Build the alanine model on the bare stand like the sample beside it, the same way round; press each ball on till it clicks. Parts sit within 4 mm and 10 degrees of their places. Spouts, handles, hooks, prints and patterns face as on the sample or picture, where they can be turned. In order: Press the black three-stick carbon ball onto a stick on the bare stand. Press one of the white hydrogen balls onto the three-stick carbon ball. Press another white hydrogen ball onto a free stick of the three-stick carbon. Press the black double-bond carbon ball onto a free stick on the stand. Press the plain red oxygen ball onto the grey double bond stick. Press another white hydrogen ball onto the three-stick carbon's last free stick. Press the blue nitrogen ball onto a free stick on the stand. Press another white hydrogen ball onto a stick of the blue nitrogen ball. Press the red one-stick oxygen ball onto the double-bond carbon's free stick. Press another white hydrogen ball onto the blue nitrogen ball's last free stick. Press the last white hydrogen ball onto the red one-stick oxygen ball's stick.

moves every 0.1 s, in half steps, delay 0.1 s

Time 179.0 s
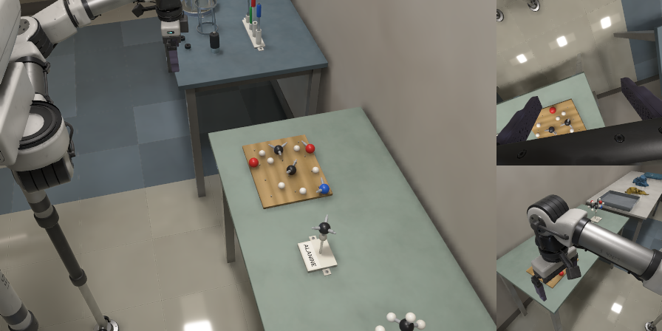C548 R448717548500600500491500600110e369676510

hold
R500494500
R500480500e500482500
R500466500e500464500
R500462500e500458500
R500468500e500466500
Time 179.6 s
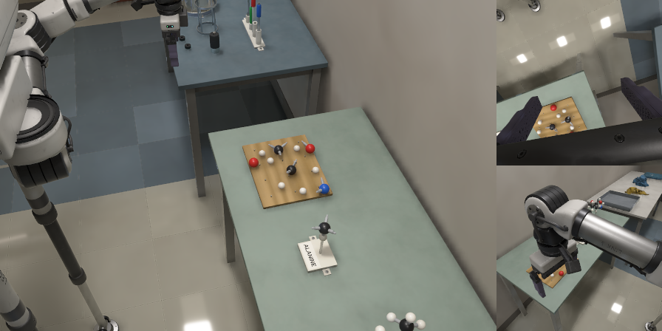C548 R448711548500600500491500600110e369672510

R500482500e500482500
hold
hold
hold
hold
hold
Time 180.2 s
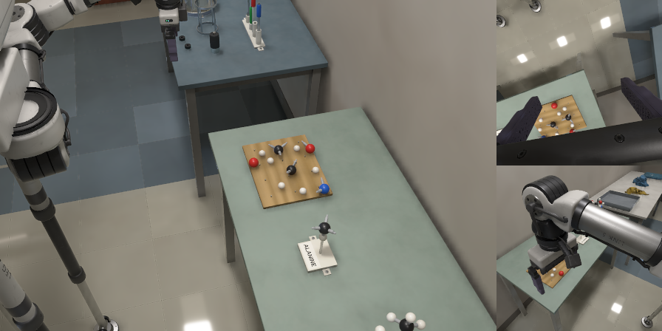C548 R448708548500600500490500600110e369668510

B504500501
B513499504
B525497507
B536496510
B545495513
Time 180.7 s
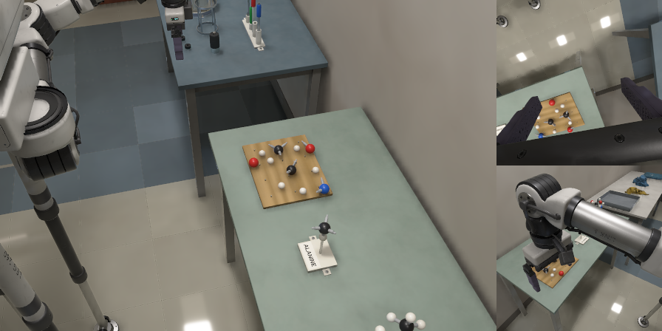C548 R454708549500600500489500599110e373668510

B553494516
B559494518
B563493518
B565493518
B564494519
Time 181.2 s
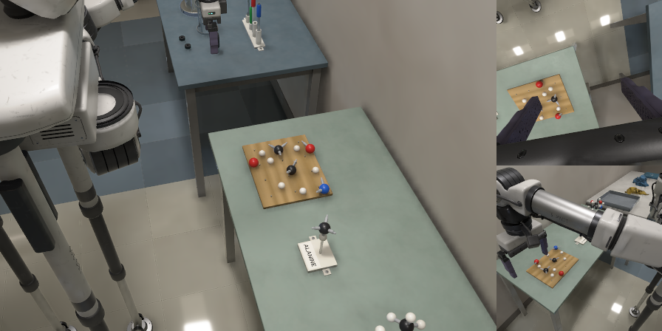C548 R479708558500600500482500598110e403668513

B561494518
B555494516
B548495514
B540496512
B530497509
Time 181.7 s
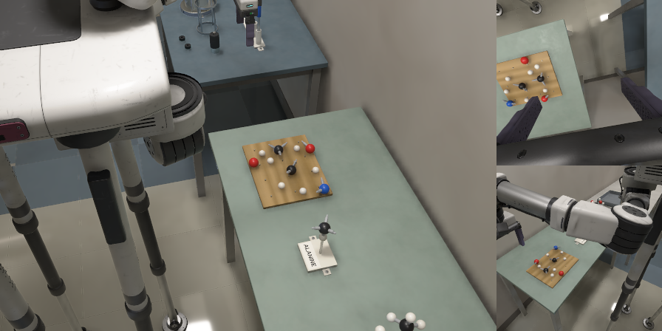C548 R499708565500600500477500597110e423668516

B519498506
hold
hold
hold
hold
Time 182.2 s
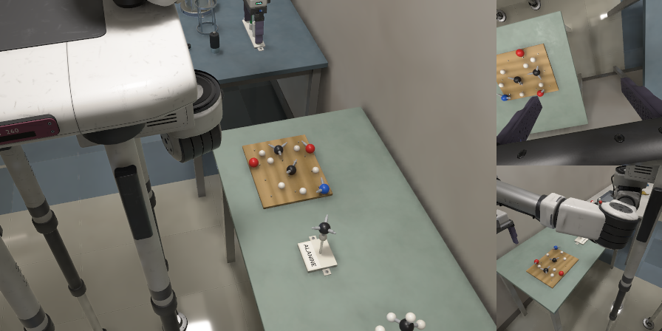C548 R503708568500600500475500597110e430668518

hold
hold
hold
R506496487502508501460e498480495
R512496472501518503460e496464489
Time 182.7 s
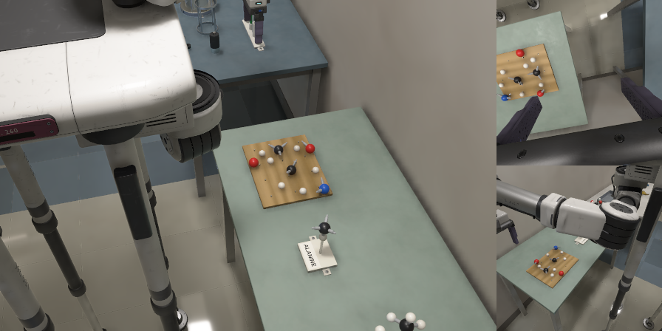C548 R503708568500600500476500597110e430668518

R520518450503532503460e491460485
R528546429502546505500e490478489
R533556418504554506460
R535552415504556506460
R534552417504558506471
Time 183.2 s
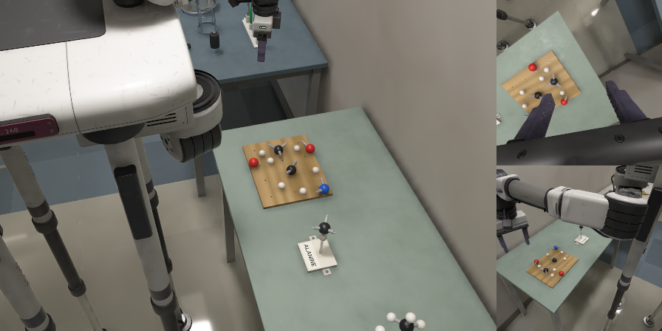C548 R510717550496600504515497599068e428661515

R534556421504560506500
R532566427503562508500
R528576436505562509500
R523586447506562507500
R521590452504560506500
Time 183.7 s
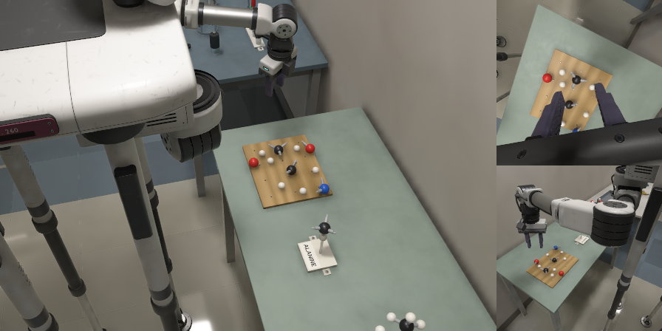C548 R518735531493599512567495574043e432667518

R517594460504558506500e521546516
R517598466504558506500
R514600473504554506500
R511596481504548506500
R507578490503536503500
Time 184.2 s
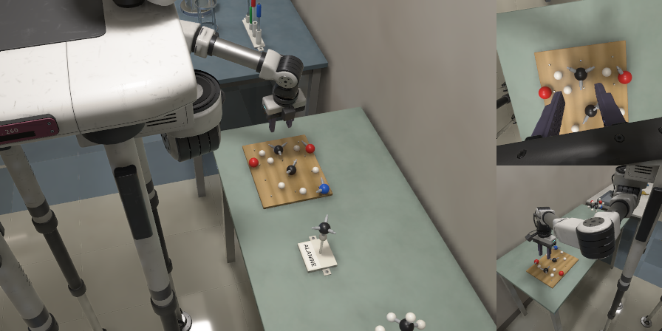C548 R523764520496598519597499525043e440681523

R503552497502524501500
R503526499502512501500
R500508500
hold
hold
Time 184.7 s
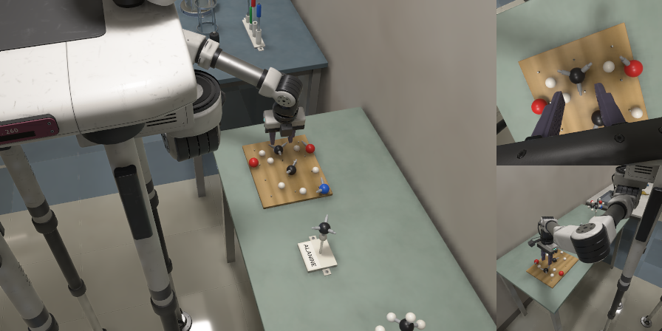C548 R523772520497598521599500513043e441684524

hold
hold
R499518502
R498538506
R497546507
R497546507
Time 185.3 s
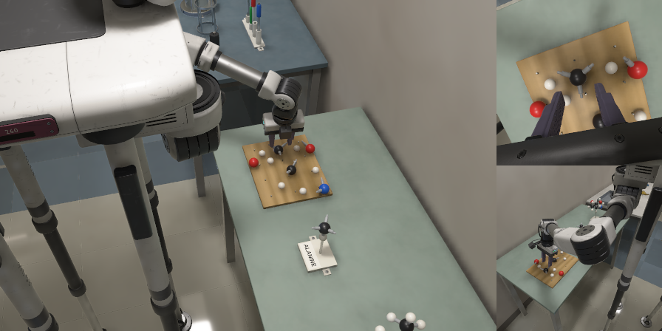C548 R523776520497598521599500514043e442686524

R497544507
R497542507
R499534506
R500522504
R499510502
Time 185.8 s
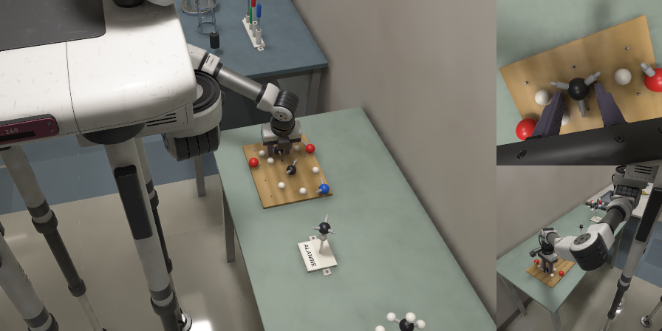C548 R522787522497598521599500514043e443693524

hold
hold
R500502500498500499475
hold
R500502500500500500500
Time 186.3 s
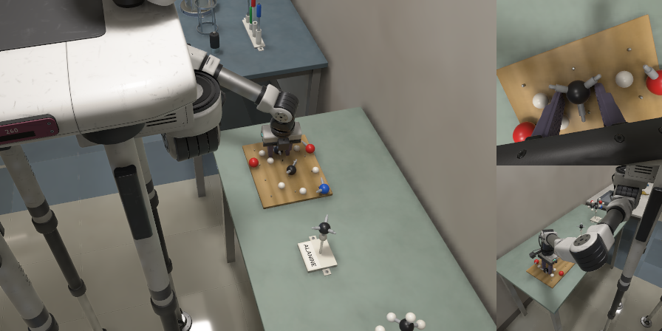C548 R522788523497598520599500514043e443693524

hold
hold
hold
R503492499
R503474499498500499500
R508454482489502500500
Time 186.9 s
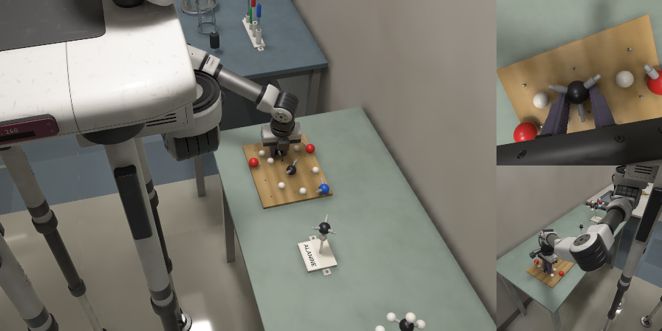C548 R522788523497598520599500514028e443693524

R521440452476508500500
R531444428466510503500
R536458417462512503500
R538468416460512502500
R536472417460512502500
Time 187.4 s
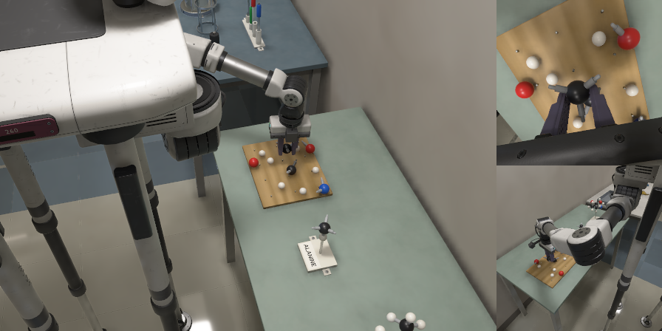C548 R529774506496600494600504505028e447689525

R535474419462512503500e534532506
R534474421462510503500
R533472423460510502500
R533472423460512502500
R533472423462512503500
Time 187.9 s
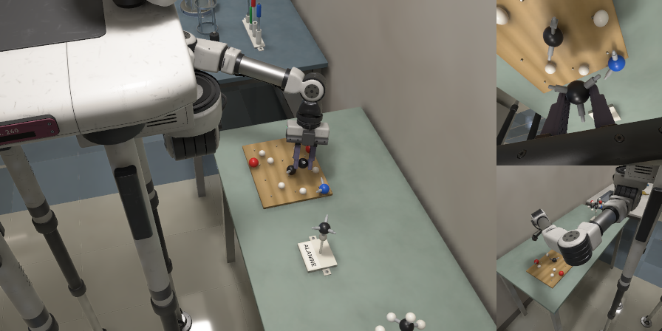C548 R538767487491592462600507493028e455696526

R533472423462510503500e547544496
R534470421462510501500e547552492
R534470421462512501500
R530474415462512503500
R523478406462510503500
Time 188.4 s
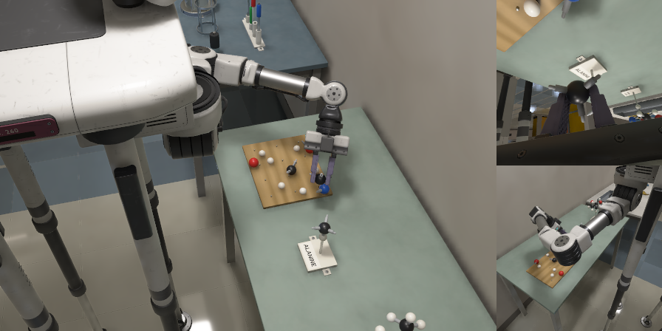C548 R547758463482570431598504479028e472710524

R513488414467508501500
R502498435476506500500
R498502460485504500500
R498502484
hold
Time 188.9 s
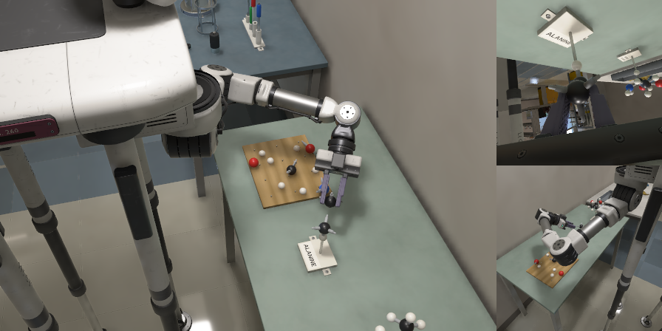C548 R549756446477553418596500472028e477719521

hold
hold
R499500497499500502500
R497500492
R496502489
R496502489500502500500
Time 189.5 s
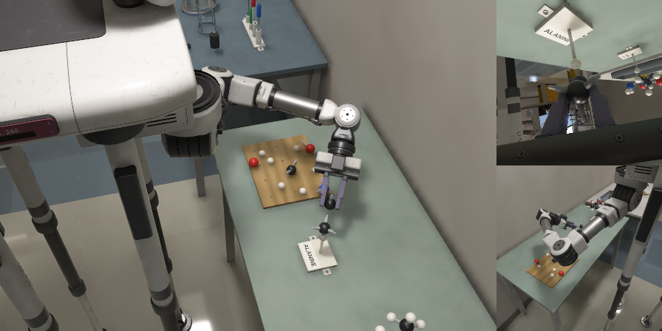C548 R549756444476552418596500472028e477719521

R496500489
R496500489499502502500
R496500489
R496502489e500510496
R496502489
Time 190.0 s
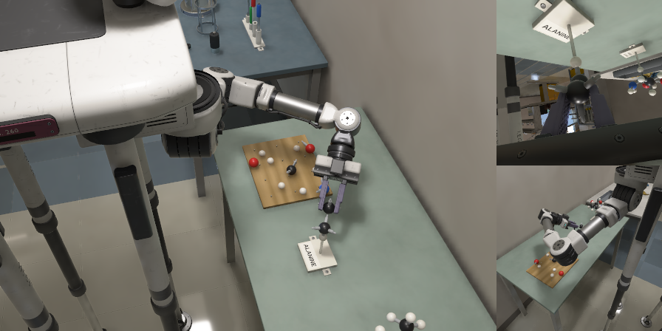C548 R548756441475551418596501471028e478720521

R496502489
R496504489
R495504487497502501500
R496504485
R495504487
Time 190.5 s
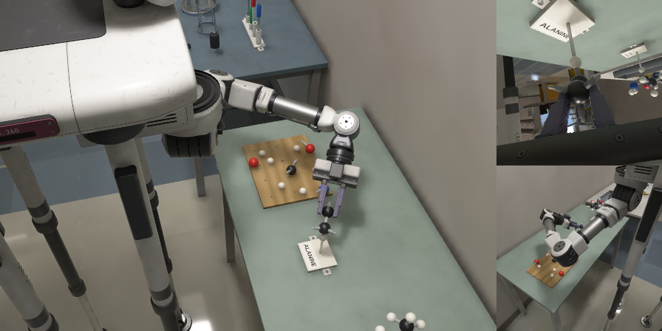C548 R547757439475551418596501471028e478721520

R495506482
R492506477
R491508475
R490510472
R501500498500500500500
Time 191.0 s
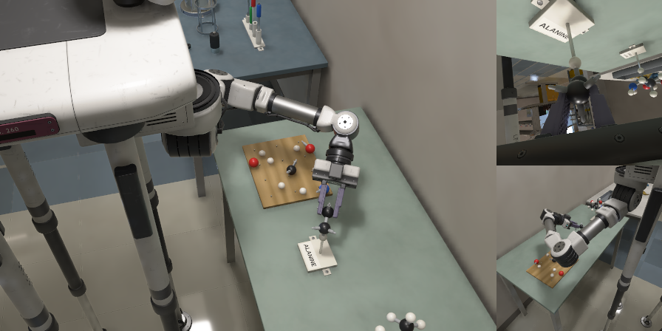C548 R547757439476552418596500472028e477721520

R498500499500502500500
R499500497
hold
hold
hold
R497500497497504501500
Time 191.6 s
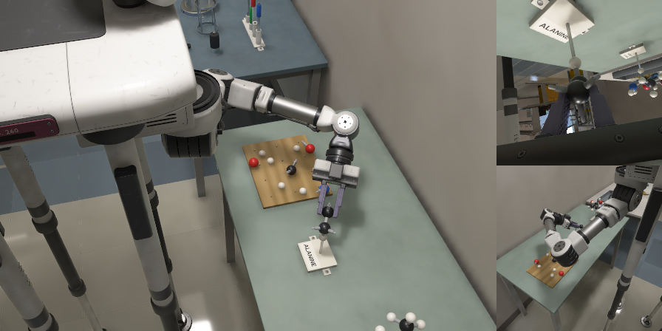C548 R547757439476552418596500472028e477721520

hold
hold
R497500497499504502515
hold
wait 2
R501500498500502500500
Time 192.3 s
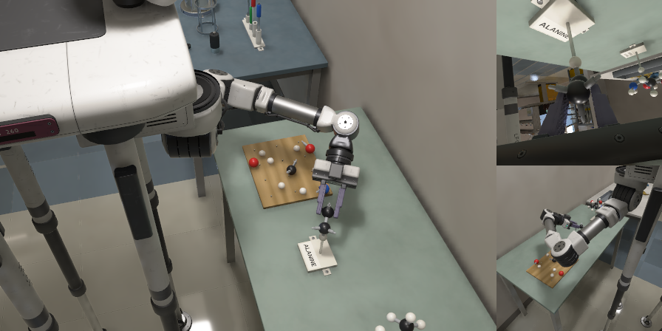C548 R547757439475551418596501471039e477721520

hold
R501498503
R504490517
R507484534
R500486561505506498500
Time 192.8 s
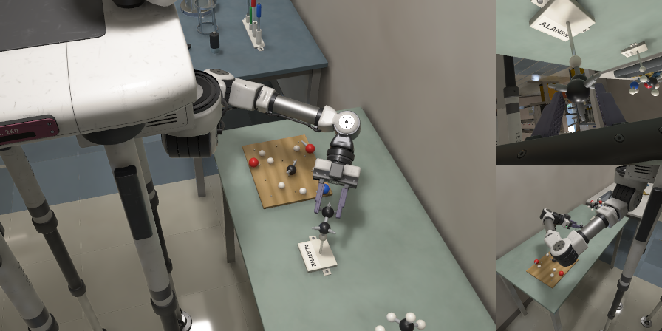C548 R547756440474551418596501470043e478720520

R488496584511512494500
R472512590517516492500e475470513
R460528592519518491500e467476510
R455536589520520489500e466476509
R455538589520522489500e466472509
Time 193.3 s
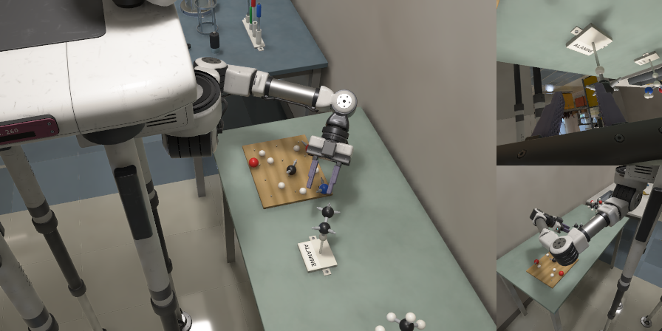C548 R543758461469562427592499460043e473713523

R454536591522522490500e466474507
R455538589522520490500
R455544585520520489500
R457548575519518491500
R469546547514514493500
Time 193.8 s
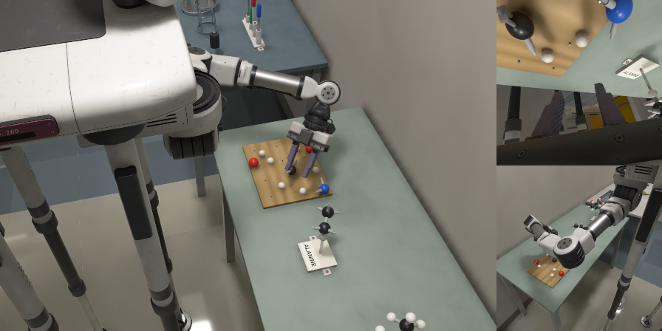C548 R529770488464578449581499441043e461706525

R483540519508510497500
R494524504505504498500
hold
R500500500
hold
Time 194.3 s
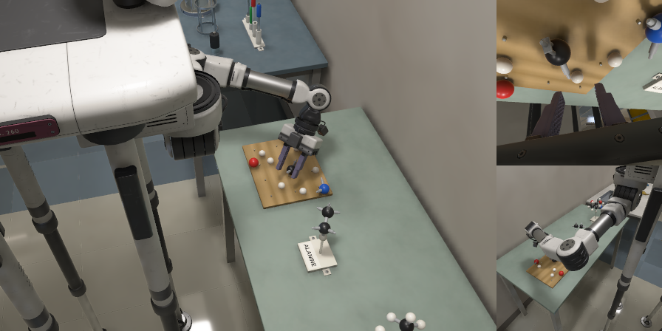C548 R526777492464582456578500437043e459706525

R499502497500500500490
R492516492
R486532487
R483538484e491524492
R486536483e491522492
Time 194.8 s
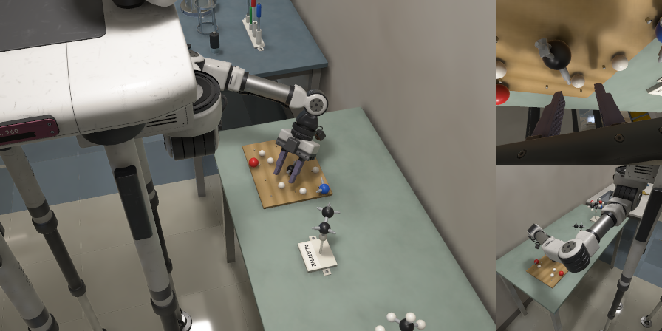C548 R523782490464582456578500437033e458709524

R489528484e494516493
R491518490e495510496
R495510496
hold
R500500500
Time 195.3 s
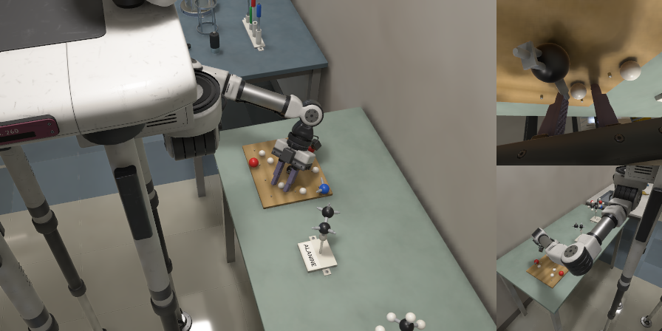C548 R521787487464582456578500437033e456712523

hold
hold
hold
hold
R499500502
hold
hold
hold
R500500500500500500476
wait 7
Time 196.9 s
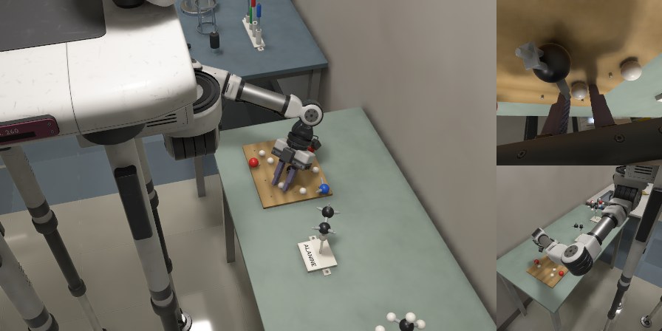C548 R521787487464582456578500437021e456712523

hold
hold
Re508484506
Re520456515
Re528436521
R500500500e535432520
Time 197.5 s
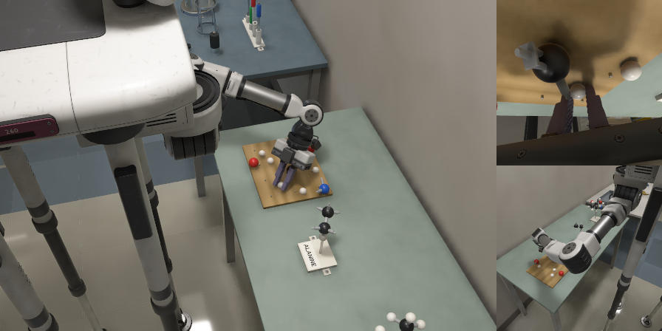C548 R521787487464582456578500437019e458707524

Re537430516
Re546422514
Re546432509
Re544440504
R500492500e540438504
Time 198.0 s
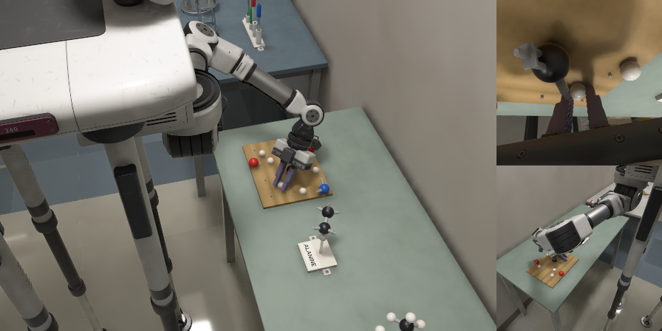C548 R521787487464582456578500437019e467691528

R500474500
R506462496498506488500
R510466482492512468500
R513474475489518456500e425500496
R515482470490520452500e423514493
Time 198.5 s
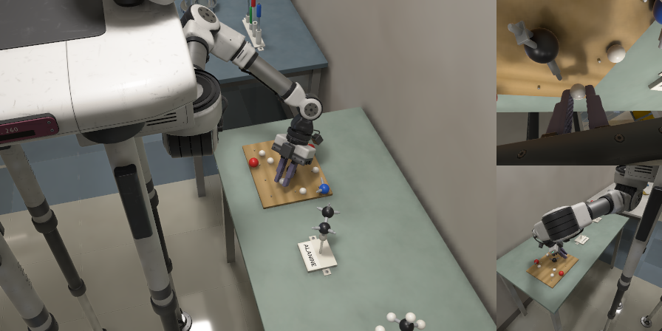C548 R523780485474585455573486433019e462680528

R517486466490520452500
R517488466488520451500
R516488468488518451500
R516490468488518451500
R516490468488520451500
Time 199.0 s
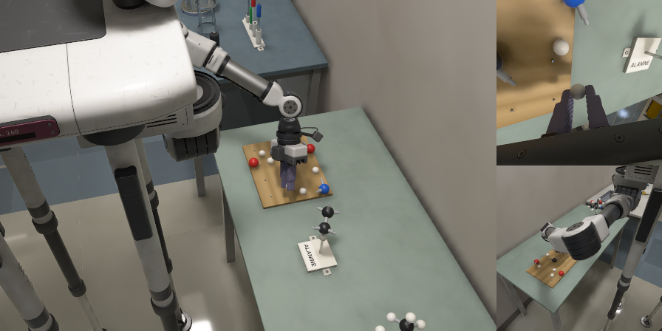C548 R527776477502586449548454425019e446686525

R514488467488520451500
R513486469490518452500
R513486469490518452500
R513486469488520451500
R512486466488520451500e452578449
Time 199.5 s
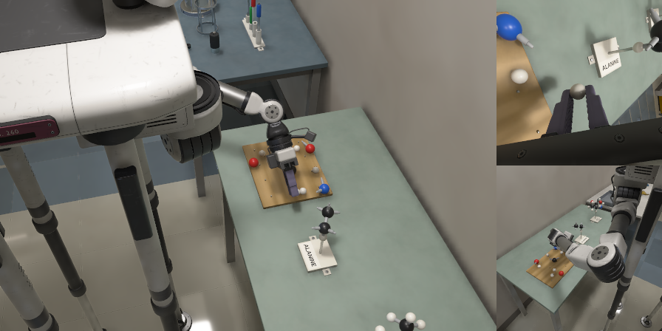C548 R531773468528573437507433426019e429701517

R511486465490520452500e460580446
R512484466490520452500e474560458
R512482468488520451500e490538474
R510482467488520451500e498528484
R511482464489520450500e507530488
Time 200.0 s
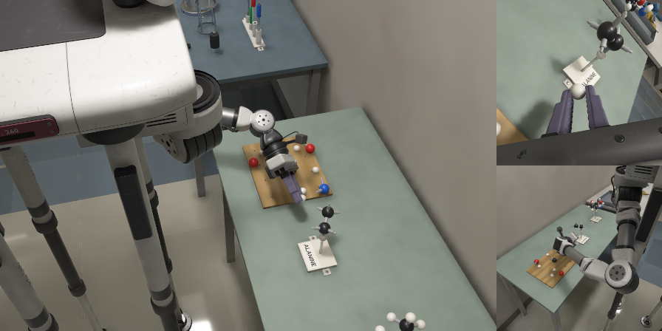C548 R534768459544548424462433436019e421718506

R516482463491520450500e516538489
R515482470492518457500e516548483
R514486478492514468500e516540487
R508490486495508481500e514518497
R502498494499504491500e506504501
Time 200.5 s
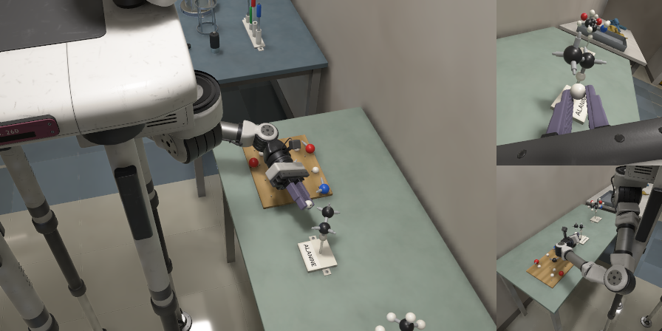C548 R538763450544520413427451452019e424729502

R501500498
hold
hold
R503500499
R505500498
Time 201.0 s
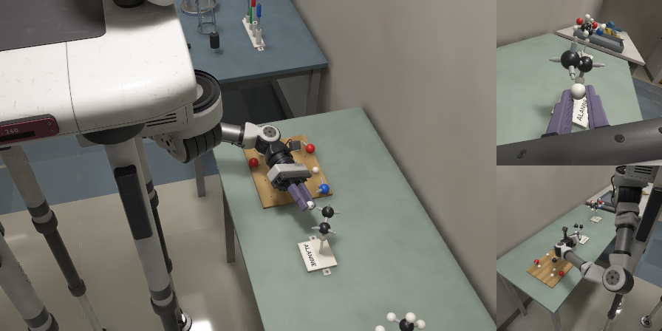C548 R538763450544520412426453452019e425729502

R509500495500498500500
R511500494
R511500494
R509500495
R507498494
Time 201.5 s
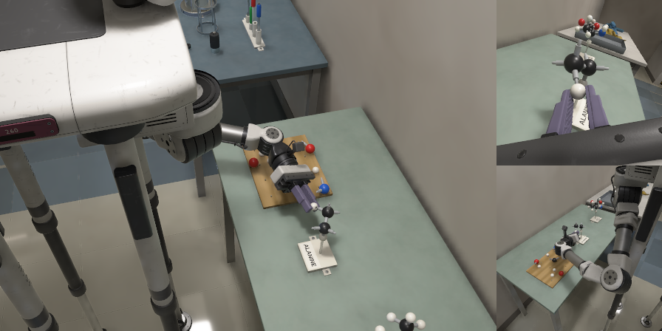C548 R541763448544520413426453452019e427730503

R508496492
R508494491
R510496487
R512496488
R509496489
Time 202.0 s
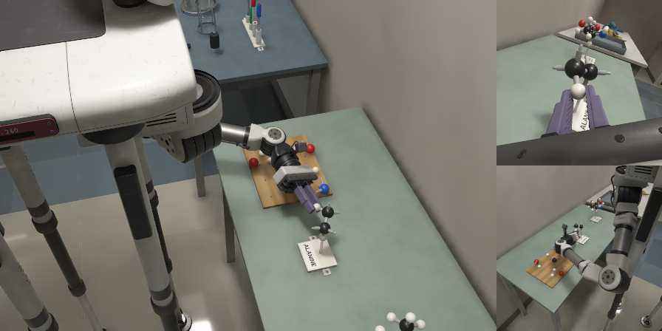C548 R542762447544520413426453452019e428730503

R513496486
R516494483
R501500498500500500500
hold
hold
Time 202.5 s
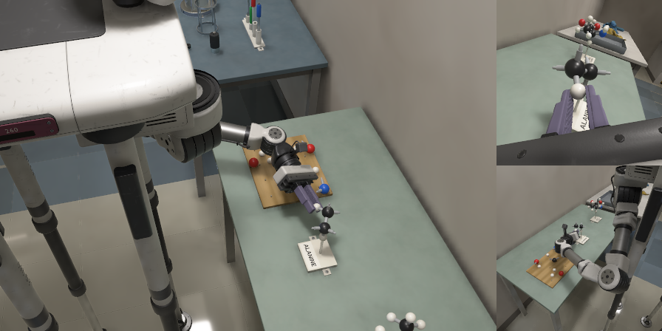C548 R542762447544520413426453452019e428729504

hold
hold
hold
R503502497498500499500
hold
hold
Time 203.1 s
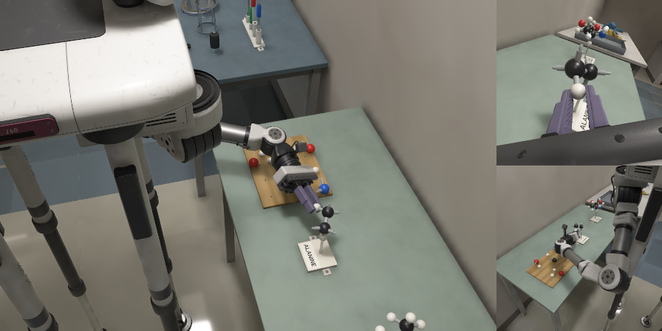C548 R542762447544519412426453452019e428730504

R500500500
hold
hold
hold
R500500500500500500515
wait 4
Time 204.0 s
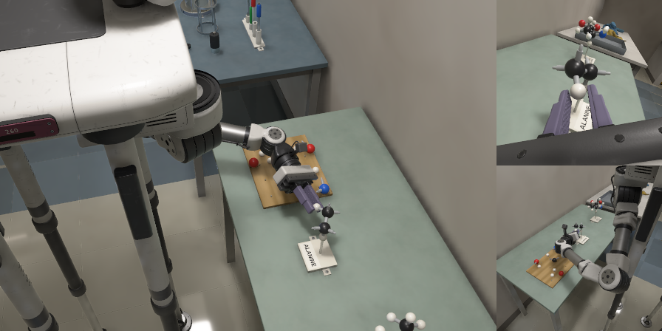C548 R542762447544520412426453452031e428730504

hold
hold
R494498513
R487494531
R478500556512496498500
R472510575527492498500
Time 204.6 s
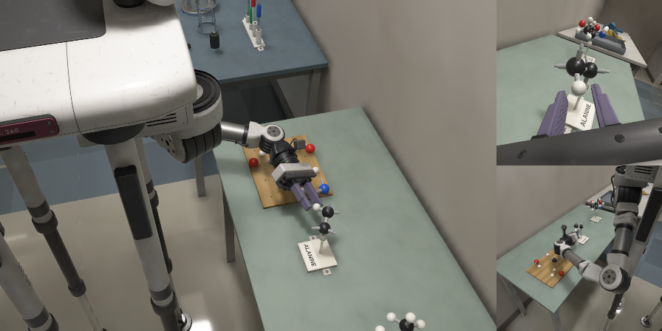C548 R541762450544520413426453452034e427729503

R474518580538490499500e465430515
R480524576540490498500e477412529
R482526573540490498500e484410528
R484526573540490498500e484412521
R483528575543488497500e489418515
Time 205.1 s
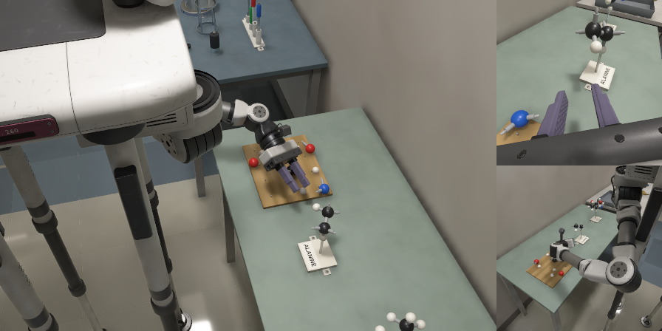C548 R535767471552545427430473433034e419710508

R483530575540488498500e493424512
R491532557533492499500e502448512
R501534533524494500500e509476510
R503524512513496499500e508494506
Re504500502
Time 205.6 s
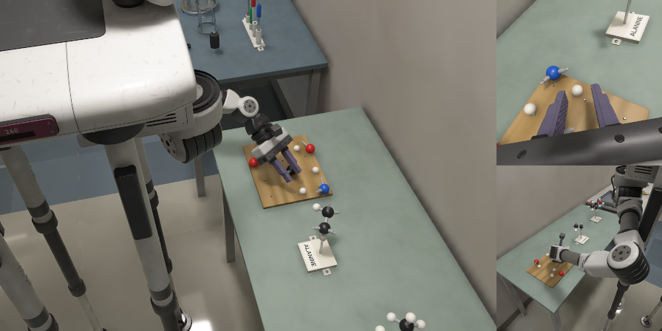C548 R532776487559564451437499423034e418694512

hold
hold
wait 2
R500502500
R501502498
hold
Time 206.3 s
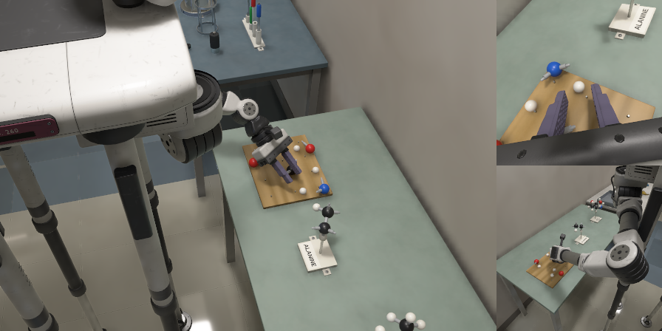C548 R532776487559565452437500422034e418694512

hold
hold
R509518493
R523536488
R529540484498500499500
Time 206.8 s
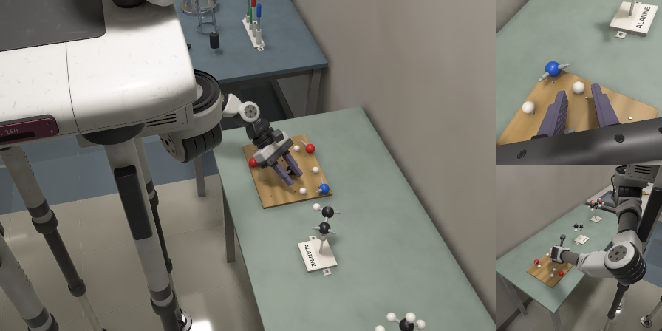C548 R533779486559565452437500422034e420695512

R527536483
R522528485
R516518489
R507508494
hold
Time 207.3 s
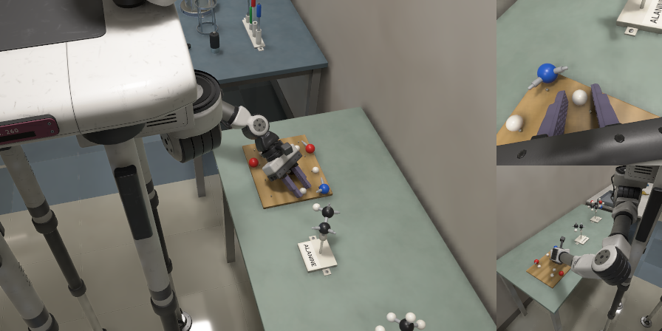C548 R539787482559564451437500422034e427701516

R500500500
hold
R500500500500502500475
hold
hold
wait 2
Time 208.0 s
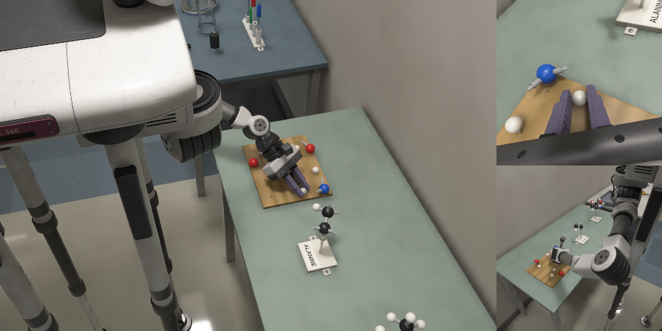C548 R539787482559564451436500423020e428702516

hold
R500498500
R500482500
R502464496499498506500
R510460487497498523500
R517464475492498538500
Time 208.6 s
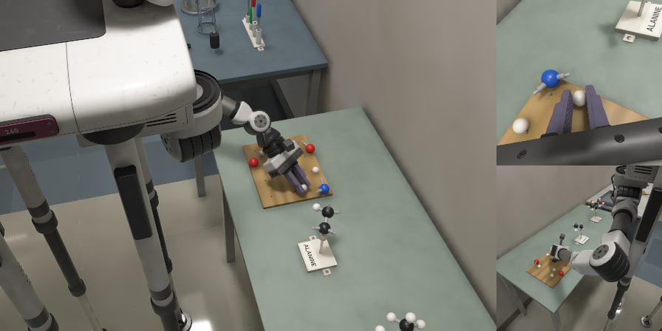C548 R540781481554568451437494422019e433691520

R524472469491498546500
R525480467491498546500
R523484466491498546500
R521488466491498546500
R523488466493498547500
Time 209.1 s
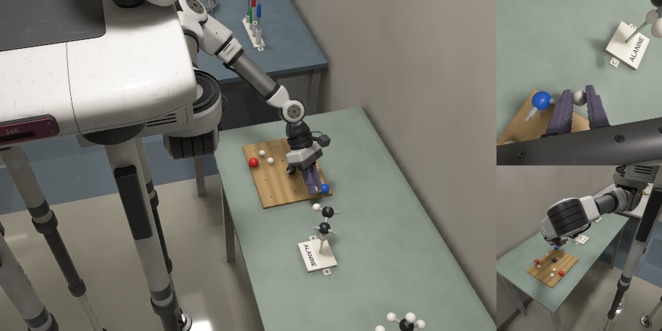C548 R546775473526580446447465423019e461672527

R522488468493498547500
R521488467491498546500
R521490467491498546500
R522490468491498546500e596506480
R522488468493496547500
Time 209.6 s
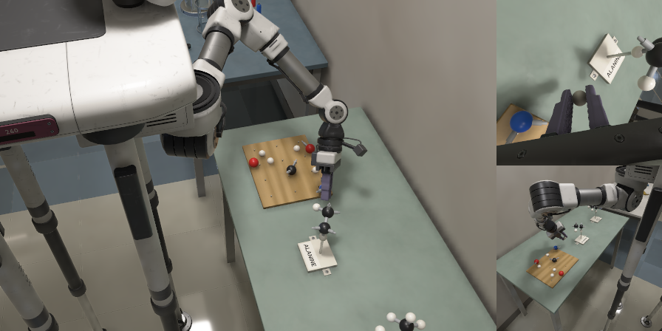C548 R551772464490580440470440426019e489668525

R521488467493496547500
R521488467491498546500
R523488466490498548500
R526490465490498548500
R527490464491498546500
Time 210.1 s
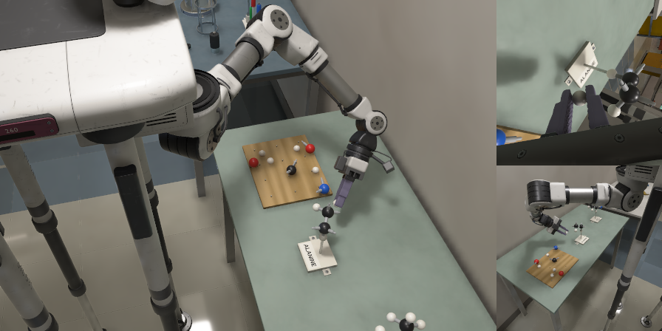C548 R558769455459563434502428430019e512674517

R527486464491498546500
R522484459493498547500
R515484456492498544500e538558466
R499484467494498534500e515548485
R486486481496498524500e502522496
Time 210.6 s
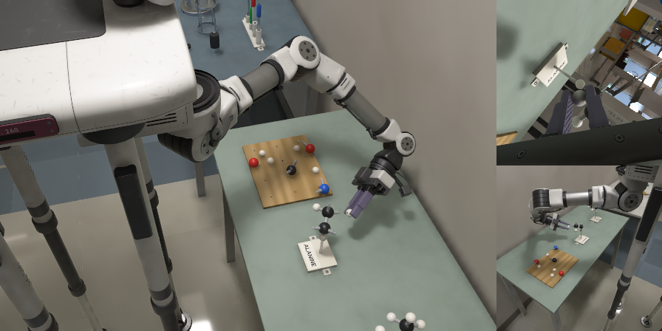C548 R563765445439535429534431436019e529688506

R488490493e500506500
R494498498498500504500
hold
hold
hold
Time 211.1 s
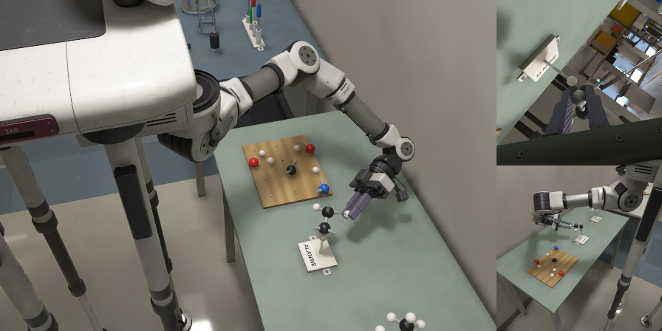C548 R561764443436529429540433437019e529691506

R496498500
R492496503
R489496504
R488498502
R489498500
R489496500
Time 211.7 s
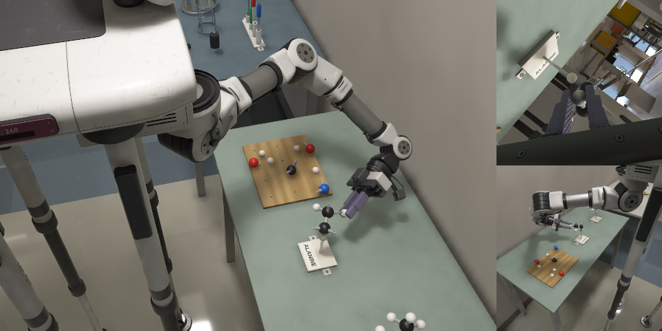C548 R559763443436529429540433437019e528690507

R489496500
R490496498
R488496497
R490496498
R488496497
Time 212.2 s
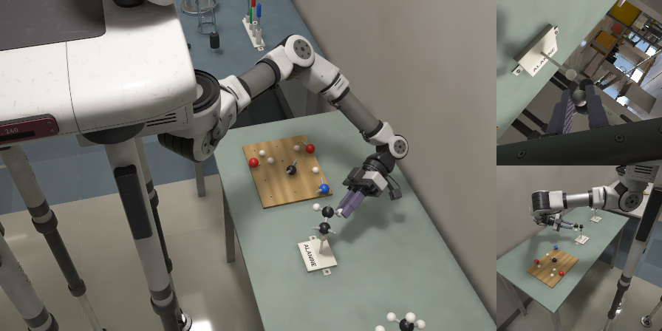C548 R556762443437530428540433437019e526688509

R485494495
R481494494e484502511
R475492493e487506510
R498498499500500500500e506498496
R498498499499504502500e513498490
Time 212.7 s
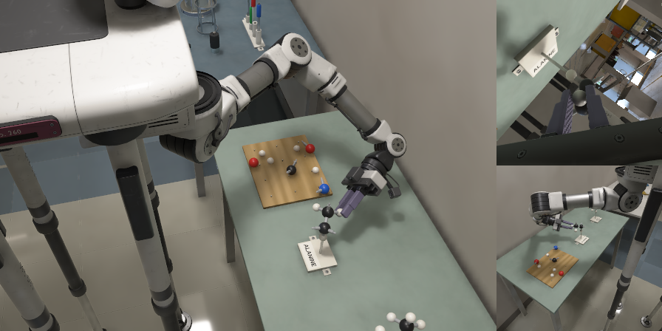C548 R556762443439531428540434437019e524689511

hold
hold
hold
hold
R496500498497502501500
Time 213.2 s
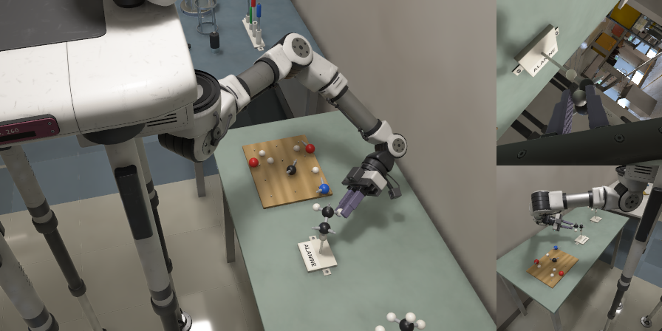C548 R556762443438531428540434437019e525688509

hold
R496498498499502502500
hold
hold
R500500500500500500500
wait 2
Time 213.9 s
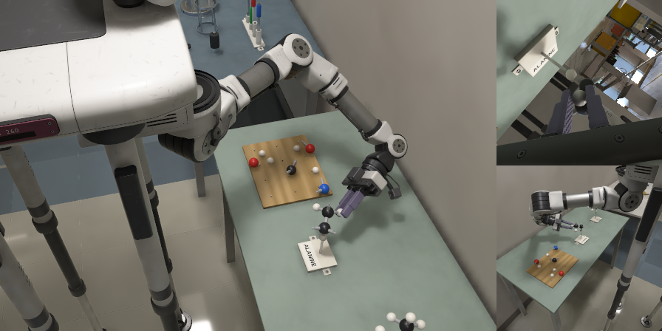C548 R556762443437530428540434437019e525689509

hold
R500500500500500500524
hold
hold
hold
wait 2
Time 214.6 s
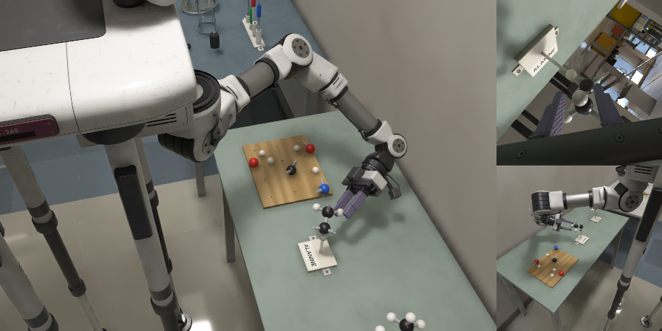C548 R556762443437530428540434437043e525689509

R504496506
R514490519499502502500
R519488537498506495500
R512492558495516476500
R499498574494524463500
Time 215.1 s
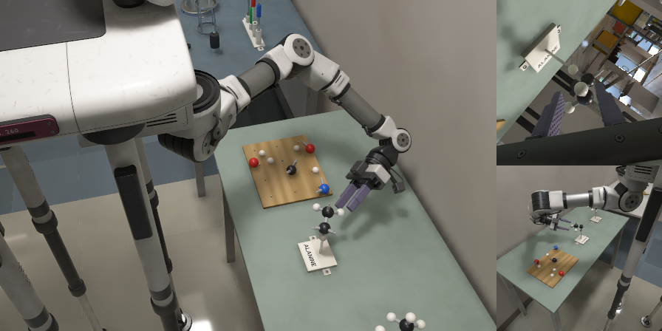C548 R559760449436532430535431436043e526688509

R481504575493528456500
R468510569492530453500
R464512563495532452500e450462531
R464512558495532452500
R467512557494532454500
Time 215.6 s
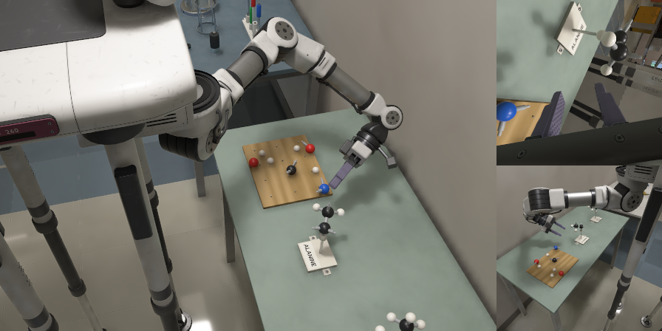C548 R552762468438556445485423439043e516682516

R467512556494530454500
R470512555492530453500
R471510553492530453500
R471510553494530454500
R470510555494530454500
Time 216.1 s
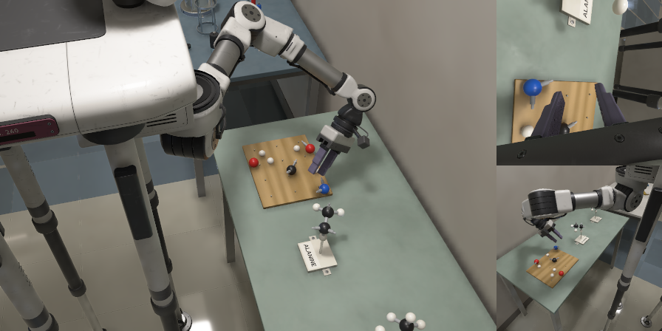C548 R544765483454577456437436456043e497676524

R470510555494530454500
R472510555492530453500
R470510555492532453500
R468516554494532454500
R468526554494530454500
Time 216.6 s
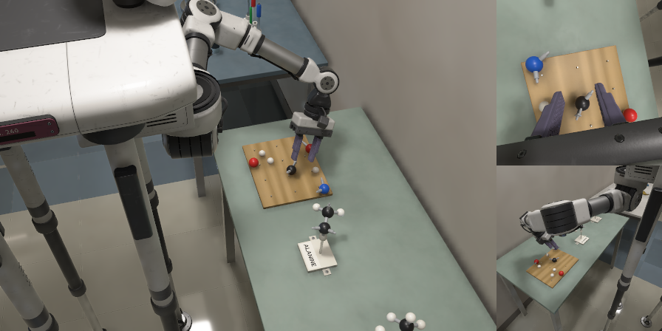C548 R535769499482590460404474485043e464677528

R475534544494526458500
R484536521495520467500
R493530506498514480500
R500516500499506491500
R500506500
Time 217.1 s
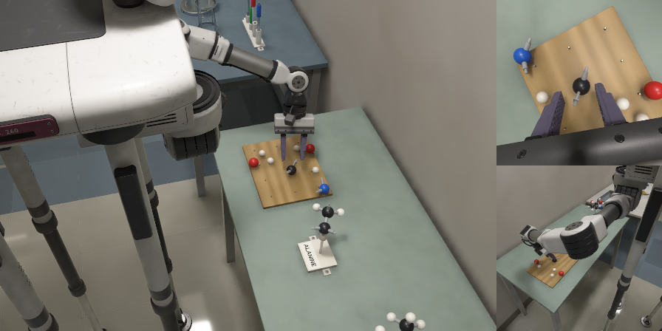C548 R531776505499591458400500502043e450685526

R500500500500500500500
hold
R499506497
R499524493
R498538488
R497544486
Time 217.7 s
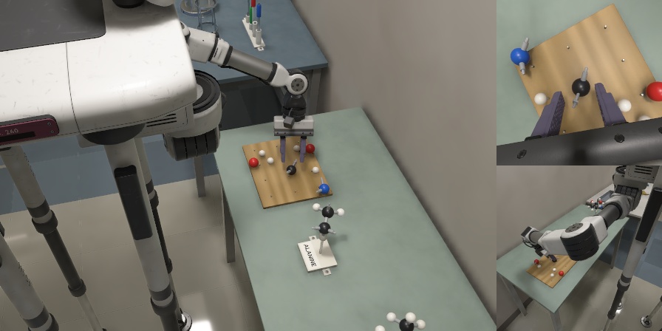C548 R531779505499591458400500502043e450687526

R498540484500502500500
R499528487
R499518491
hold
hold
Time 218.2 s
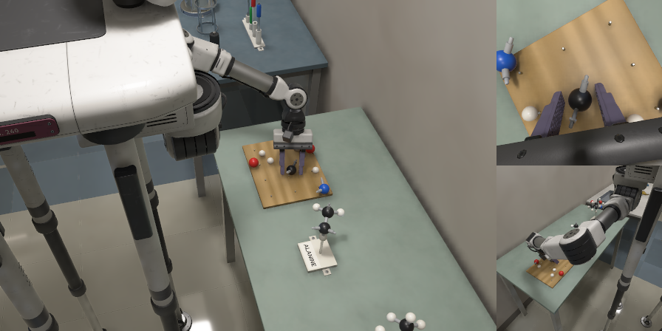C548 R531788501499591458400500503043e451692526

R500502500500500500474
hold
hold
hold
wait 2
R500500500
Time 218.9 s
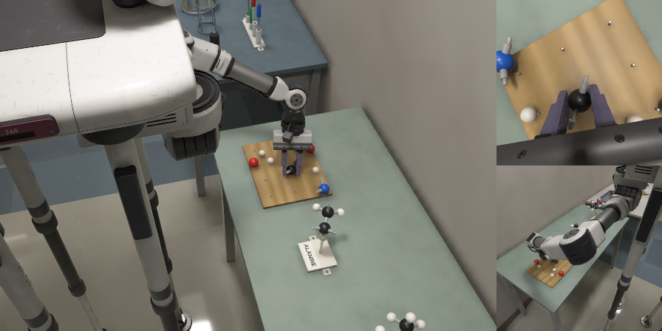C548 R531788501499591458400500503028e452692526

R500484500
R501464498502500501500
R506438481508500508500
R515418456511504516500
R521416437515506522500
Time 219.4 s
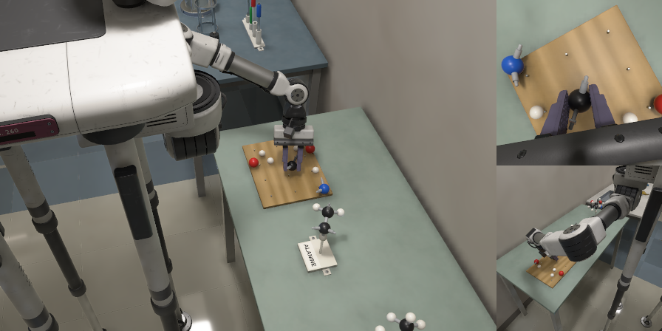C548 R532778498495592461400496503028e455682527

R525422428516506522500
R527430422518506523500
R527436418518504525500
R528440414519506526500
R530444411519506526500
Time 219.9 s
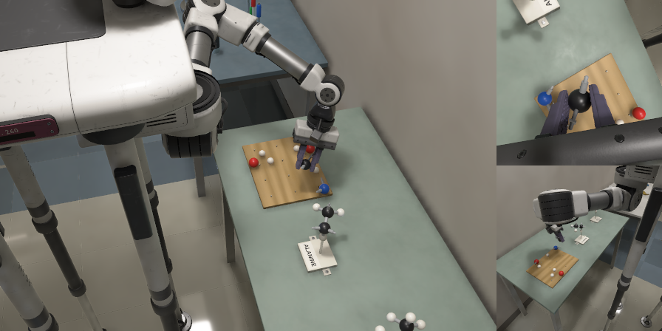C548 R538759480475594476403476506028e476667527

R531450409519506526500e637460455
R531454409521506527500
R531458407521506527500
R533462403521506527500
R536468402521506527500
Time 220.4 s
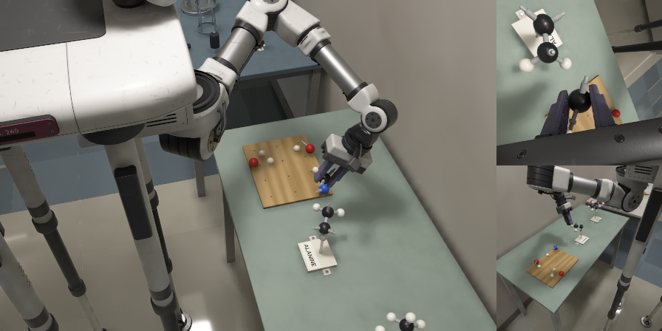C548 R546746455452587497413452504028e513658513

R534474401519506526500
R535482400519506526500
R535492400519506526500
R533514403519506526500
R528540414518506523500
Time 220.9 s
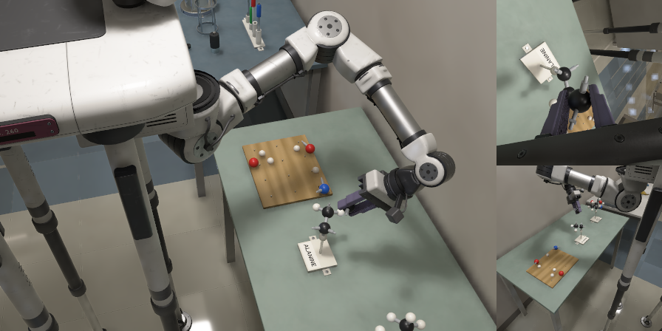C548 R555739428432571516427431497028e544663484

R508566451517506521500e550566410
R481584494515506520500e527566448
R469570521511504516500
R469540530509502510500
R480516522505502504500
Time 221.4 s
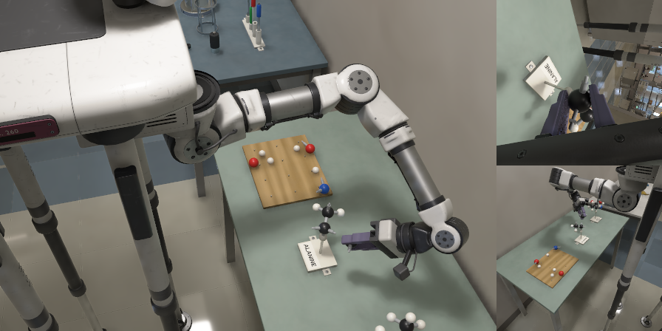C548 R555756418420553530442419488028e556680465

hold
hold
hold
hold
hold
R498500504
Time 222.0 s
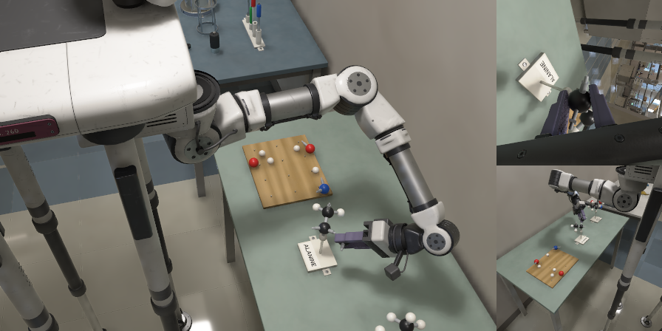C548 R552758421420550532444418487028e556681466

R496502509
R495502511
R496502509497498501500
R498502510
R496504509
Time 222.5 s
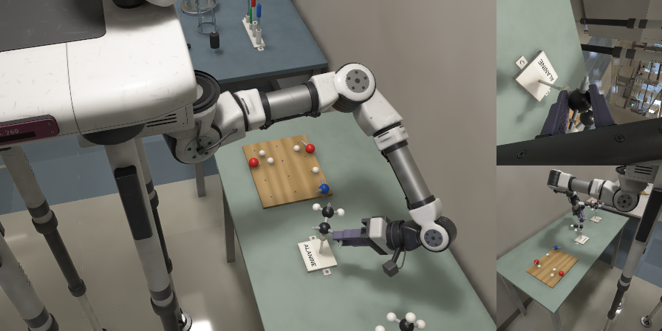C548 R551758423419550531444418487028e555681468

R494504508
R492504508
R492502509
R492504509
R490504509
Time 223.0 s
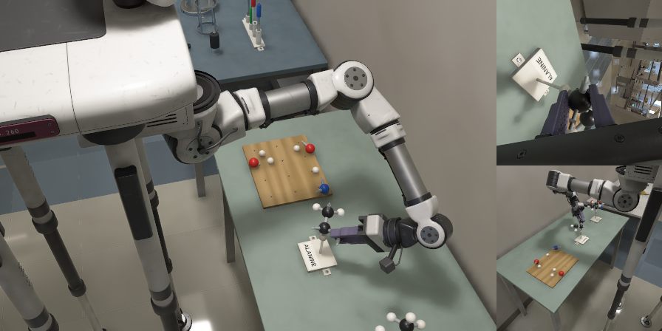C548 R550759425419551530444418488028e554681470

R491504507
R487506510
R486506513
R482508516
R479510519
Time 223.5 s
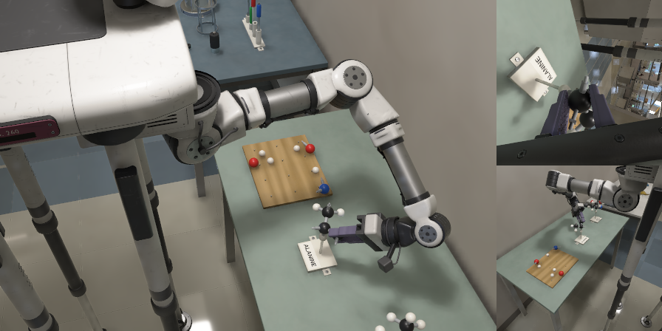C548 R549759426419551530444418487028e554681471

R499498502500500500500
R498500499
hold
hold
hold
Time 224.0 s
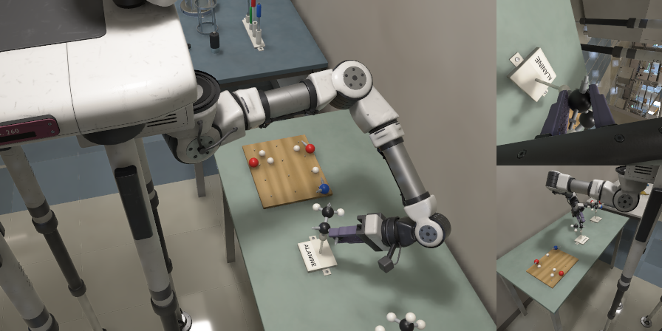C548 R549759426419550530444418487028e554681471

hold
R497500503500502500500
hold
hold
hold
R500500500500500500500
hold
hold
hold
R500500500500500500515
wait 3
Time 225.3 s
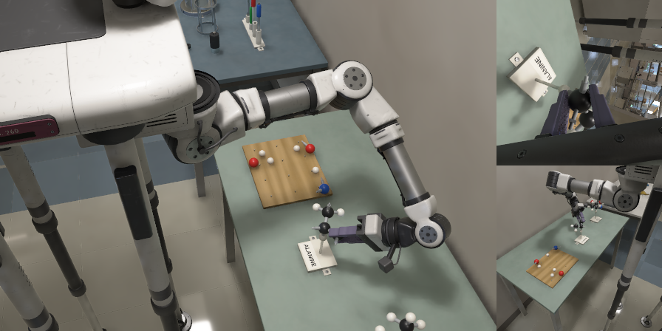C548 R549759426419550530445418487028e554681471

hold
hold
R505496498
R521486492500502500500
R537474494494504498500
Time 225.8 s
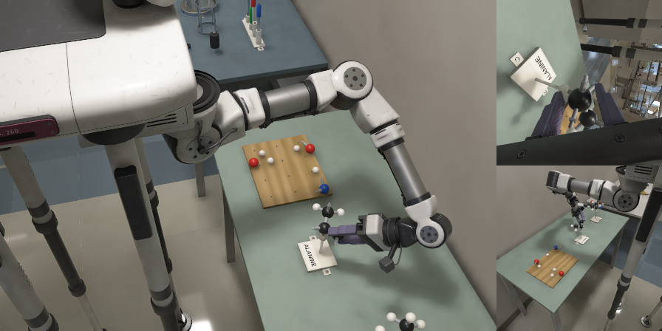C548 R551758425419550531445418487043e554681470

R553460508481506494500
R553460534469508491500e483462534
R527480573461512490500e466448564
R501504598455514487500e445462596
R491516607454514486500e431484610
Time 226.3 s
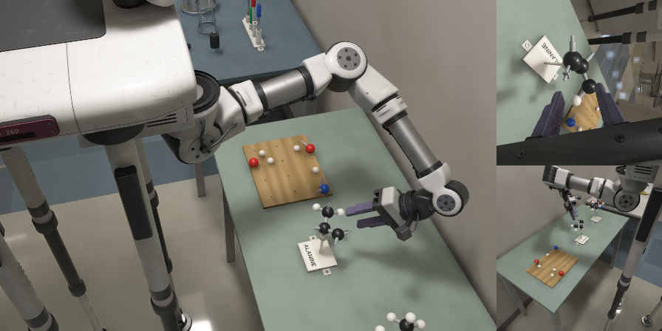C548 R561751436425562522439422512043e551673477

R490520598457512488500e429500600
R492516573467510490500e443504571
R494512543479506493500e461506544
R498506519490502498500e484502517
Re497498503
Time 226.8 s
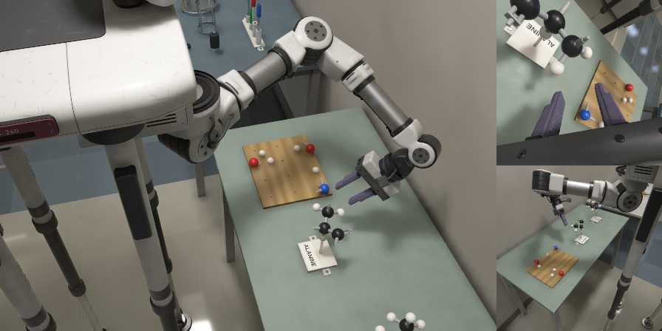C548 R559756455432573507435436540043e535672500

hold
hold
B498501500
B491507500
B479515499
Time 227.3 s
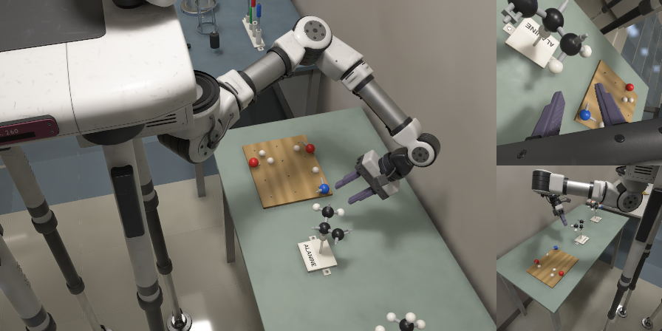C548 R558756456432573507435436540043e534672500

B467524498
B459530498
B454533498
B453534498
B456532498
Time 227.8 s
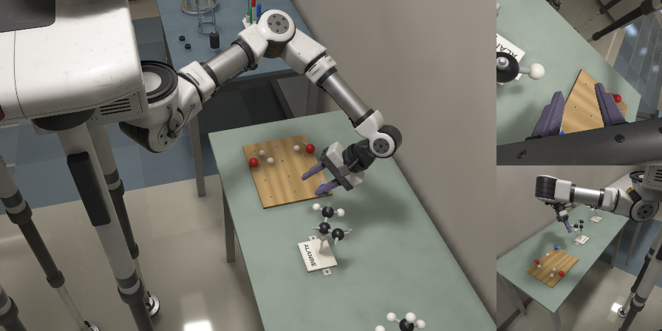C548 R535756464432573507435436541043e514672508

B462527498
B471520499
B483512500
hold
hold
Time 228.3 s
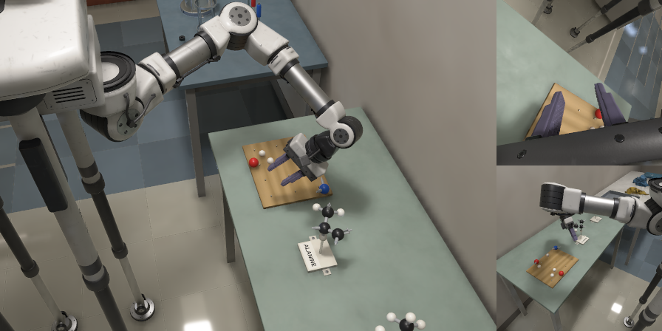C548 R517755471432573508435436541043e493672515

hold
hold
hold
hold
hold
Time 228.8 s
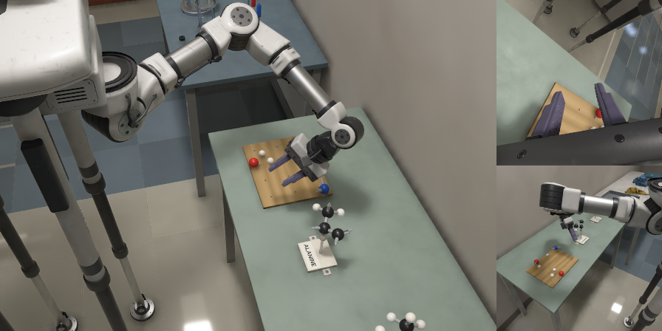C548 R518756471432573508435436541043e493672515

hold
R489502515494500498500
R479508534487502494500
R479516563472508490500
R484522582459512489500
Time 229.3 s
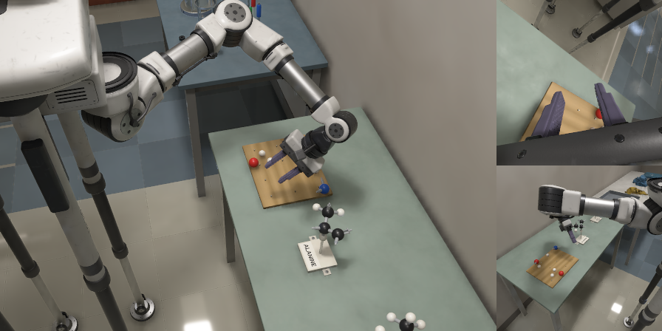C548 R515757476434575503434441546043e489672519

R487526595455514487500
R489528596454514486500
R489530596455514487500
R487534595457514488500
R484544587459512489500
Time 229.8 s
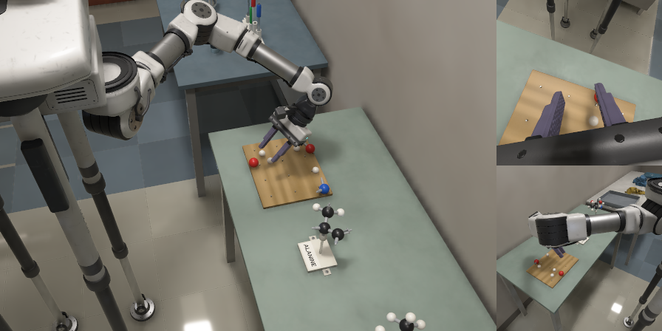C548 R511765504443578475437478575043e464684537

R483552575464512489500
R483552545473510493500
R487542516483506495500
R493524501
hold
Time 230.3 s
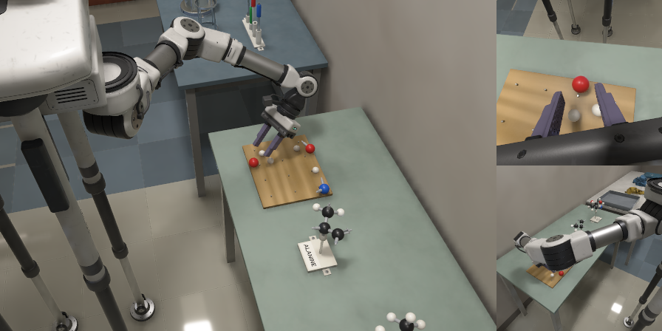C548 R508777514446574461442500581043e458694539

hold
R500500500500500500500
R498504499
R492518494
R486532487e498512499
R480540485e498514499
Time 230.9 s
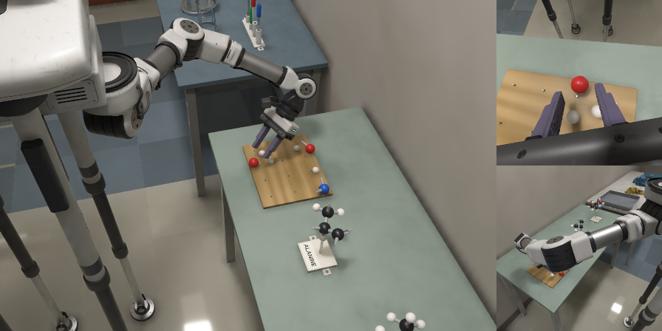C548 R507779514446574461442500581043e457696539

R480538485
R483528488
R489518491
R493508495
hold
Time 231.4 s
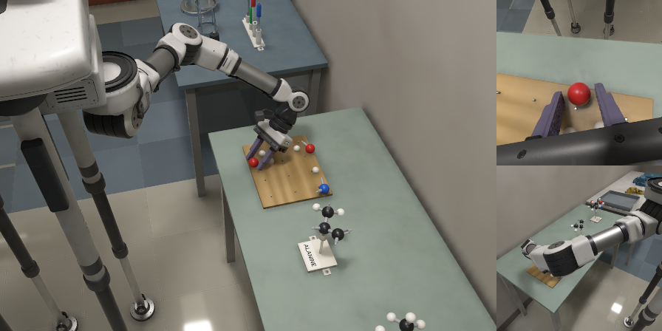C548 R502787510446574461442500581043e455699539

R498502499
hold
R498502499500500500475
hold
hold
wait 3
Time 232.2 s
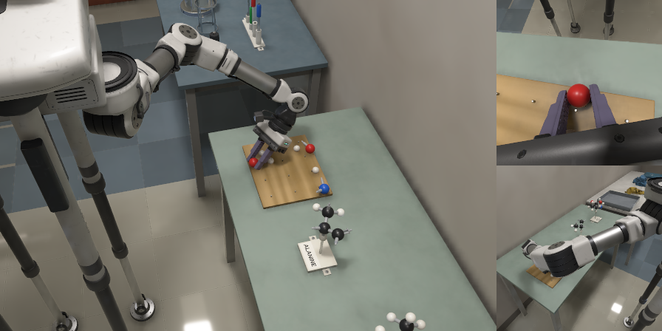C548 R502787510446574461442500581029e455699539

R499498497
R501482498
R504458495503496503500
R524436475514480513500
R545424452524464521500
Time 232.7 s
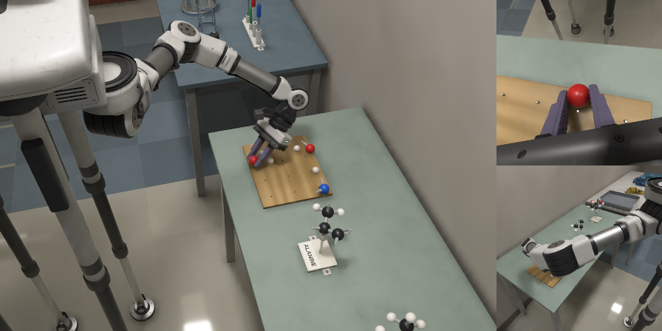C548 R502783510446574461441499581028e455697539

R563426436529458528500
R568436429530454531500
R572446424532450531500
R573452422536448533500
R574458419538446534500
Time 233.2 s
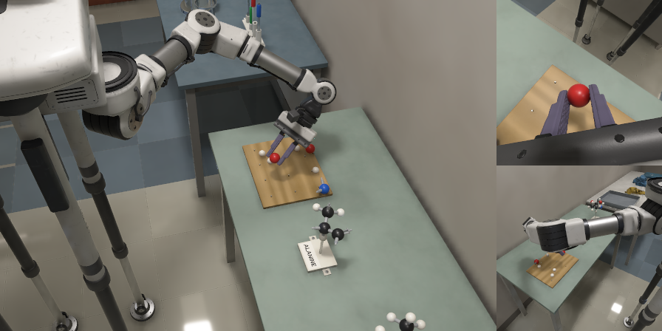C548 R518765493443571459420463547028e471686534

R576462420538446534500
R576468420538446534500e576476439
R576470420539444532500e574472434
R577474418539444532500
R580476417538444534500
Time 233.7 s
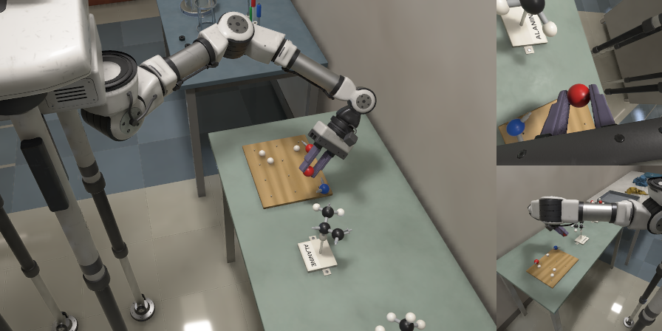C548 R539754471442568456429431486028e492679518

R580480417538446534500
R580486417536446533500
R580494415537448531500
R578502414535450530500
R560518412533452529500
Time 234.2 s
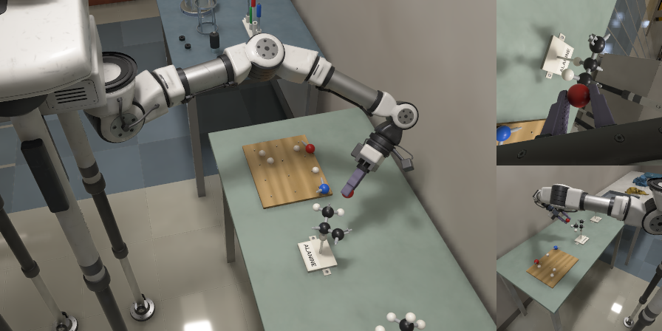C548 R561750448444567451472430434028e509681493

R534534417530456526500
R499532441523468518500
R474520469514478513500e495476522
R476508490
R489502500
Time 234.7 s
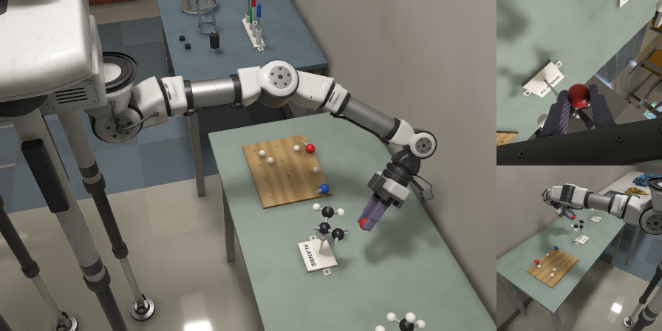C548 R566756429447568449512447416028e515685480

R497502501502500501500
hold
R500500500500500500500
hold
R496502498
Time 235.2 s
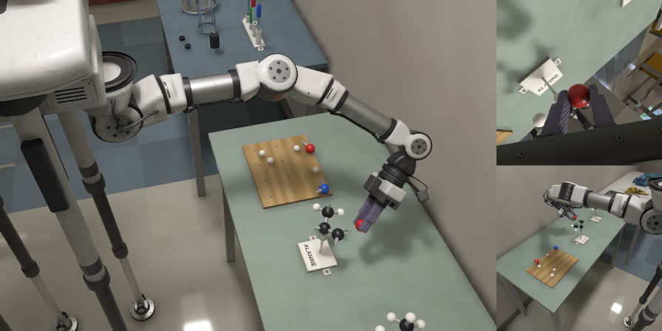C548 R565756429448568449514448416028e514683481

R493502497
R491502496
R488502497
R490502498
R491502496
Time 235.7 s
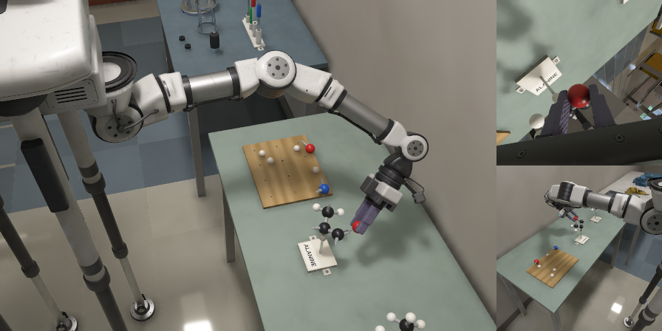C548 R563757428448568449514448416028e514682483

R489502495
R488502497
R490500498
R488502497
R485502495
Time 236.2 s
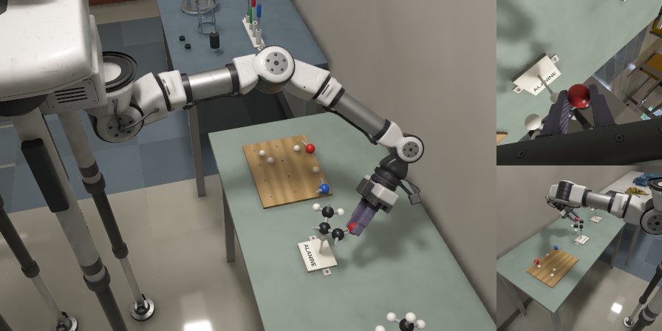C548 R561757428448569449514448416028e513681485

R480502496
R476502494
R471504492
R466504492
R498496499500500500500
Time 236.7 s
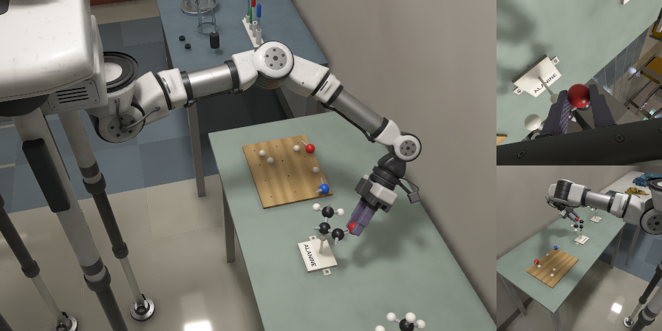C548 R561757428451570448514447416028e512679488

hold
hold
hold
hold
hold
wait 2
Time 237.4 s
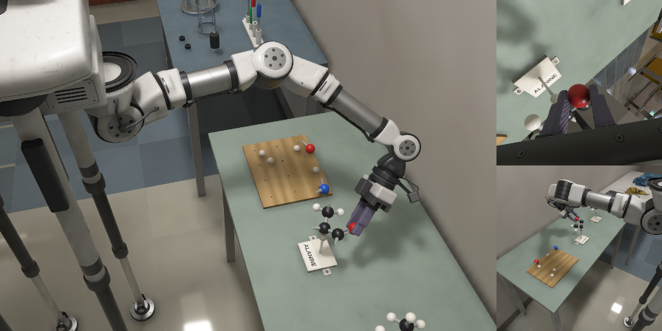C548 R561757427451570448514448416028e512679488

hold
R500498500500500500500
hold
hold
hold
R500500500
hold
hold
hold
R500500500500500500515
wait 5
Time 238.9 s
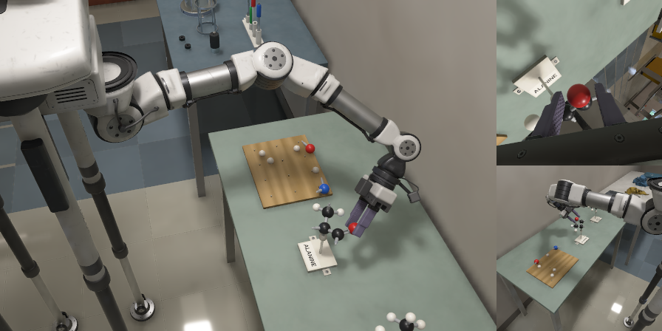C548 R561757427451570448514448416043e512680487

R501496503
R510482513
R518470529
R516472564509500493500
R507486595517498486500
R490508609523496482500
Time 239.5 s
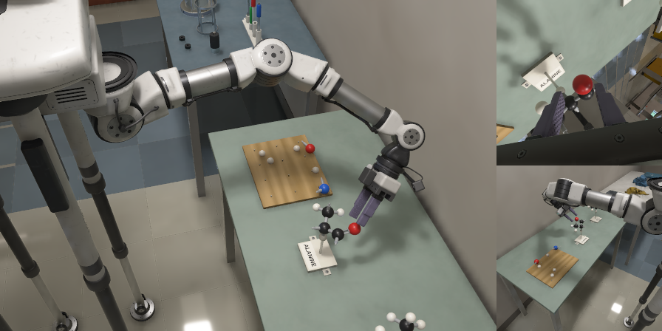C548 R564752438454574452512451414043e509674492

R478526612526496481500e454460572
R471534612527496479500e447464573
R471536614527496477500e443470571
R471534614527496477500e437478571
R471532612527496477500e437482564
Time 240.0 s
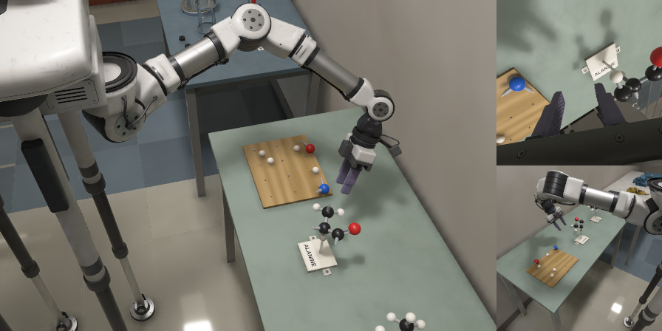C548 R558760469472591470508471405043e495665512

R471534612527496477500e434490561
R473536613527494477500e438490552
R474546606527494479500e443504547
R476554592523496482500e456514537
R486556557517498486500
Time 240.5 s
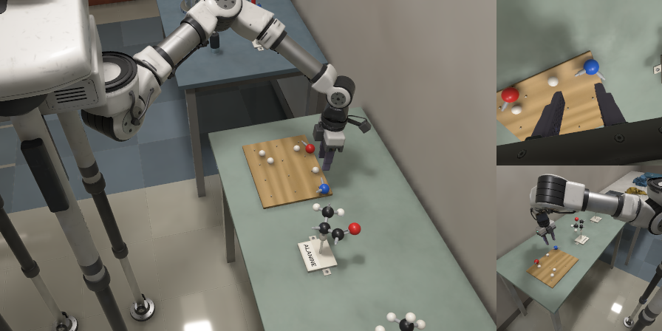C548 R551769496492599491508492401043e482664524

R495546526510500491500
R499524506506500496500
R499508502
R500500500500500500500
hold
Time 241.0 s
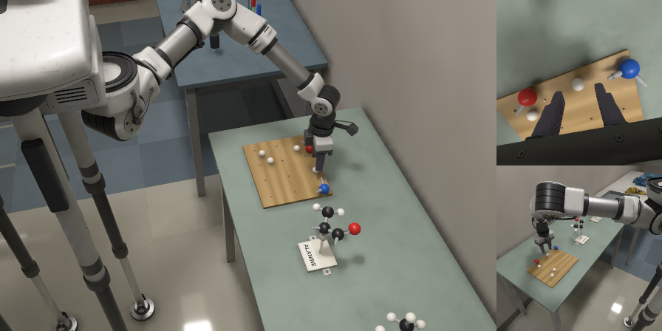C548 R549778504500600500509500400043e479666526

hold
R498516499500500500490
R497532501
R497540501
R498538504
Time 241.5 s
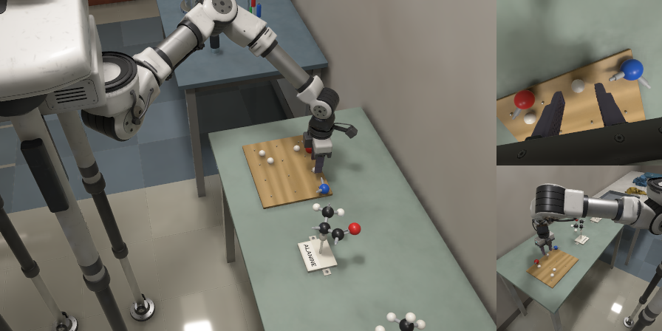C548 R549782504500600500509500400043e480669526

R499530502
R500520500e498520504
Re496514505
hold
hold
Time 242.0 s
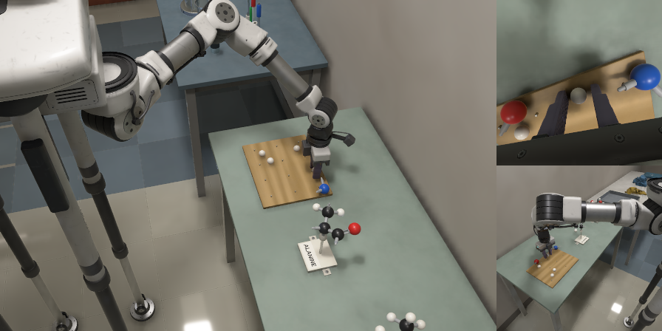C548 R548789504499600500509500400033e481674527

hold
R500500500500498500476
hold
hold
hold
hold
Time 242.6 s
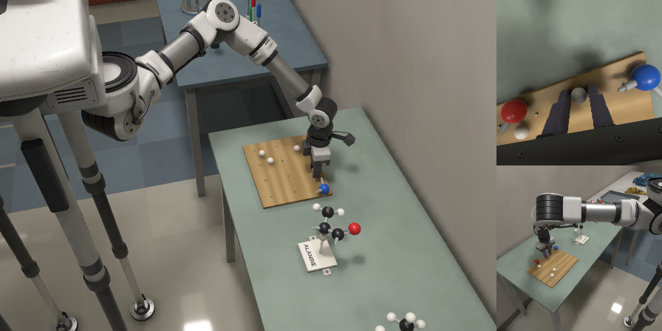C548 R548789504500600500510500400020e481674527

hold
R500488500
R500468500500502500500
R501442487500508500500
R499418467500516500500
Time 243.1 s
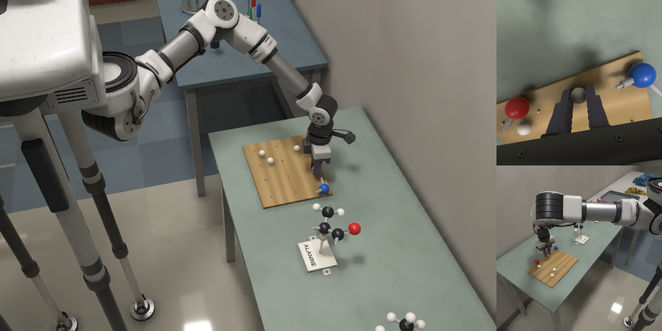C548 R548786504500600500509500400019e480672527

R500406445500520500500
R498410429499524502500e491464496
R498420419499528502500e498478495
R500428413500528500500e509472484
R500436404500528500500e521476476
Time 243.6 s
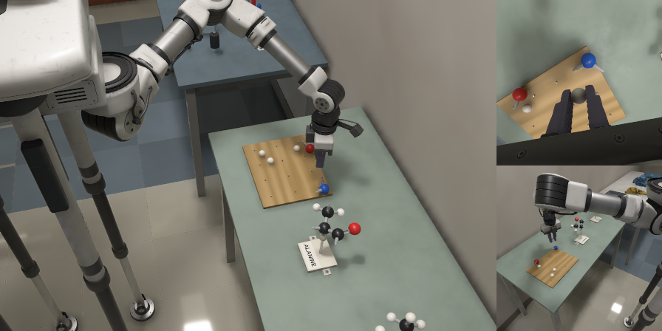C548 R548762489500600500489500401019e478660526

R499446397499528502500e526500481
R499452395499528502500e533502475
R499454395500528500500e540490463
R500456393500526500500
R498460393500526500500e544502458
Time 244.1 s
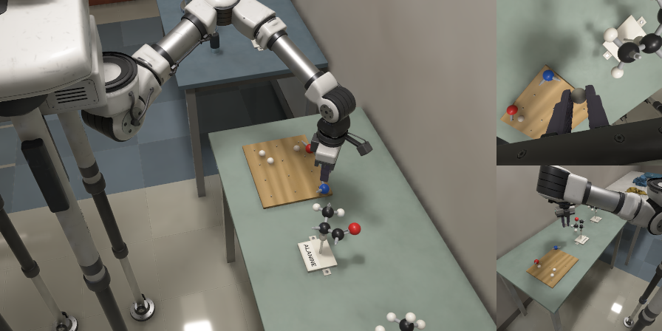C548 R548747461500600500463500407019e486656518

R499482412500522500500e538526473
R501514448499514502500e529532484
R501526478497506501500e517524492
R501516494498502499500
hold
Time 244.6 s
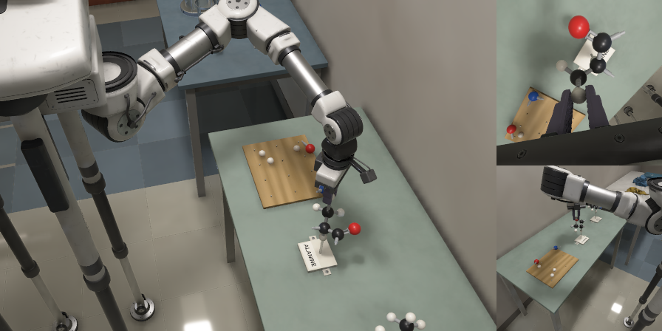C548 R548745442499600500448499414019e495660511

hold
hold
R500504500
R499508502502500501500
R501512503
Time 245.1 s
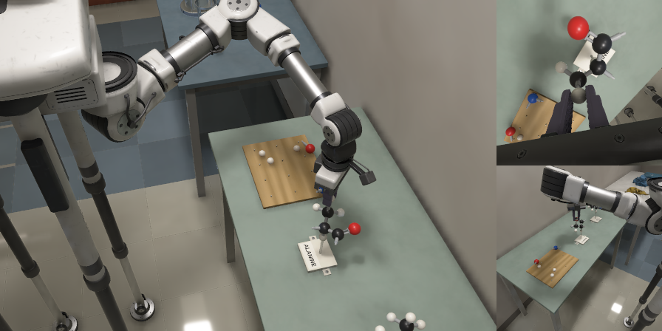C548 R548746442499600500448500414019e495661511

R501512503
R501512503
R500510500
R500510500
R500512500
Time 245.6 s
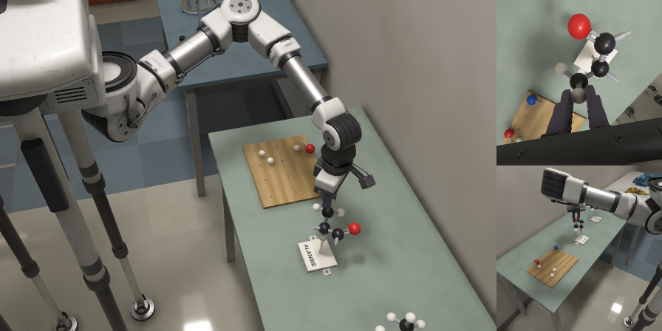C548 R548749443499600501448500414019e495663510

R500512500
R500510500
R500512500
R500518500
R500522500
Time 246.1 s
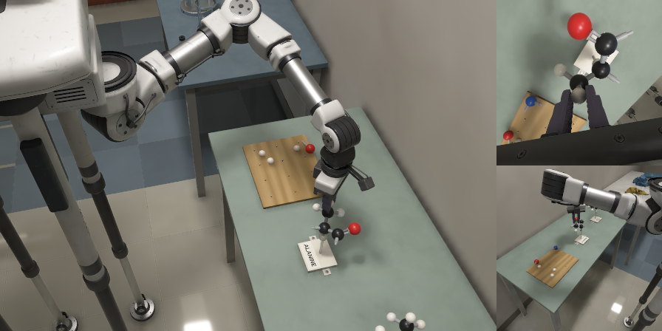C548 R548751443499600500448500414019e496663510

R500528500
R502502501
hold
hold
hold
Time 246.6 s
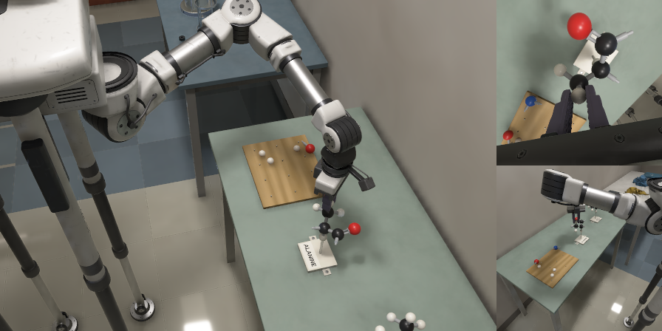C548 R548751443499600500448500414019e496663510

hold
hold
R500504500
hold
hold
R500500500
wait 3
R500500500500500500524
hold
hold
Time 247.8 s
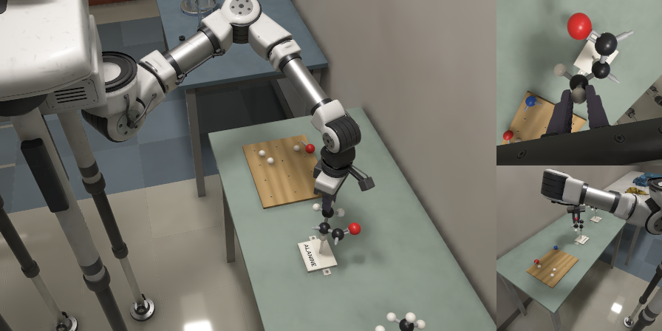C548 R548751443499600500448500414019e496663510

hold
hold
hold
R500494500
R500476500
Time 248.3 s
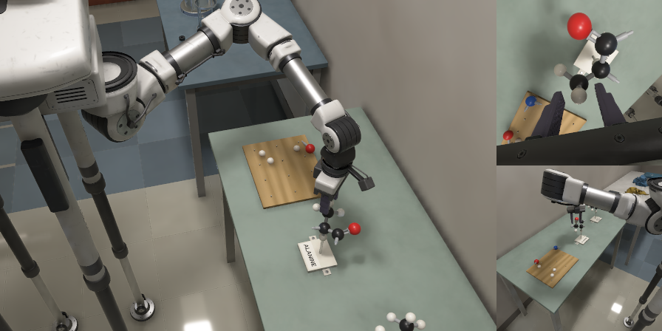C548 R548751443499600500448500414043e496663510

R501468513498506499500
R504478545493518495500
R507500575487528490500
R507526590483536488500
R508544593481542488500
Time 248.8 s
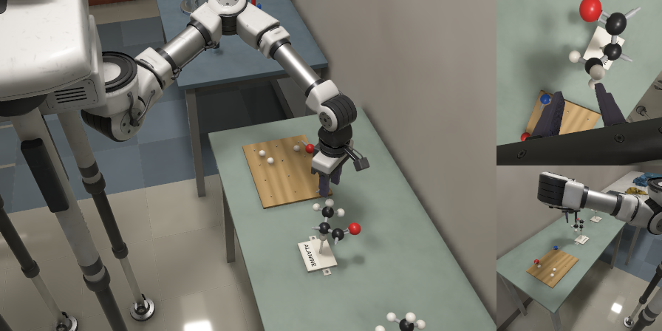C548 R549748457504600491432497426043e484665523

R508552593480544487500
R507554595480544485500
R505554594480546485500
R504558587480544485500
R505570579482542486500
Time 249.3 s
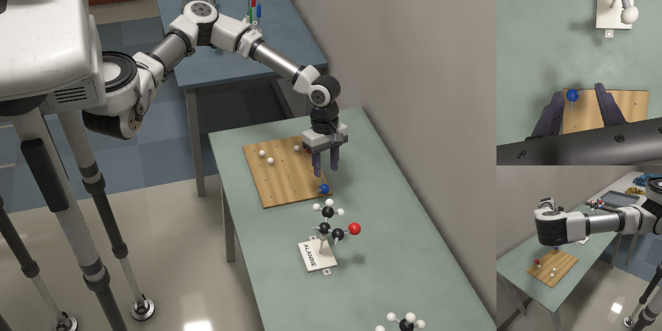C548 R551763482509595469408496461043e466685536

R504572563486536487500
R503562534491526492500
R502542510493516495500
R500520500
R500506500
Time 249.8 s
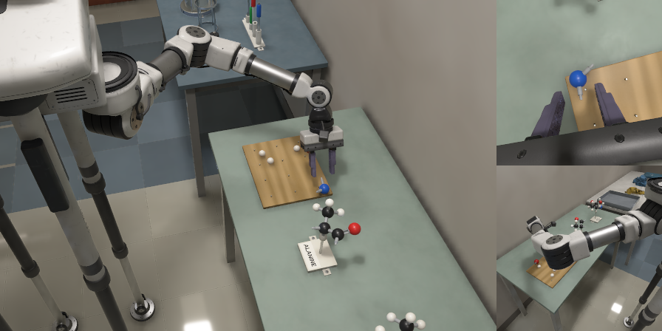C548 R552776490508591458402500481043e463699536

hold
hold
R503518493
R506536487
R505544483500502500500
R505542483
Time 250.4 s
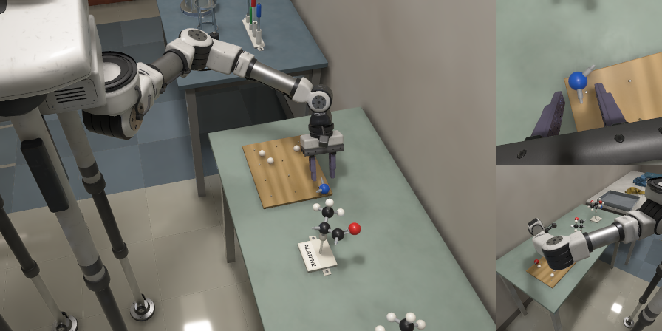C548 R552781489508591459402500481043e464701535

R504532486
R501522492
R502510496
hold
hold
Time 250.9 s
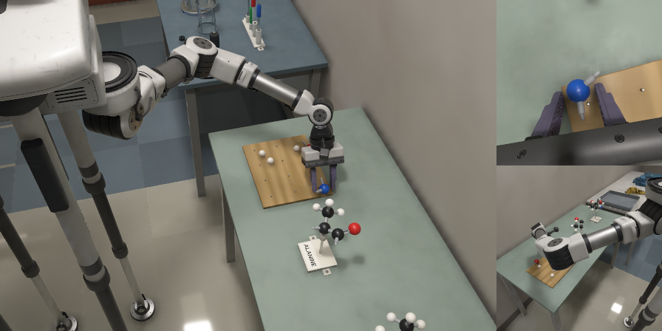C548 R553788486507591459402500482043e466705533

R501502498500500500474
hold
hold
hold
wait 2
R500502500
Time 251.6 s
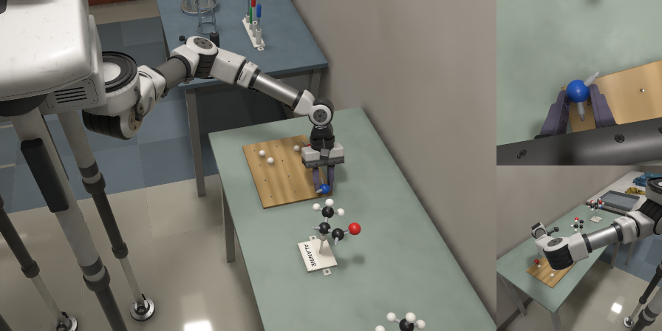C548 R553788486507591459402500482029e466705533

hold
R500490500
R500472500503502499500
R492450492510512498500
R482436477522530499500
R476436466530542500500
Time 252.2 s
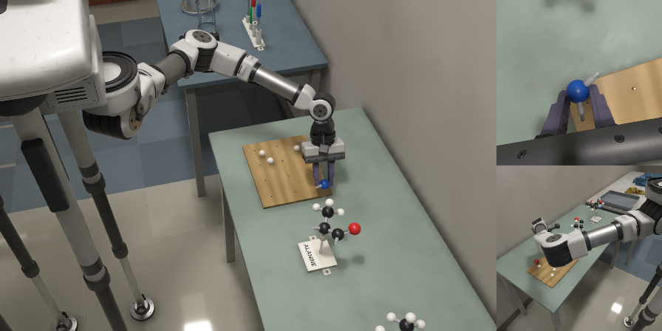C548 R552780484506593463401502489028e466701534

R472444459532546501500
R469452456533546499500
R470458454533544499500
R471462455533544499500
R471464455533544499500
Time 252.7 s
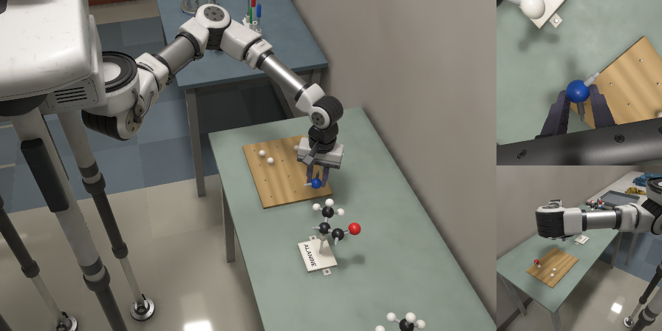C548 R544766473498600494405500531028e476681530

R471466455533544499500
R473468456533544499500
R473470456535544500500
R473470456535544500500
R476472455533546499500
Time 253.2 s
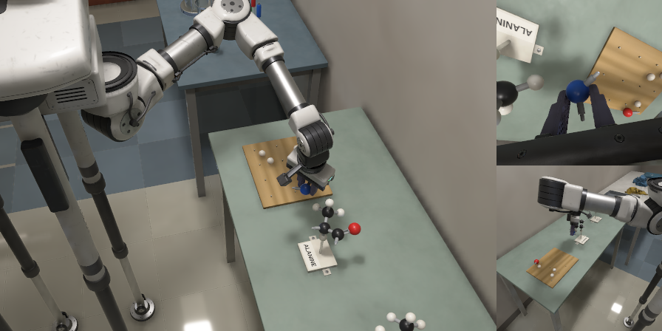C548 R536757461503596526426485566028e489666518

R477474453532546501500
R475474452532544501500
R476474450533544499500
R476476448534544497500
R475480446533544499500e542490413
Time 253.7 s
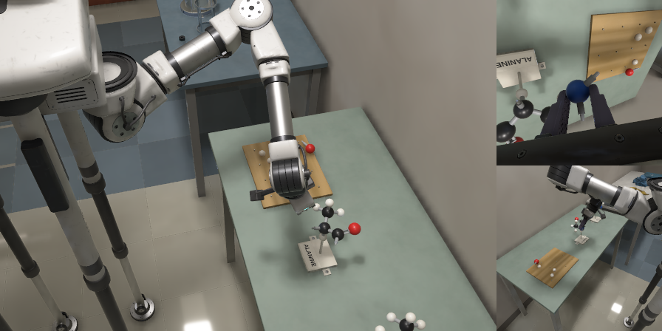C548 R530750448521584550459461583028e502656498

R474482445533544499500
R473486442533544499500
R478498440533544499500
R481516442533544499500
R501534457533544499500
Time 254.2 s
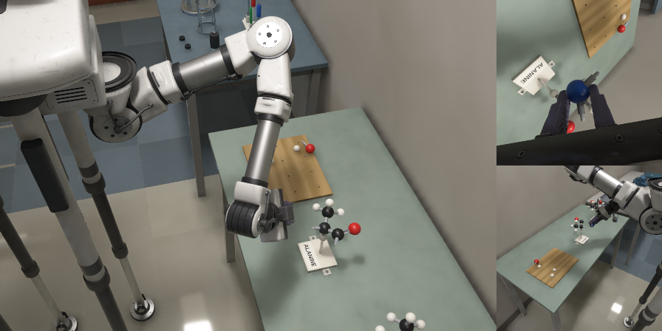C548 R523747433546566559493436576028e512655472

R533546479533544499500
R551544498529540499500
R548528505520530500500
R531512505511518500500
R514504502
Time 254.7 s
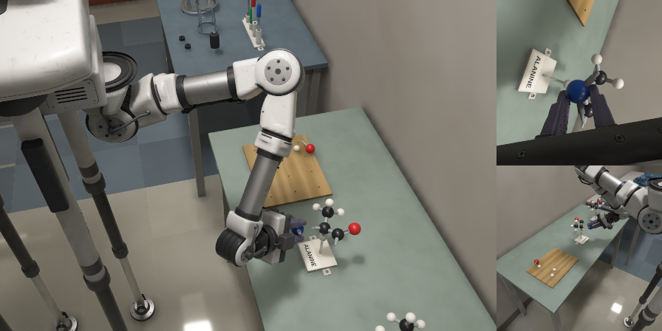C548 R532757429567550555515419556028e516661454

hold
hold
hold
R502500501501500498500
R506500502
R509500504502500501500
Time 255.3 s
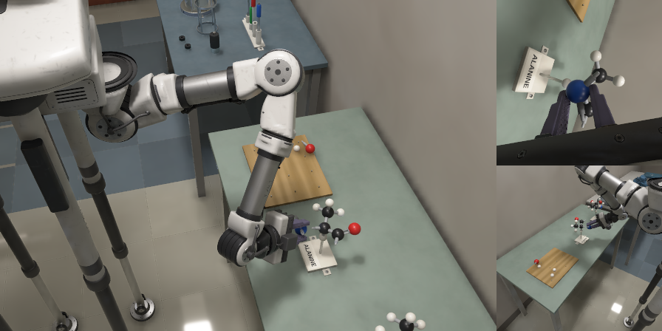C548 R533757429568549554516418555028e516661454

R511500505
R511500505
R512500503
R512502503
R510504502
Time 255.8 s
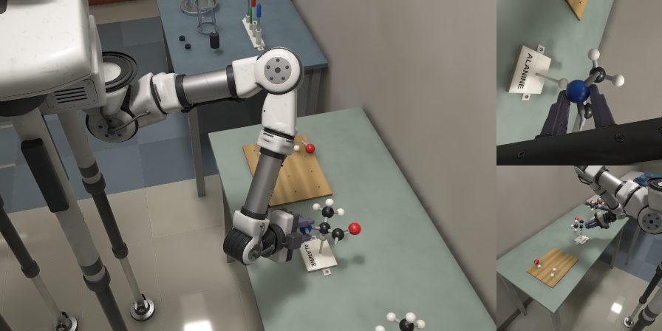C548 R536757430568549555516418555028e515660455

R510504502
R509504504
R511504505
R511504505
R515504505
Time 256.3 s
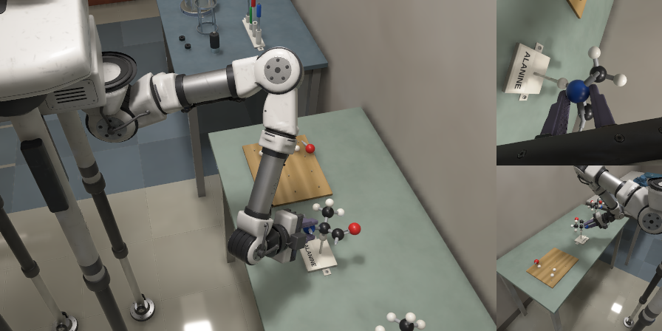C548 R538758431567550555516418554028e516661456

R519506506
R523508508e502508512
R525510507e503512514
R531510509e502510516
R504502502500500500500e499498497
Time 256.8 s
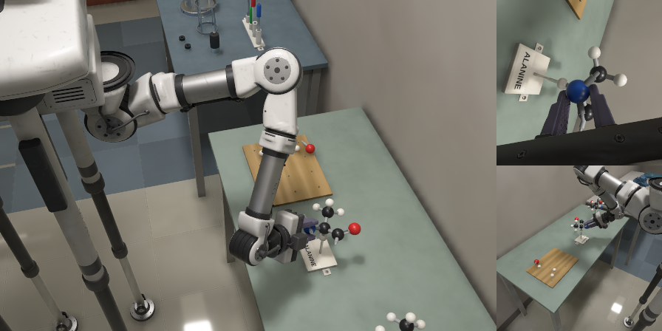C548 R538758431567550555516418554028e516662456

R504502502499502497500
hold
hold
hold
hold
hold
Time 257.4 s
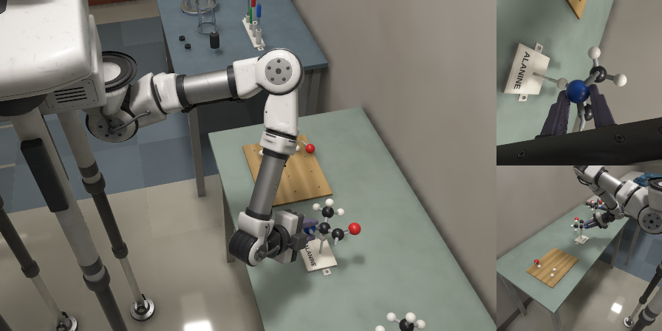C548 R538758431567549555516418554028e516661456

hold
hold
R500500500500500500500
hold
hold
hold
R500500500500500500515
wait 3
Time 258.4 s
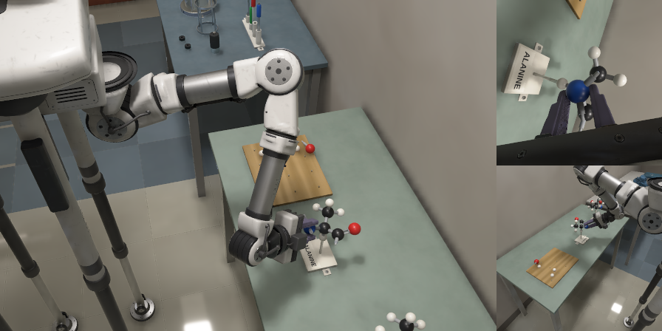C548 R538758431567549555516417554028e516661456

hold
hold
R495496496
R484488487500502500500
R465470474497500501500
R445448461489490506500
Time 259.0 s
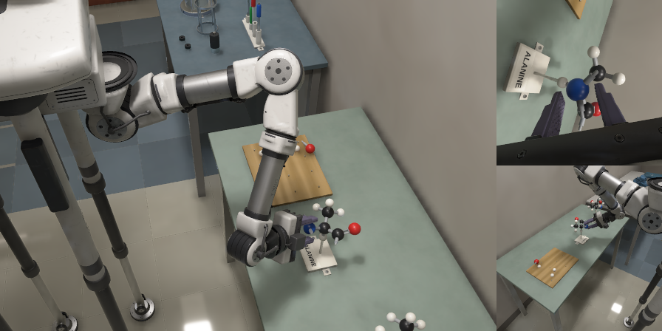C548 R537757429567549555516418554043e516661455

R444436478483484510500
R465440531478480515500e474444580
R489456580478478516500e467466643
R505484609476476516500e457498675
R513508617475476518500e442520680
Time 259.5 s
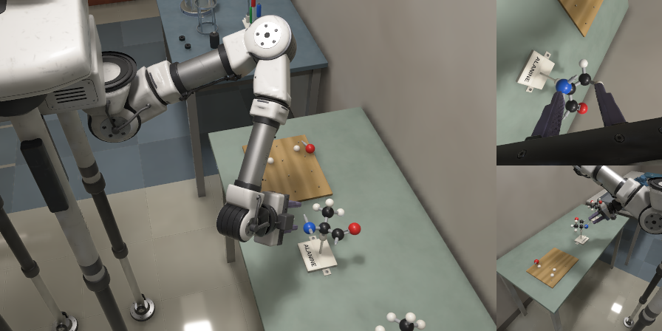C548 R527743432554564555515429569043e510650471

R514518615475476518500e427540673
R512522614473474517500e413544656
R512526614473474517500e404530631
R513528612473474517500
R511530611472474519500
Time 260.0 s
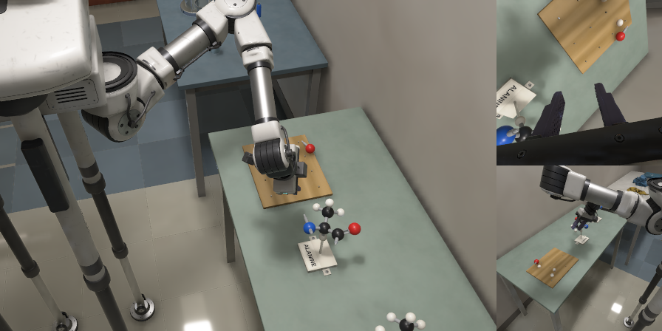C548 R530748467527586544506453588043e485659520

R512532610472474519500
R512532608473474517500
R512534608473474517500e434538546
R512534608473476517500e445546537
R513536606475476518500
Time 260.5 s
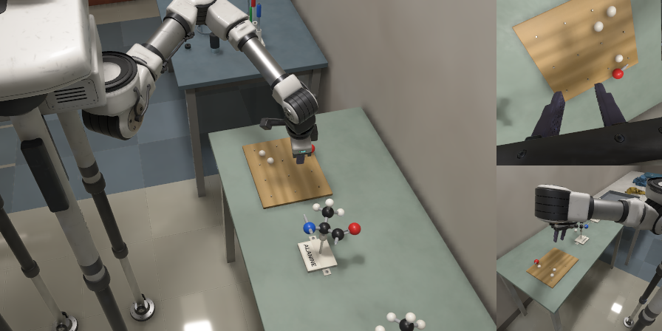C548 R534756493504597526490475596043e468665533

R512540603476476516500
R511546601476478516500
R509556595478480515500
R508562577482482512500
R504556547488486508500
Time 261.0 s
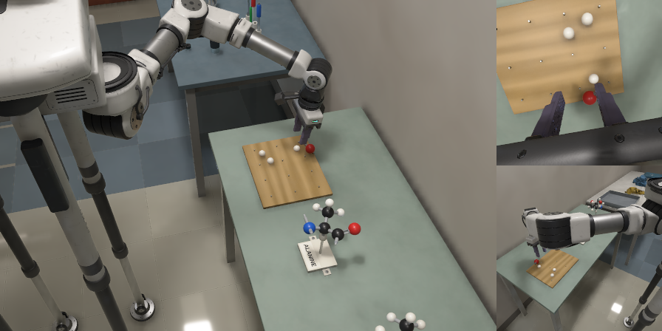C548 R537768521485599501472495596043e462679538

R500542520493492506500
R500520504
hold
R500500500
R500500500500500500500
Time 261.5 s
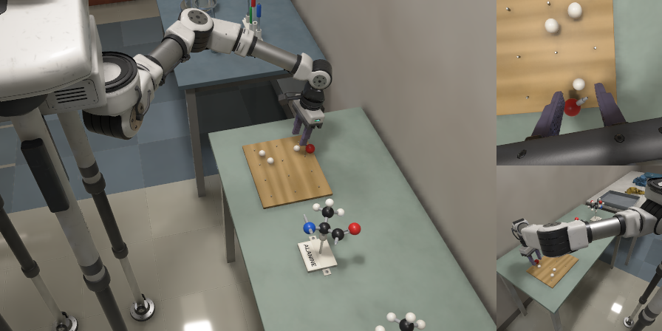C548 R537777528481598493465500594043e464687537

hold
hold
hold
R497518497500500500490
R495536496
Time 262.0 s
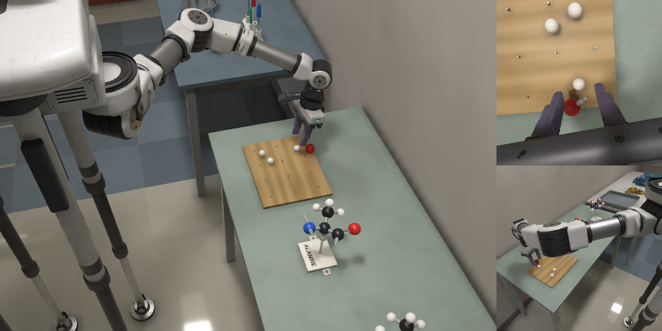C548 R537777528481598493465500594043e464687537

R493542495
R493540497
R494532498
R496520498
R498510499
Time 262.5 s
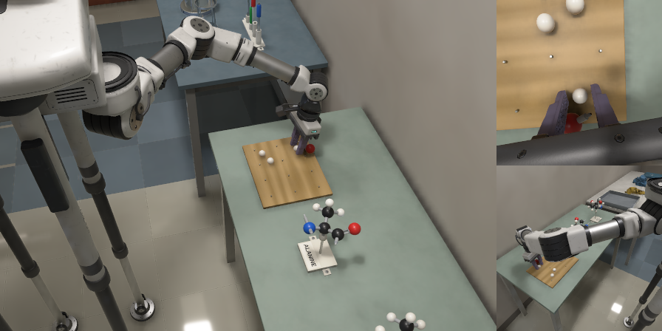C548 R536787527481598493465500594033e465693536

hold
hold
R500500500500500500476
hold
hold
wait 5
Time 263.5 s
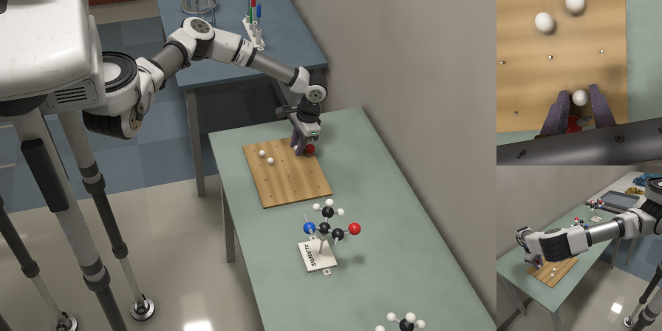C548 R536788527481598493465500594022e465693536

hold
hold
R500496500
R500478500500498500500
R501456494501494498500
R503434467506484492500
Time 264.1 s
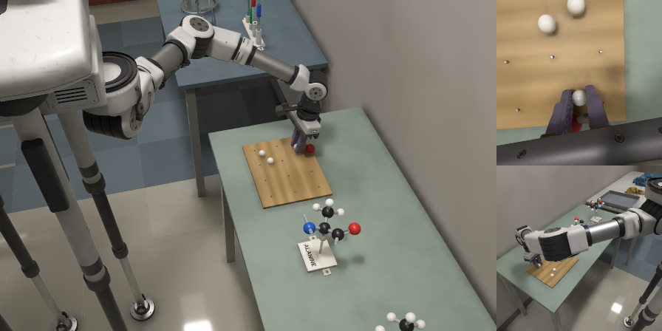C548 R536785526481598493464500593019e464692536

R505420439513472486500
R504420419517464481500
R505428408515460480500
R505438402515458480500e504454495
R507444398516456479500
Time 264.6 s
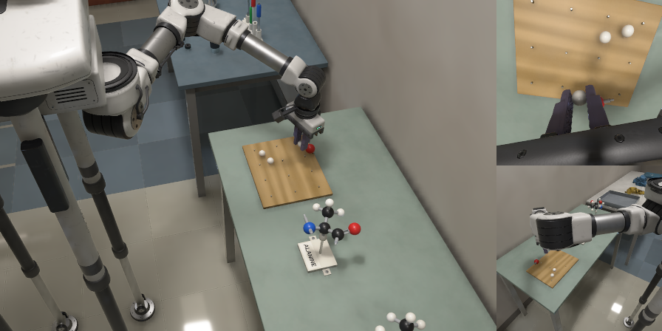C548 R537763504499600505435496576019e460674538

R507448398518456477500
R506452396518454477500
R505458393519452476500
R505464393519452476500
R506466391519452476500
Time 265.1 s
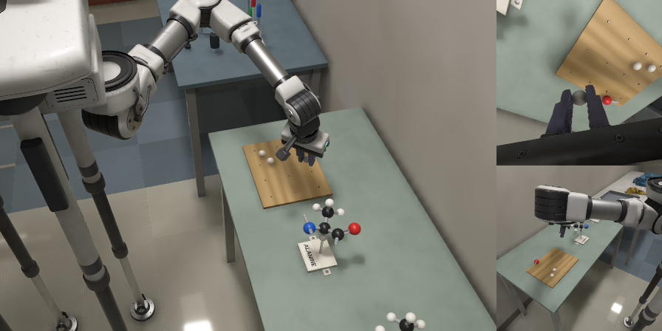C548 R538752479514596524411502545019e472665531

R504470390519452476500
R502474390519452476500
R502476390518452477500
R502480390518454477500
R501486387518454477500e579494351
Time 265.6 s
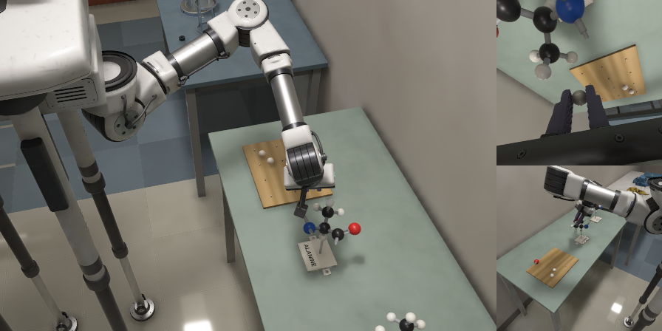C548 R539744446518584551402521501019e505662497

R499490386518456477500e564492340
R499498386518458479500e547494335
R497522396515462480500e533512347
R494540417515464480500e519520365
R495542467511472485500e508518421
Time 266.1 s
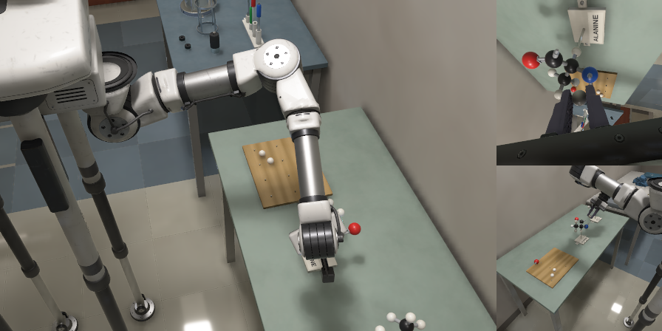C548 R538746419511572568413540472019e516662463

R498534510507484490500
R499520522502492496500
hold
R499502502500500500500
hold
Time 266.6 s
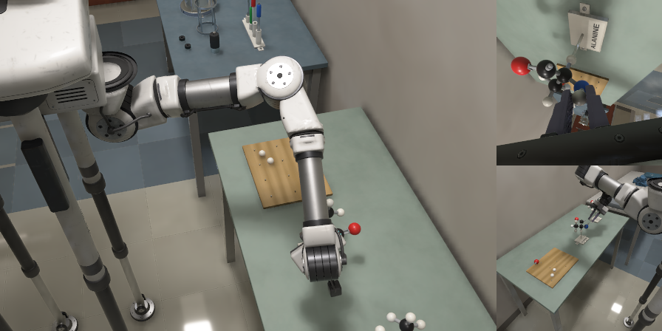C548 R537752419507568573419547464019e517665453

hold
R498500504
R497502507
R498504510
R498504510
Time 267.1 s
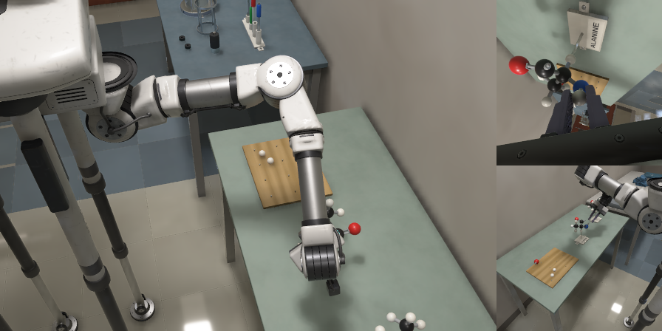C548 R537752421508568573419547464019e517665454

R498506510
R498506510
R498506510
R501506509
R500506511
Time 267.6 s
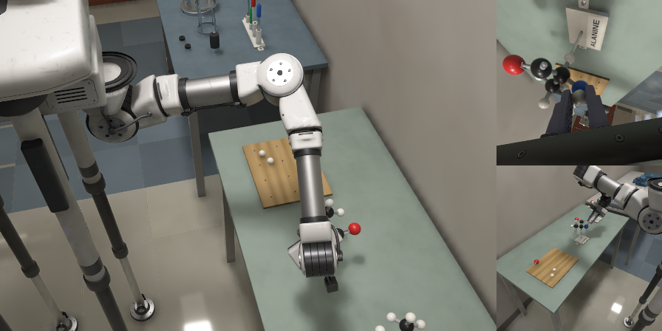C548 R537754423508568573419547465019e517665456

R498506510
R500506511
R498510514
R498512519
R499516522
R498518525
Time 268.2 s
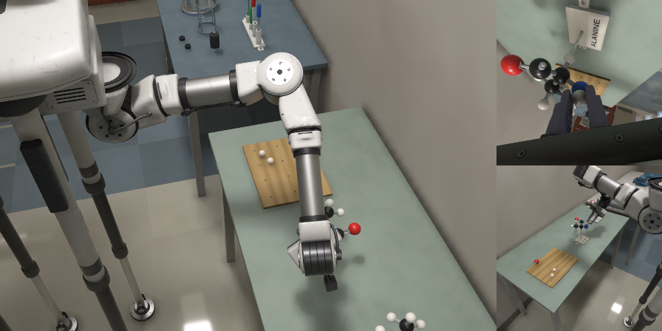C548 R537754424508569572419547465019e517665457

R500500500
hold
R501500503500500500500
hold
hold
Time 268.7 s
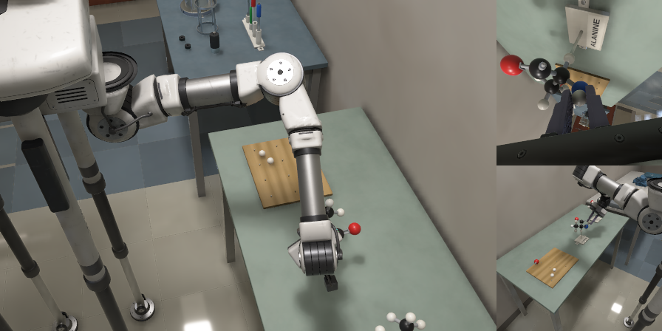C548 R537754424508569572419547465019e517666457

hold
R500500504
hold
hold
R500500500500500500500
hold
hold
hold
R500500500500500500523
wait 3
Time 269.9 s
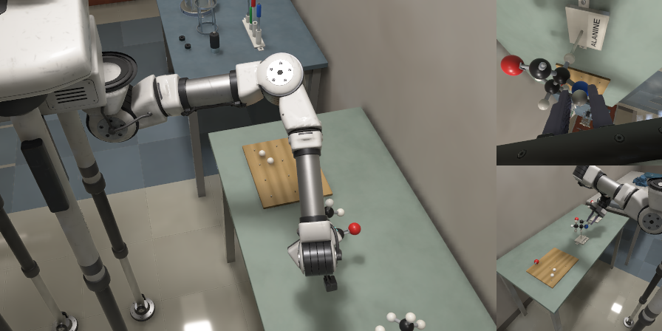C548 R537754424508568573419547465032e517666456

R500500500
hold
R500496496
R497482481500498500500
R496464474500494496500
R498438480498480484500
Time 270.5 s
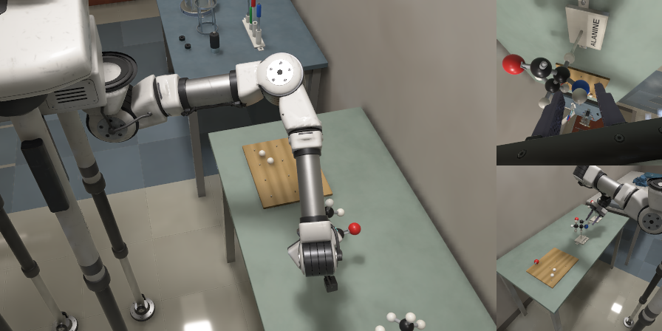C548 R536752422508568573419547465042e517665455

R499430506497468472500
R503450554495460465500
R508476593497454462500
R510496609496452459500
R510506609496450459500
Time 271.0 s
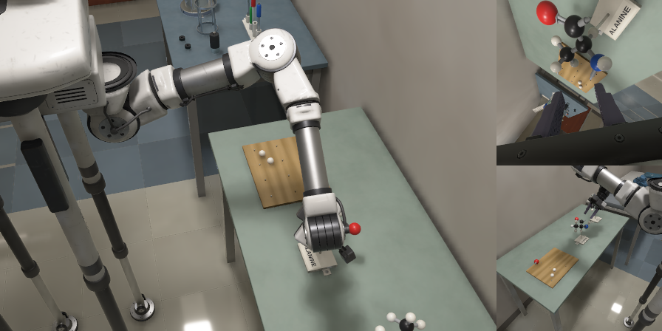C548 R537739433503569572453565440042e512653469

R511512607495448456500
R511518607495448456500e474506591
R509522604495448456500e472520595
R508526602496448455500
R509528600496448455500e464514578
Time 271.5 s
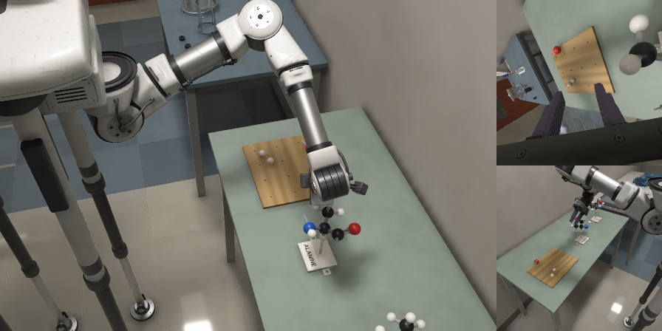C548 R540743460498573569509569428042e506653488

R511528601496446455500e458528587
R511534601496446455500e457528579
R509538600496448455500e458522567
R510542598495450456500
R511548596495450456500
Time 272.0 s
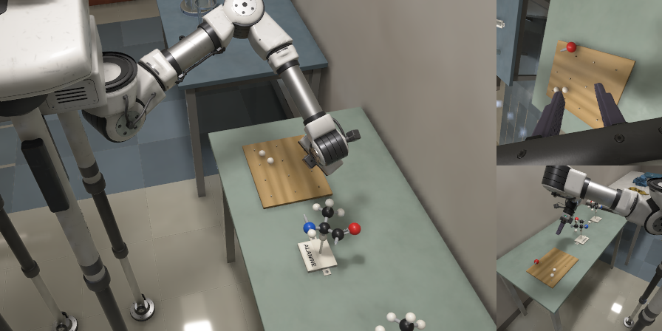C548 R543753490497577563573545449042e493660512

R512554594494450458500
R511560590496454459500
R507568584497456462500
R507568570497462466500
R504556547498472475500
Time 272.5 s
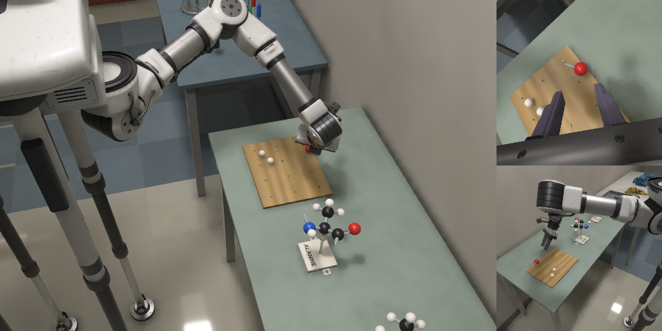C548 R546769515499581559599510487042e484672524

R503538523498484484500
R501516507499494493500
R499504502
hold
hold
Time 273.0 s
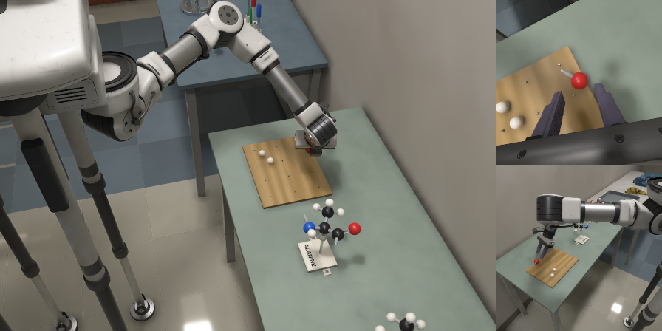C548 R546776519501582558600500498042e483676525

R501518509
R500536520
R500544524
R501542522
R501532518
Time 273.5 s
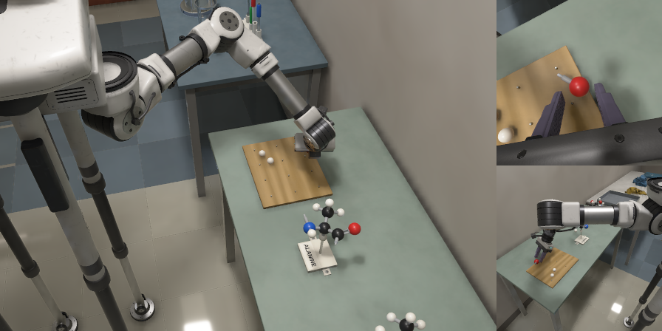C548 R546784523501582558600500498042e483680526

R501520513
hold
R499502502
hold
hold
R500502500500500500475
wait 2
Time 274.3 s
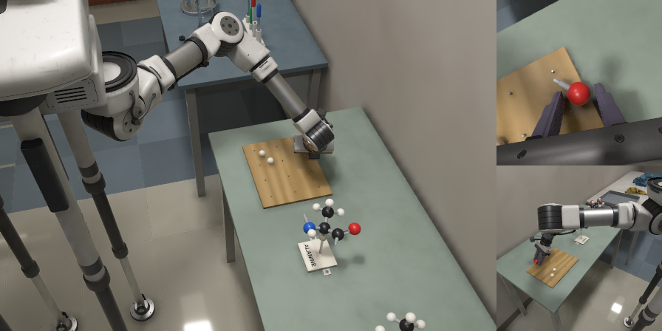C548 R546787526501582558600500498042e483683526

hold
hold
hold
R500498500
R500480500
R500456500501504503500
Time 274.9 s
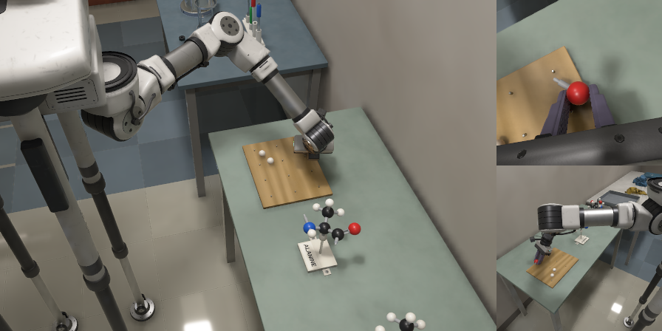C548 R546787526501582558600500498028e483683526

R501422498508516512500
R500396489515528520500
R500390470519532526500
R498400449521536527500e515446476
R499418428522538529500e524462469
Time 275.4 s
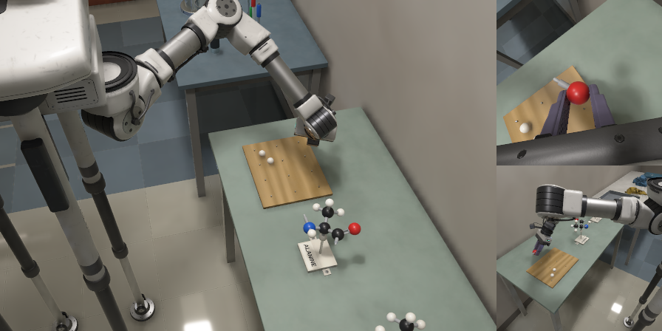C548 R546766523502576565597514480028e483667524

R499434412522540529500
R497446401524540530500
R497456396524542530500
R498464393523542532500
R499470391523542532500
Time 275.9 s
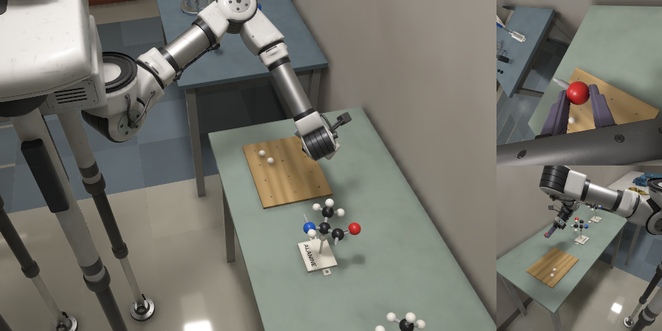C548 R545748499511562578576545453028e494658510

R500474389525544533500
R500478389525546533500
R500480389525546533500
R501482387525544533500
R500488384523544532500e532494401
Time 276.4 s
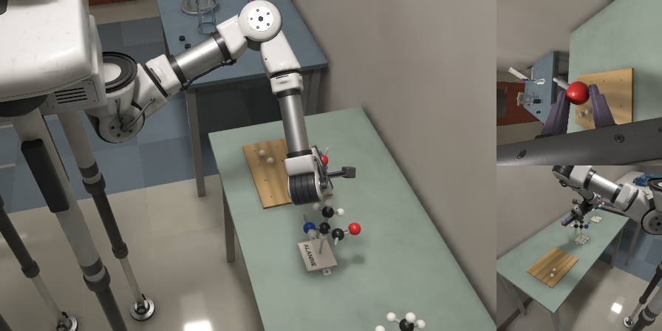C548 R545741468529549582534575444028e507655487

R500492384523544532500e525490397
R500492384524544530500e519496401
R500496384524544530500
R500504384521544531500
R500510384522542529500
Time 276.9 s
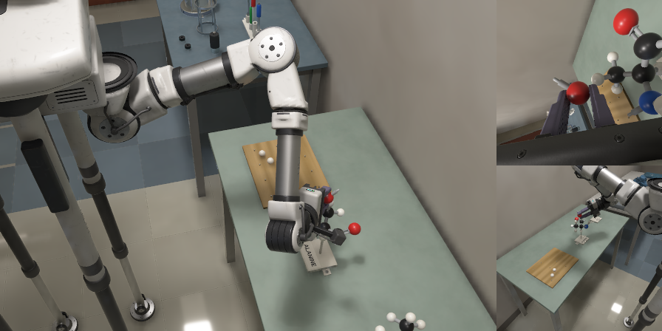C548 R545738437549541577487590459028e513655460

R500524384520540528500
R501540396520538528500
R509562434519538526500
R514576478518536523500e509544484
R516560513512526518500e510530517
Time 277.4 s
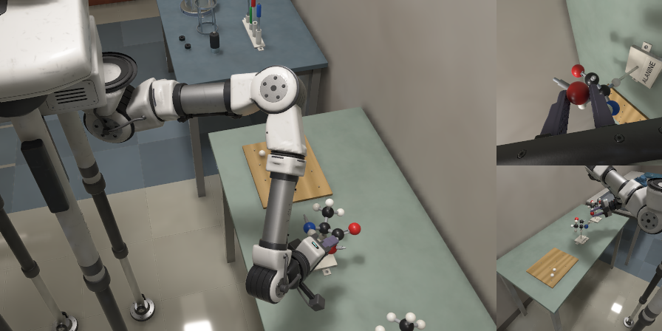C548 R545747409564542564453588490028e515662439

R514532532508516512500
R509510525504508506500
R502502510
hold
R500500500500500500500
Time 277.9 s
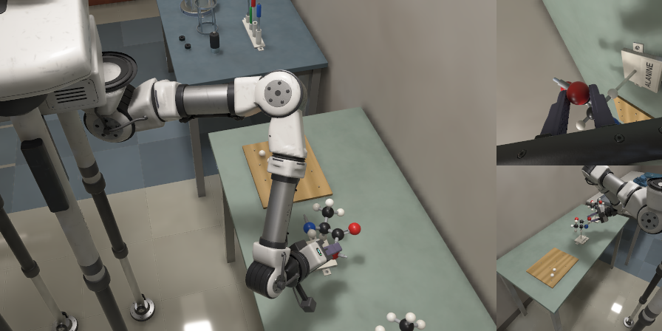C548 R548756413569545557444583503028e516665443

hold
R502500505
R504500511
R504500511499502497500
R504500511
R503502512
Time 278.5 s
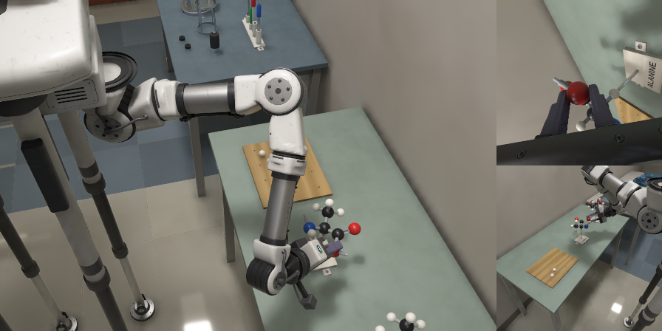C548 R549756415570544556445583503028e516665444

R504502511
R502502510
R502502512
R503502512
R503502512
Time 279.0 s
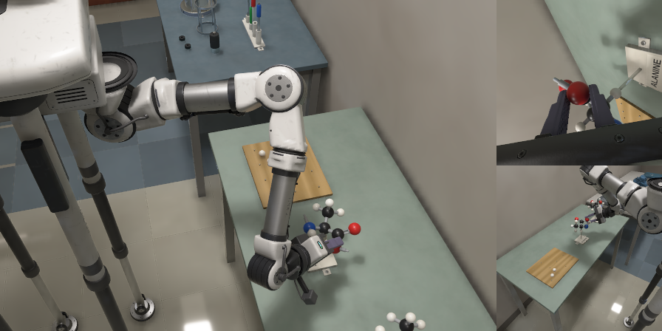C548 R550756418570544556445583504028e516664447

R503502514
R505504518
R506504522
R508504527
R509506530
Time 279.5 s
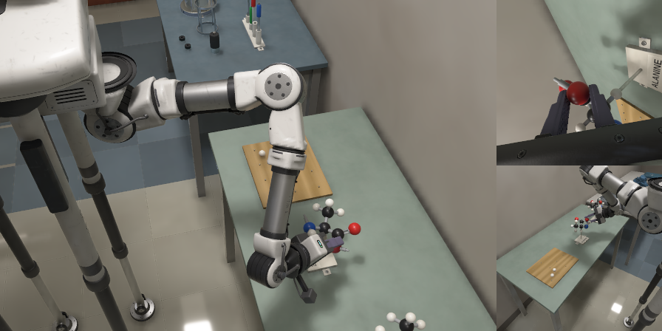C548 R550756418571545554445583504028e516664447

R511506535
R511506540
R501500503500500500500 B500500500
hold
hold
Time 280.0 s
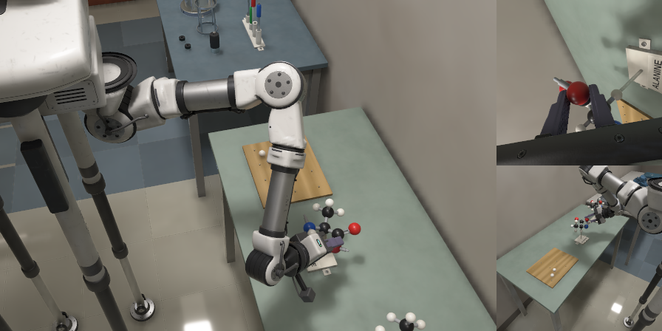C548 R550756418572545553445584504028e516663448

hold
hold
hold
R500500500500500500500
hold
hold
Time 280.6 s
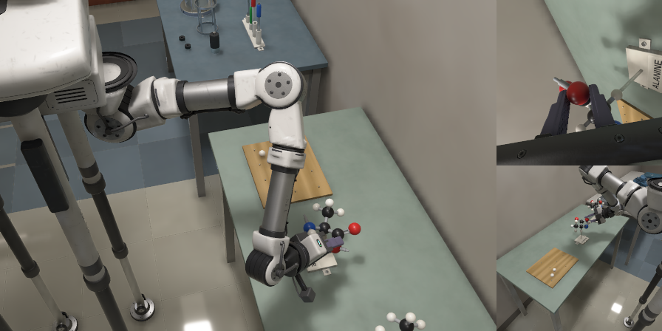C548 R550756418572544553445584504028e516663448

hold
R500500500500500500515
hold
hold
hold
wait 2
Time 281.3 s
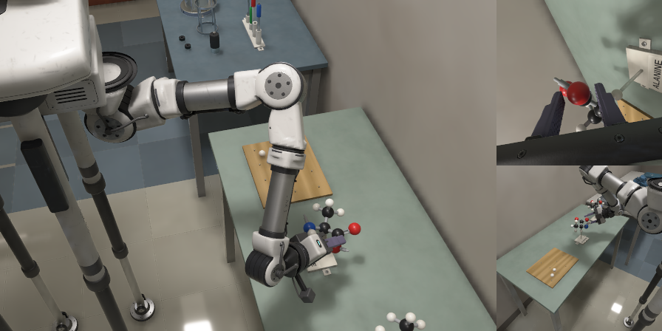C548 R550756418572544553445584505043e516663447

R497498497
R485490489499498502500
R468480478497496501500
R448458464491492505500
R432442466485488509500
R440440513480484511500
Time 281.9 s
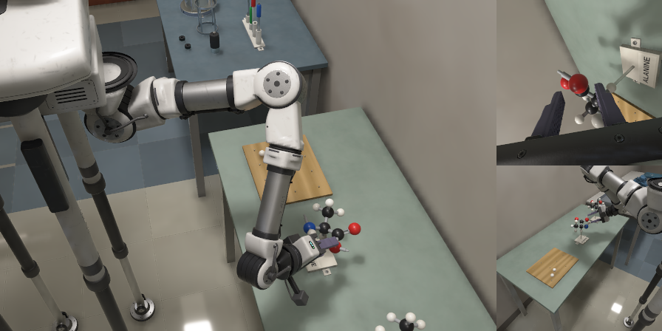C548 R543751413570547554444583500043e515661446

R457450564477482512500
R470476600475480513500e478464632
R475502613475480513500e474496656
R478518617474478515500e464518665
R479524615474478515500e448528667
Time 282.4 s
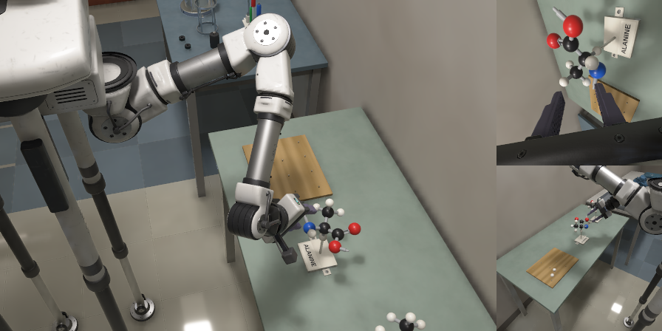C548 R531742433552568551436571470043e508653482

R478526612472478514500e427522658
R476530612472478514500e408530652
R478532612472478514500e391544647
R478534611471478516500e377534628
R479534609471478516500
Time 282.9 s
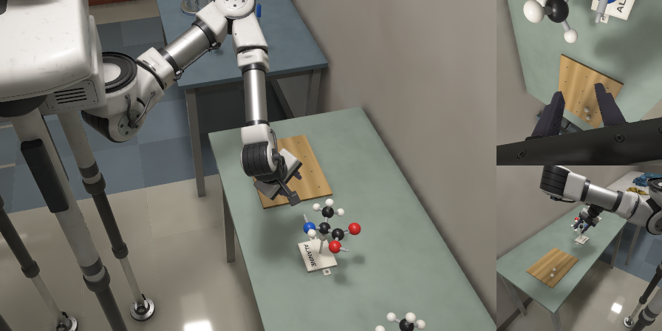C548 R525749460534585541437552443043e489660516

R477536608472478514500
R477538608474478515500
R478540606474478515500
R479542604475480513500
R478548602475480513500
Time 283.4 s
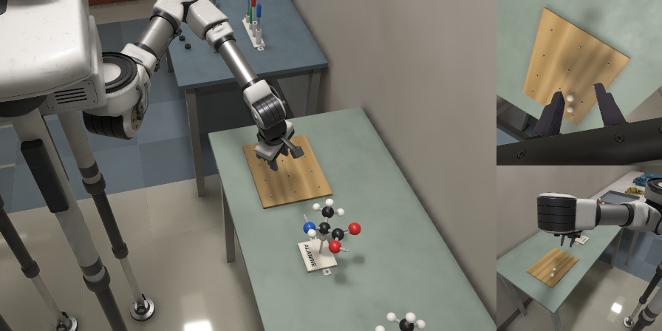C548 R519761493512597519446523419043e450667540

R480558596477482512500
R483566584478484510500
R490560554483488508500
R493548525491492507500
R499526508497496503500
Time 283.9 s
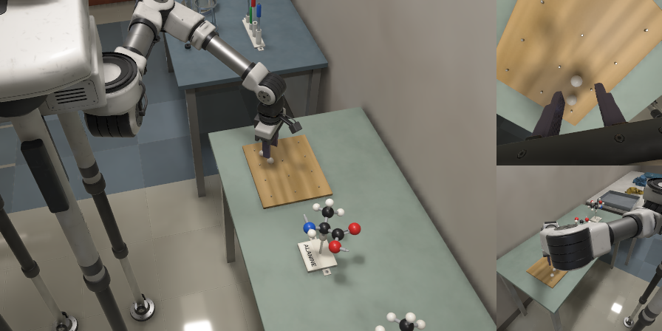C548 R515775513501600501457502410043e440676543

R499508502
hold
hold
hold
hold
hold
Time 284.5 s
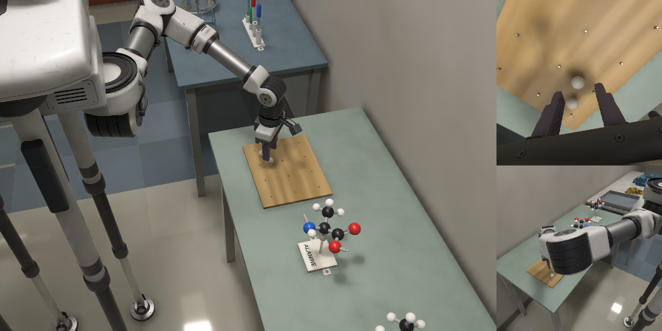C548 R515779514500600500459500409043e440678543

R501498503
hold
R500500500
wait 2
R500516500500500500490
R502534501
R502540501
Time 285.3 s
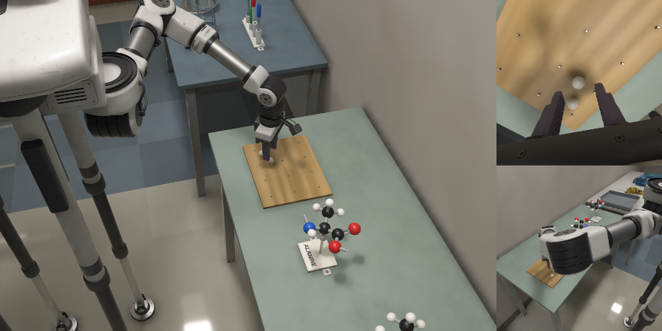C548 R515780514500600500459500409043e440679543

R500538500
R501528498
R500520500
R500510500
hold
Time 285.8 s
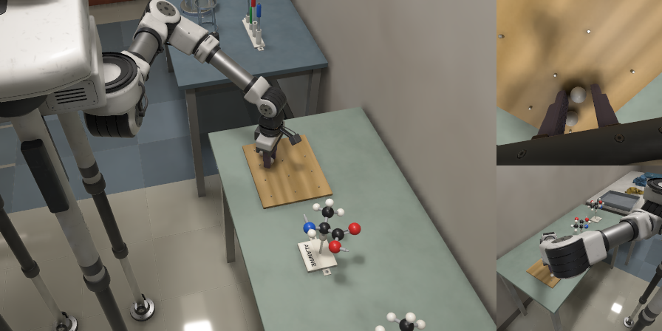C548 R515789514500600500459500409033e442685543

hold
R500500500500500500476
hold
hold
hold
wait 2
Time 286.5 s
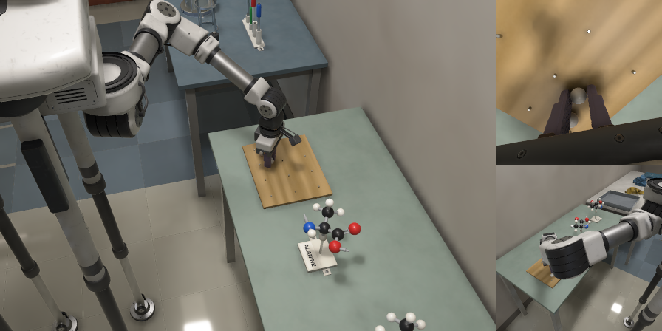C548 R515789514500600500459500409020e442685543

R500488500
R500468500498502499500
R504446480492506492500
R513428445481512483500
R520424417473516477500e457502503
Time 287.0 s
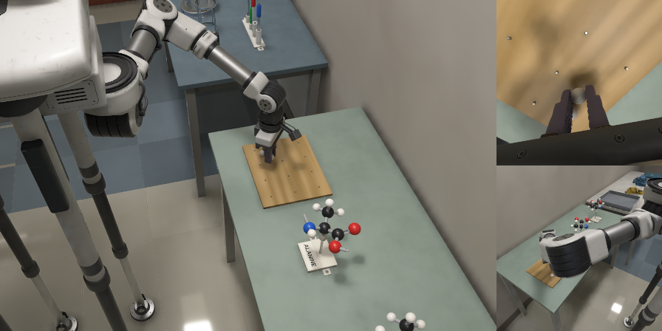C548 R515782512502600498457499410019e440681543

R523434401469518476500
R524446395468520473500
R524452395466522472500
R522454398466520472500
R522454398468520473500
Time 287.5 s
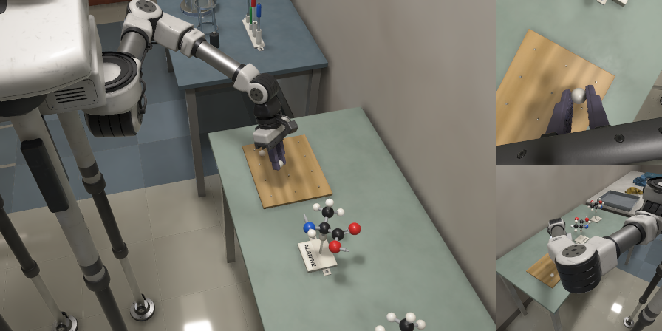C548 R521765486522592468440487421019e431685544

R522454398468520473500
R521452396468520473500
R523456392468520473500
R527466387468520473500
R527482398473516477500
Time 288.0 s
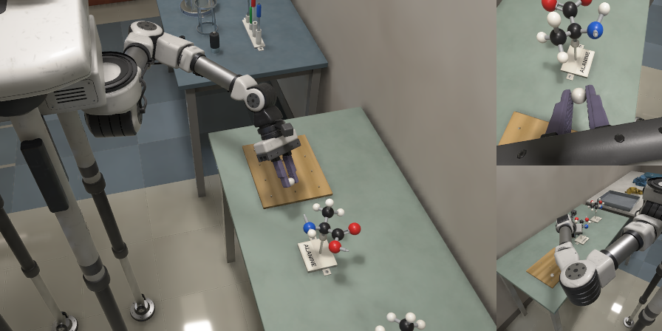C548 R528751455534568435421483441019e433705541

R523500427480512485500
R515508461489506491500
R505506485
hold
hold
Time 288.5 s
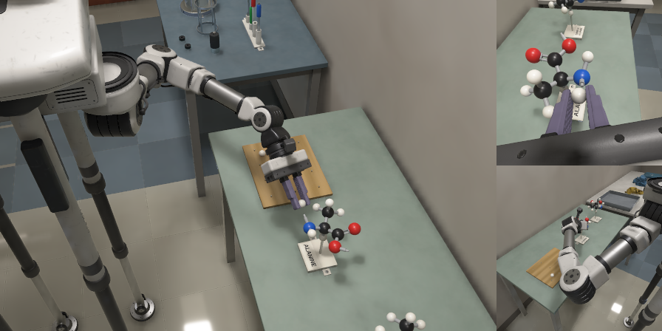C548 R532751441535555425415484449019e438714538

hold
hold
hold
R501502503
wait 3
R500500496
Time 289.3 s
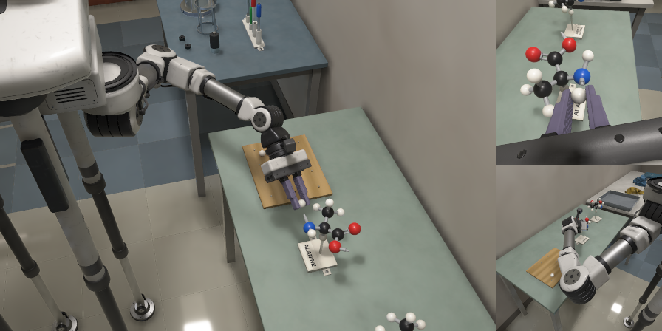C548 R532751441535556425415484449019e438714538

R501502492e503510497
R502504490e506510496
R500504489500502500500
R499506491
R500506489
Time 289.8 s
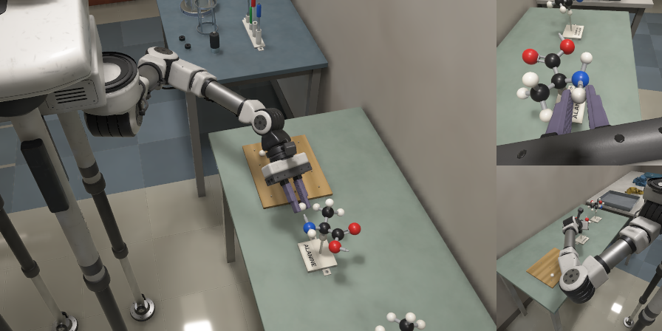C548 R532752439535556424415484450019e439715538

R502504490
R504504491
R504506491
R504508491
R504508491
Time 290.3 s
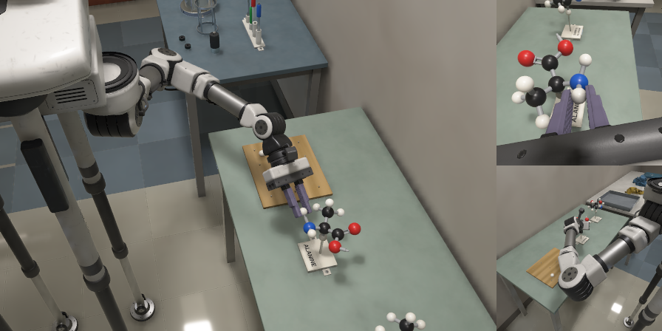C548 R533754436535556424415484450019e442716537

R504506491
R504506491
R506510487
R506512485
R508514482
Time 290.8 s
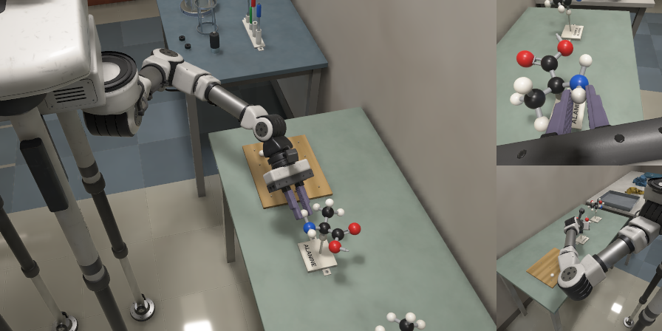C548 R533754436535555424415485450019e443717537

R503502499
hold
hold
hold
hold
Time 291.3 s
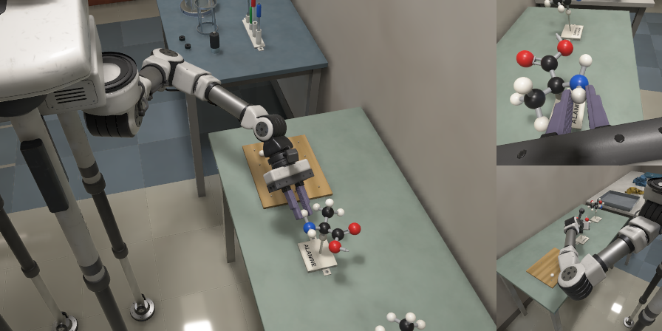C548 R533754436535556424415484450019e443716537

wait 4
R500500500
hold
hold
hold
R500500500500500500515
hold
hold
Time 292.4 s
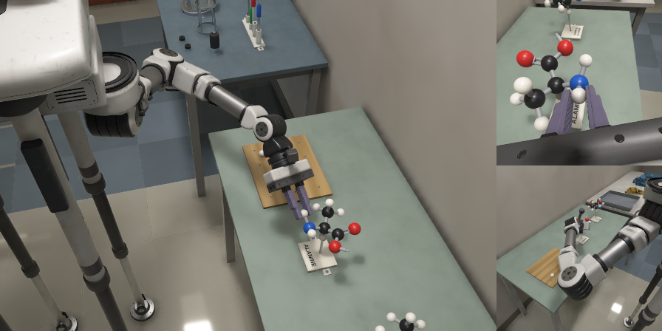C548 R533754436535556424415484450019e442716537

hold
hold
hold
R498496506
R491486520
R481480544
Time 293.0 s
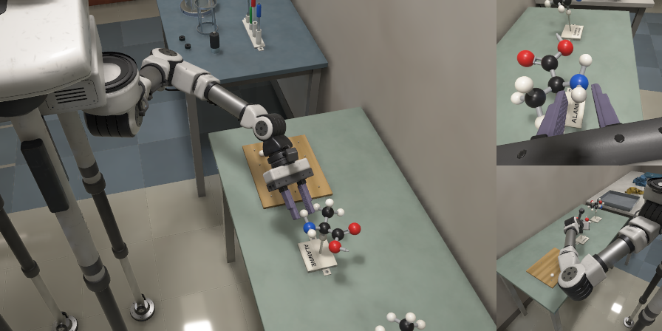C548 R533753437535556424415485450034e442716537

R470482579504498502500
R464492604506498501500
R462510612509498499500
R464524613511498500500
R464528613510498502500e423498491
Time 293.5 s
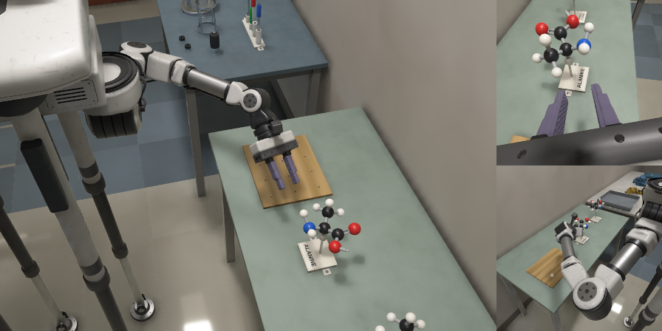C548 R524752461536559428416487447034e422712539

R463530615511498500500e431498488
R463530615513498501500e442494488
R466530614513498501500
R466530614513498501500
R464530613511498500500
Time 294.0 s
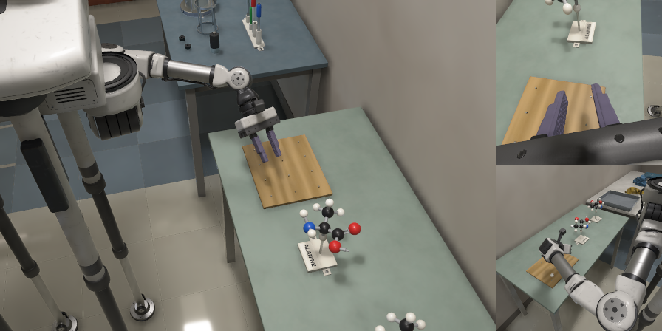C548 R515760493537567435417493444034e404711537

R464528613511498500500
R467534612511498500500
R470544609510498502500
R477552588510498502500
R490554548508498501500
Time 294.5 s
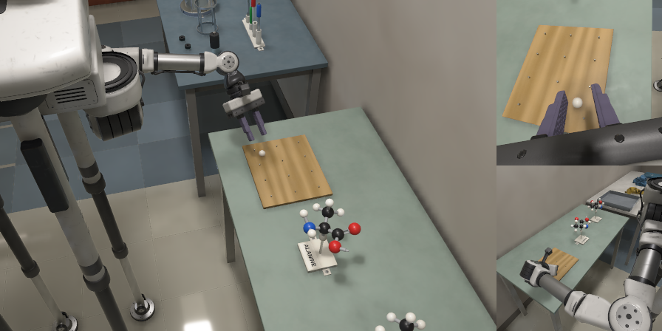C548 R506770523539572443418498442034e397710534

R500544515
R502522501
R500506500
hold
hold
hold
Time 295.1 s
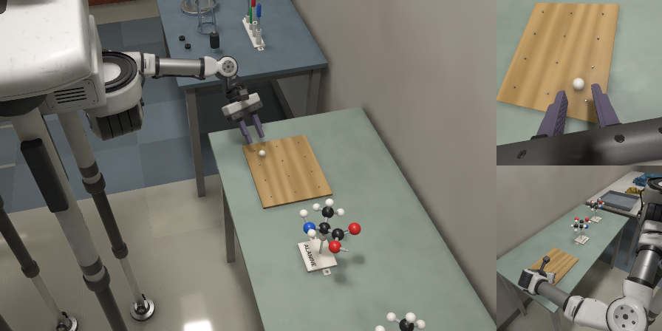C548 R505777527539574445419499442034e398713534

hold
R502500496
hold
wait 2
R508516491
R517532481503500499500
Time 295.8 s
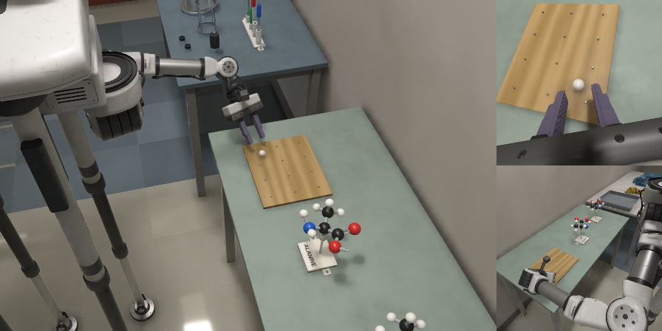C548 R506777526539574445419499442034e398713534

R520538478
R518536477
R514528482
R510518487
R505510493
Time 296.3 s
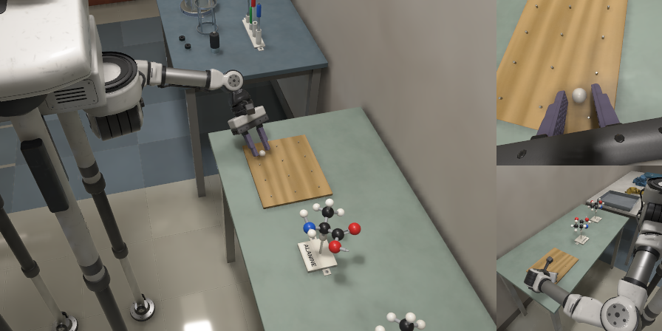C548 R510786521539574446419500442034e403718533

hold
hold
R500502500500500500475
hold
hold
hold
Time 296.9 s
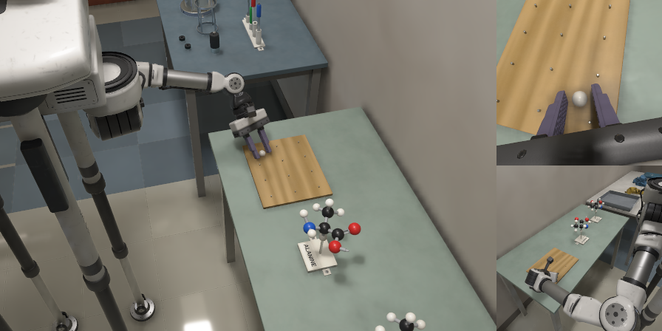C548 R511787520539574445419500442033e403718533

hold
hold
R502490501
R503470499
R508446486503500503500
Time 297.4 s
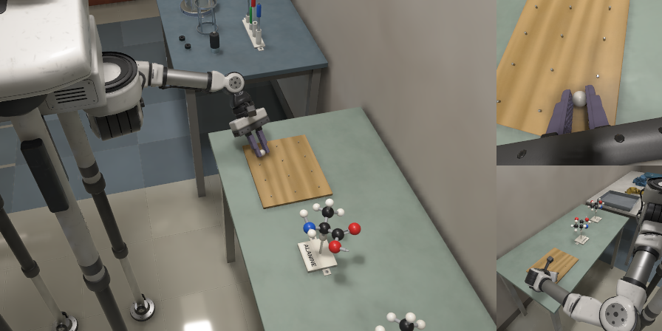C548 R511786520539574446419500442019e403718534

R518424462509498510500
R530418441513496514500e530432531
R536424431513496514500e546430531
R540430423513496514500e563426530
R541436420514496517500e578424527
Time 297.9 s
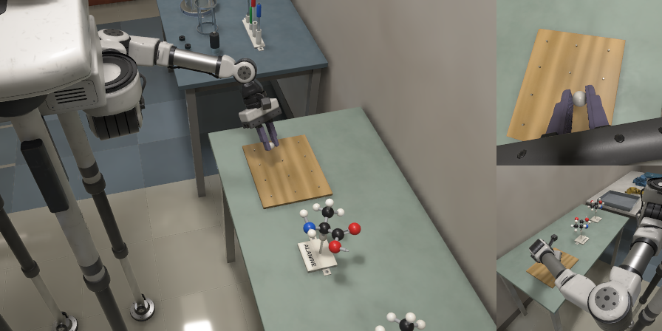C548 R518766507532583455420497440019e409703540

R542440418514496517500
R543446416516494518500
R544450412516494518500
R545452411516496518500
R547456411516496518500
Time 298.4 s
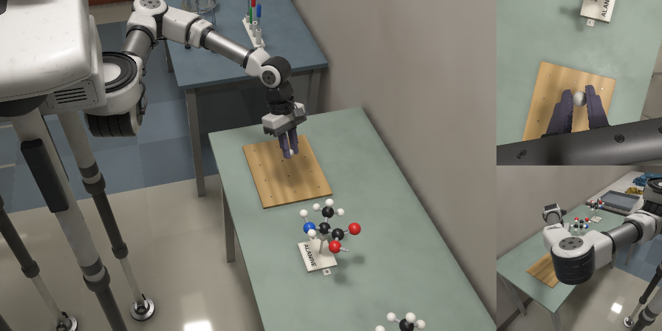C548 R530749481517594471424494435019e443678543

R548460410517494521500
R546464409517494521500
R547468407518494519500
R547470407518494519500
R548472405518494519500
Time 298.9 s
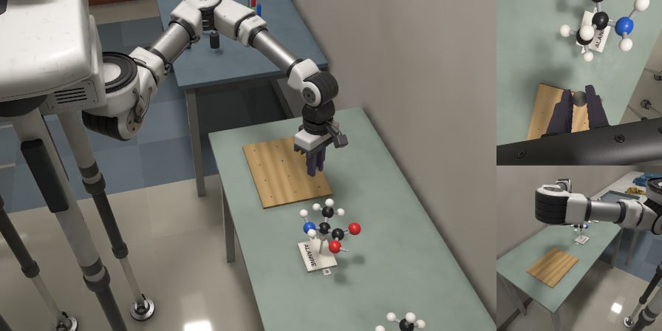C548 R542741459501599487429492430019e473667530

R548476403518496519500
R548480403518496519500
R548484403518496519500
R548488403516496518500
R549494401516494518500
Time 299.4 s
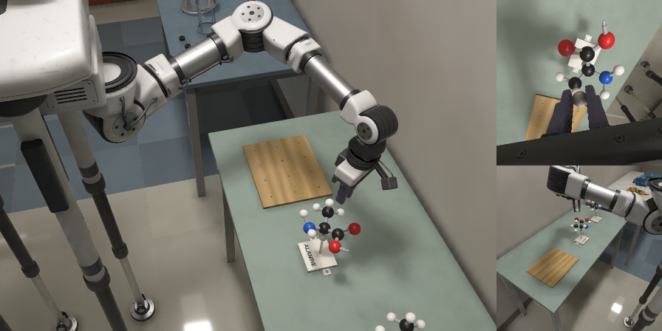C548 R555735432483598504433492426019e503662500

R549502401516494518500
R548516405515496515500
R544534412515496515500
R527556431515496515500
R495580465514498513500
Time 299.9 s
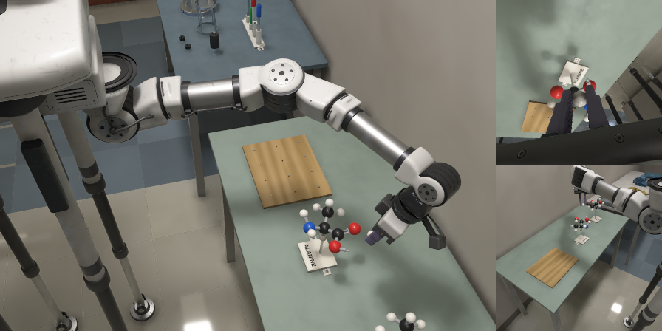C548 R567739407466592517439492421019e518672459

R475582498510498511500
R466554518509498510500
R470526520506498507500
R484510511
hold
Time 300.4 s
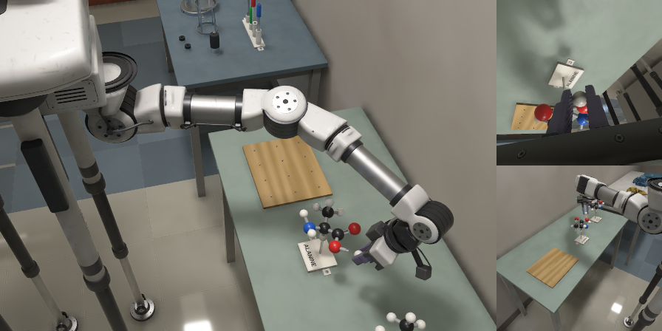C548 R560753407458587525441494420019e519682451

R500500500
hold
R499500502
R496500505
R492502508
R492502508
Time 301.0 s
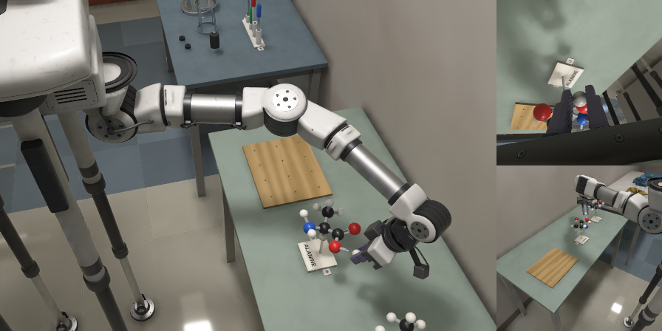C548 R560754408458587525441494420019e519682452

R491502507
R491504505
R491504505
R491504507
R491504507
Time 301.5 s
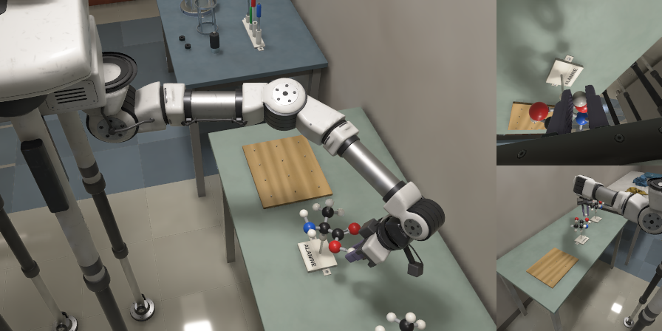C548 R557755410458587524441494420019e518681457

R491504507
R491502507
R491504507
R487506510
R482508512
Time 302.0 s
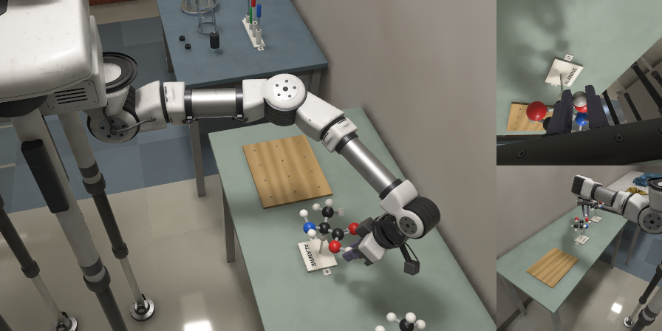C548 R556755411459588524441494420019e518681459

R478508515
R499500502501500503500
hold
hold
hold
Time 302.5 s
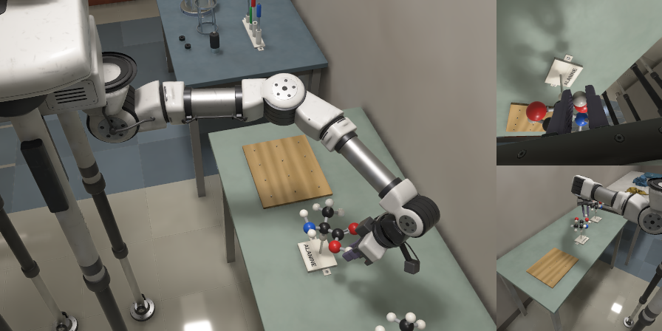C548 R556755411459588523441494419019e518681459

hold
hold
R498500504504502502500
hold
hold
R500500500500500500500
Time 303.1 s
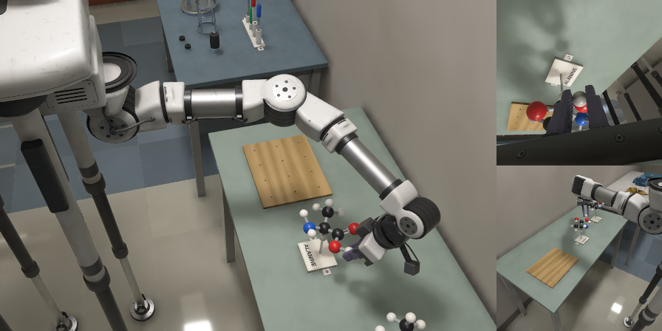C548 R556755411458588524441494420019e518681458

hold
hold
hold
R500500500500500500519
hold
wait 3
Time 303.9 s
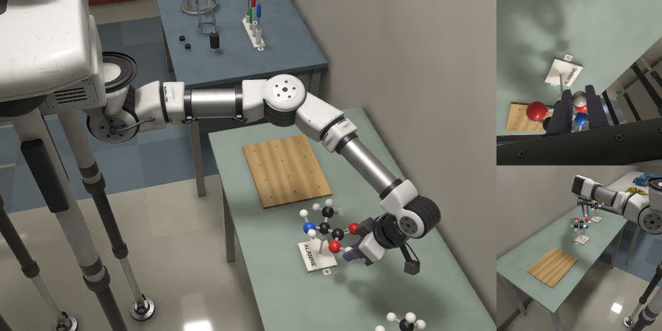C548 R556755411458588524441494419019e518681458

hold
R500498500
R505488498502502501500
R511472494
R518448488
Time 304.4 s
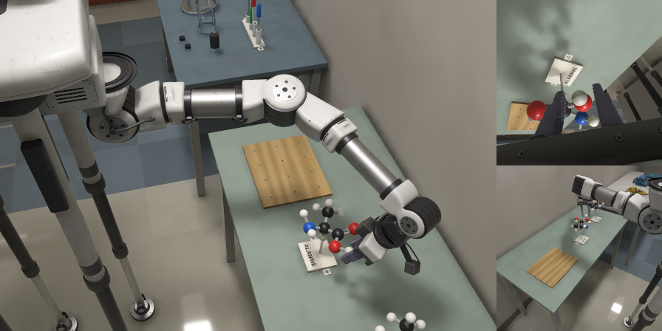C548 R557754410458587524441494420038e518681458

R523426486
R523412488
R517412490e493450471
R514428493e493454471
R509448493
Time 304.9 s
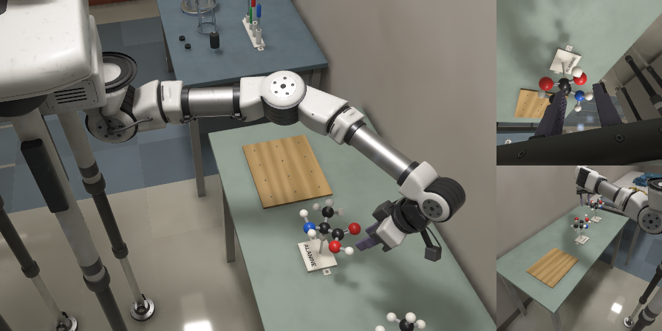C548 R562735407458587525440494420038e518672450

R505474498
R503490499
hold
hold
hold
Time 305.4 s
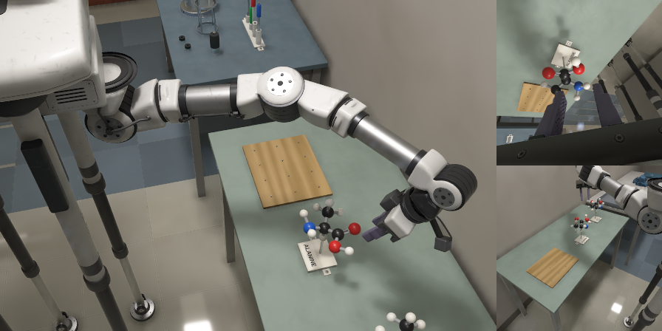C548 R563727407458587525440494420038e517668447

hold
R500502500
R499502502
hold
hold
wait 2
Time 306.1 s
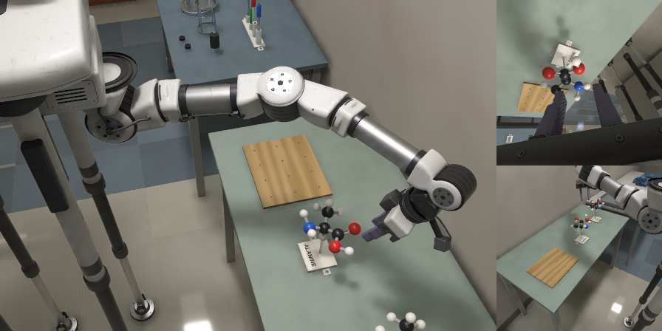C548 R563727407458587525440494420038e517668448

hold
hold
hold
hold
hold
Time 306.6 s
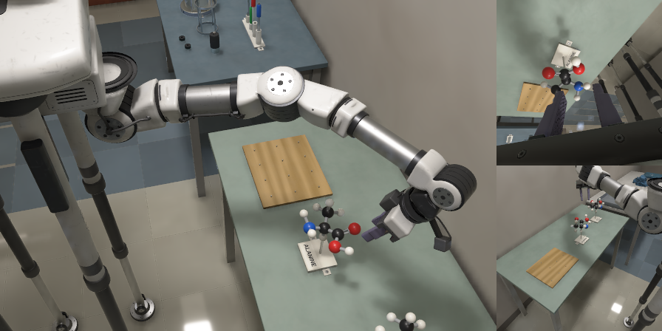C548 R563727407458587525440494420038e517668448

done
